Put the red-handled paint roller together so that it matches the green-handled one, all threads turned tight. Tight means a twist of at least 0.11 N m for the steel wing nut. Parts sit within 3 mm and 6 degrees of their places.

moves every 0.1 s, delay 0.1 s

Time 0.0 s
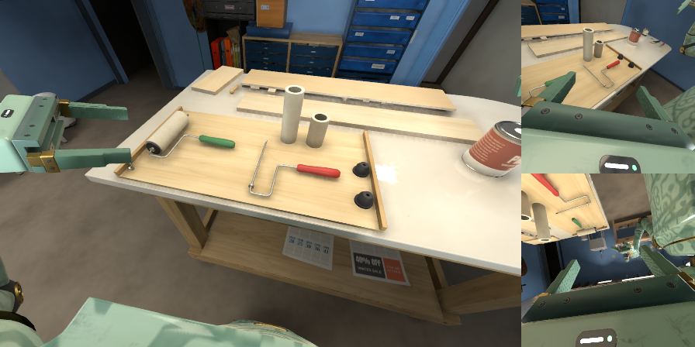C549 R565525284418551525472502404110e627563247 L447547313585532541543501410110e387594260

hold
R500496499e506491489 L500496499e493492493
R500489499e514474472 L500489499e484478483
R500482498e516461465 L499482498e481467479
R500479498501500500500e512459468 L499479498e484465481
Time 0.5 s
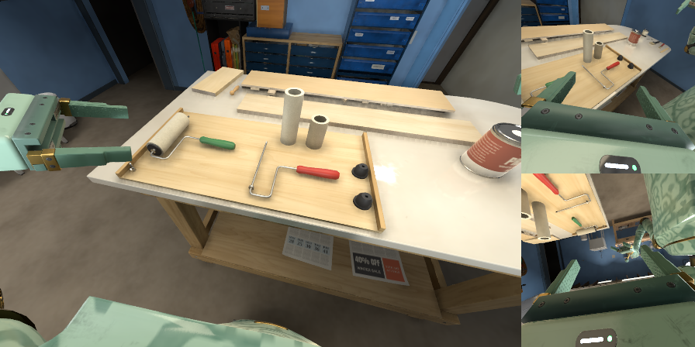C549 R565524285418551525473502404110e632557239 L447547313585532541543501410110e381590256

R501481500e508464475 L500482500e487468485
R501488502e506474481 L500489501e490477488
Re504486488 L500496501e493488492
hold
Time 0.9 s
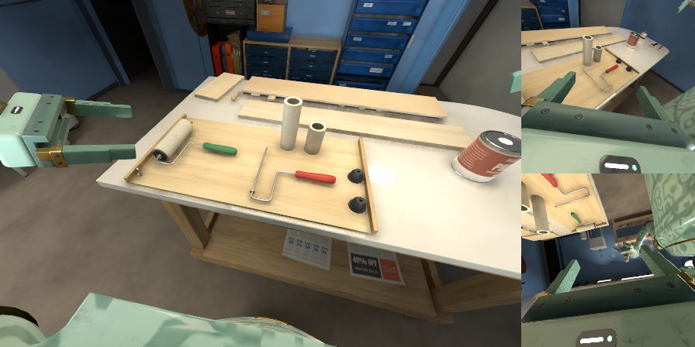C549 R565525287418551525473503404110e635551232 L448548315585533541543501410110e377585252

hold
hold
hold
B503499497
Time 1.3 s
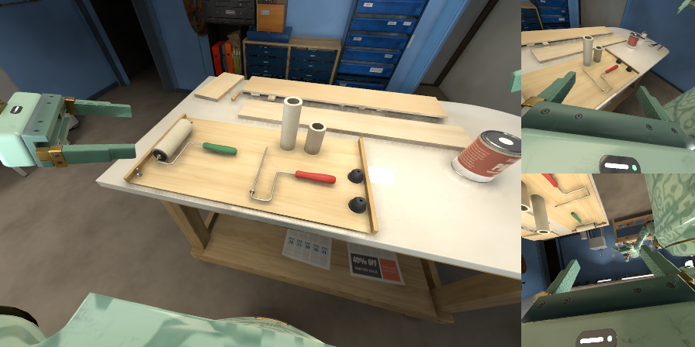C549 R565525287418551525473503404110e635551232 L448548315585532541543501410110e376585252

B510497492
B517494486
B522492482
B523492481
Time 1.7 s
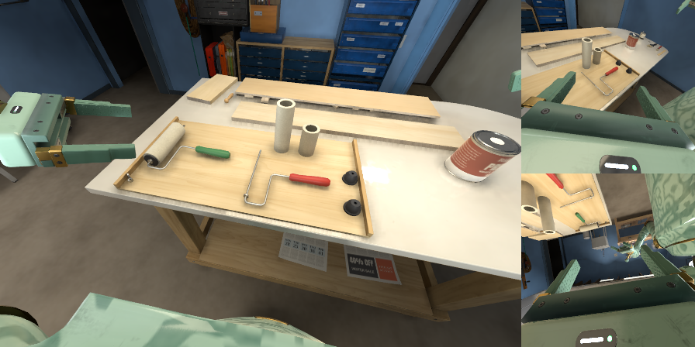C549 R565525287418551525473503404110e634551232 L448548315585532541543501410110e376585250

B521493483
B517495486
B509497492
hold
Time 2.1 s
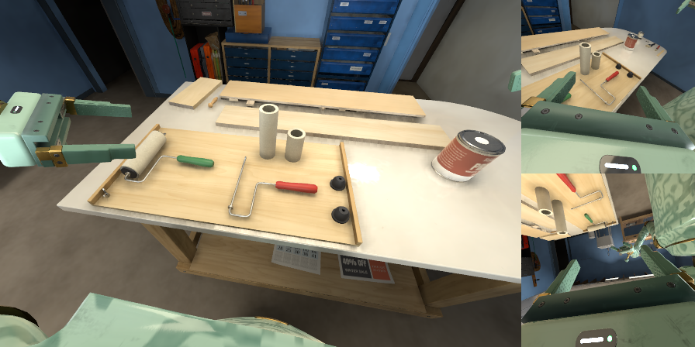C549 R565525287418551525473503404110e635551231 L448548315585533541543501410110e376585252

hold
hold
hold
hold
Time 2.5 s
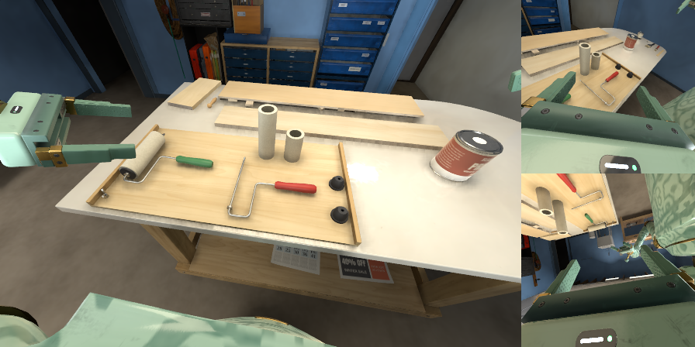C549 R565525287418551525473503404110e635551232 L448547315585532541543501410110e377585252

hold
hold
R498509504499497499489
R497520512497494498468
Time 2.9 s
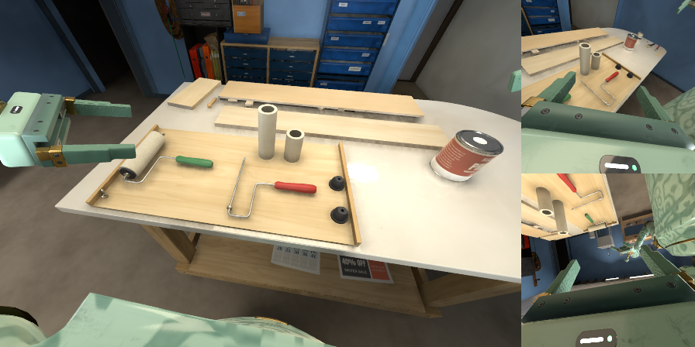C549 R565526288418552523474503403110e635551233 L448547315585532541543501410110e377585253

R496532519495491497500
R496541524495489496460
R495544526495490496460
R495544526496492495477
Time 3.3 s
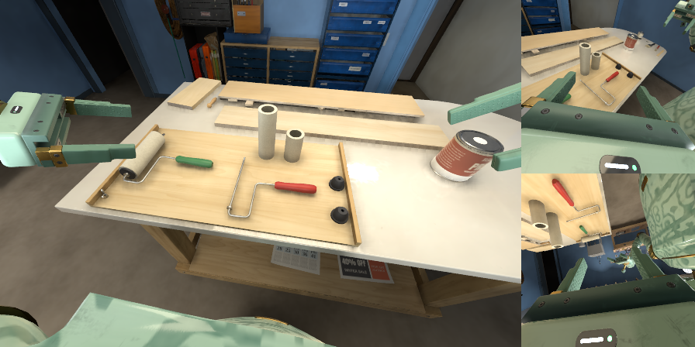C549 R564540296418556509488497401070e632555239 L448547315585532541543501410110e376585252

R496544527498496493500
R496545529499499493500
R496544530500501492500
R497544531501503492500
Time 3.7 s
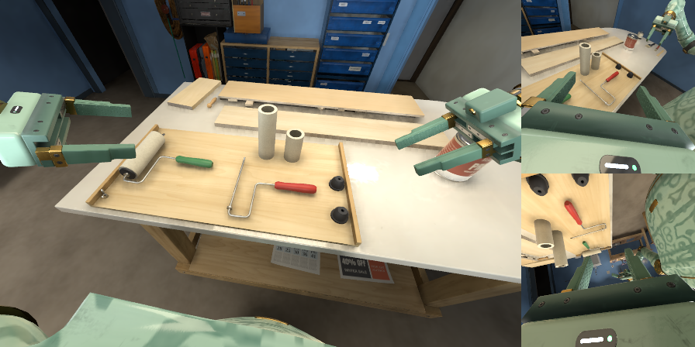C549 R562562311423564501493494400058e627561250 L448547315585532541543501410110e376585252

R497543530501504492500
R497544530501505492500
R497544531502505491500
R497543531502505491500
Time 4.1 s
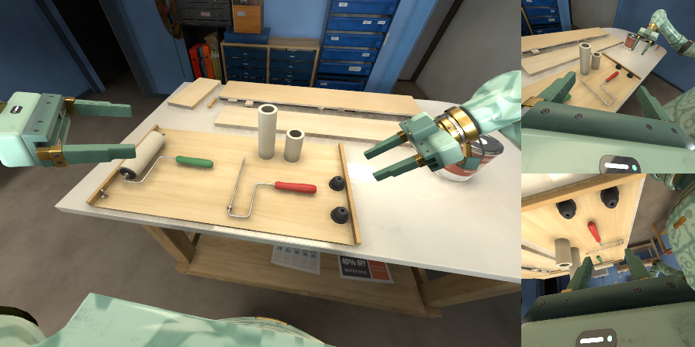C549 R560582324432573506487496401058e622565257 L448547315585532541543501410110e376585252

R498543531502504492500
R498542530502504492500
R498533524502504494500e484512513
R499522517501503496500
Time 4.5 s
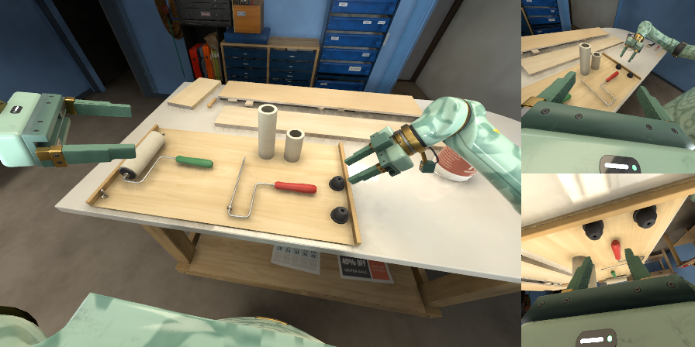C549 R559598336440579510482499402058e617568263 L448547315585532541543501410110e376585252

R500511509501502497500
hold
hold
hold
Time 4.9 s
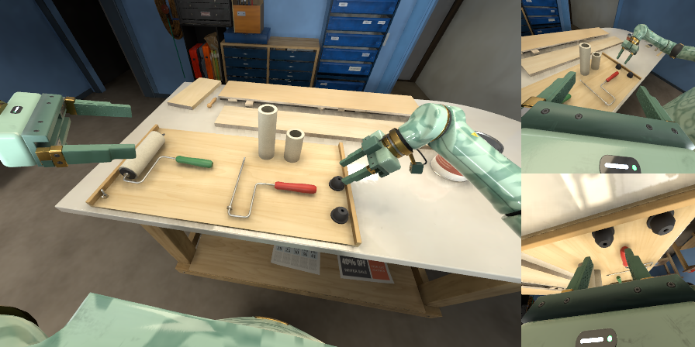C549 R559603339442581512480500402058e613571265 L448548315585532541543501410110e377585252

R500500500
hold
R499501500
R499504500
R498510500
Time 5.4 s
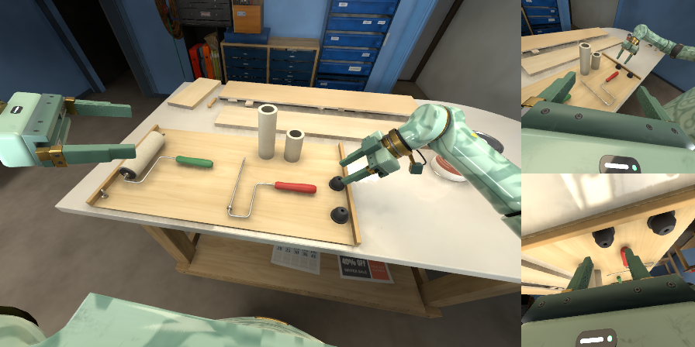C549 R559603340442581512480500402058e613571265 L448548315585532541543501410110e377585252

R497516500
R496519500
R497518501
R498513501
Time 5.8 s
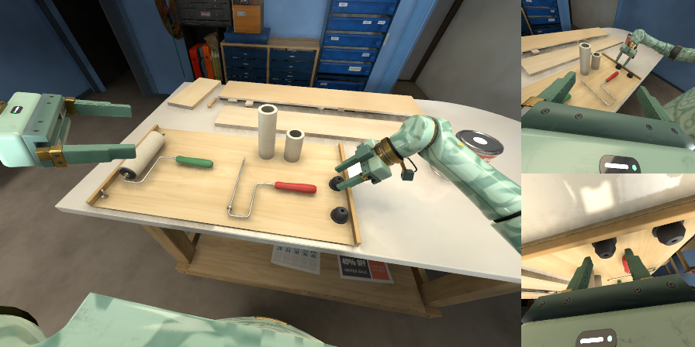C549 R558611340442581512480500402058e612574265 L448548315585532541543501410110e377585252

R498506500
hold
hold
R501500500500500500460
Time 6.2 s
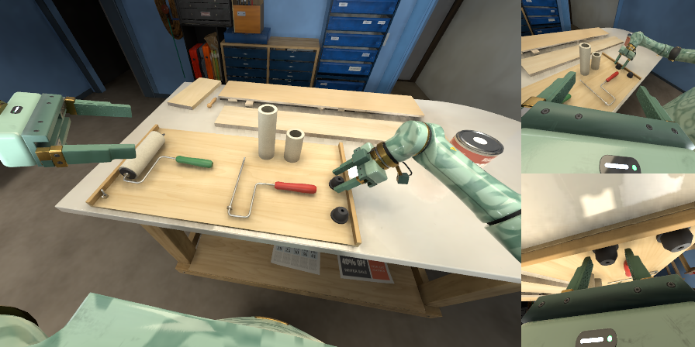C549 R557613340442581512480500402058e611575265 L448548315585532541543501410110e377585252

R501500500500500500460
R500499499500500500460
R500499499500500500490
R500498500500500500490 L499500501500500499490
R500492500500500500490 L496500508498501497500
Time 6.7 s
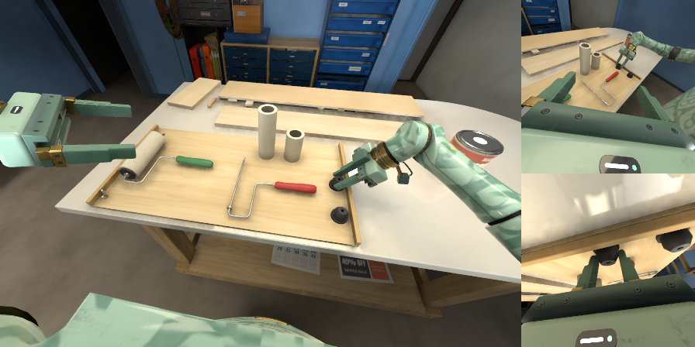C549 R557613340442581512480500402036e611575265 L448548315585532541543501410110e377585252

R497485500500500501500 L492500518496503494470
R487477501501500504500 L488501528495505490500
R475472502503500508500 L487501535493506487460
R463472502505500513500 L492502532492506486460
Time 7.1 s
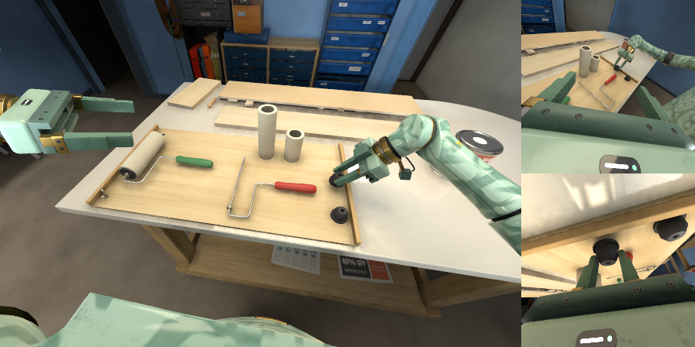C549 R553605341439578513480501402036e611574266 L444548325591524534537490408100e377584258

R454475503505500516500 L500502526492506486482
R451475502506500517500e480521504 L510501518491505486500
R453475502506500517500e478523502 L517502511491504486500
R457475501507500517500 L521502507491504485500
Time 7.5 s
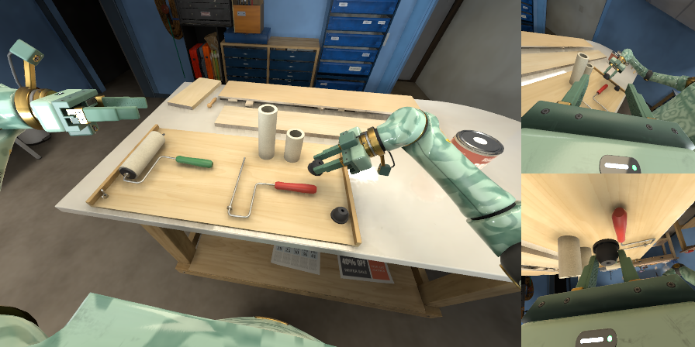C549 R534594342423561519480504402036e603582268 L445548335597508523524470408067e382588265

R460474501507499518500 L523502505491504485500
R464474500507499517500 L524502505490504485500
R467474500508499517500 L524502505490504486500
R470475499508499517500 L524502505491504486500
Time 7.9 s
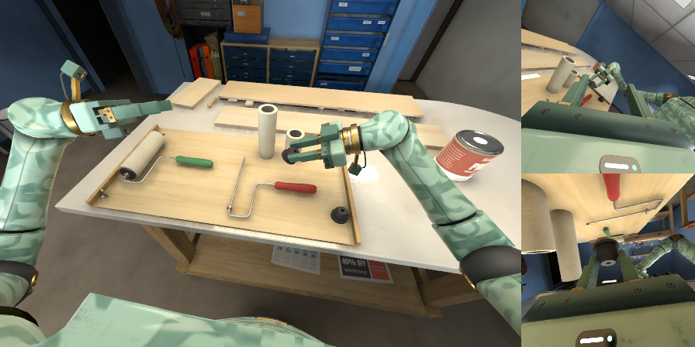C549 R518584343411540522479509403036e596587269 L454549338598491517511455411067e390594268

R473475498508499516500 L524502505491504485500
R477474497509499516500 L523502505490504485500
R480474497509498516500 L523502505490504486500
R482475496509498516500 L523502506491504486500
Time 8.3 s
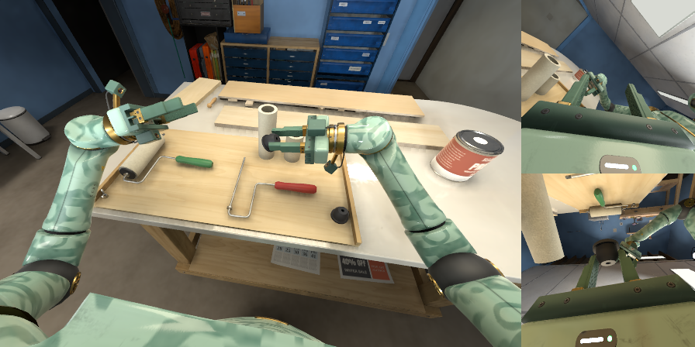C549 R505571342403511524478517404036e583596268 L466551341594469513491440421067e405604271

R483475496509498516500 L522503506491504486500
R483475496509498516500e471511498 L522503506490504486500
R483475496509498515500e469509499 L522502506491504486500
R484475496509499515500 L519502505492503488500
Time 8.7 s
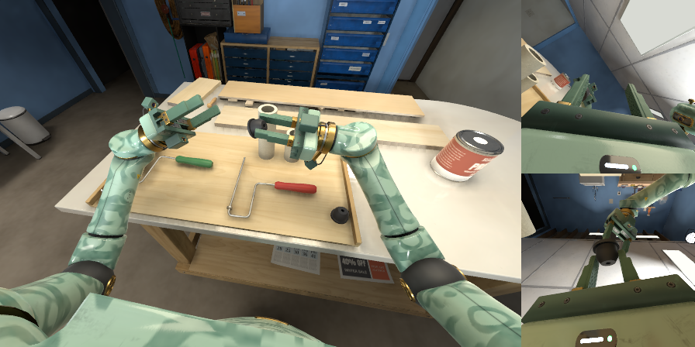C549 R499562341403488521477525406036e575599268 L475552343588453512474433430067e415608271

R485475496508499515500 L515502504494502490500
R487480496507499513500 L508501502496501494500
R491486497505499509500
R495493498
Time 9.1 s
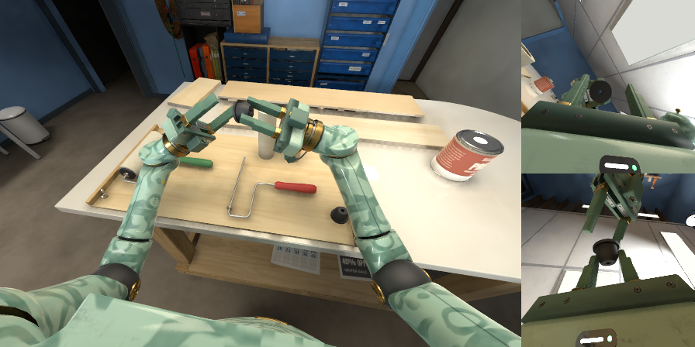C549 R492551339408463515472531409036e561601268 L481553345580442514461432438067e426611271

R499498499501500501500
hold
hold
L503499498
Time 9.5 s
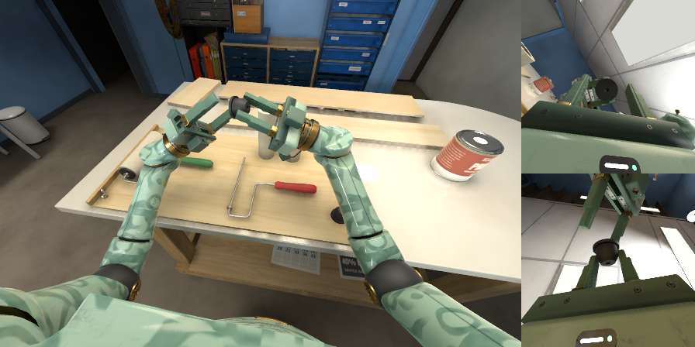C549 R491550339409461515472532410036e560601268 L481553345580442514462431438067e425611271

L507498496e507501499
R500499499 L511496494
L513495494
L509497496
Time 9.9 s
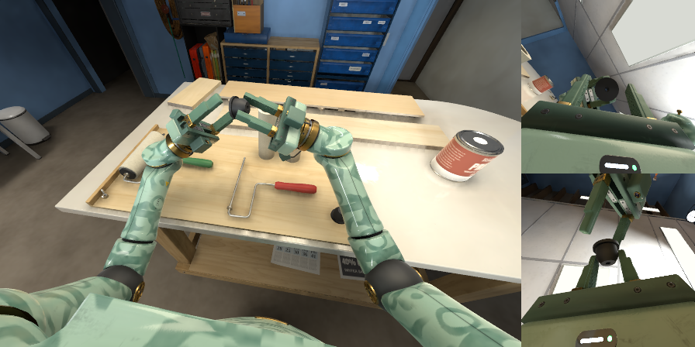C549 R491550339409461515472532410036e560601268 L485552343580442514462431438067e428612270

hold
L500500499
L500500499500500500460
L500499499500500500460
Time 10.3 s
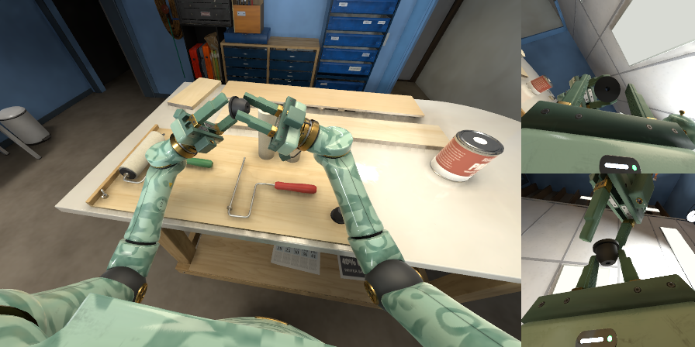C549 R491550339409461515472532410036e560601268 L486551343580442514462431438066e429612269

L500499499500500500460
L500500500500500500490
L500500500500500500490
L500500500500500500490
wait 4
R500499499500499500520
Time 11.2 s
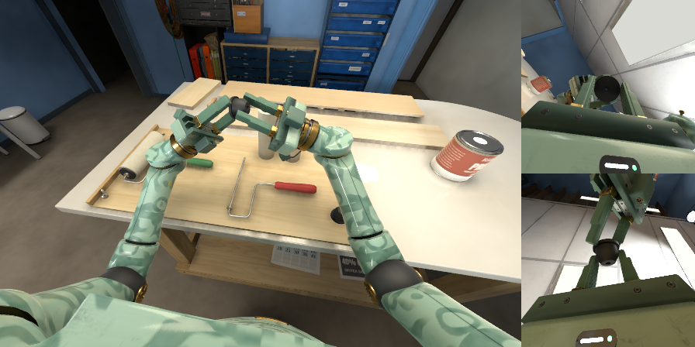C549 R491550339409461515472532410036e560601268 L486551343580442514462431438045e429612270

hold
R500500500500500500500 L500499499
R500500500 L500499499
R504499498 L498500500
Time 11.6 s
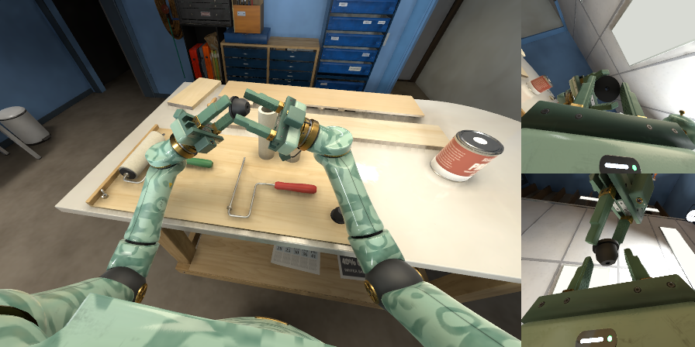C549 R491550339409461514472532410056e560601268 L486551343580442515462431438045e429612270

R512497495 L493501503
R514502491501500497500 L494498511502500504500
R509512487501499492500 L500494523504500509500
R499522486502498488497 L506491532505500513500
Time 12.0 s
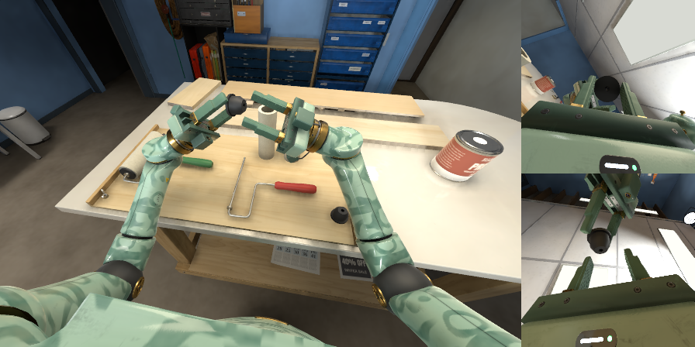C549 R495551336408465514473534410056e564602267 L485551347583445513465431437045e427611272

R490530486503498484500 L511488537506499517500
R485534486503499482500 L512488537506498518500
R485535486502499482500 L512489534506498518500
R489534487501499482500e512498500 L511492530506499518500
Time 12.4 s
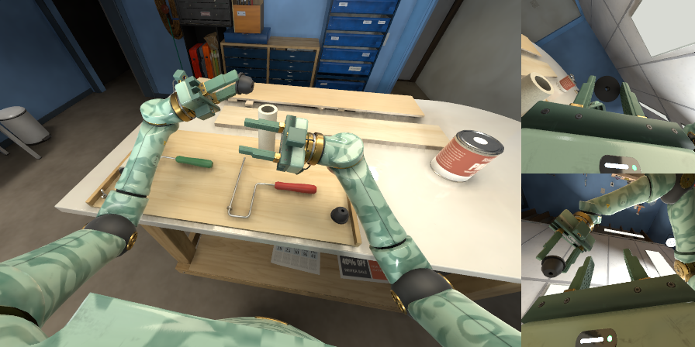C549 R490566330401491512485542411053e574602264 L490545364594468509484432429045e421594295

R493532489500499482500 L510494526506499519500
R497530493499500483500 L508498521507499518500
R500528495498501484497 L507500517507499518500
R505527497496502485500 L506503512507500518500
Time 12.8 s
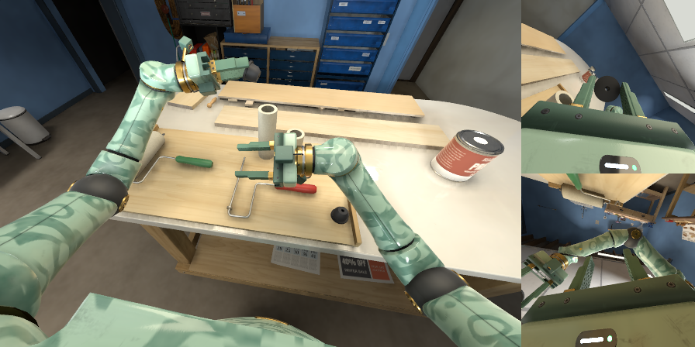C549 R488580326402517512496543410053e579600265 L494544374600494508502438422045e419578307

R510525500494503486500 L504505507506500518500
R514523502493503487500 L504507503506500518500
R517521504492504487500 L503509499507501518500
R522519507490505487500 L502511497507501518500
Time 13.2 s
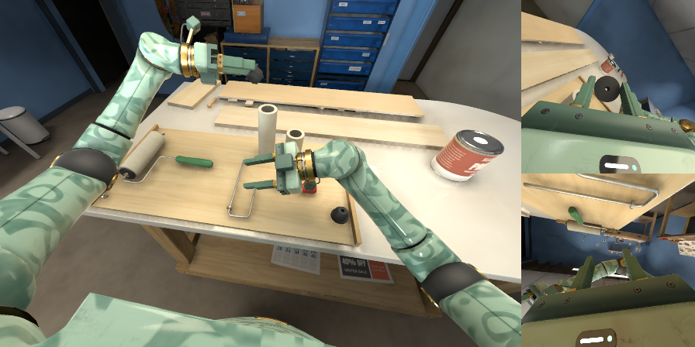C549 R493591327408538514499533406050e586596266 L496547376598520508517449416045e417567311

R526518509489506488500 L501511496507501517500
R529517511488507489500 L501510496507502517500
R532516512487508490500e512489504 L501511496506502518500e500485505
R534515513487508490500e511488504 L501511497506501518500
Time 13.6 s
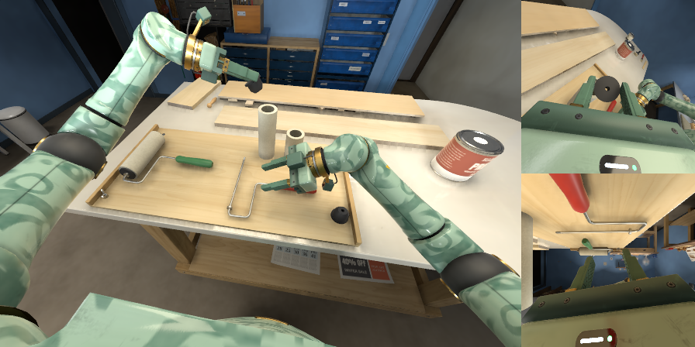C549 R504598331416553515494518402050e591592268 L497551374591541509526462411045e415562313

R534514513487508490500e511486506 L501510496507501518500
R528511511489507491500 L500509496507501517500
R518507506493505494500 L500510497506501517500
R510504503497502497500 L500509497506501518500
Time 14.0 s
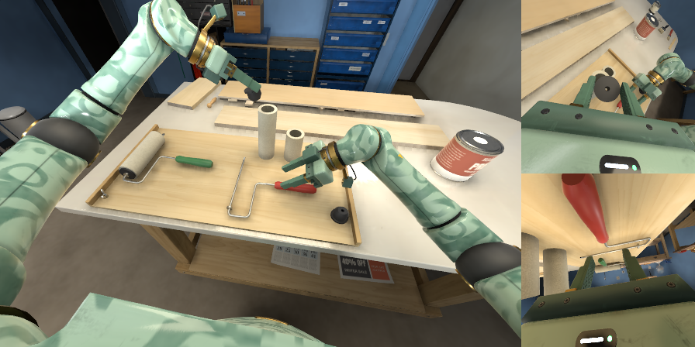C549 R518604337426566513484501401050e596586270 L497557373575565514533482407045e416554315

L500509496507501518500
R500499500500500499500 L500508497506501515500
L500505498504501511500
R499499499500500500500 L500503498503501507500
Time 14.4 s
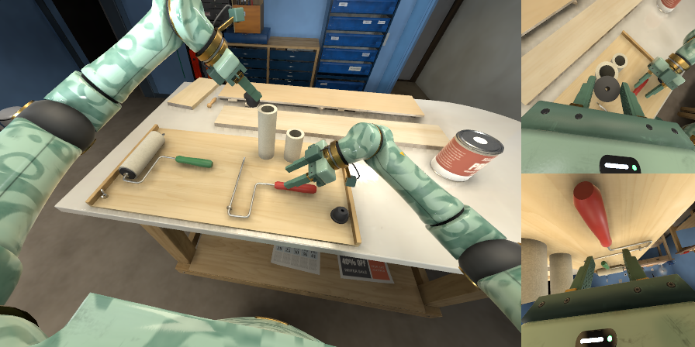C549 R519604337427567512483500401050e596585271 L498561372559579519534498406045e417548316

R500500499
L500499499500500501500
hold
hold
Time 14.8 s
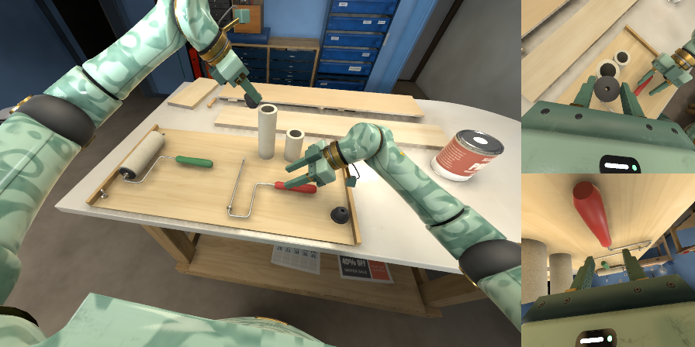C549 R519604337427567512483500401050e596585271 L498561372556580520534500406045e418547316

L507500503
L516501506
L523503508
L525506509
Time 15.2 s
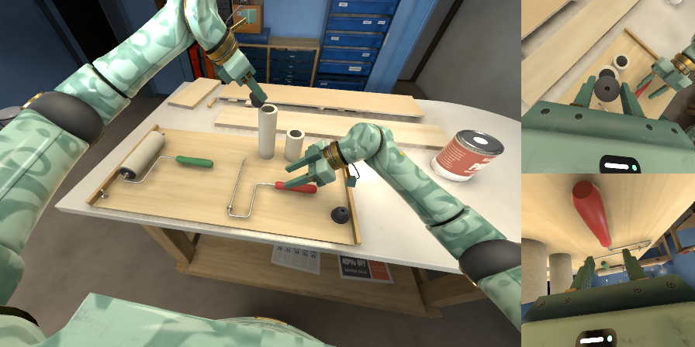C549 R519604337427567512483500401050e596585271 L504562374556580520534499406045e424546318

L517511506
L506516502
L500518500
L499516499
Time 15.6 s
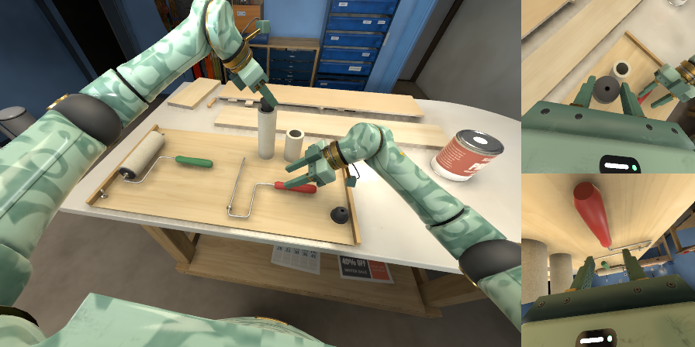C549 R519604337427567512483500401050e596585271 L508568376556580520534500406045e428548319

L500510499
L500504499500500500515
hold
hold
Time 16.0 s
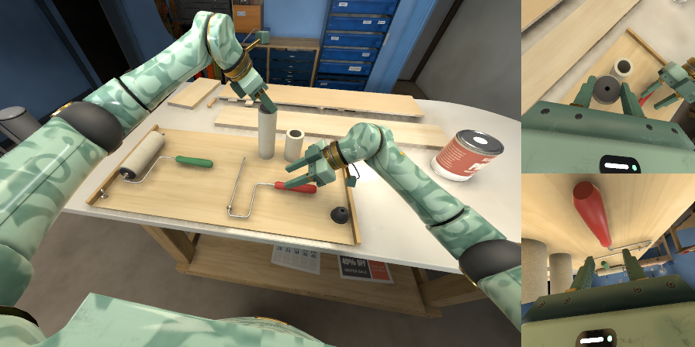C549 R519604337427567512483500401050e596585271 L508572376556580520534500406060e427551318

hold
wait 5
L500499499
hold
hold
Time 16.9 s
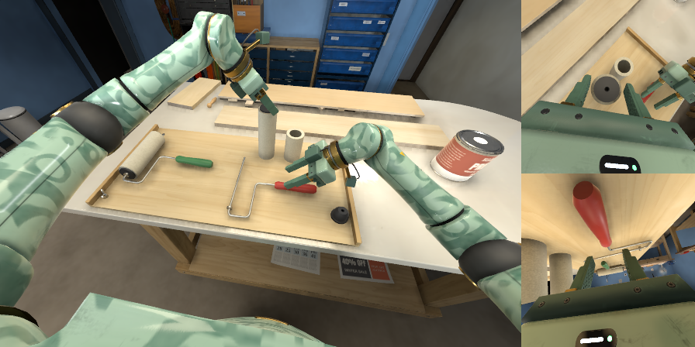C549 R519604337427567512483500401050e596585271 L508572376556580520534500406060e427551318

L496491498
L493481494501500499500
L495473483502501496500
L498470473503501493497
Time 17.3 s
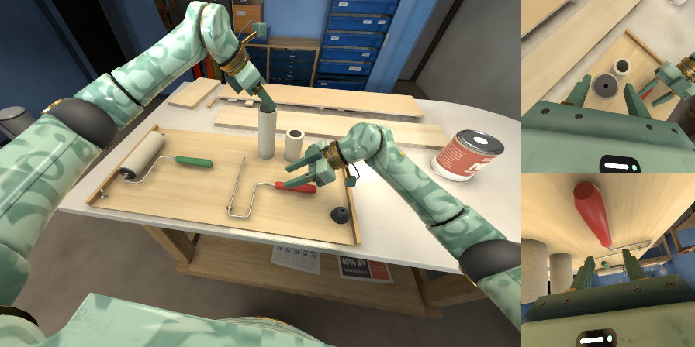C549 R519604337427567512483500401050e596585270 L506564372559578521534500406060e423549317

L500476470503501493500e482508494
L501485473501502494500
L501493484500502496500
L501498495
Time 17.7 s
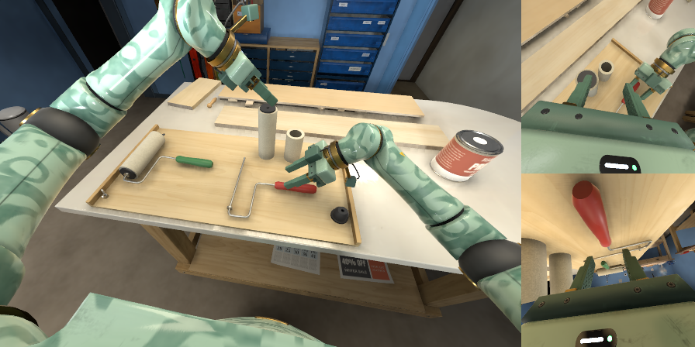C549 R519605337427567512483500401050e596585271 L506557362565572523532501405057e417552315

hold
hold
hold
hold
R499503500 L500500499
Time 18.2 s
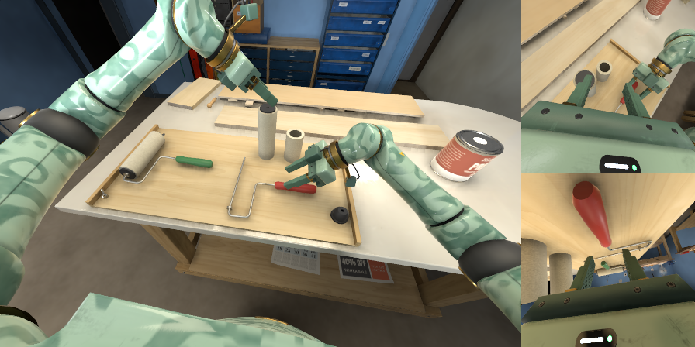C549 R519605337427567512483500401050e596585271 L506557362566572522532500405057e417552315

R498508500
R497514500
R496519500
R496520499
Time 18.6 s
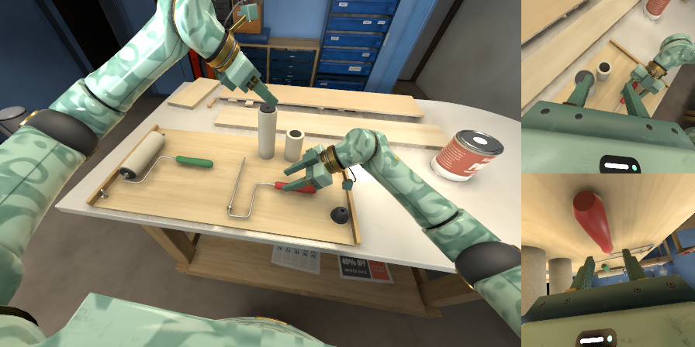C549 R518609337427567512483500401050e595586270 L506557362566572522532500405057e417552315

R496517499
R498510499
hold
R500500500
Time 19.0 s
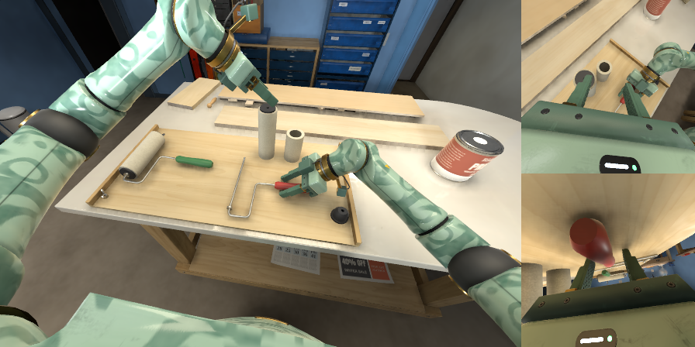C549 R517615337427567512483500401050e593589269 L506557362566572522532500405057e417552315

R500500500500500500460
R500499500500500500460
R500499499500500500466
hold
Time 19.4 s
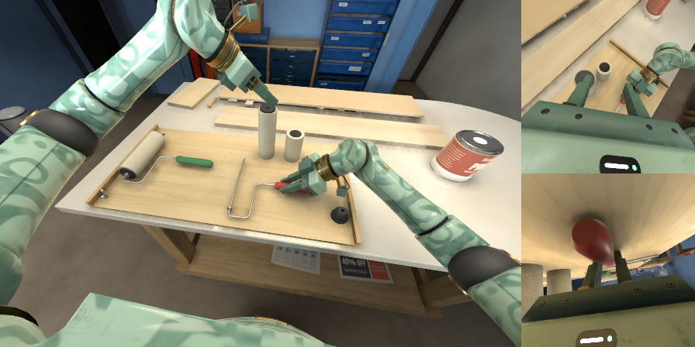C549 R517616337427567512483500401023e593589269 L506557362566572522532500405057e417552315

R500498500
R500492500
R500485500501500500500
R501480499505499500500
R502477499510497500500
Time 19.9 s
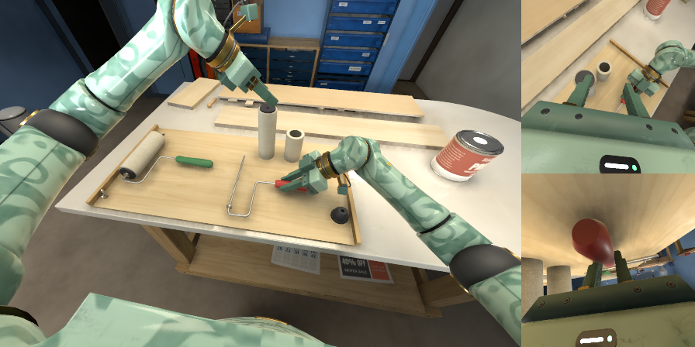C549 R517611337427567513483501401023e595587269 L506557362566572522532500405057e417552315

R502479499514496500500e507500495
R503483499516495500500e507503492
R503484499518495500500
R503484499519495500500
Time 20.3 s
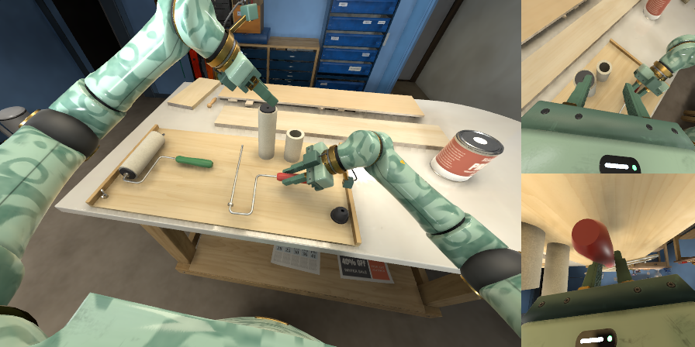C549 R518604337427564522489520403023e597588267 L506557362566572522532500405057e417552315

R502484499518494500500
R503484499518494500500
R503485499518495500500
R504485499518495500500
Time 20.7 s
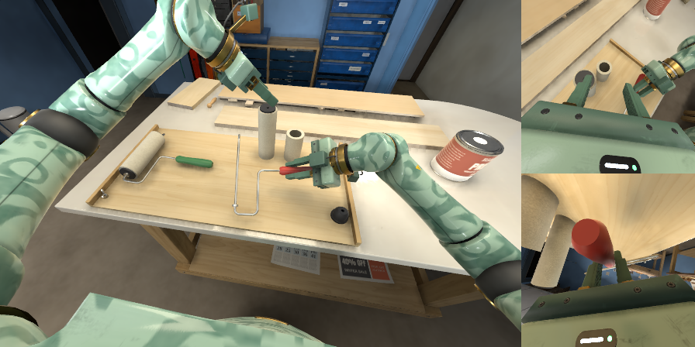C549 R519596337425556534498550413023e602588262 L506557362566572522532500405057e417552315

R507484500518496500500
R510485501518497500500
R513486502518497500500
R516487503518498500500
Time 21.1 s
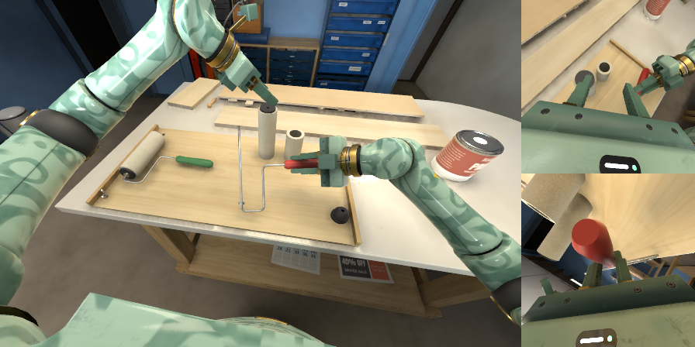C549 R522590337423547543503570428023e605589259 L506557362566572522532500405057e417552315

R519487504519499501500e507506482
R521488505519500501500
R524488506518501501500
R528489508518502501500
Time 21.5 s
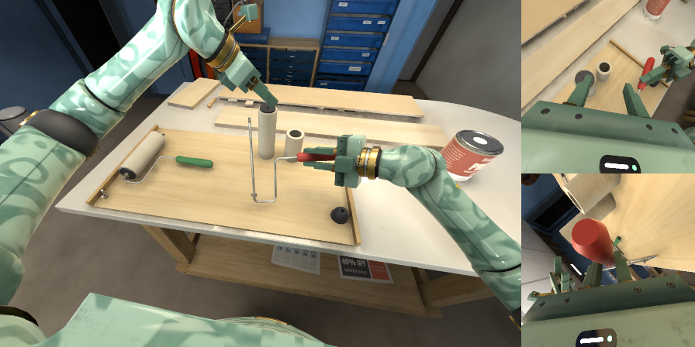C549 R530585339422533553504587451023e609590251 L506557362566572522532500405057e417552315

R530490509519502501500
R532490509519503501500
R534490509519503502500
R533491508518503502500
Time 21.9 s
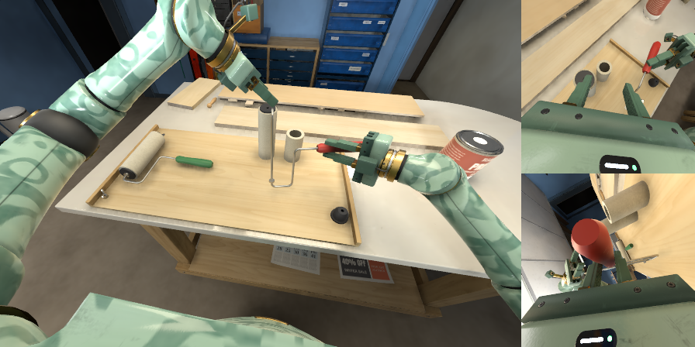C549 R546579343424513564502598482023e611593241 L506557362566572522532500405057e417552315

R522496506512502501500
R511501503507501500500
R503502501
hold
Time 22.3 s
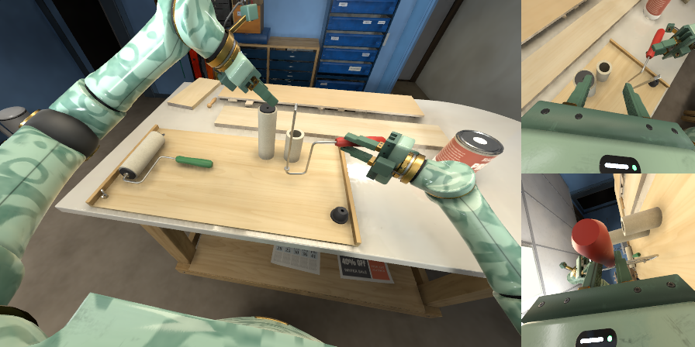C549 R554578345426502567500600497023e610596239 L506557362566572522532500405057e417552315

hold
hold
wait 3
R499498499
hold
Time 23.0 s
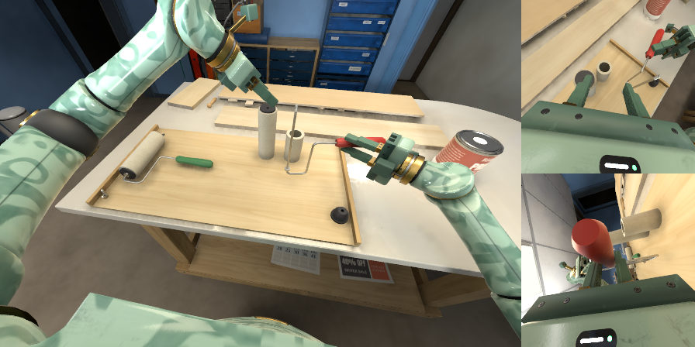C549 R554579345426502567500600498023e609596239 L506557362566572522532500405057e417552315

hold
hold
L503504490498502500500
L507510479495503500500
L512516468493505500500
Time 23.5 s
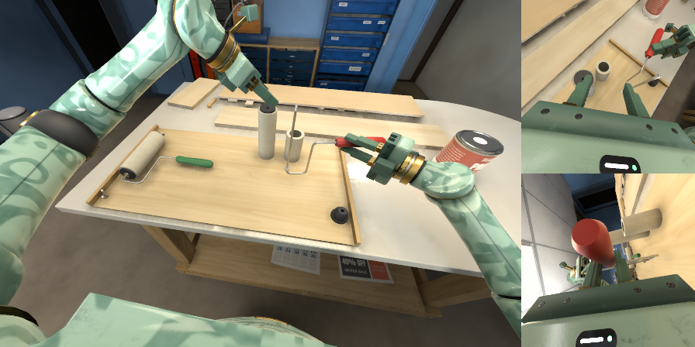C549 R554578345426502567500600498023e609596239 L507559359566573519530498405057e417554315

L515521459492507500500
L517524454490508500500
L517524453490508500500
L517523456491508499500
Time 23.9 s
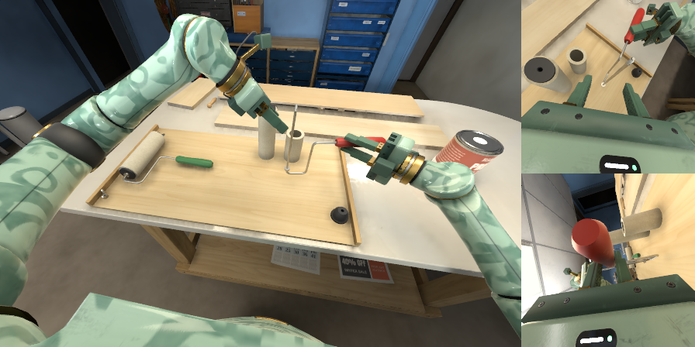C549 R554578345426502567500600498023e609596239 L513567344567574505522487403057e417559314

L519524458492508499500
L522524462495508499500
L524524467498508499500e517522496
L528525472500509498500
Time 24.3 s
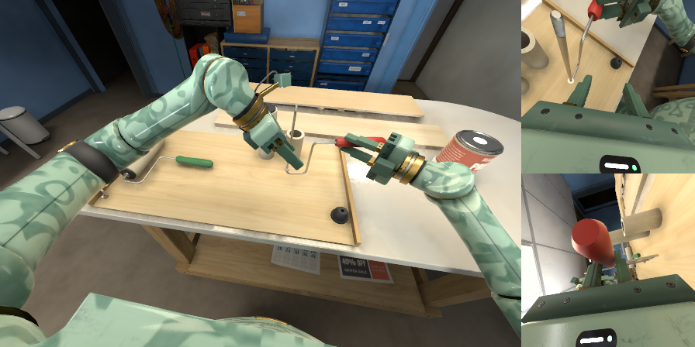C549 R554578345426502567500600498023e609596239 L521578326567574489510477403057e421567313

L530526478503509497500
L533527483506508496500
L537527487508508495500
L539527492510508495500
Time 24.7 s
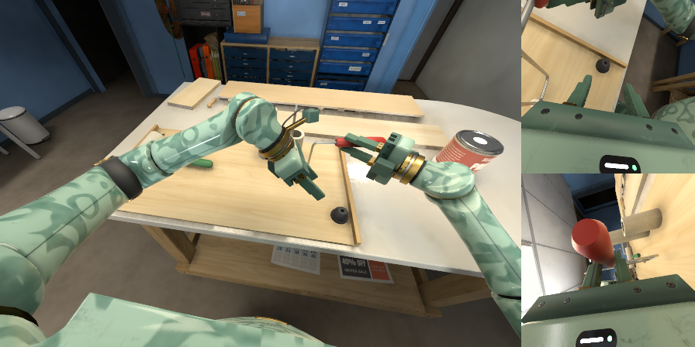C549 R554578345426502567500600498023e609596239 L537591315568571483495482402057e434578310

L539527495512508495500
L532521497510506495500
L521514498507504496500
L510507500504502498500
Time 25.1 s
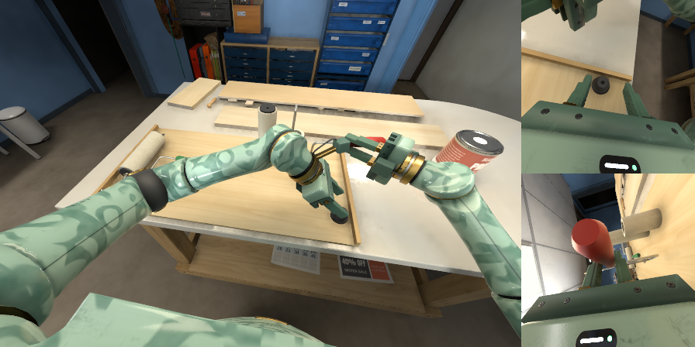C549 R554578345426502567500600498023e609596239 L552602312572568485483497401057e444582307

hold
hold
hold
hold
L501507499
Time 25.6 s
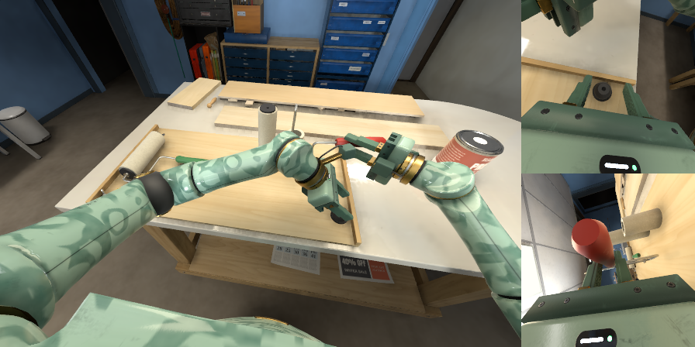C549 R554578345426502567500600498023e609596239 L554603313572568486482499402057e445582307

L502515499
L503521500501500500500
L502523502
L501516501
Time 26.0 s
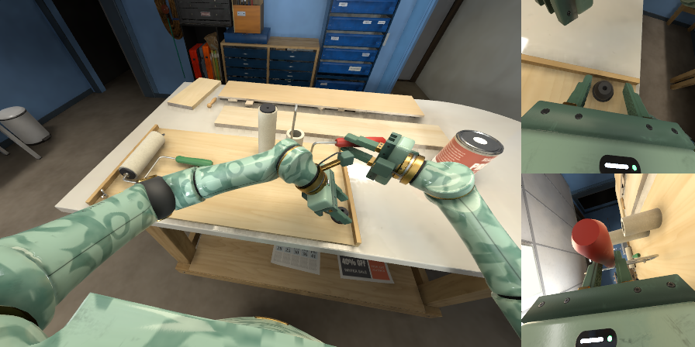C549 R554578345426502567500600498023e609596239 L555611313572568487482500402057e445586305

L500506500
L500501499
hold
L500500500500500500460
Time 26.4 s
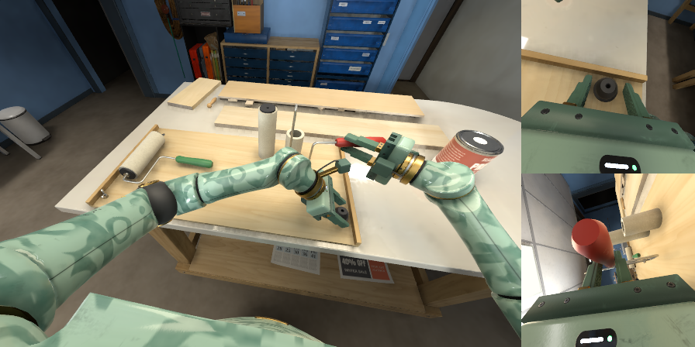C549 R554578345426502567500600498023e609596239 L555614313572568487482500402057e446587304

L500500500500500500460
L500499499500500500460
L500499499500500500490
L499495500500500500490
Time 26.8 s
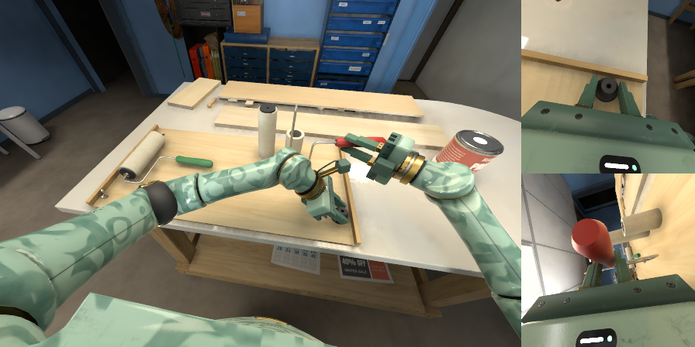C549 R554578345426502567500600498023e609596239 L555614313572568487482500402036e446587304

L499488500500500500490
L496478501500499500500
L489469502501498501500e492489508
L478465505502497503500
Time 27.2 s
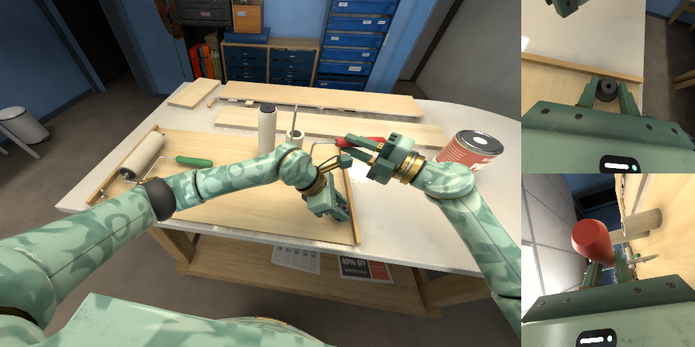C549 R554578345426502567500600498023e609596239 L554607313572568488483500401036e444583307

L468463507503496504500
L463463509503496504500
L463464511502496503500
L465462514501495503500
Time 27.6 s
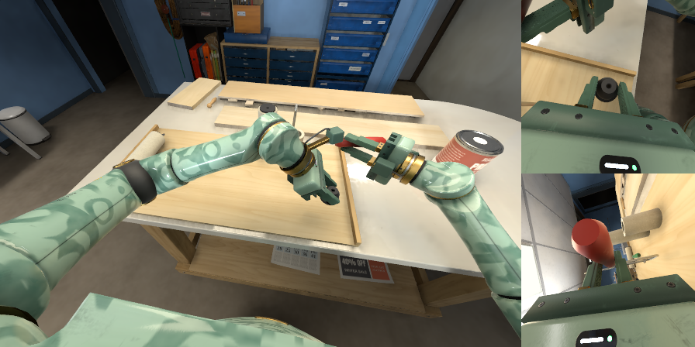C549 R554578345426502567500600498023e609596239 L540591317569572496489504401036e432573312

L467462516501495502500
L469461519501495501500
L471460521500494499500
L473459524498494498500
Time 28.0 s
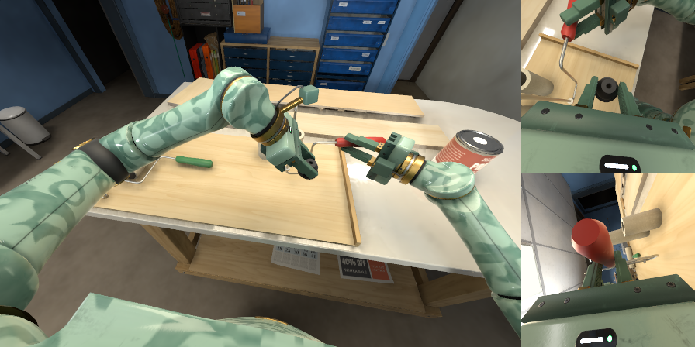C549 R554578345426502567500600498023e609596239 L526574325568573502497506400036e422563314

L475460526498495497500e487482501
L477460527498495497500e489483501
L477459528498494497500e490481501
L480463524498494497500
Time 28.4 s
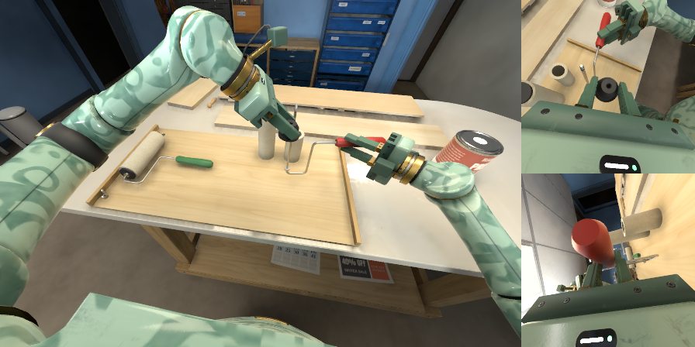C549 R554578345426502567500600498023e609596239 L515556336571570506506502400036e417554315

L484472518499496497500
L490483511500498498500
L496493504
L500498501500499500500
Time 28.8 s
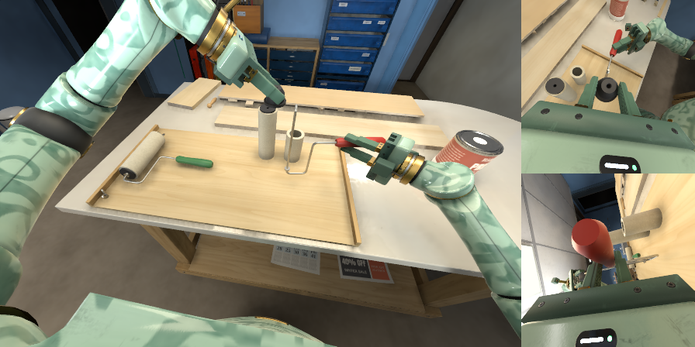C549 R554578345426502567500600498023e609596239 L509546343573568508511500401036e415550315

hold
hold
L507501500
L516502501
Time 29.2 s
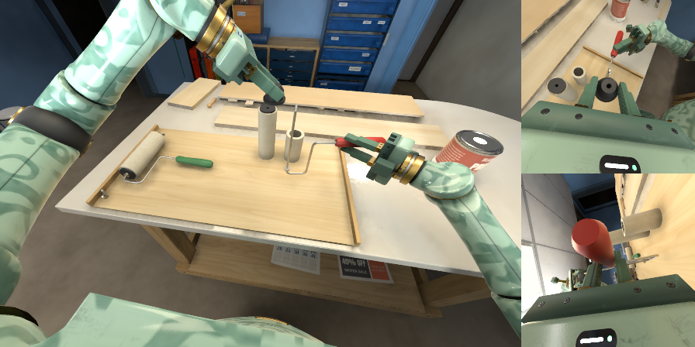C549 R554578345426502567500600498023e609596239 L510546343573568508511500401036e416550315

L525502502
L528503502
L520504501
L508505500
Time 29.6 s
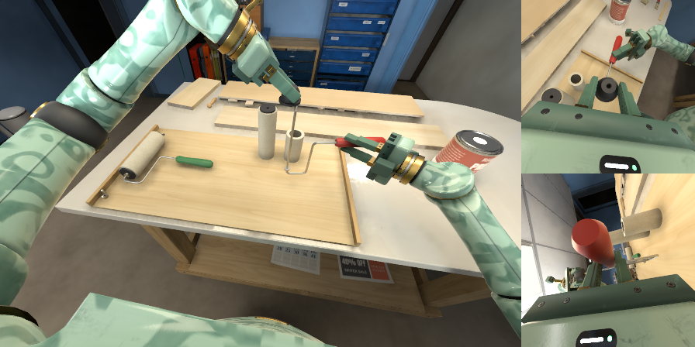C549 R554578345426502567500600498023e609596239 L520547344573568508511500401036e424550318

L501507499
L500508499
L500508499
L500506499
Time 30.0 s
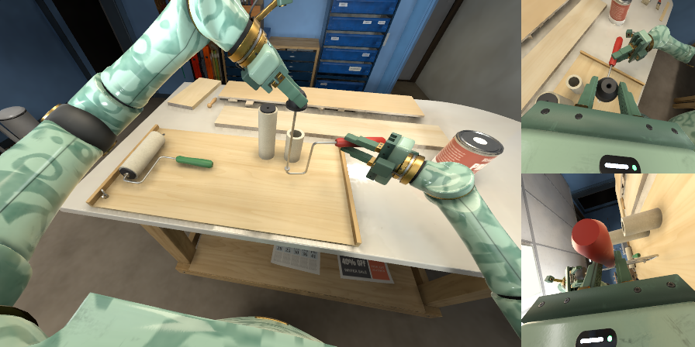C549 R554578345426502567500600498023e609596239 L521550344573568508511500401036e424552317

hold
hold
hold
L500500500
L500501500
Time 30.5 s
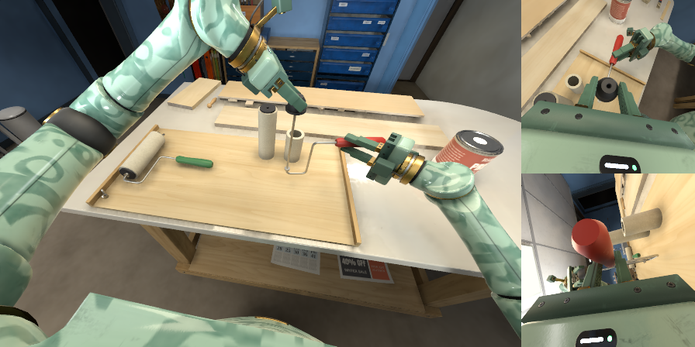C549 R554578345426502567500600498023e609596239 L521552344573568508511500401036e424552317

L500508499
L500517498
L500528499
L499538499
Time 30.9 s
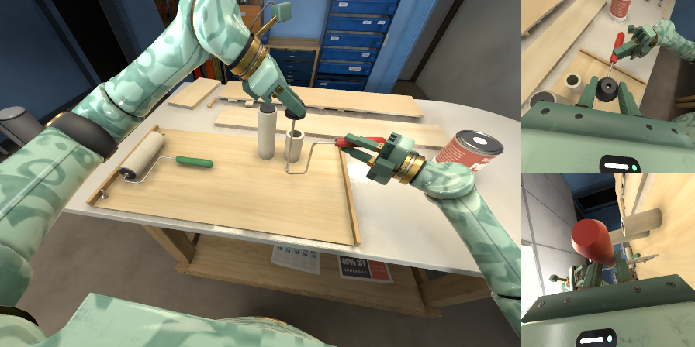C549 R554578345426502567500600498023e609596239 L521557344573568509512500401036e423557316

L499542499
L500542499e496528490
L500542498
L500542498
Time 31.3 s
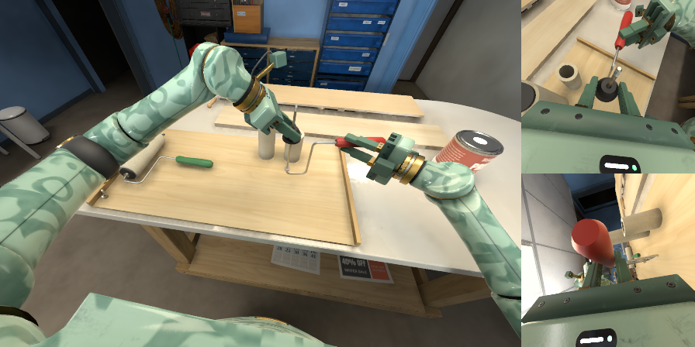C549 R554578345426502567500600498023e609596239 L521574345573568508512500401036e421566313

L499540498500501500500
L499537498
L500530499
L500522499
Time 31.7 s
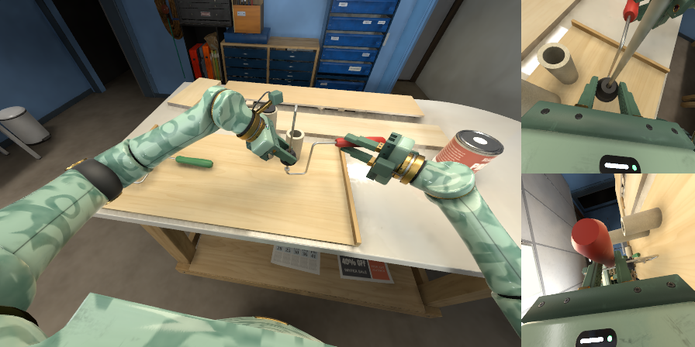C549 R554578345425502566500600498023e609596239 L521593344573568508511500401036e419577308

L500512499
L499505499500500500520
hold
hold
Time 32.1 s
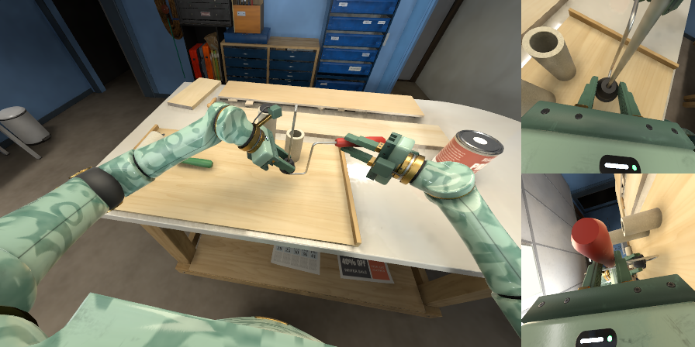C549 R554578345426502567500600498023e609596239 L521598344573568508511500401056e419579306

hold
hold
hold
L493495499
L484491498500499500503
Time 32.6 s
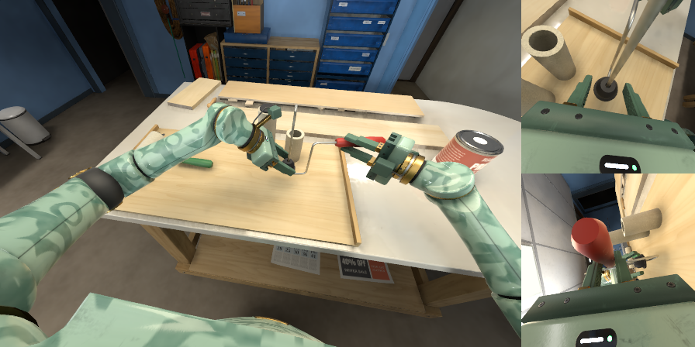C549 R554578345426502567500600498023e609596239 L520597344573568508511500401056e418578306

L473485501500498500500
L466481506500496501509
L463479515499492502500
L463478523499488503509
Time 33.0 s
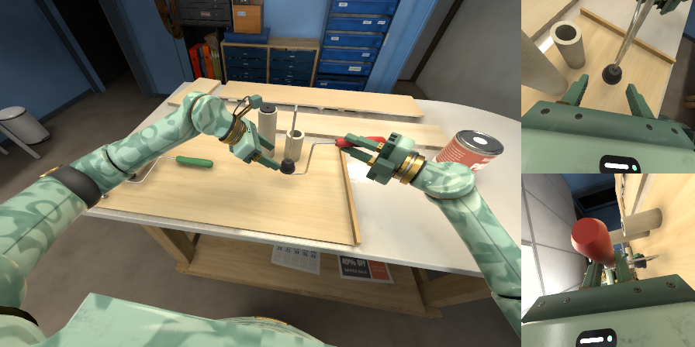C549 R554578345426502567500600498023e610596239 L508591346572568512516500401068e410575305

L467477528499486503500
L473478532500486501503e494488502
L488480536501487498500
L504483537503489496500
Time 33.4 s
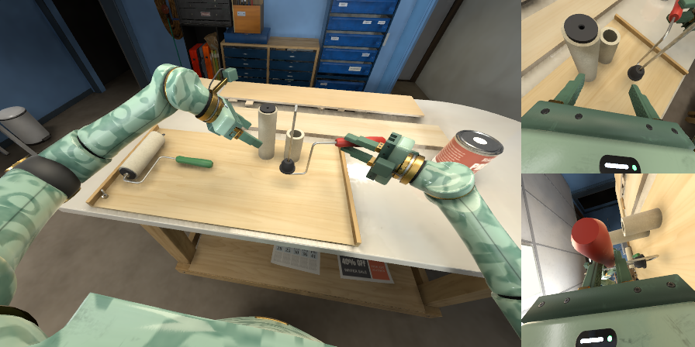C549 R554578345426502567500600498023e610596240 L496580362567569527538499408080e405568306

L512487531503492496500
L513492523503495496500
R500499499 L508495511
L503498503
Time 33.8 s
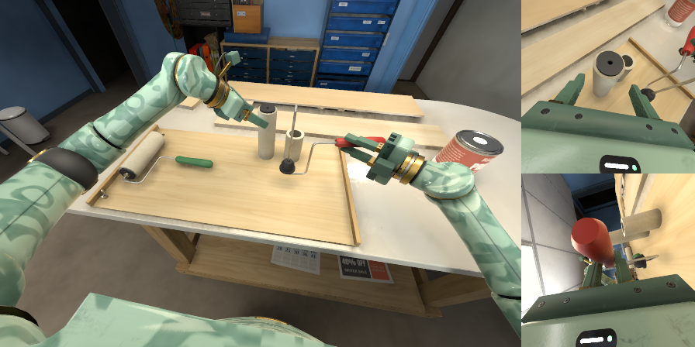C549 R554579345426502567500600498023e609596239 L500577372568565534545500411080e410567309

hold
hold
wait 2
L502502501
L506506503
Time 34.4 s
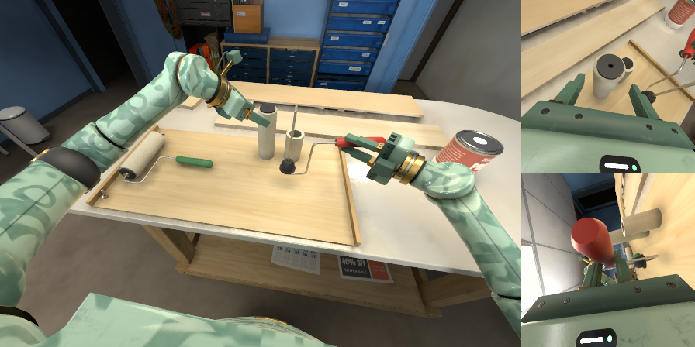C549 R554578345426502567500600498023e609596239 L500577372568565535546500411080e412567309

L511510505
L514513507
L514514508
L512512507
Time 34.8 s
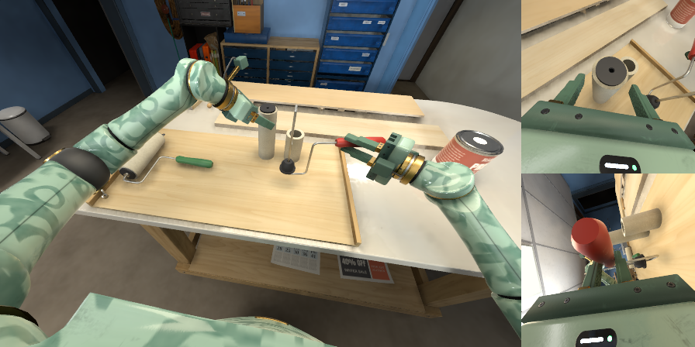C549 R554579345426502567500600498023e609596239 L505581375568565535546500411080e416569310

L507507504
L502502501
hold
hold
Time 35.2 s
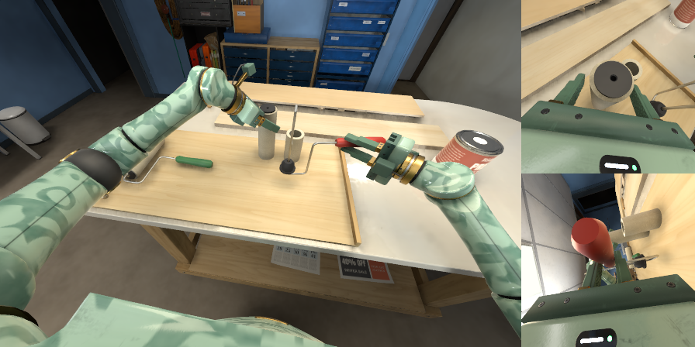C549 R554578345426502567500600498023e609596239 L508585377568565535546500411080e420570311

L500499499500500499460
L500499500500500499460
L500499500500500500460
L500499499500500500490
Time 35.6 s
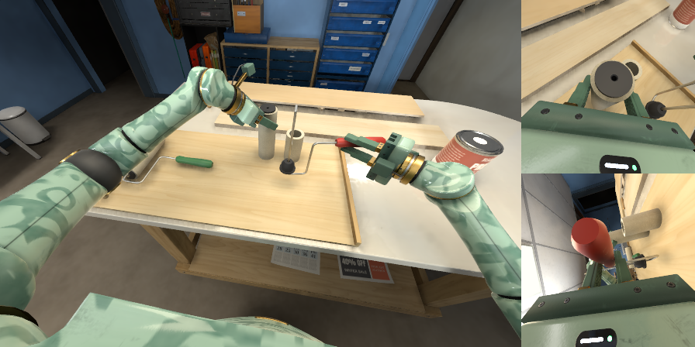C549 R554578345426502567500600498023e609596239 L508585377568564535546500411055e419570311

L500496499500500500490
L500489499500500500490
L500478499501500500500
L501469497501501500500
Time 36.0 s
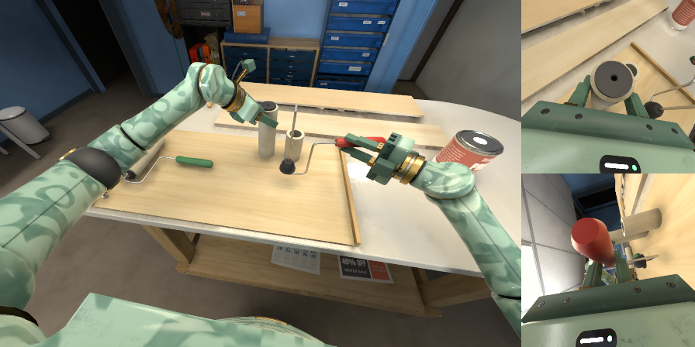C549 R554578345426502567500600498023e609596239 L508581377568564535546500411055e420569311

L503461492502504500500
L505454486504507499500
L507450482506508499500
L508449480506509499500e502481506
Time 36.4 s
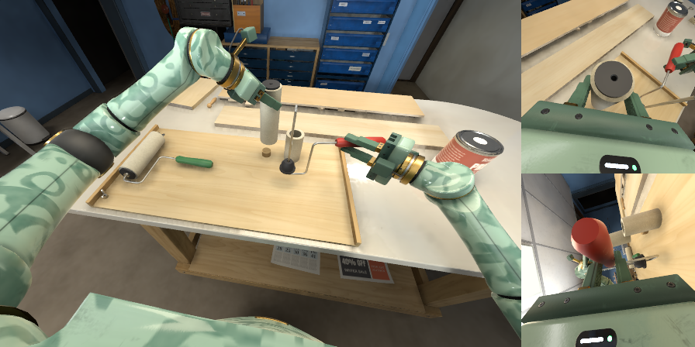C549 R554578345426502567500600498023e609596239 L510560371572562533538505407055e419559315

L508448479506510499500
L509448479506510498500
L509448478506509499500
L510450477504509500500
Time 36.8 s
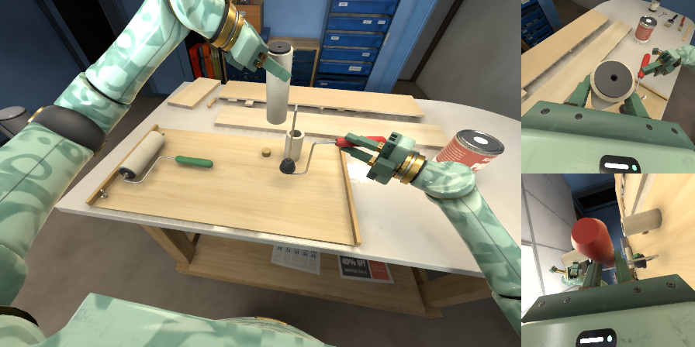C549 R554578345426502567500600498023e609596239 L513540363577558528526512404055e420551316

L512452475499506500500
L514456472494503501500
L514463472491501503500
L513473474490499504500
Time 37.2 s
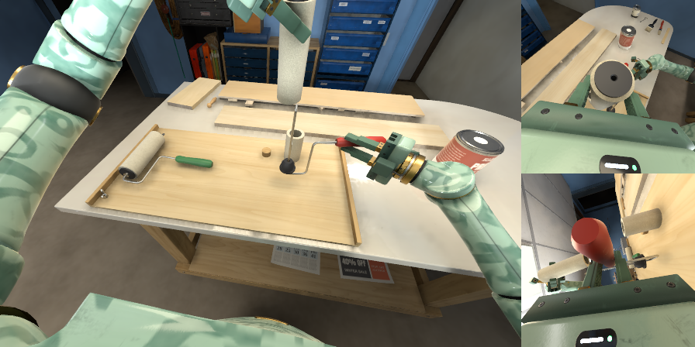C549 R554578345426502567500600498023e609596239 L520518349577561518517507402055e427533318

L510488481492498502500
L504503490496499501500
L500508497
L499505500
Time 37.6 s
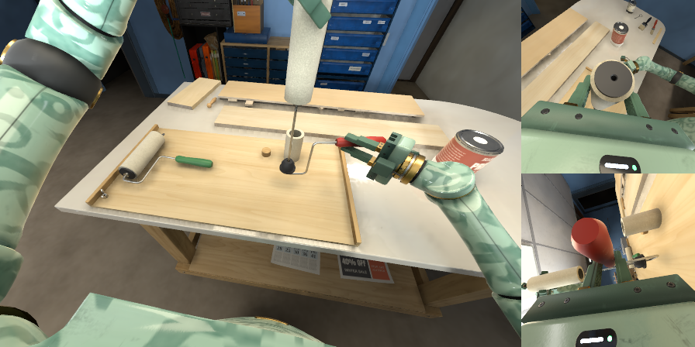C549 R554578345426502567500600498023e609596239 L522517344575565515519500402055e430529319

hold
hold
L500508499
L500519499
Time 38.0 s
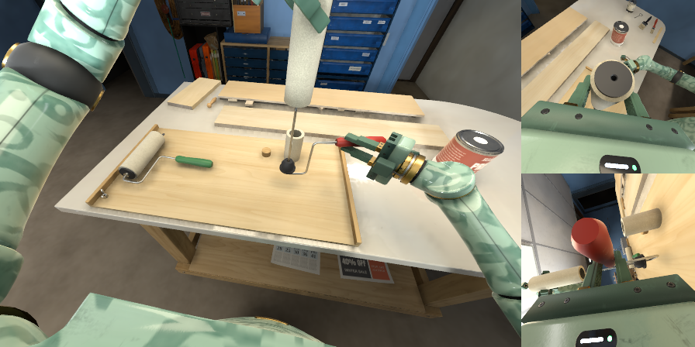C549 R554578345426502567500600498023e609596239 L522519344575565514519500402055e429531319

L499531499e495526501
L499539499
L500542499
L500542499
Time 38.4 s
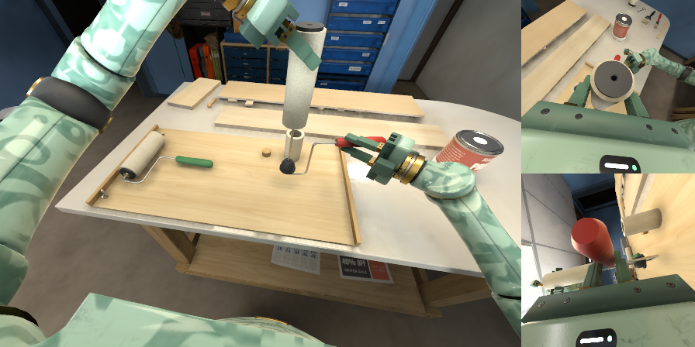C549 R554578345426502567500600498023e609596239 L522533344575564515519500402055e427541319

L499543498
L500541498499501500500
L500533499
L500523499500500500500
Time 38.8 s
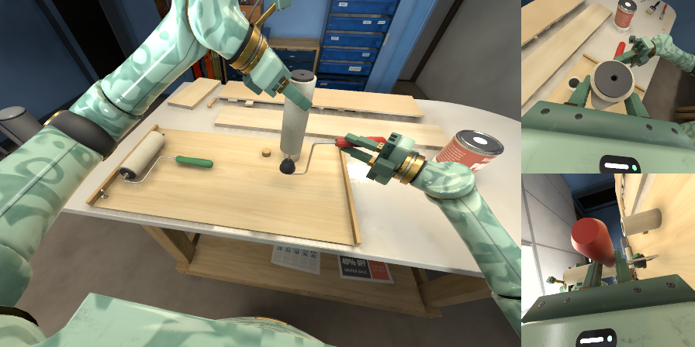C549 R554578345426502567500600498023e610596239 L522552345575565514519499402055e423553317

L499512498
hold
hold
hold
L500499500
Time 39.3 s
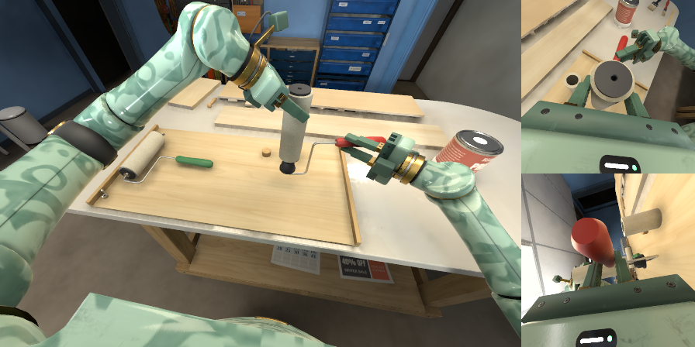C549 R554578345426502567500600498023e609596239 L522556344575565514519500402055e422558316

L500500500
L500503500
L500507500
L499507499
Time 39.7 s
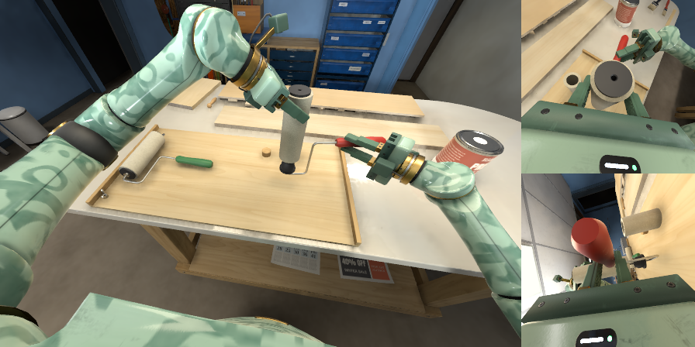C549 R554578345426502567500600498023e609596239 L522558345575565514519500402055e422559315

L499506499
hold
hold
hold
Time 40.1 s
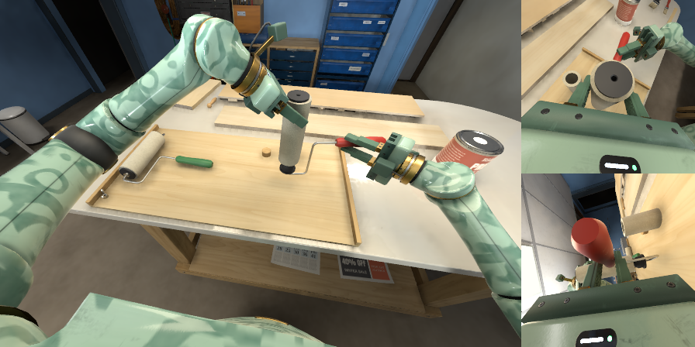C549 R554578345426502567500600498023e609596239 L522560345575565514519500402055e421560315

L500502499
L500505499
L500509499
L500511499
L500513499
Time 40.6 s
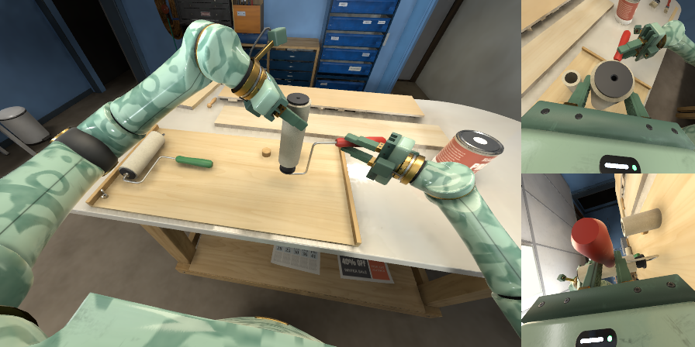C549 R554578345426502567500600498023e609596239 L522563345575565514519500402055e421562314

L500513499e500512496
L500508499
L500503499500500500521
L500501500
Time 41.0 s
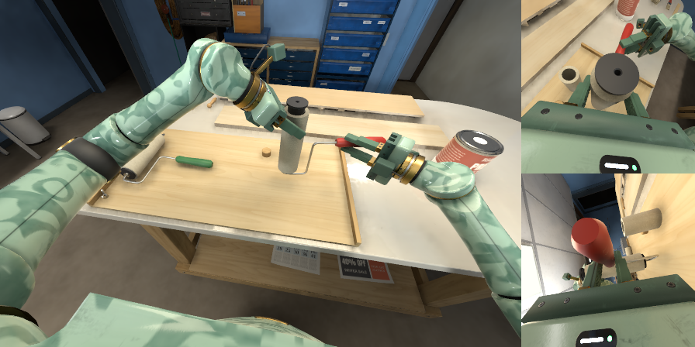C549 R554578345426502567500600498023e609596239 L522567345575564514519500402055e421565313

hold
hold
hold
hold
L490497497
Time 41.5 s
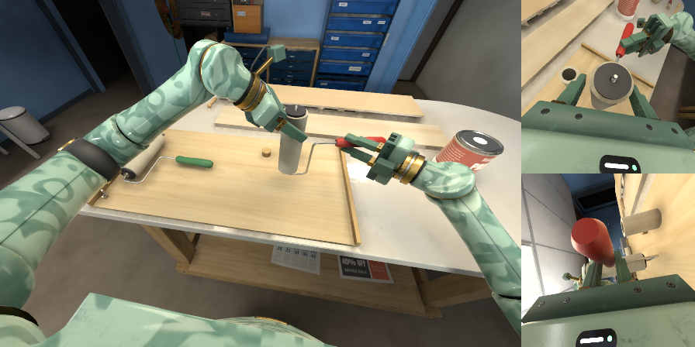C549 R554578345426502567501600498023e610596239 L522568345575565514519500402076e421565313

L480495495
L469494493500501502500
L460493492499502506494
L456495493498504511500
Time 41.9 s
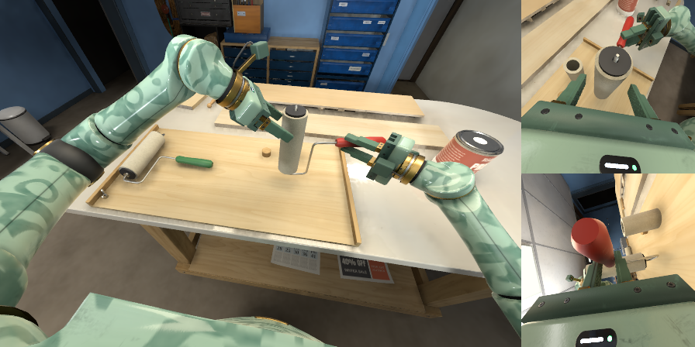C549 R554578345426502567501600498023e610596239 L509565342573567513518500402069e410562311

L455499493497505515495
L455500494496505517500
L454501494496506518495
L453500494496506519500
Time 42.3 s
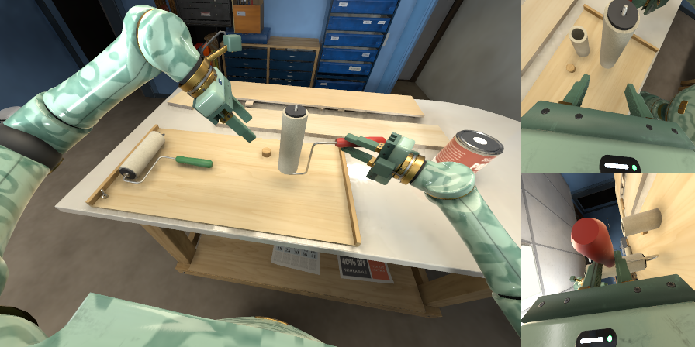C549 R554579345426502567501600498023e609596239 L490566340555583505510500401059e400551308

L453500494497506519495
L453499494497506519500
L453499494496506519495
L453499494496506519500
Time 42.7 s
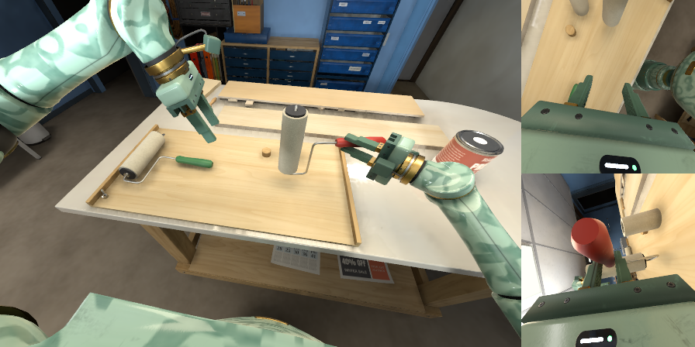C549 R554578345426502567501600498023e610596239 L472566338534594499503498400049e395543306

L453499494497506519495
L453498494497505519500
L453497494496505519495
L452497494496506519500
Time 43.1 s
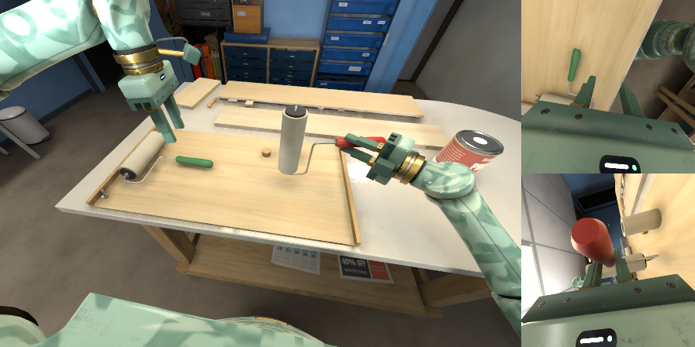C549 R554578345426502567501600498023e610596239 L449565335503600492495492400040e389530301

L453497495497506519496
L453499495497506517500
L454502495498506514497
L455507495499507510500
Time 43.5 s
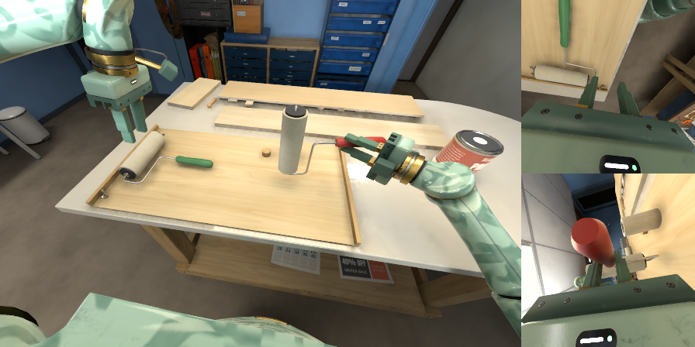C549 R554579345426502567501600498023e609596239 L431565334481598489489487401032e386524296

L455511495499508506500
L456515496500508502500
L457519496501508498500
L459525496502509494500
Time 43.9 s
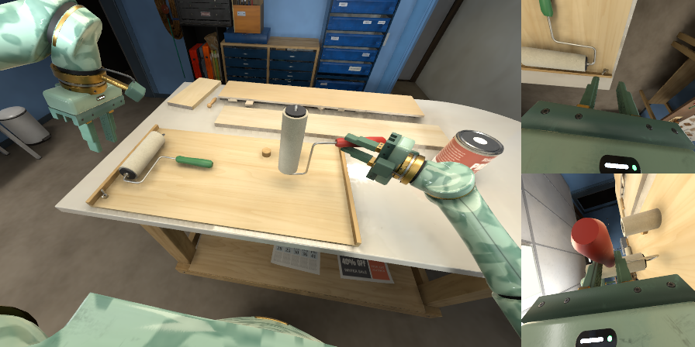C549 R554578345426502567501600498023e610596239 L412571333474596492479486403033e377525287

L461528496502509490497
L462532496502509487500
L464533496503509486500
L472534497503507489500
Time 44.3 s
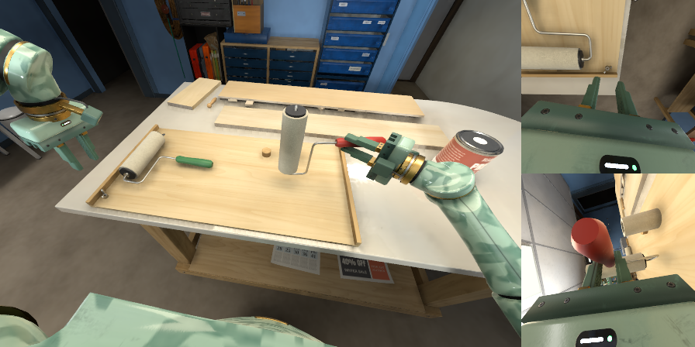C549 R554578345426502567501600498023e610596239 L392587331493600498462495408030e366538267

L481535497502504492500
L490536498501502496500
L497536499
L500529500
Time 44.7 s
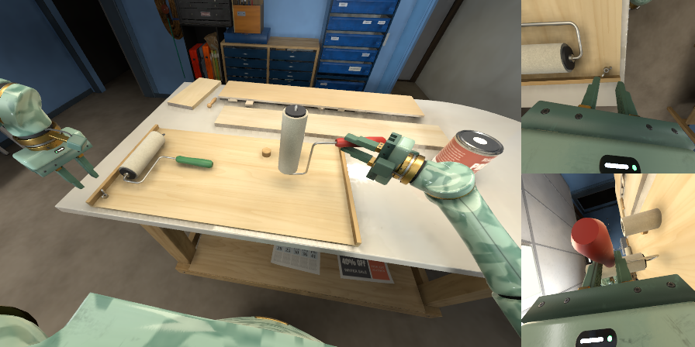C549 R554578345426502567501600498023e610596239 L387603331500600500458500409030e364541263

L500520499
L500510499
hold
hold
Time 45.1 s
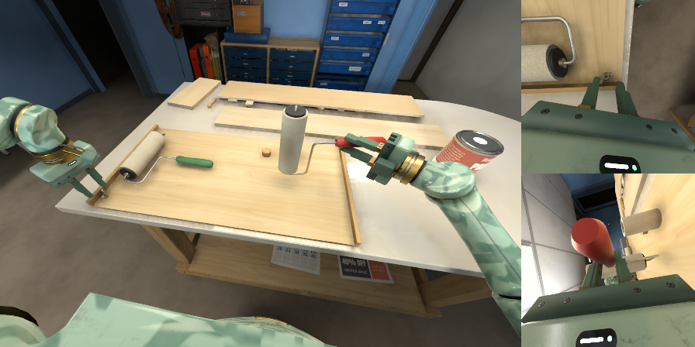C549 R554578345426502567501600498023e610596239 L387609331500600500458500409030e365541263

L501503500
L500508501
L500512501500499500500
L500514501500498500500
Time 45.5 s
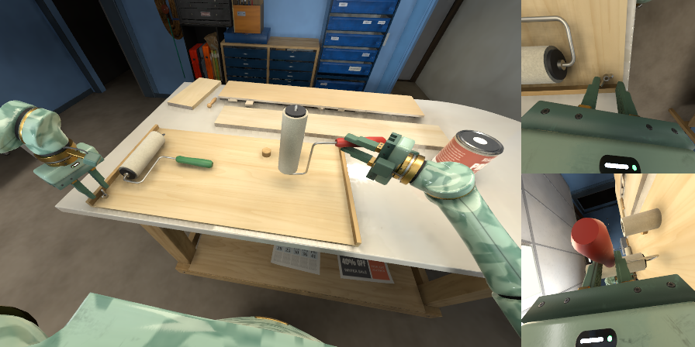C549 R554578345426502567501600498023e610596239 L387612331500600500458500409030e365541264

L500510501
L500504500
hold
hold
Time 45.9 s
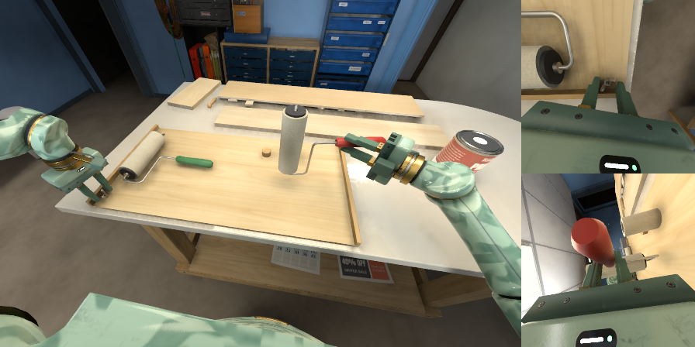C549 R554578345426502567501600498023e610596239 L387615332500600500460500409030e365542265

L500500500501500500471
hold
hold
L500499499
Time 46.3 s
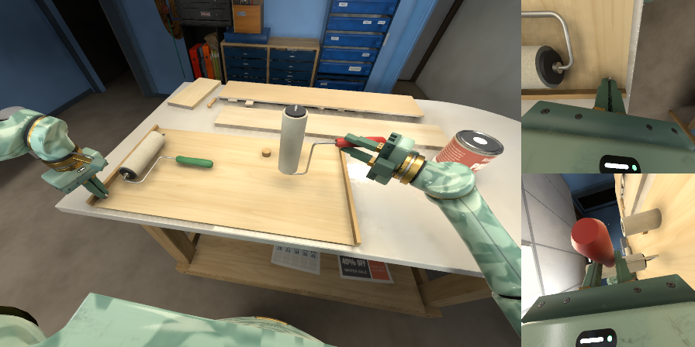C549 R554578345426502567501600498023e610596239 L387615332500600500460500409003e365542265

L500498499
L501492500
L504486500
L517482499
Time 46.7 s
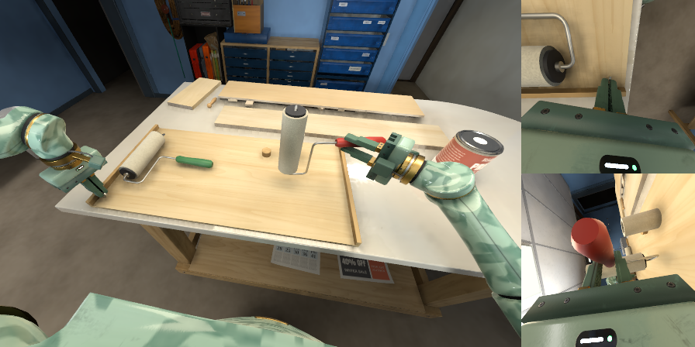C549 R554578345426502567501600498023e610596239 L388612332500600501459501409003e365541264

L532481497499501500500
L544483497
L551485497500501499500
Re499501501 L553485496e509489522
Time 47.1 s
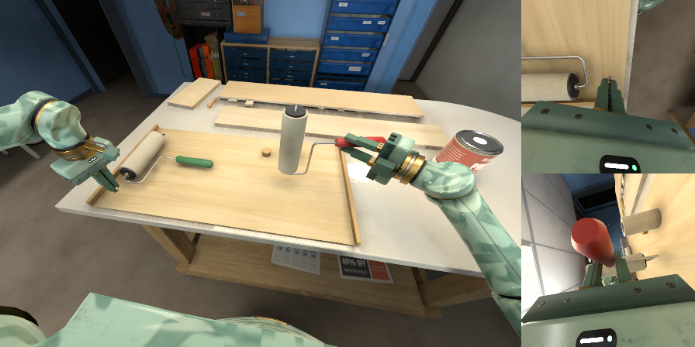C549 R554578345426502567501600498023e610596239 L403605331499600500459500409003e366540268

L553485495500502499500
L553485496
L553486497
L552484498500501499500
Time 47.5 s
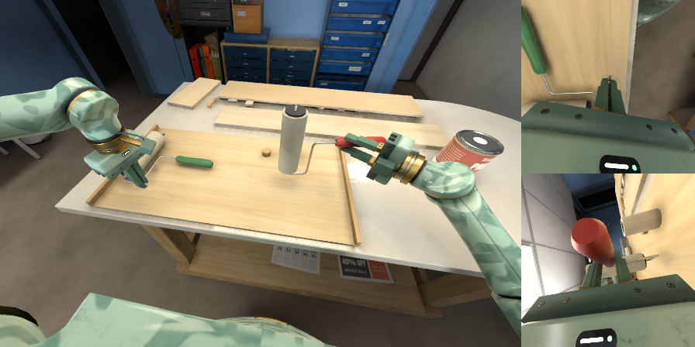C549 R554578345426502567501600498023e610596239 L429598328500600500457500410003e373534283

L551482499500502499500
L551481500
L550480502500501499500e533482532
L549479503500502499500e536482530
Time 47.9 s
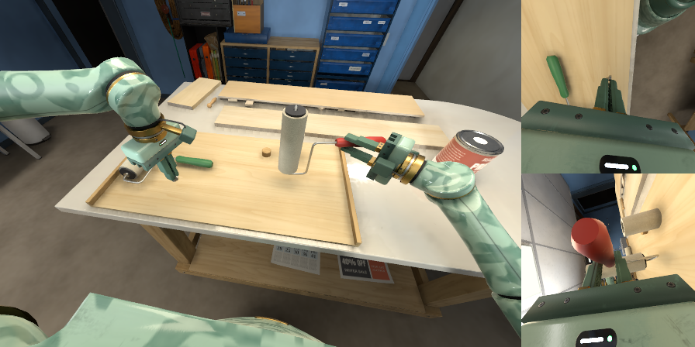C549 R554578345426502567501600498023e610596239 L451590328500600500455500411003e386527297

L547477504
L546475506500501499500
L546474507500501500500
L546473509501502500500
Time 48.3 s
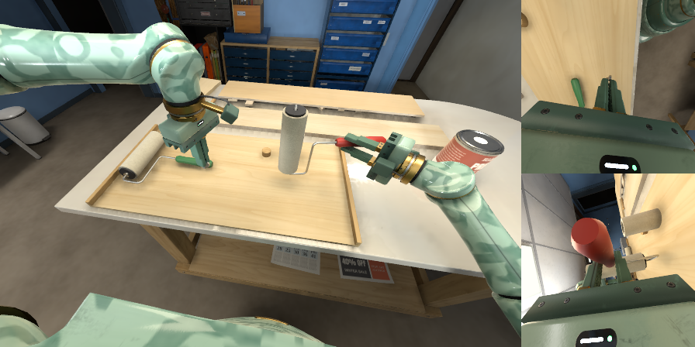C549 R554578345426502567501600498023e610596239 L472579330500600499453499412003e404520308

L544472510
L542470510500501499500
L542468512500502499500
L541468514
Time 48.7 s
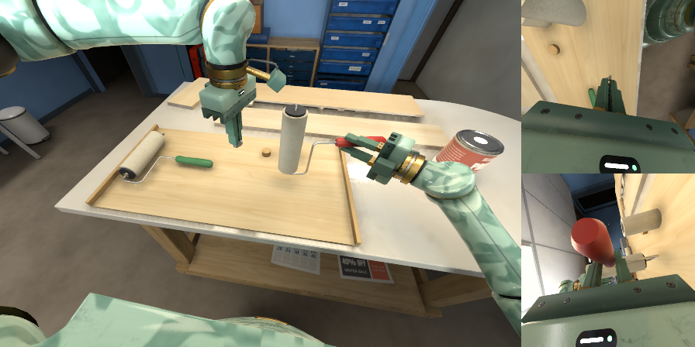C549 R554578345426502567501600498023e610596239 L492566334500600499450499413003e423512313

L541467514501501500500
L540466514501502500500
L540466515
L537470514502501500500
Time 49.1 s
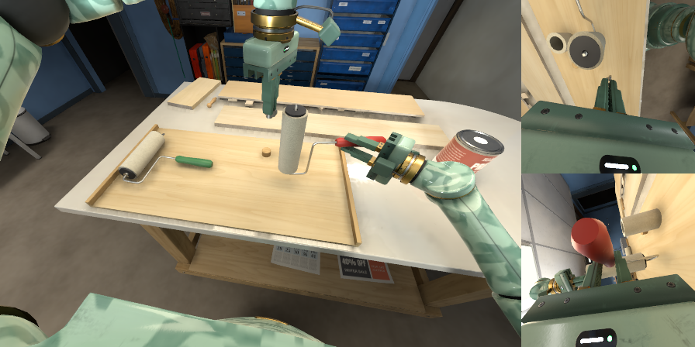C549 R554578345426502567501600498023e609596239 L508553340500600499448499414003e439506312

L533475512502501500500
L520489508501502499500
L506504503
R498499500500500501500 L499506501
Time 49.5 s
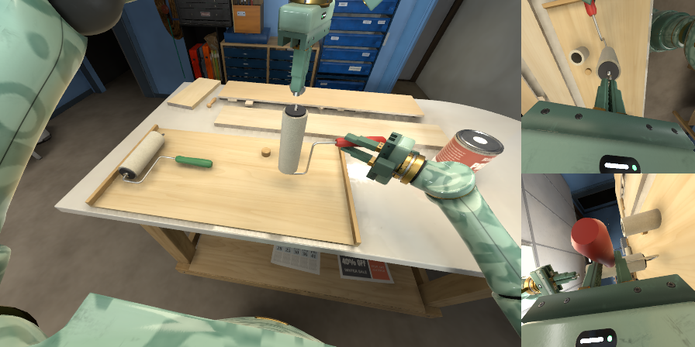C549 R554578345426502567501600498023e609596239 L520546344500600500446500416003e457503308

hold
hold
hold
L502505498
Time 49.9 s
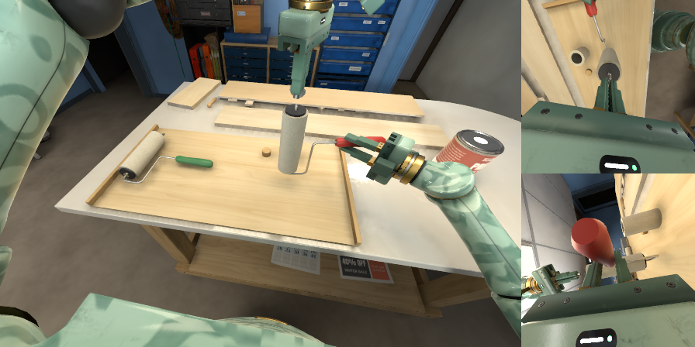C549 R554578345426502567500600498023e609596239 L520546344501600500446500416003e457504309

L502509497
L501507498
L499504499
L499503499
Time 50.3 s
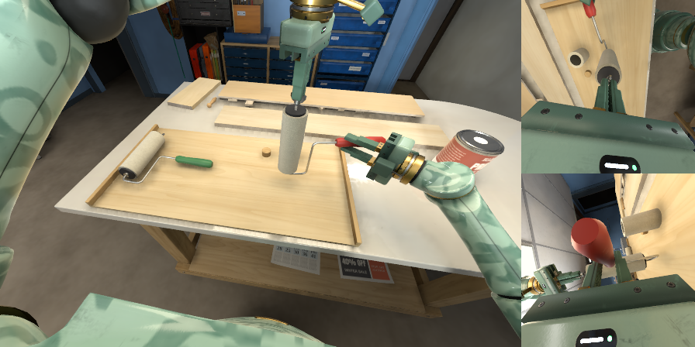C549 R554578345426502567500600498023e609596239 L520549343501600500447500416003e457505309

L498503499
L498502500
L499502500
hold
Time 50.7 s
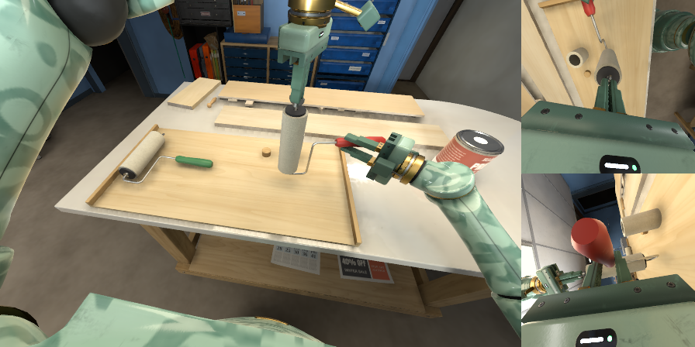C549 R554578345426502567501600497023e609596239 L520551343501600500447500415003e456506310

R500498499 L500501499
hold
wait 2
L500500499
L500501499
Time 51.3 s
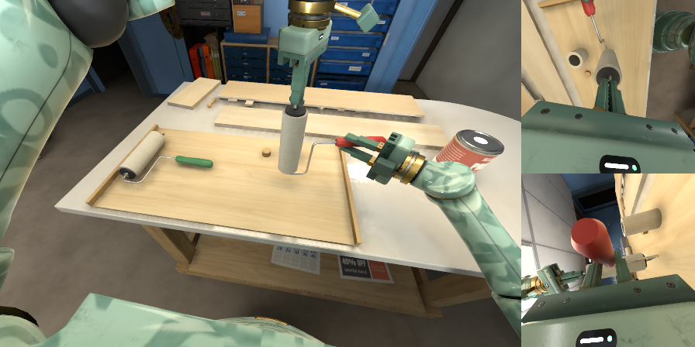C549 R554578345426502567500600498023e609596239 L520551343501600500447500415003e456506310

L500501499
L499501499500504501500
L500501500500523501500
L500500500500542501500
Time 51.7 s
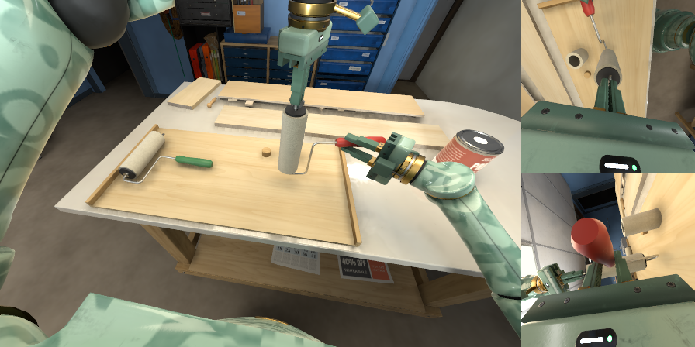C549 R554578345426502567501600498023e609596239 L520552343501600500444500417003e456506310

L500500500500551501500
L500500500500553501500
L500500499500553500500
L500500499500550500500
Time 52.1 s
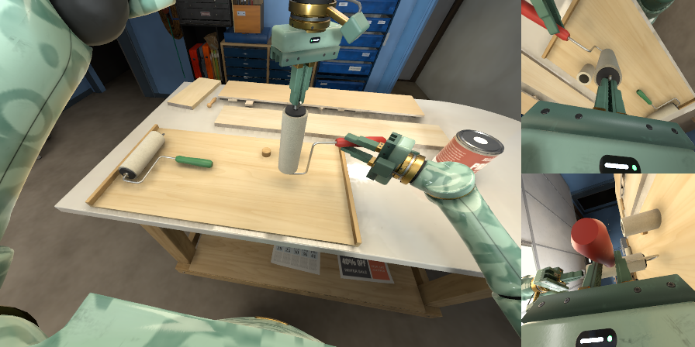C549 R554578345426502567501600497023e609596239 L520552343500600500401500484003e456505309

L500500499500530501500
L500500499500510501500
hold
hold
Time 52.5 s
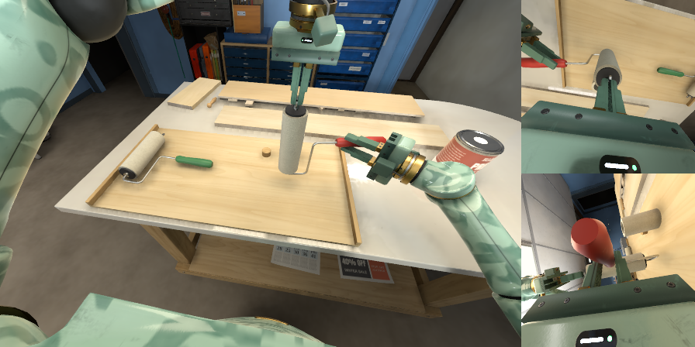C549 R554578345426502567501600497023e610596239 L520552343500600501402500522003e457505309

L500500499500500500540
L500500499500500500540
L500500500500499500521
hold
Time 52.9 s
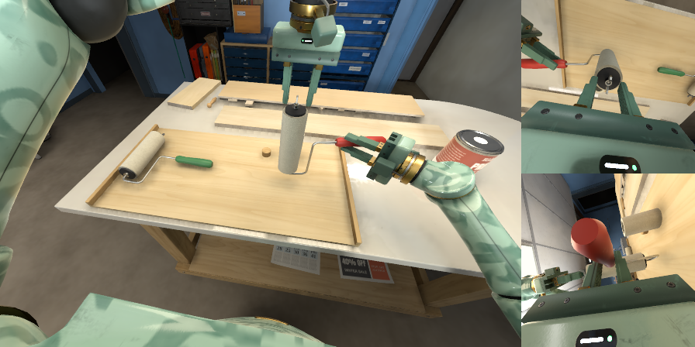C549 R554578345426502567500600498023e609596239 L520552343500600500402500522043e457505309

L499499499500496500500
L499499499500478499500
L499499499500458499500
L499499499500449500500
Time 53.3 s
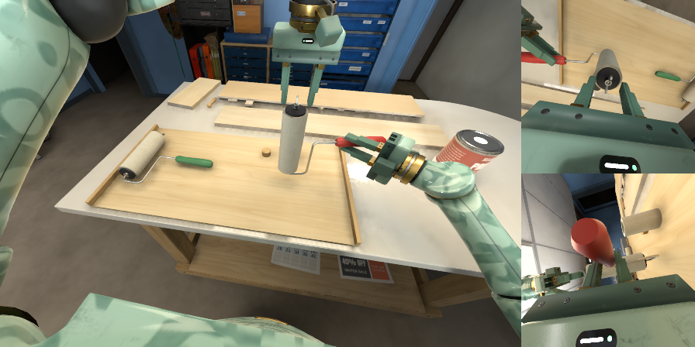C549 R554578345426502567500600498023e609596239 L520552343500600500400500507044e456505309

L500499499500447500500
L500499499501448499500
L499500499501448499500e497505504
L499500499501447500500
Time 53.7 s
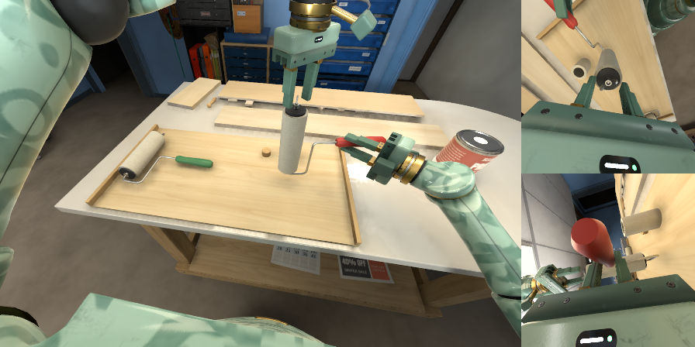C549 R554578345426502567500600498023e609596239 L520552343500600500433500426044e456506310

L499499499500447500500
L500499499501447499500
L500499499501448499500
L500499499500448500500
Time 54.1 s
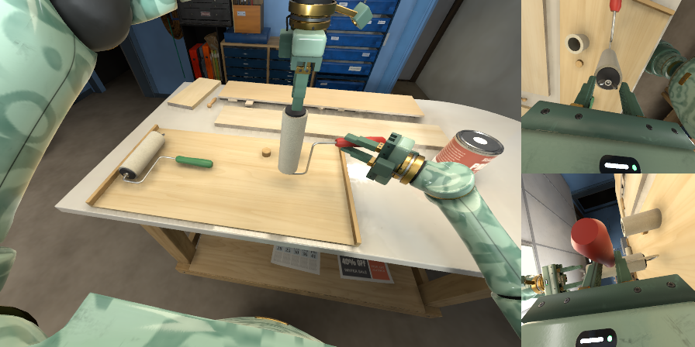C549 R554578345426502567500600498023e609596239 L520552343500600500498500400044e456507311

L500499499500448500500
L500499499501448499500
L500499499501447499500
L500499499500447500500
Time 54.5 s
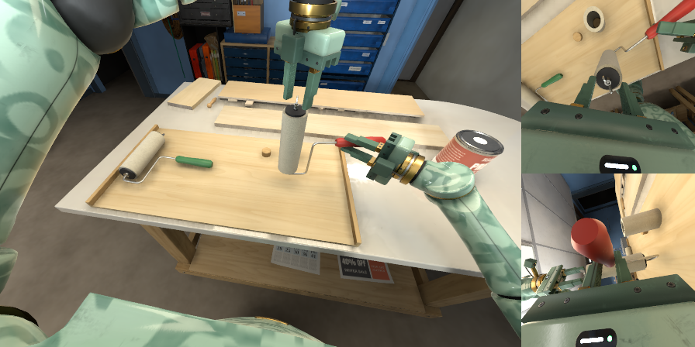C549 R554578345426502567500600498023e609596239 L520552343500600500570499429044e456508311

L500500499500448500500
L500500499501448500500
L500499499501448500500e500505502
L500499499500448499500
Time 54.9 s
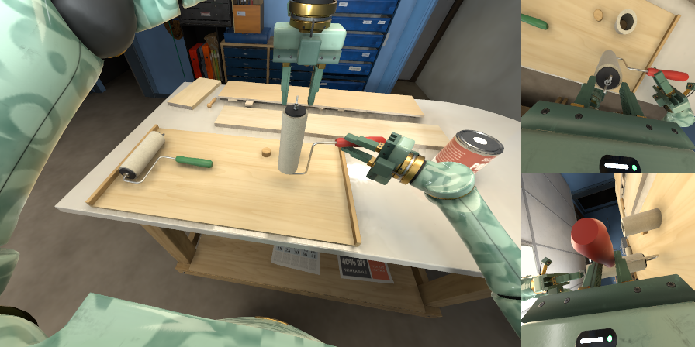C549 R554578345426502567500600498023e609596239 L520552343500600500599500512044e456510312

L500499500500447499500
L500499500501447500500
L500500499500447500500
L500500499500448500500
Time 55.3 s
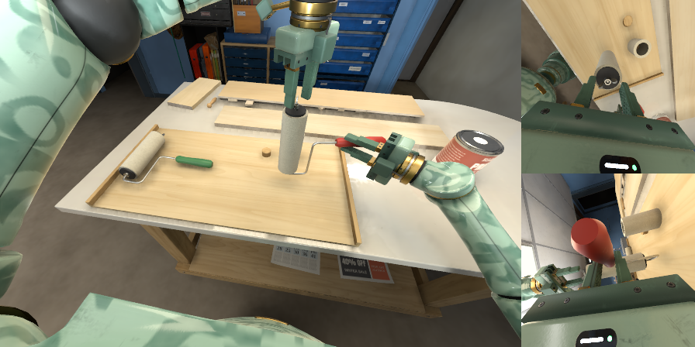C549 R554578345426502567500600498023e609596239 L520551343501600500567500574044e456511312

L499499499501448500500
L499499499501448499500
L500499499500447499500e500509503
L500499499500447500500
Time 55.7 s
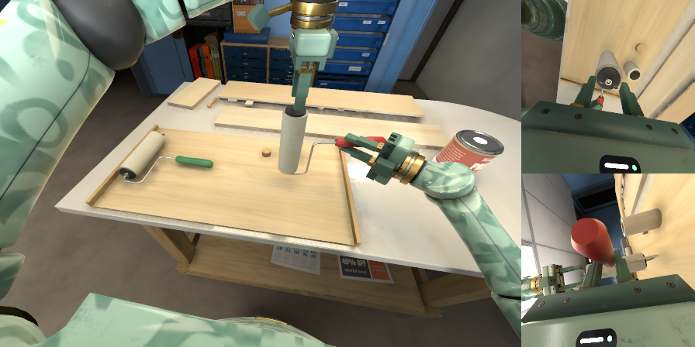C549 R554578345426502567500600498023e609596239 L520551343501600500483500599044e456514313

L500500500500452500500
L500500499500471499500
L499499499500490500500
hold
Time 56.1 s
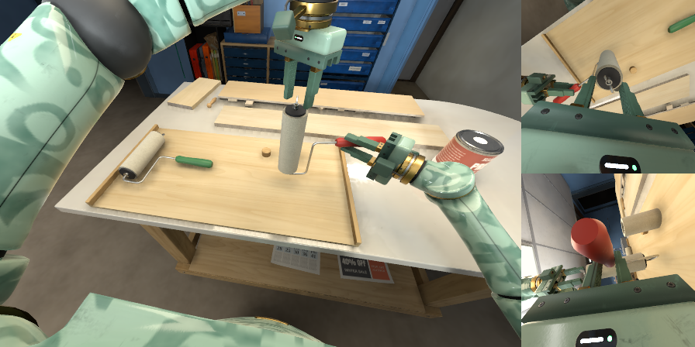C549 R554578345426502567500600498023e609596239 L520551343501600500433501574044e456516314

L500499499500500500460
L500500499500501500460
L500500500500501500460
L500499499500500500487
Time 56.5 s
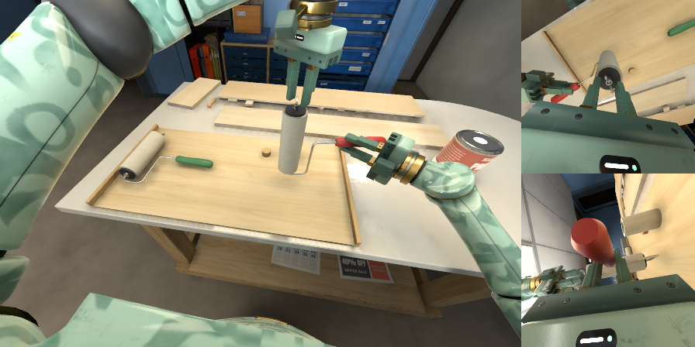C549 R554578345426502567500600498023e609596239 L520551343500600500432500574003e457515314

L500499499501504500500
L500500499500523500500
L500500500500542500500
L500499500500551500500
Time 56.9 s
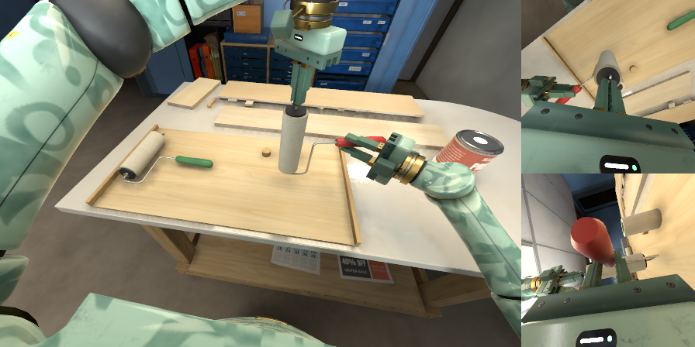C549 R554578345426502567500600497023e609596239 L520551343500600500452500588003e456514313

L500499499500553500500
L500499499500553500500
L499500499500552501500
L499500500500552501500
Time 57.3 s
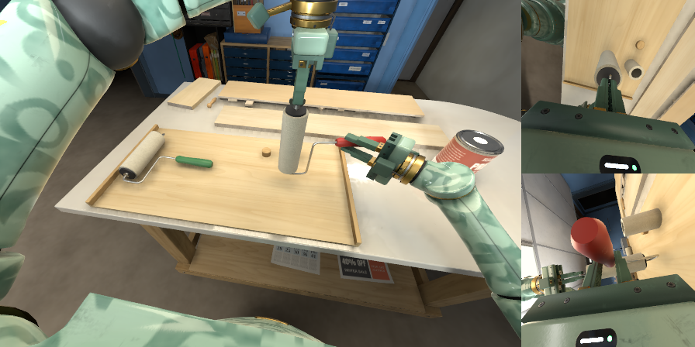C549 R554578345426502567500600497023e609596239 L520551343501600500520500598003e456512313

L500500500500553501500
L500499499500553501500
L500499499500552500500
L500499500500552500500
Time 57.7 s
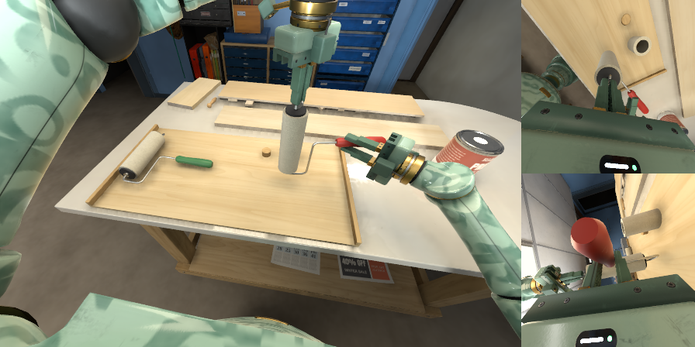C549 R554578345426502567500600497023e609596239 L520551343500600500585500553003e456510312

L499500500500553500500
L500500499500553500500e501500501
L500500499500552501500
L500500499500553501500
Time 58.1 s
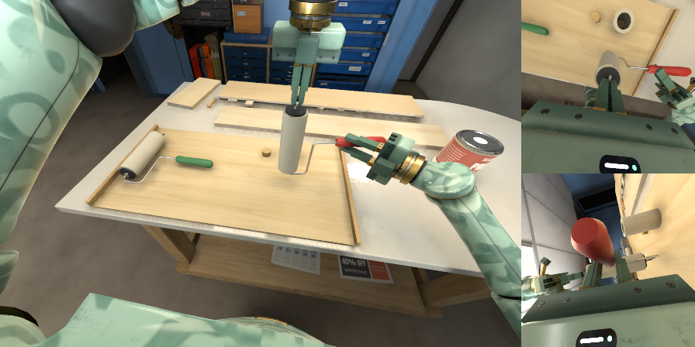C549 R554578345426502567500600497023e609596239 L520551343500600500594500465003e456508311

L500500499499552500500
L500499499499552500500
L499500500499553501500
L500500499500553501500
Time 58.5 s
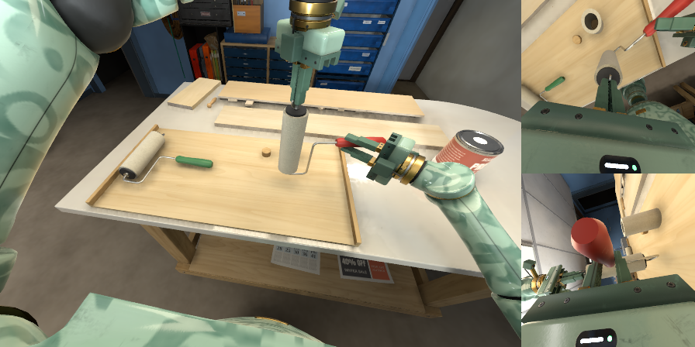C549 R554578345426502567500600497023e609596239 L520551343501600500539500408003e456507310

L500500499500552500500
L500500499499553501500
L500500499499553501500
L500500499500552501500
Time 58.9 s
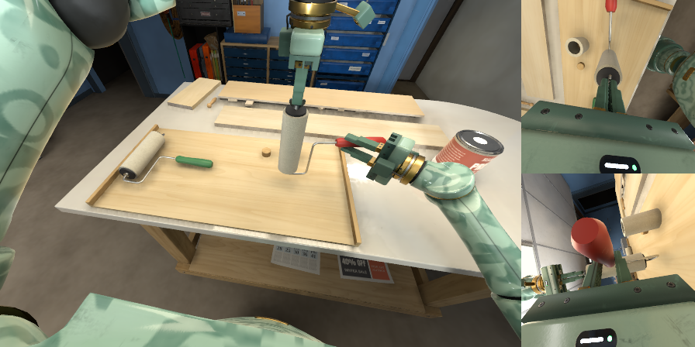C549 R554578345426502567500600498023e609596239 L520552343500600500470500405003e457506310

L500500499500552500500
L500499499500553500500
L500499499500553501500
L500500499500553501500
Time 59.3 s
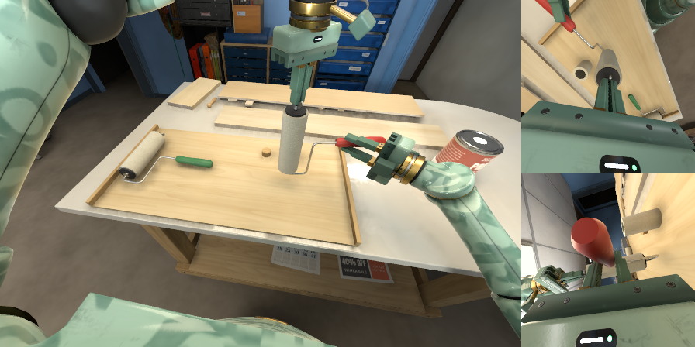C549 R554578345426502567500600498023e609596239 L520551343501600500410501456003e456505309

L500500499499548500500
L500500499499530500500
hold
hold
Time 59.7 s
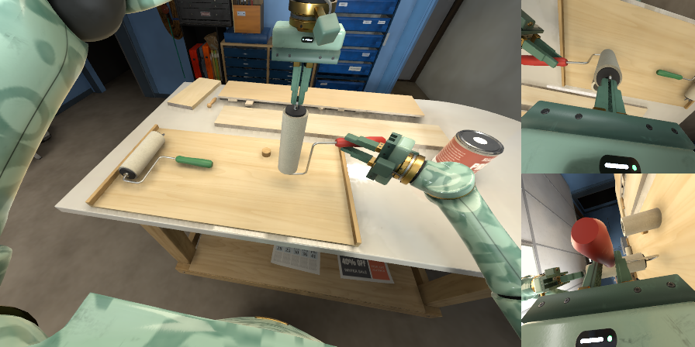C549 R554578345425502567500600497023e609596239 L520552343501600500402501520003e456504309

L500499499500500500500
L500499499500500500540
L499500499500500500540
L499500499500500500531
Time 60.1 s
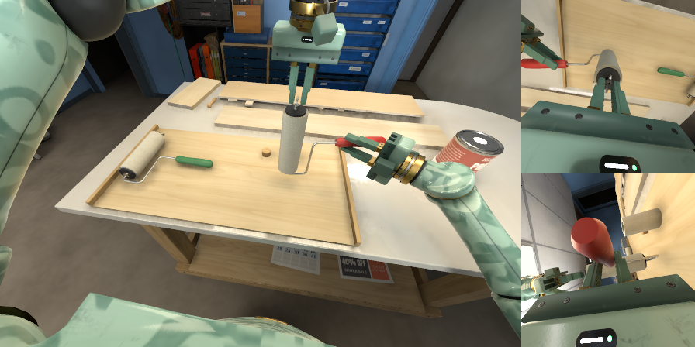C549 R554578345426502567500600498023e609596239 L520552343501600500402501522043e456504309

hold
L500499500500496500500
L500499500500477500500
L500499499500458500500
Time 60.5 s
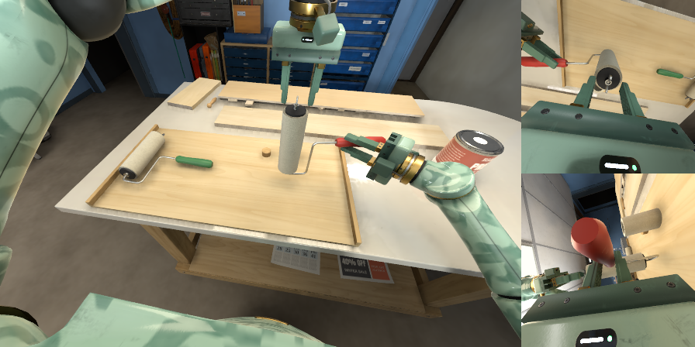C549 R554578345426502567500600498023e609596239 L520552343501600500401501514044e457504309

L500499499501449500500e499505502
L499500499501447499500
L499500500500447499500
L499499500500448500500
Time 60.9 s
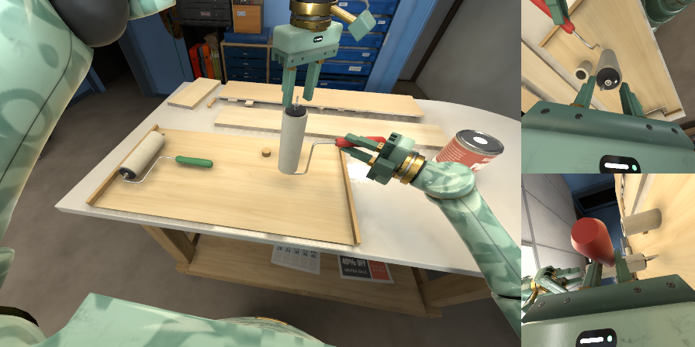C549 R554578345426502567500600498023e609596239 L520551343500600500425500433044e456506310

L500500499501447500500
L501500499501447499500
L500499499501448499500
L499499499500448499500
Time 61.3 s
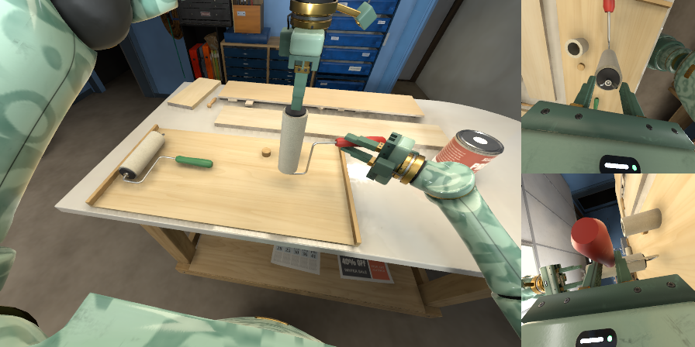C549 R554578345426502567500600498023e609596239 L520551343500600500487500401044e457507310

L499500499500448500500
L500500499500447500500
L500500499501447500500
L500499500501448500500
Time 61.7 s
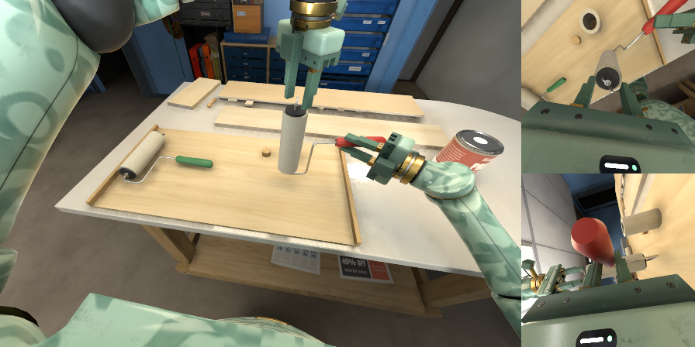C549 R554578345426502567500600498023e609596239 L520552343500600500570500429044e456508311

L500499499501447499500
L500500499501447499500
L499500499500448500500
L499499499500448500500
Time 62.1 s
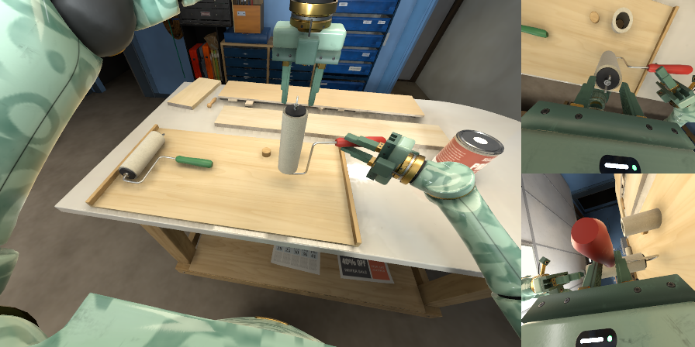C549 R554578345426502567500600498023e609596239 L520552343500600499600500502044e456509311

L500499500501447500500e498507502
L500500499501447499500
L500500499500448499500
L499500499500448500500
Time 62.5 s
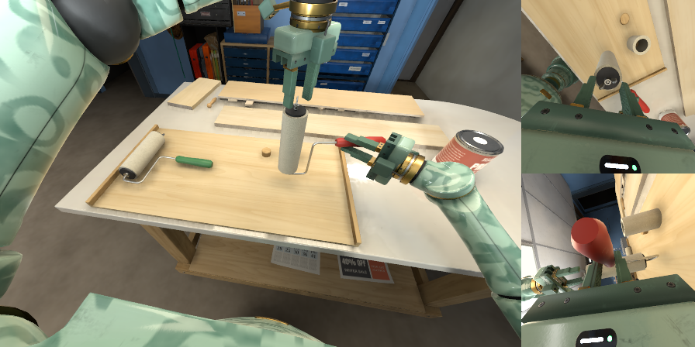C549 R554578345426502567500600498023e609596239 L520552343501600500574499567044e456511312

L500499499500447500500
L500499499501447500500
L500500499500448500500
L500500499500448499500
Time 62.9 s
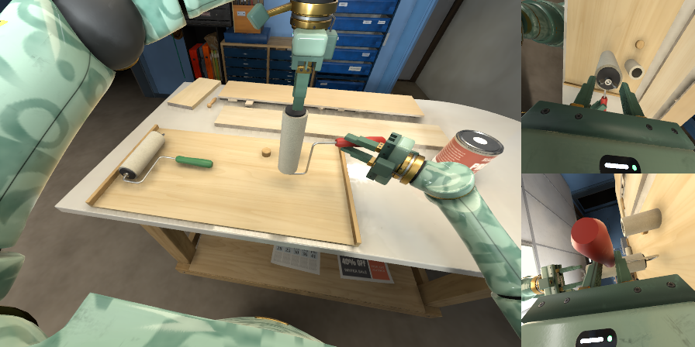C549 R554578345426502567500600498023e609596239 L520552343500600500503500600044e456513313

L500500499501447499500
L500499500501451500500
L499499499500470500500
hold
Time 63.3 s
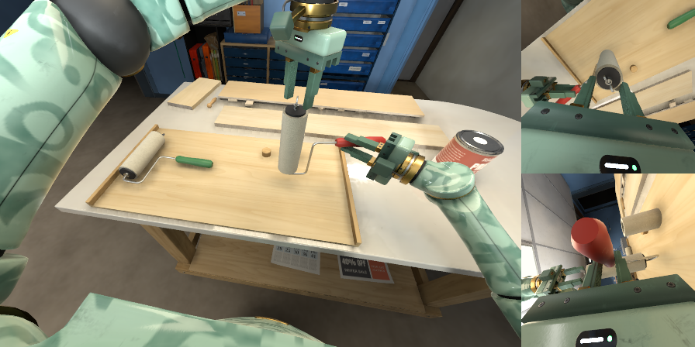C549 R554578345426502567500600498023e609596239 L520552343500600500433500574044e456515314

hold
L500500500500500500460
L500500500500500500460
L500500499500501500463
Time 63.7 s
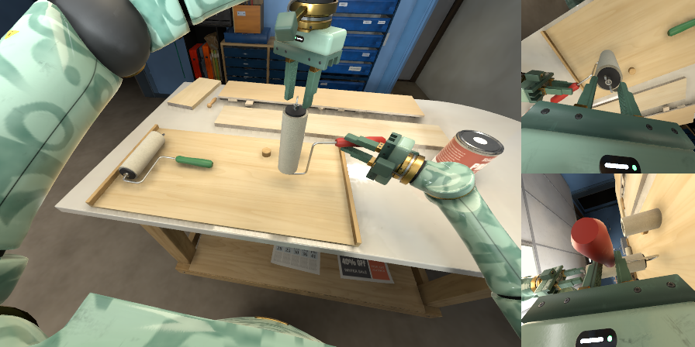C549 R554578345426502567500600498023e609596239 L520552343500600500432500573008e457515314

hold
L500499499500504500500
L500499499500522500500
L500499499500542500500
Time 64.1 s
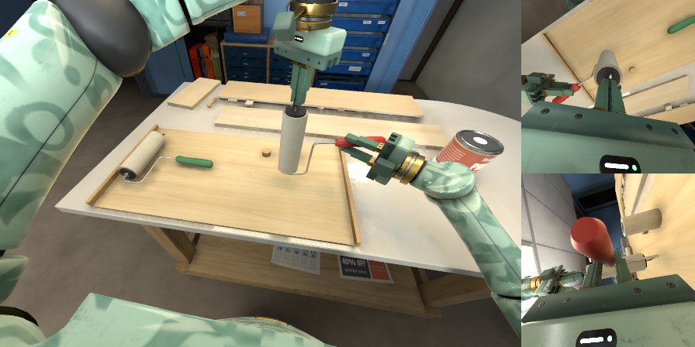C549 R554578345426502567500600498023e609596239 L520552343500600500438500578003e457515314

L499499499500551500500
L499499500500552501500
L499499500500553501500
L500500499500553501500e501498499
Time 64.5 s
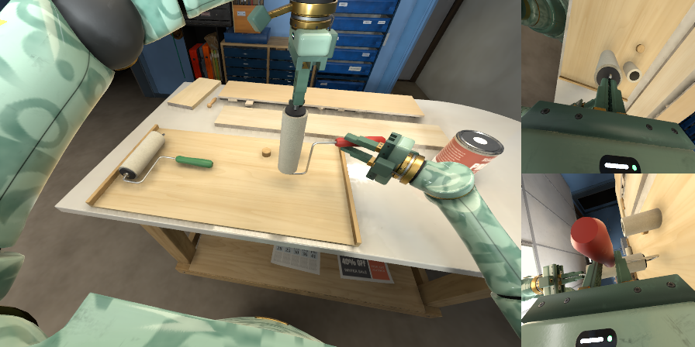C549 R554578345426502567500600497023e609596239 L520552343501600500520500598003e456512313

L499500499500552501500
L499499500500552501500
L499499500500552501500
L500499499500552501500
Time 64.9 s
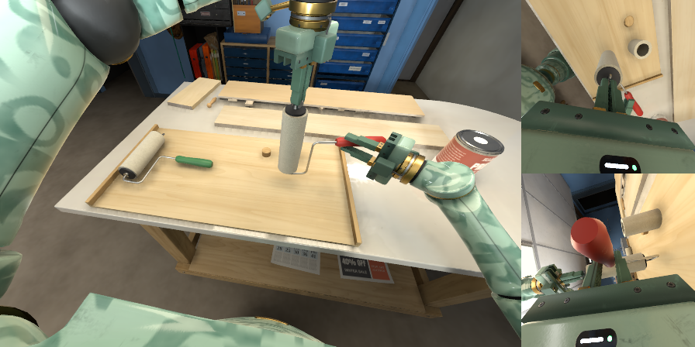C549 R554578345426502567500600498023e609596239 L520551343501600499579500561003e456511312

L500499499500553500500
L500500500500553500500
L499500500500552500500
L499499499500552500500
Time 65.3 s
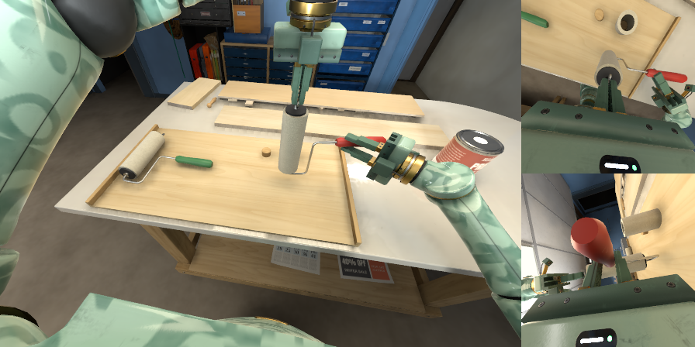C549 R554578345426502567500600497023e609596239 L520552343500600500597499475003e456508311

L500499499500553500500
L500500499500553501500
L500500499500553501500
L500500499499552500500
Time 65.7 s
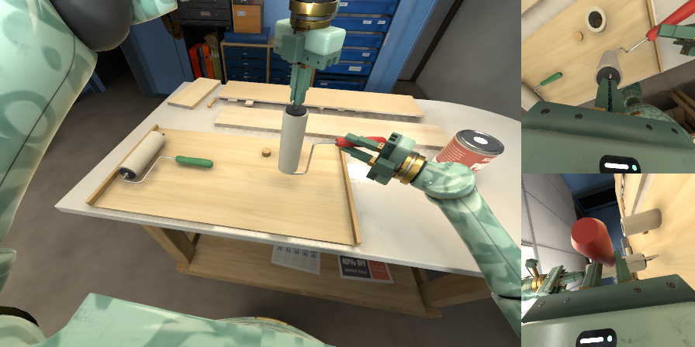C549 R554578345426502567500600497023e609596239 L520551343500600500549500413003e456507310

L500500499499552501500
L500500499500552501500
L501500499499553501500
L500500499499553501500
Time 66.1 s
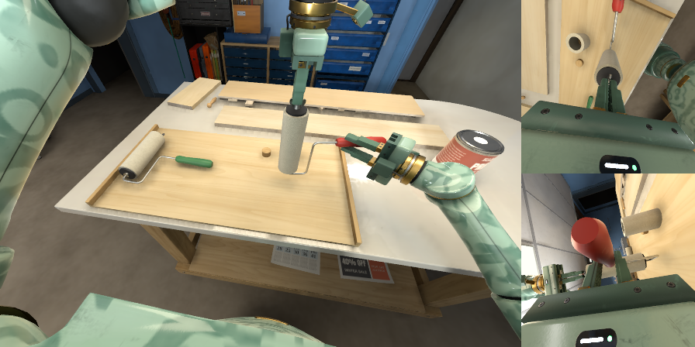C549 R554578345426501567500600498023e609596239 L520551343500600500480500402003e456506310

L500500499500552500500
L500500499500553500500
L500500499499553501500
L500500499499553501500
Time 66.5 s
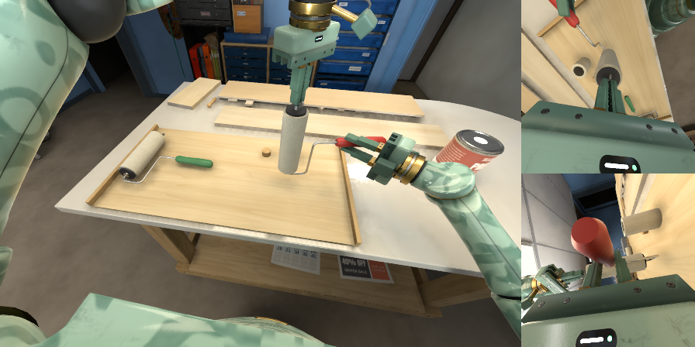C549 R554578345426501567500600498023e609596239 L520552343501600500415501447003e456505309

L501500499500553500500
L500500499500549500500
L499499499500530500500
hold
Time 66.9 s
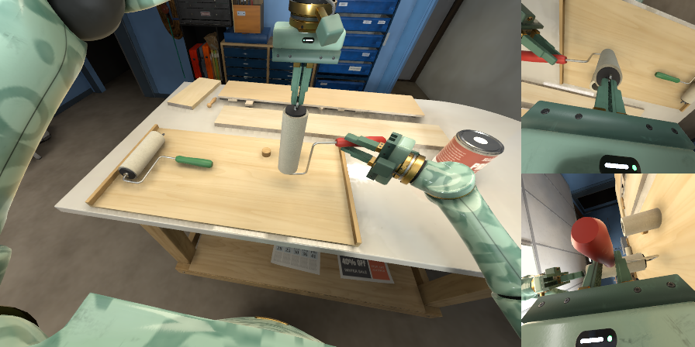C549 R554578345425502567500600498023e609596239 L520552343501600500402501520003e456504309

hold
L500500499
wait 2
L500499499500500500540
L500499499500500501540
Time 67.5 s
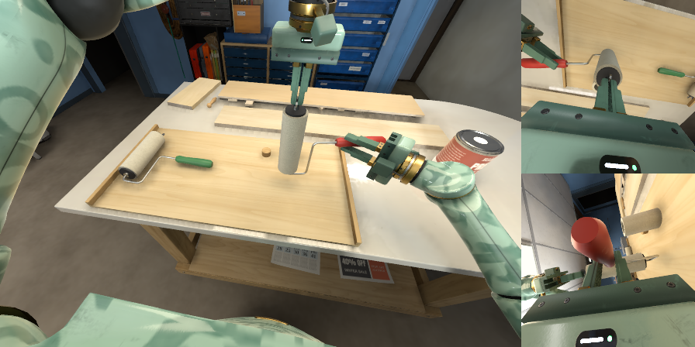C549 R554578345425502567500600498023e609596239 L520552343501600500402501521003e456504309

L500499499500500500531
L500500499500500500500
L499500500500488500500e500503502
L499499500500467500500
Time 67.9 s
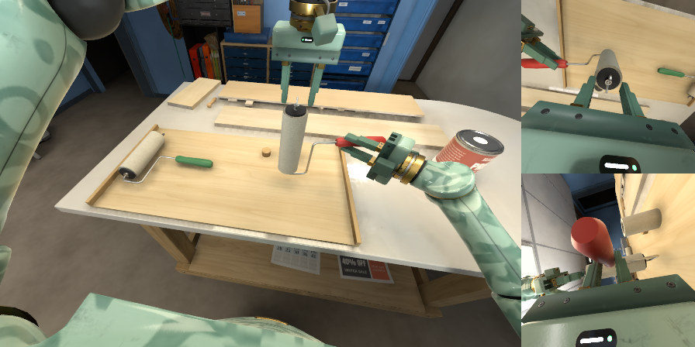C549 R554578345426502567500600498023e609596239 L520552343501600500402500521044e457504309

L500499499500452499500
L500500499501448499500
L499500499501448500500
L499500499500447500500
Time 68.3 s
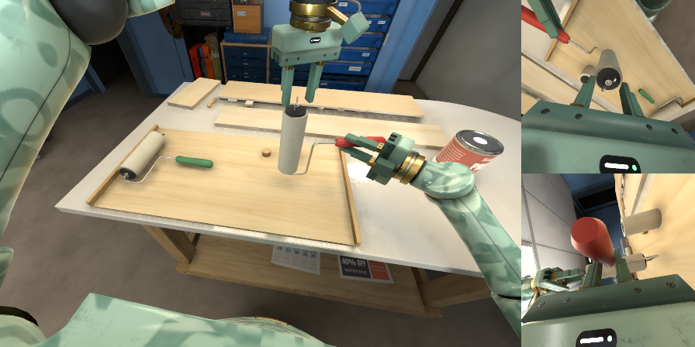C549 R554578345426502567500600498023e609596239 L520552343501600500409501459044e456505310

L500500499500447499500
L500499499501447499500
L500499500501447500500
L500499500500447500500
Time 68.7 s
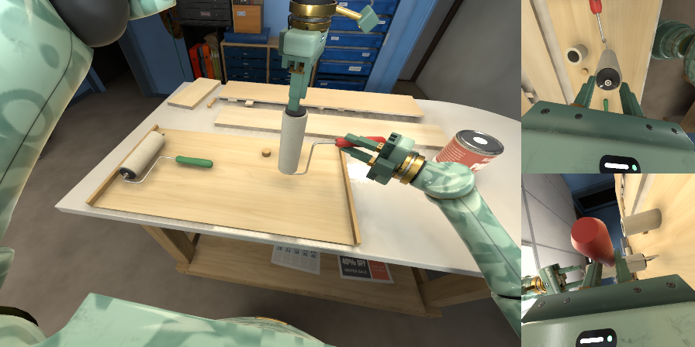C549 R554578345426502567500600498023e609596239 L520552343500600500477500403044e457506310

L500500499500448499500e499505503
L500500499501448499500
L499499499501447500500
L499499499500448500500
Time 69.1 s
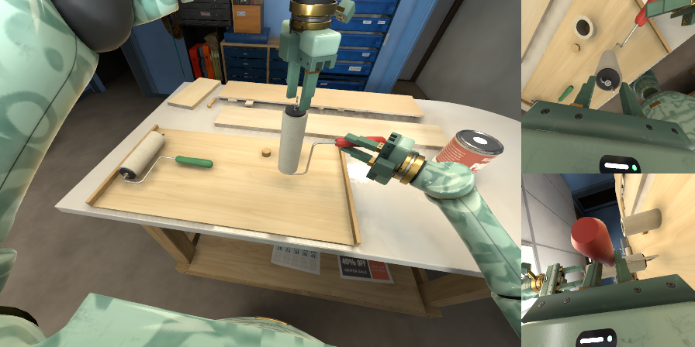C549 R554578345426502567500600498023e609596239 L520552343500600500546500411044e456507311

L500499499501447499500
L500500500501448499500
L499500500500448500500
L500499499500448500500
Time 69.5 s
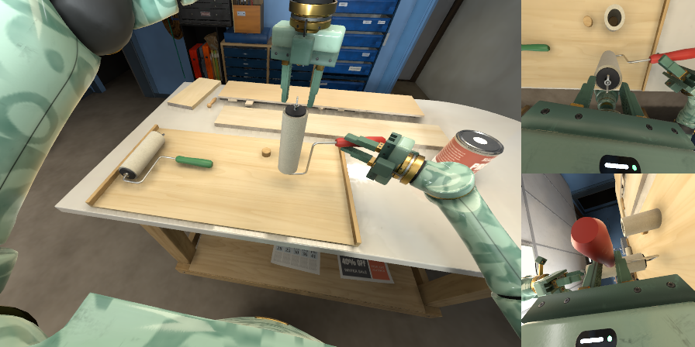C549 R554578345426502567500600498023e609596239 L520552343501600500596499472044e456508311

L500499498500448500500e500507503
L500500499501447500500
L499500500501447500500
L500500499500447499500
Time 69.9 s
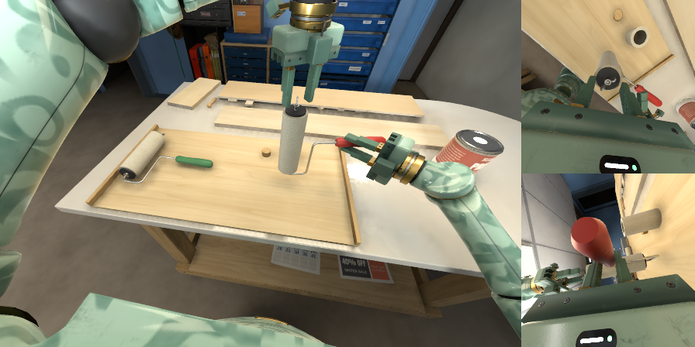C549 R554578345426502567500600498023e609596239 L520552343500600500581500559044e456511312

L500500499500448499500
L500499499500448500500
L500499499501448500500
L500500499501447500500
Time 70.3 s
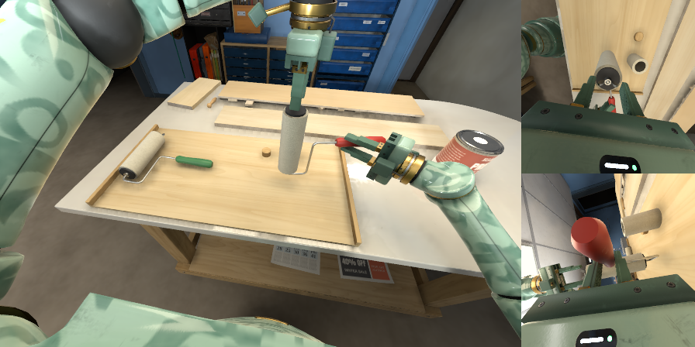C549 R554578345426502567500600498023e609596239 L520552343501600500513500599044e456513313

L499500499500448499500
L499500499500447499500
L500499499500459500500
L500499499500481500500
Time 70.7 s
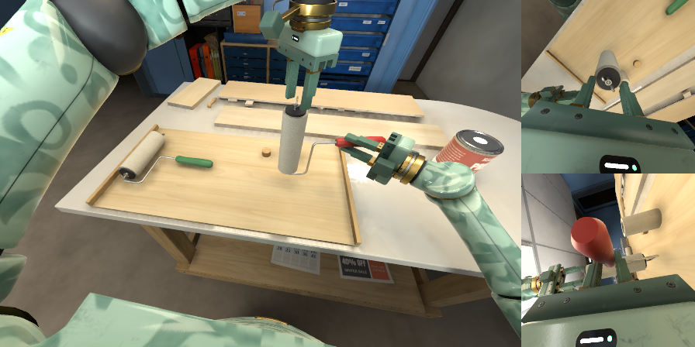C549 R554578345426502567500600498023e609596239 L520552343501600500439500579044e456515314

hold
hold
L500500499500500500460
L500500499500500500460
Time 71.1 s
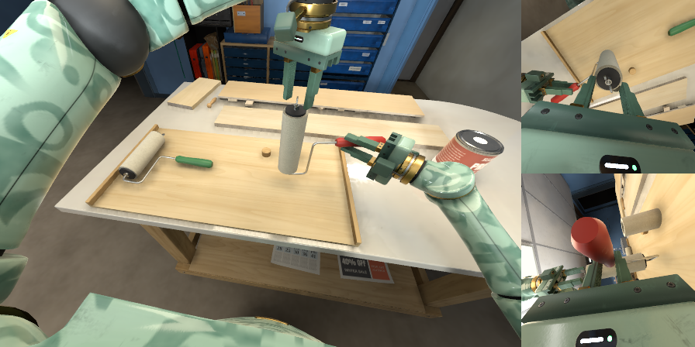C549 R554578345426502567500600498023e609596239 L520552343501600500432501573044e456515314

L500500499500500500469
hold
L500499500500513500500
L500499500500534500500
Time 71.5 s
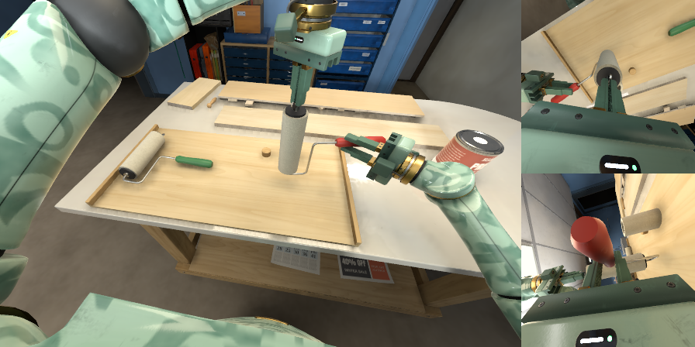C549 R554578345426502567500600498023e609596239 L520552343501600500434501575003e456515314

L500499499500548500500
L499500499500552501500
L499499499500552501500
L499499500500552501500
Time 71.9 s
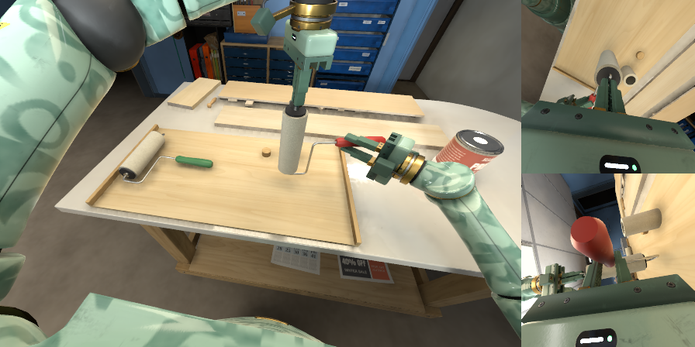C549 R554578345426502567500600497023e609596239 L520552343501600500500500600003e456512313

L499499500500553501500
L499499499500552501500e500498499
L499500499500552501500
L499500500500553501500
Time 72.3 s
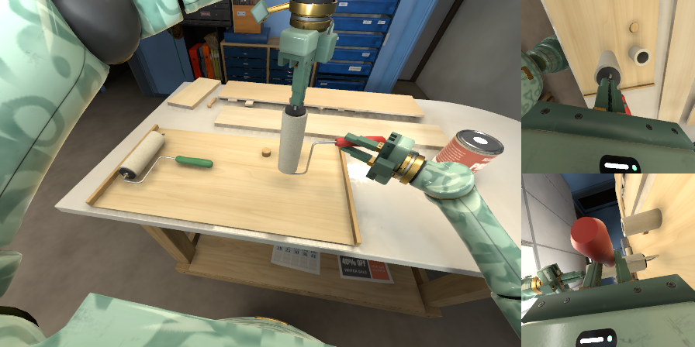C549 R554578345426502567500600498023e609596239 L520552343501600499572500569003e456511312

L500499500500552500500
L500499499500553500500
L500499499500553500500
L500499500500552500500
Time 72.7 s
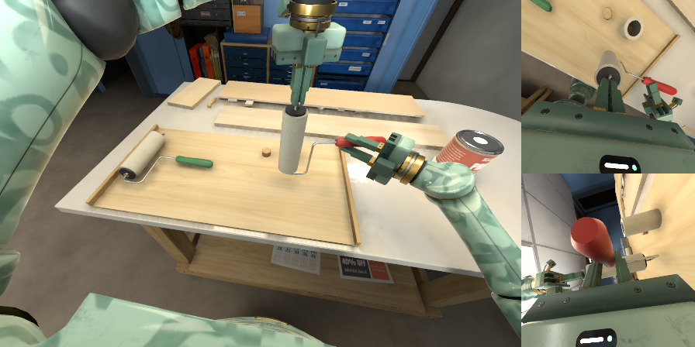C549 R554578345426502567500600497023e609596239 L520552343501600499600500505003e456509311

L500500500500552500500
L500500499500553501500
L500500499500553501500
L500500499499553500500
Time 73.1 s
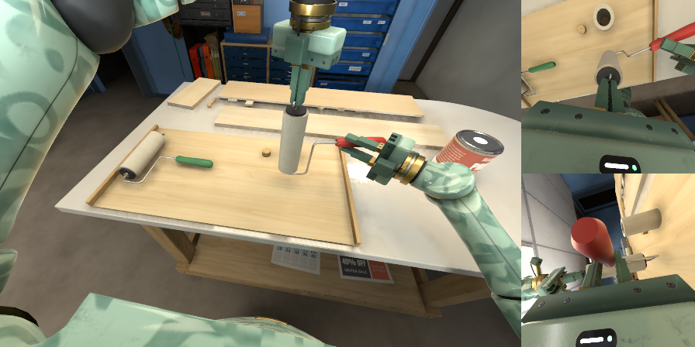C549 R555578345426502567500600497023e609596239 L520552343500600500573500432003e456507311

L500500499499553500500
L500500499499552500500
L500500499500552501500
L500500498500553501500
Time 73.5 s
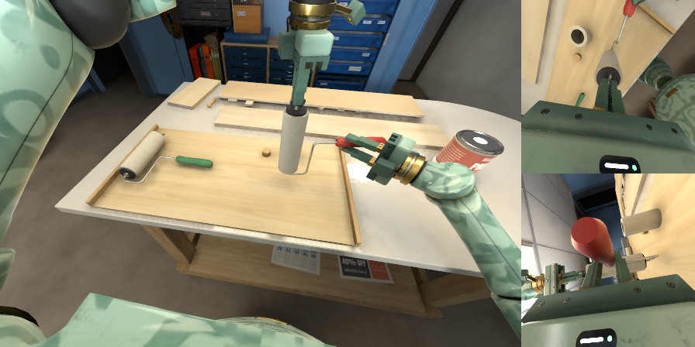C549 R555578345426501567500600498023e609596239 L520552343501600500490500400003e456506310

L500500498500553501500
L500500499499553501500
L500500499499553501500
L500500499500552500500
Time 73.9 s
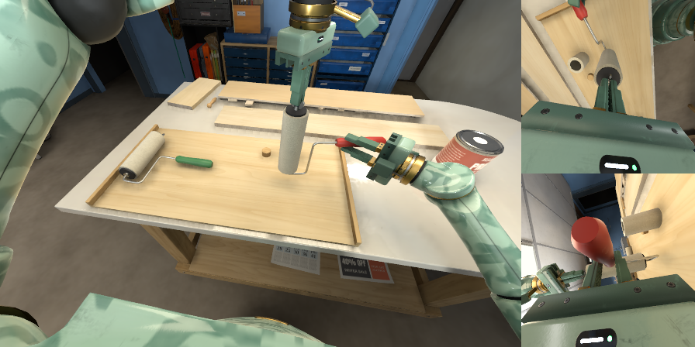C549 R554578345426501567500600498023e609596239 L520552343500600500421500439003e457505309

L500500499500552500500
L500500499499552501500
L500500499499541501500
L500499499500519500500
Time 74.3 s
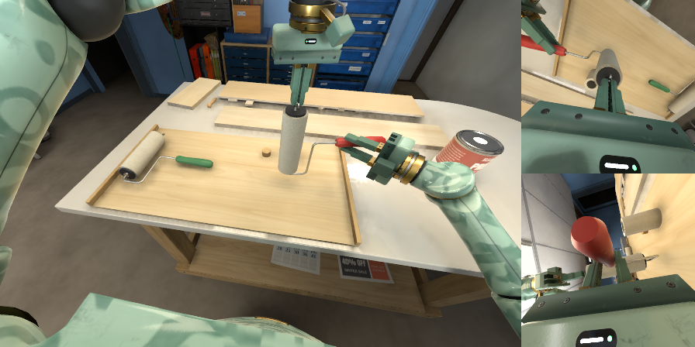C549 R554578345425502567500600498023e609596239 L520552343500600500401500512003e457504309

hold
hold
hold
L500500499500500500540
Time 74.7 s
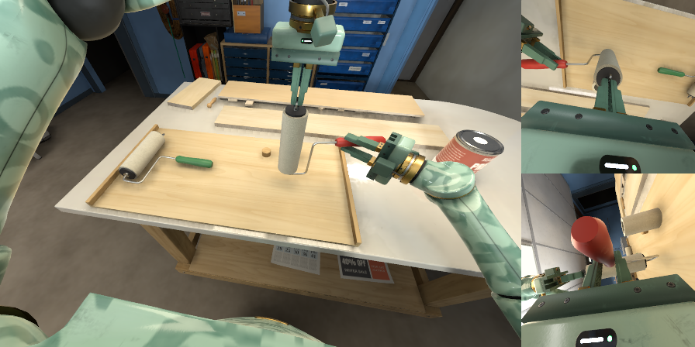C549 R554578345425502567500600498023e609596239 L520552343501600500402501522003e456504309

L500500499500500500540
L500499500500500500528
hold
L499500499500488500500e499503502
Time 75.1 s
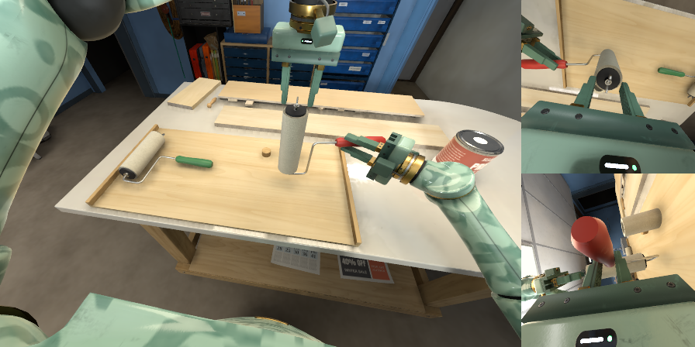C549 R554578345426502567500600498023e609596239 L520552343501600500402501522044e457504309

L499500499500466500500
L500499499500452500500
L500500499500448499500
L500500499501448499500
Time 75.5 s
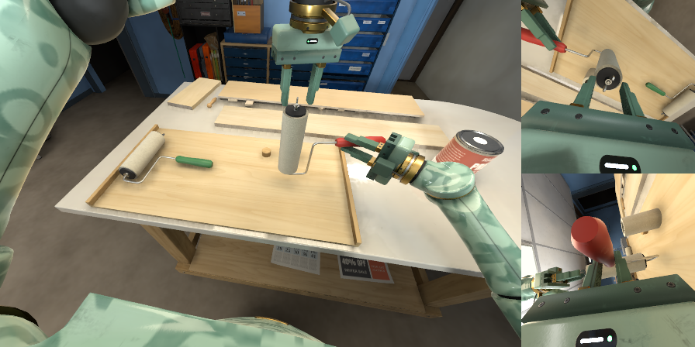C549 R554578345426502567500600498023e609596239 L520552343500600500405500468044e457505310

L499499500501447500500
L499499499500448500500
L500500499500448499500
L500500499501447499500
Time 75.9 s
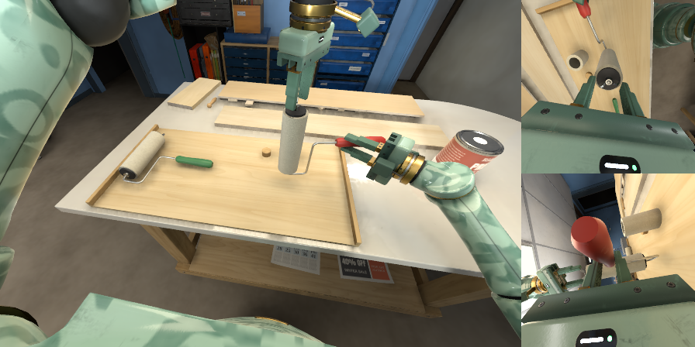C549 R554578345426502567500600498023e609596239 L520552343500600500449500414044e457506310

L500499499501447500500
L500499500501448500500
L500499499500448499500e499505503
L500500499500447499500
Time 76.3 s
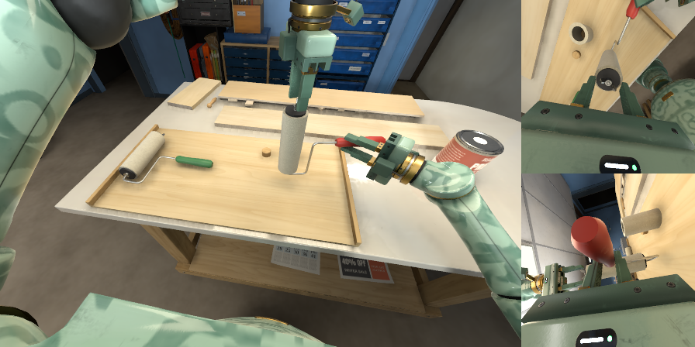C549 R554578345426502567500600498023e609596239 L520552343500600500536500407044e456507311

L499500500501447500500
L499499499501447500500
L500499498500447500500
L500500499500448500500
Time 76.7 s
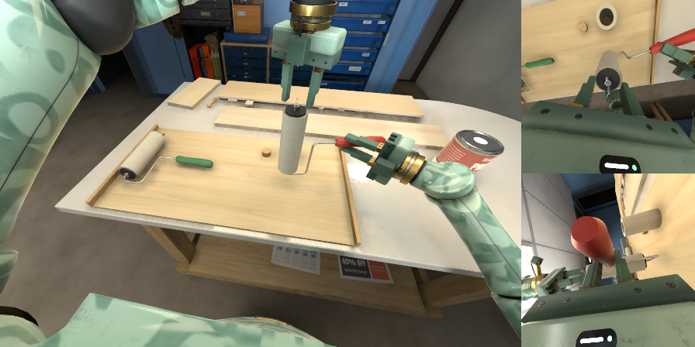C549 R554578345426502567500600498023e609596239 L520552343500600500589500454044e456508311

L500500500501448499500
L500500500501447499500
L499500499500447500500
L500499498500447500500e500506502
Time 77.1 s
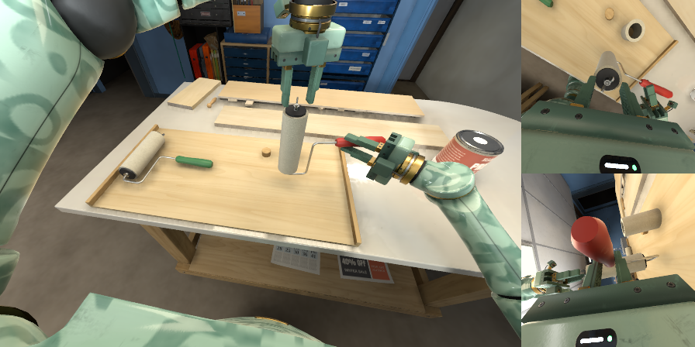C549 R554578345426502567500600498023e609596239 L520552343501600500591499541044e456510312

L500499499501448500500
L499500500500448500500
L499500499500448499500
L500499499501448499500
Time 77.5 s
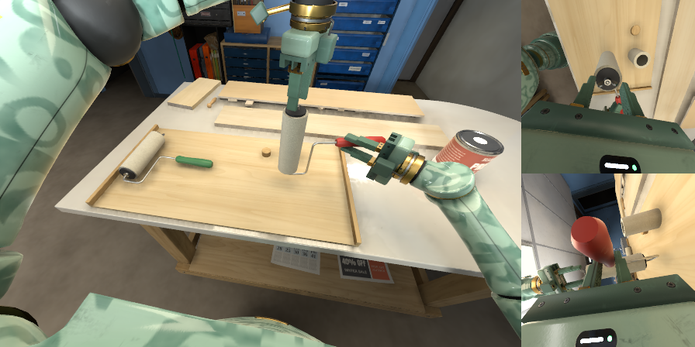C549 R554578345426502567500600498023e609596239 L520552343501600499533500594044e456512313

L500499499501447500500
L500500499500447500500
L500500499500448499500
L500500499500460499500
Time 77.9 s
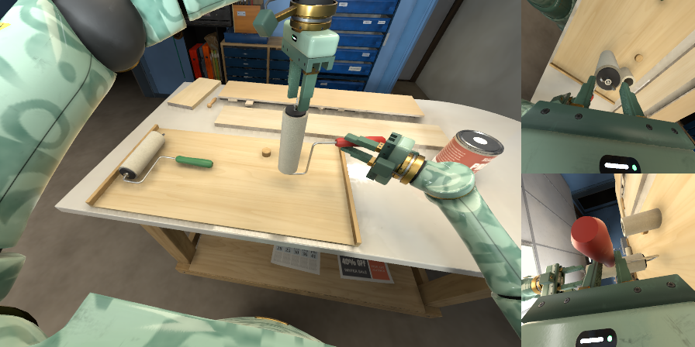C549 R554578345426502567500600498023e609596239 L520552343500600500454500589044e456514314

L500499499500481500500
hold
hold
L499500500500500500460
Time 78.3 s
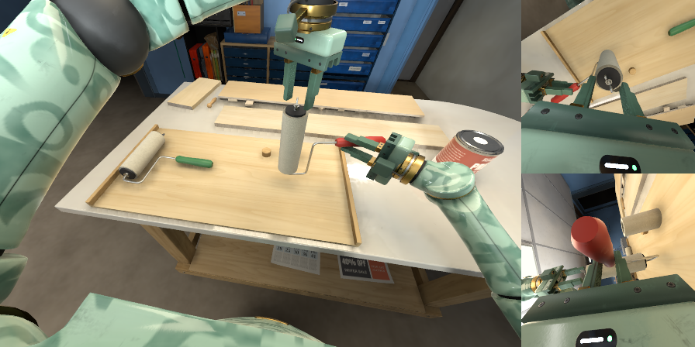C549 R554578345426502567500600498023e609596239 L520552343500600500432500573044e456514314

L499500500500500500460
L499500499500500500475
hold
L500499499
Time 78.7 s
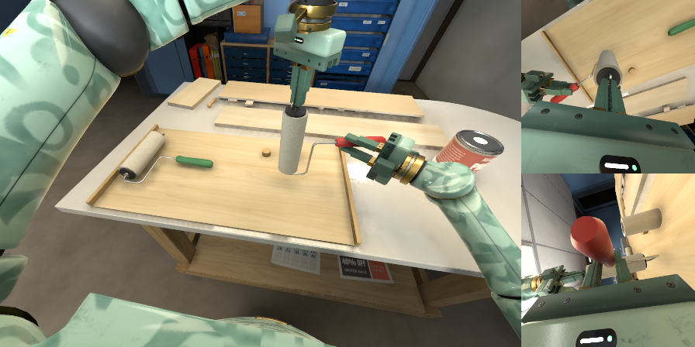C549 R554578345425502567500600498023e609596239 L520552343500600500432500573003e456515314

hold
L500499499500512500500
L500500499500533500500
L500500499500548500500
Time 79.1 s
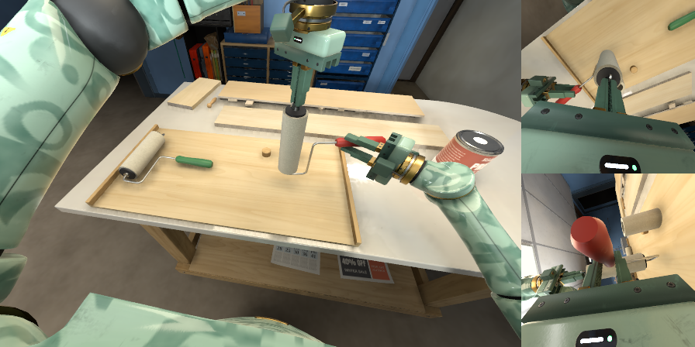C549 R554578345426502567500600498023e609596239 L520552343501600500452500587003e456514313

L499499499500551501500
L499499500500551501500
L500500500500552501500e501498499
L499500500500552501500
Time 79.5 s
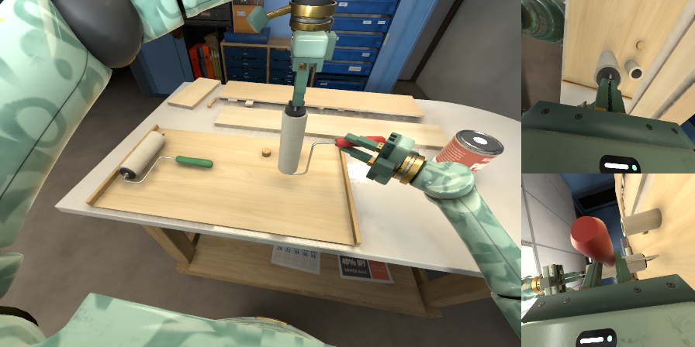C549 R554578345426502567500600497023e609596239 L520552343501600500529500596003e456512313

L499499499500552501500
L499499499500551501500
L500499499500552501500
L500500500500552501500
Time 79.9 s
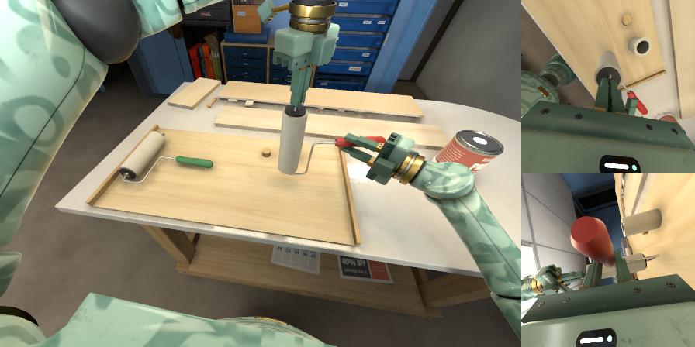C549 R554579345426502567500600497023e609596239 L520552343501600499589500546003e456510312

L500500500500552500500
L499499500500552500500
L499499499500552500500
L500499499500551500500
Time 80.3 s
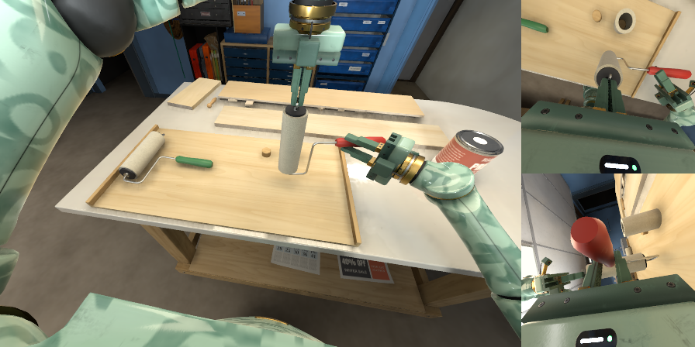C549 R554579345426502567500600497023e609596239 L520552343500600500598500478003e456509311

L500500499500552500500
L500500499499552501500
L500500499499552501500
L500500499499552500500
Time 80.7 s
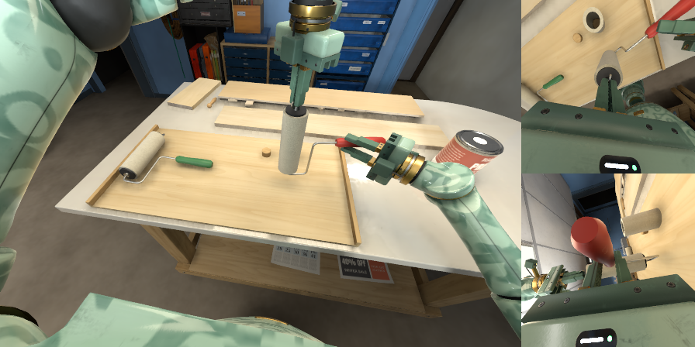C549 R554579345426502567500600497023e609596239 L520552343500600500553500415003e456507311

L500500499500551500500
L500500499500540501500
L500500499500519501500
hold
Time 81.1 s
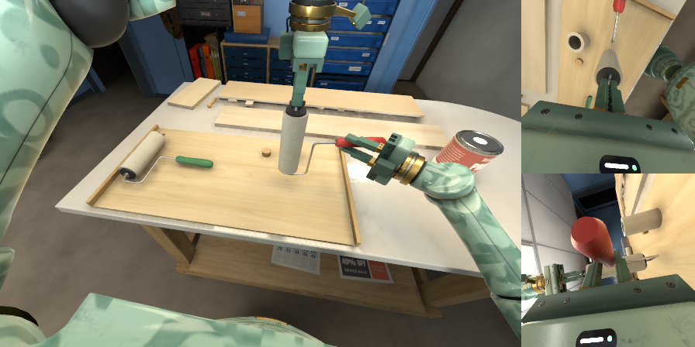C549 R555579345426501567500600498023e609596239 L520552343500600500489500401003e456506310

hold
L500500499500514500505
L500500499500527500500
L500500499499531500500e501502501
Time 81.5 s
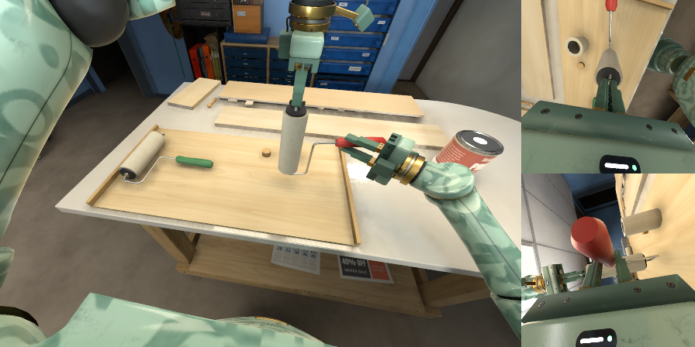C549 R554579345426501567500600498023e609596239 L520552343500600500474500403003e456506310

L501499499499532500500
L501500499500532500500
L500500499500530500500
L500499498500519500505
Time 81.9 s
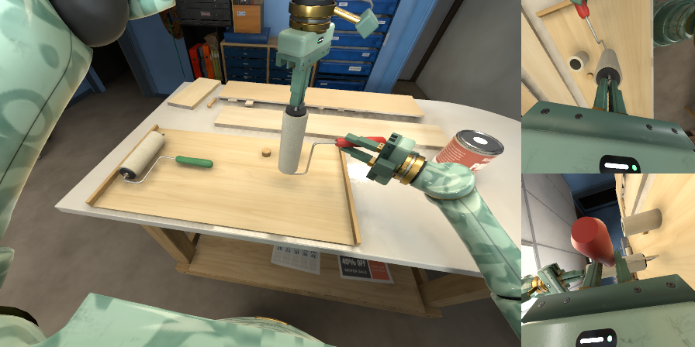C549 R554578345426501567500600498023e609596239 L520552343500600500429500429007e456506310

L500499498500507500505
hold
hold
hold
hold
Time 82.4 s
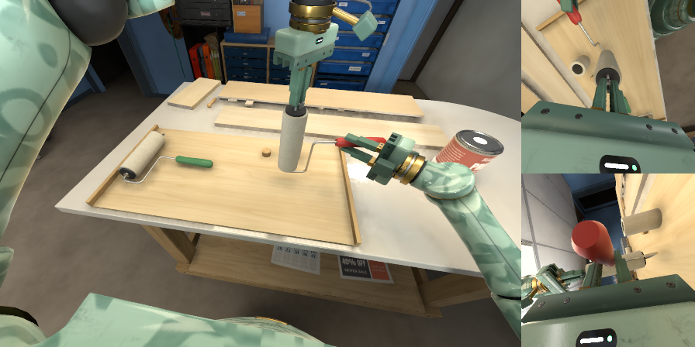C549 R554578345426501567500600498023e609596239 L520552343500600501426501433008e456505310

L500500499499501500510
L500499499499501500504
L500497500500500500514
L500493499
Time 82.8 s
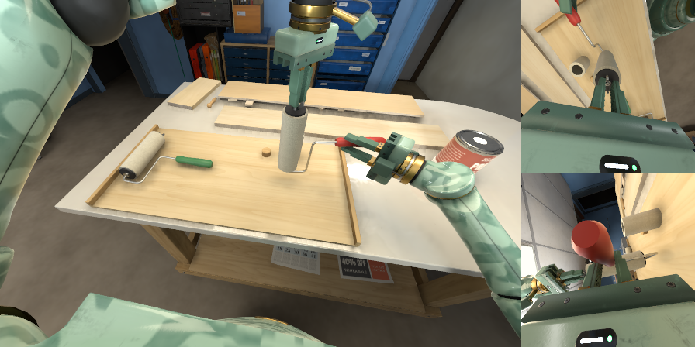C549 R554578345426502567500600498023e609596239 L520552343500600500425500433015e457505309

L496487502
R499499499 L491481509
R488504499496501501500 L482484519
R471512499490501502500 L472494529
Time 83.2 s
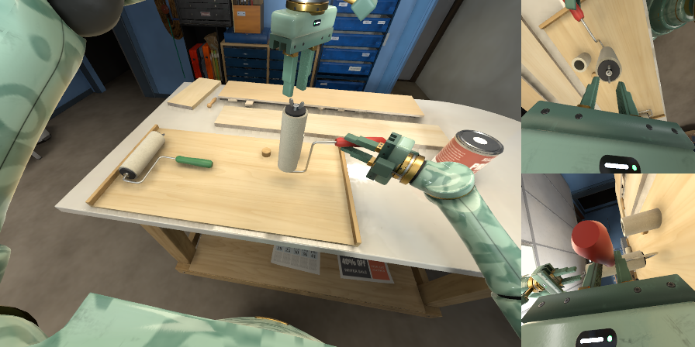C549 R552579345426503567500600495023e609596240 L516546348500600500425500434032e456503308

R459516499485501503500e493502511 L465501536
R456517498483501504500e489504514 L464504537
R461516497483501504500e487505514 L473503528
R467515496482501503500e486505514 L486501515
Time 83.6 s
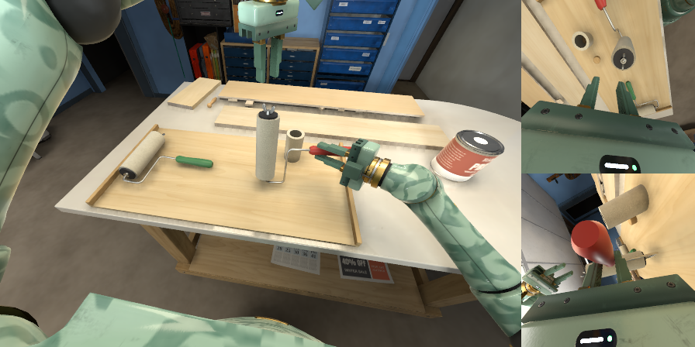C549 R535587345427516566495595471023e606597245 L503547363501600500425501434032e455506310

R475513496482501503500 L495500505
R482511496482501503500 L498500501
R487511496482501503500
R491511496482500503500
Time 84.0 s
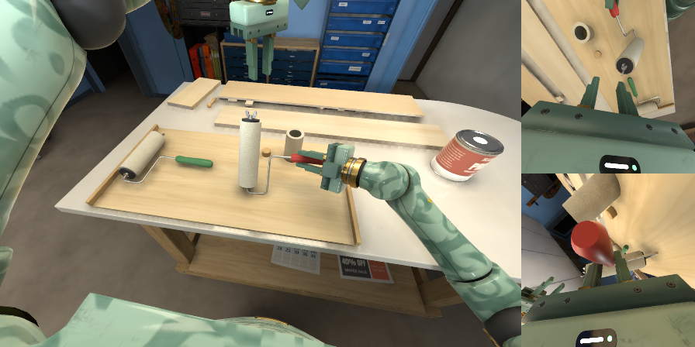C549 R526593344427530562491585448023e602598250 L501547365501600500425501434032e455507311

R494510495482500503500
R495509495482500502500
R495508495482500502500
R495508495483501503500
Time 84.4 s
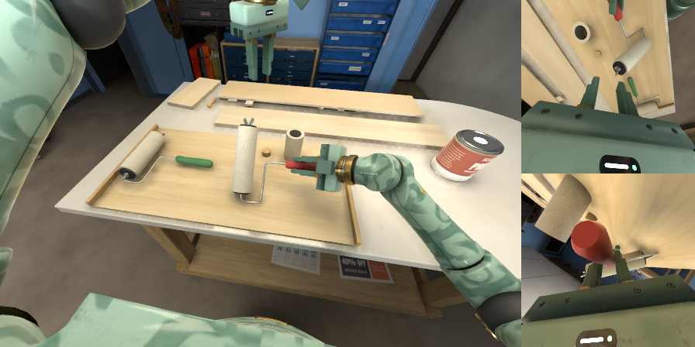C549 R523598342426545550487564424023e600595256 L501547365501600500425501434032e455507311

R494508495483501503500
R494508494482500503500
R494507495482500503500
R495508495482501503500
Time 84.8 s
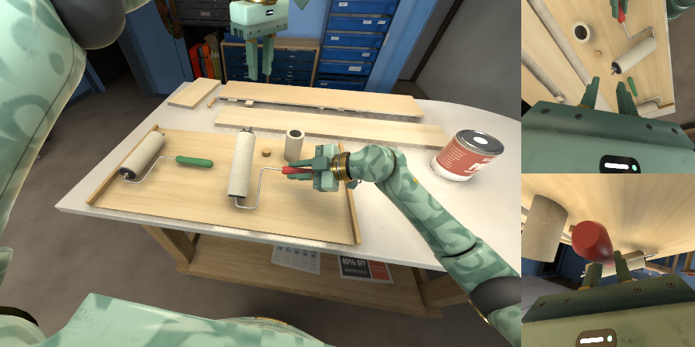C549 R521602340424554536484539409023e598593260 L501547365501600500425501434032e455507311

R495508494482501503500
R494507494483500503500
R495507495484500502500e491498509
R496508496485501502500
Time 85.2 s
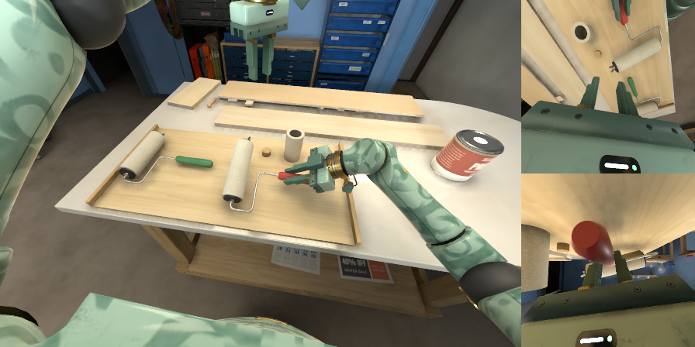C549 R518606338422559521483513402023e596591265 L501547365501600500425501434032e455507311

R496508496488501502500
R497510496492500501500
R498511497495500501500
R499510499
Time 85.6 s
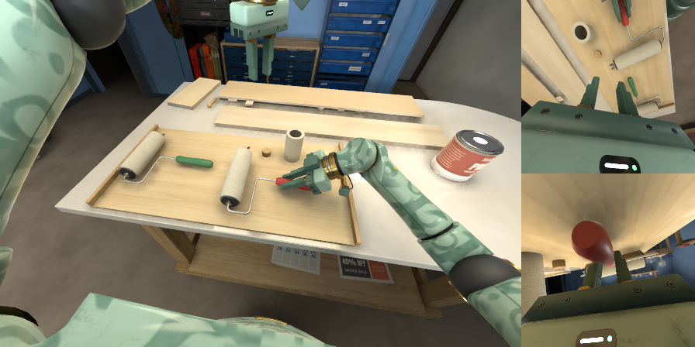C549 R517611337421560513482498402023e593592266 L501547365501600500425501434032e455507311

R500508500
hold
R501502499500500500525
hold
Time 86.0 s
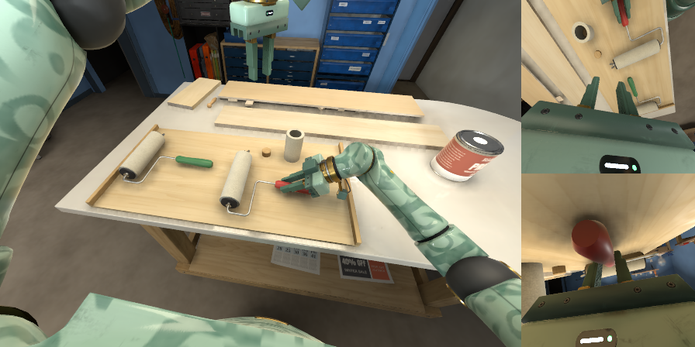C549 R517614337420559513482498402033e593593266 L501547365501600500425501434032e455507311

hold
R500499500
hold
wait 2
R500494500
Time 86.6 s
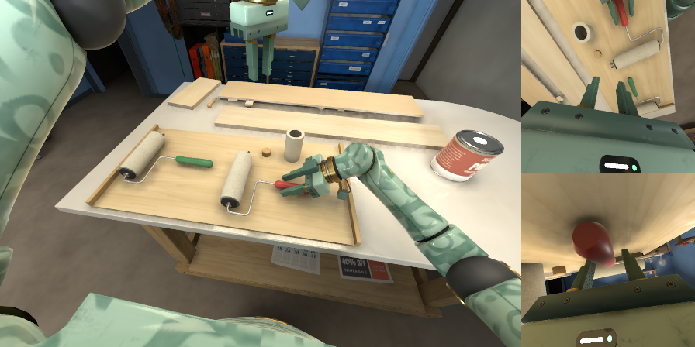C549 R517614337420559513482498402048e593593266 L501547365501600500425501434032e455507311

R500486499
R503475499
R507467499
R513461498
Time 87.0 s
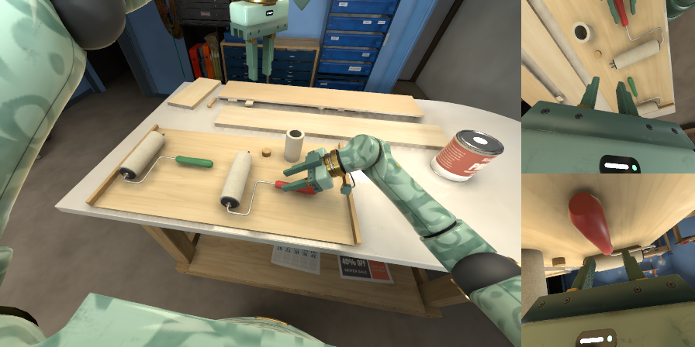C549 R519604337421559513482498402048e596589268 L501547365501600500425501434032e455507311

R517460497e513485504
R514467498500500500500
R509478499
R504489499
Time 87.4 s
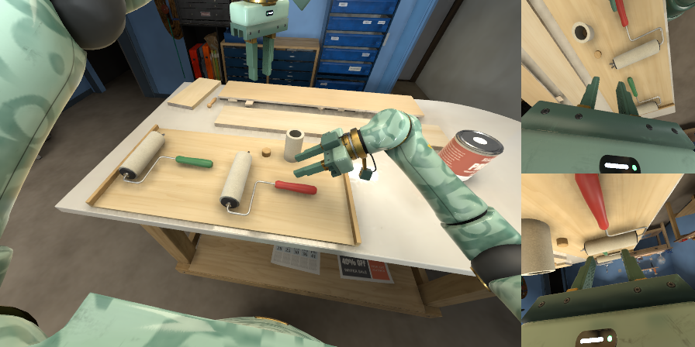C549 R524591336421560514482498402048e600584269 L501547365501600500425501434032e455507311

hold
hold
L500499499
hold
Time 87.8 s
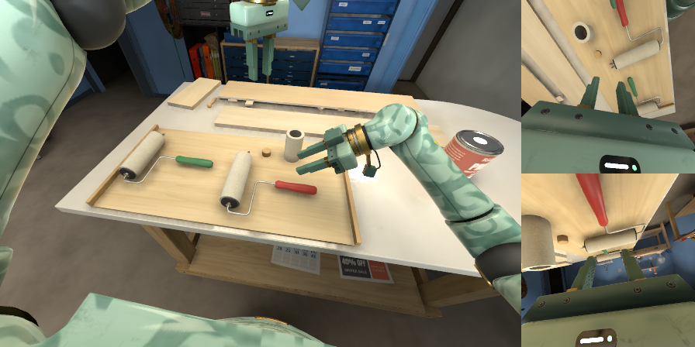C549 R525589336421559513482498402048e601583269 L501547365501600500425501434032e455507311

hold
hold
hold
hold
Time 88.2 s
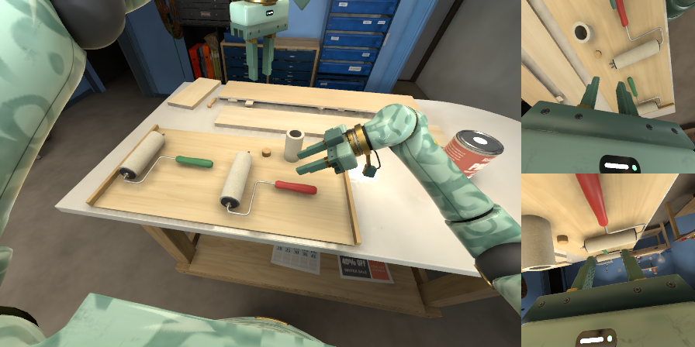C549 R525589336421559513482498402048e601583269 L501547364501600500425501434032e455507311

hold
hold
hold
hold
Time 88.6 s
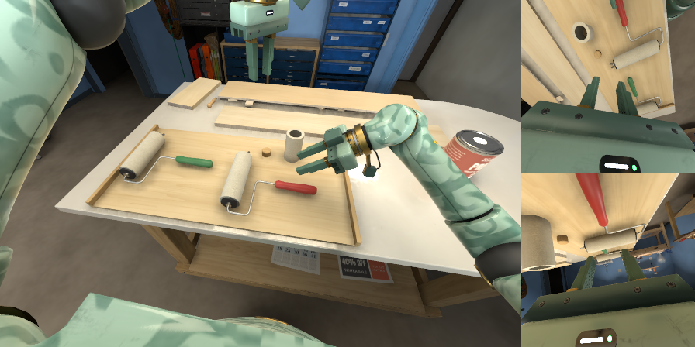C549 R525589336421559513482498402048e601583269 L501547364501600500425501434032e455507311

done
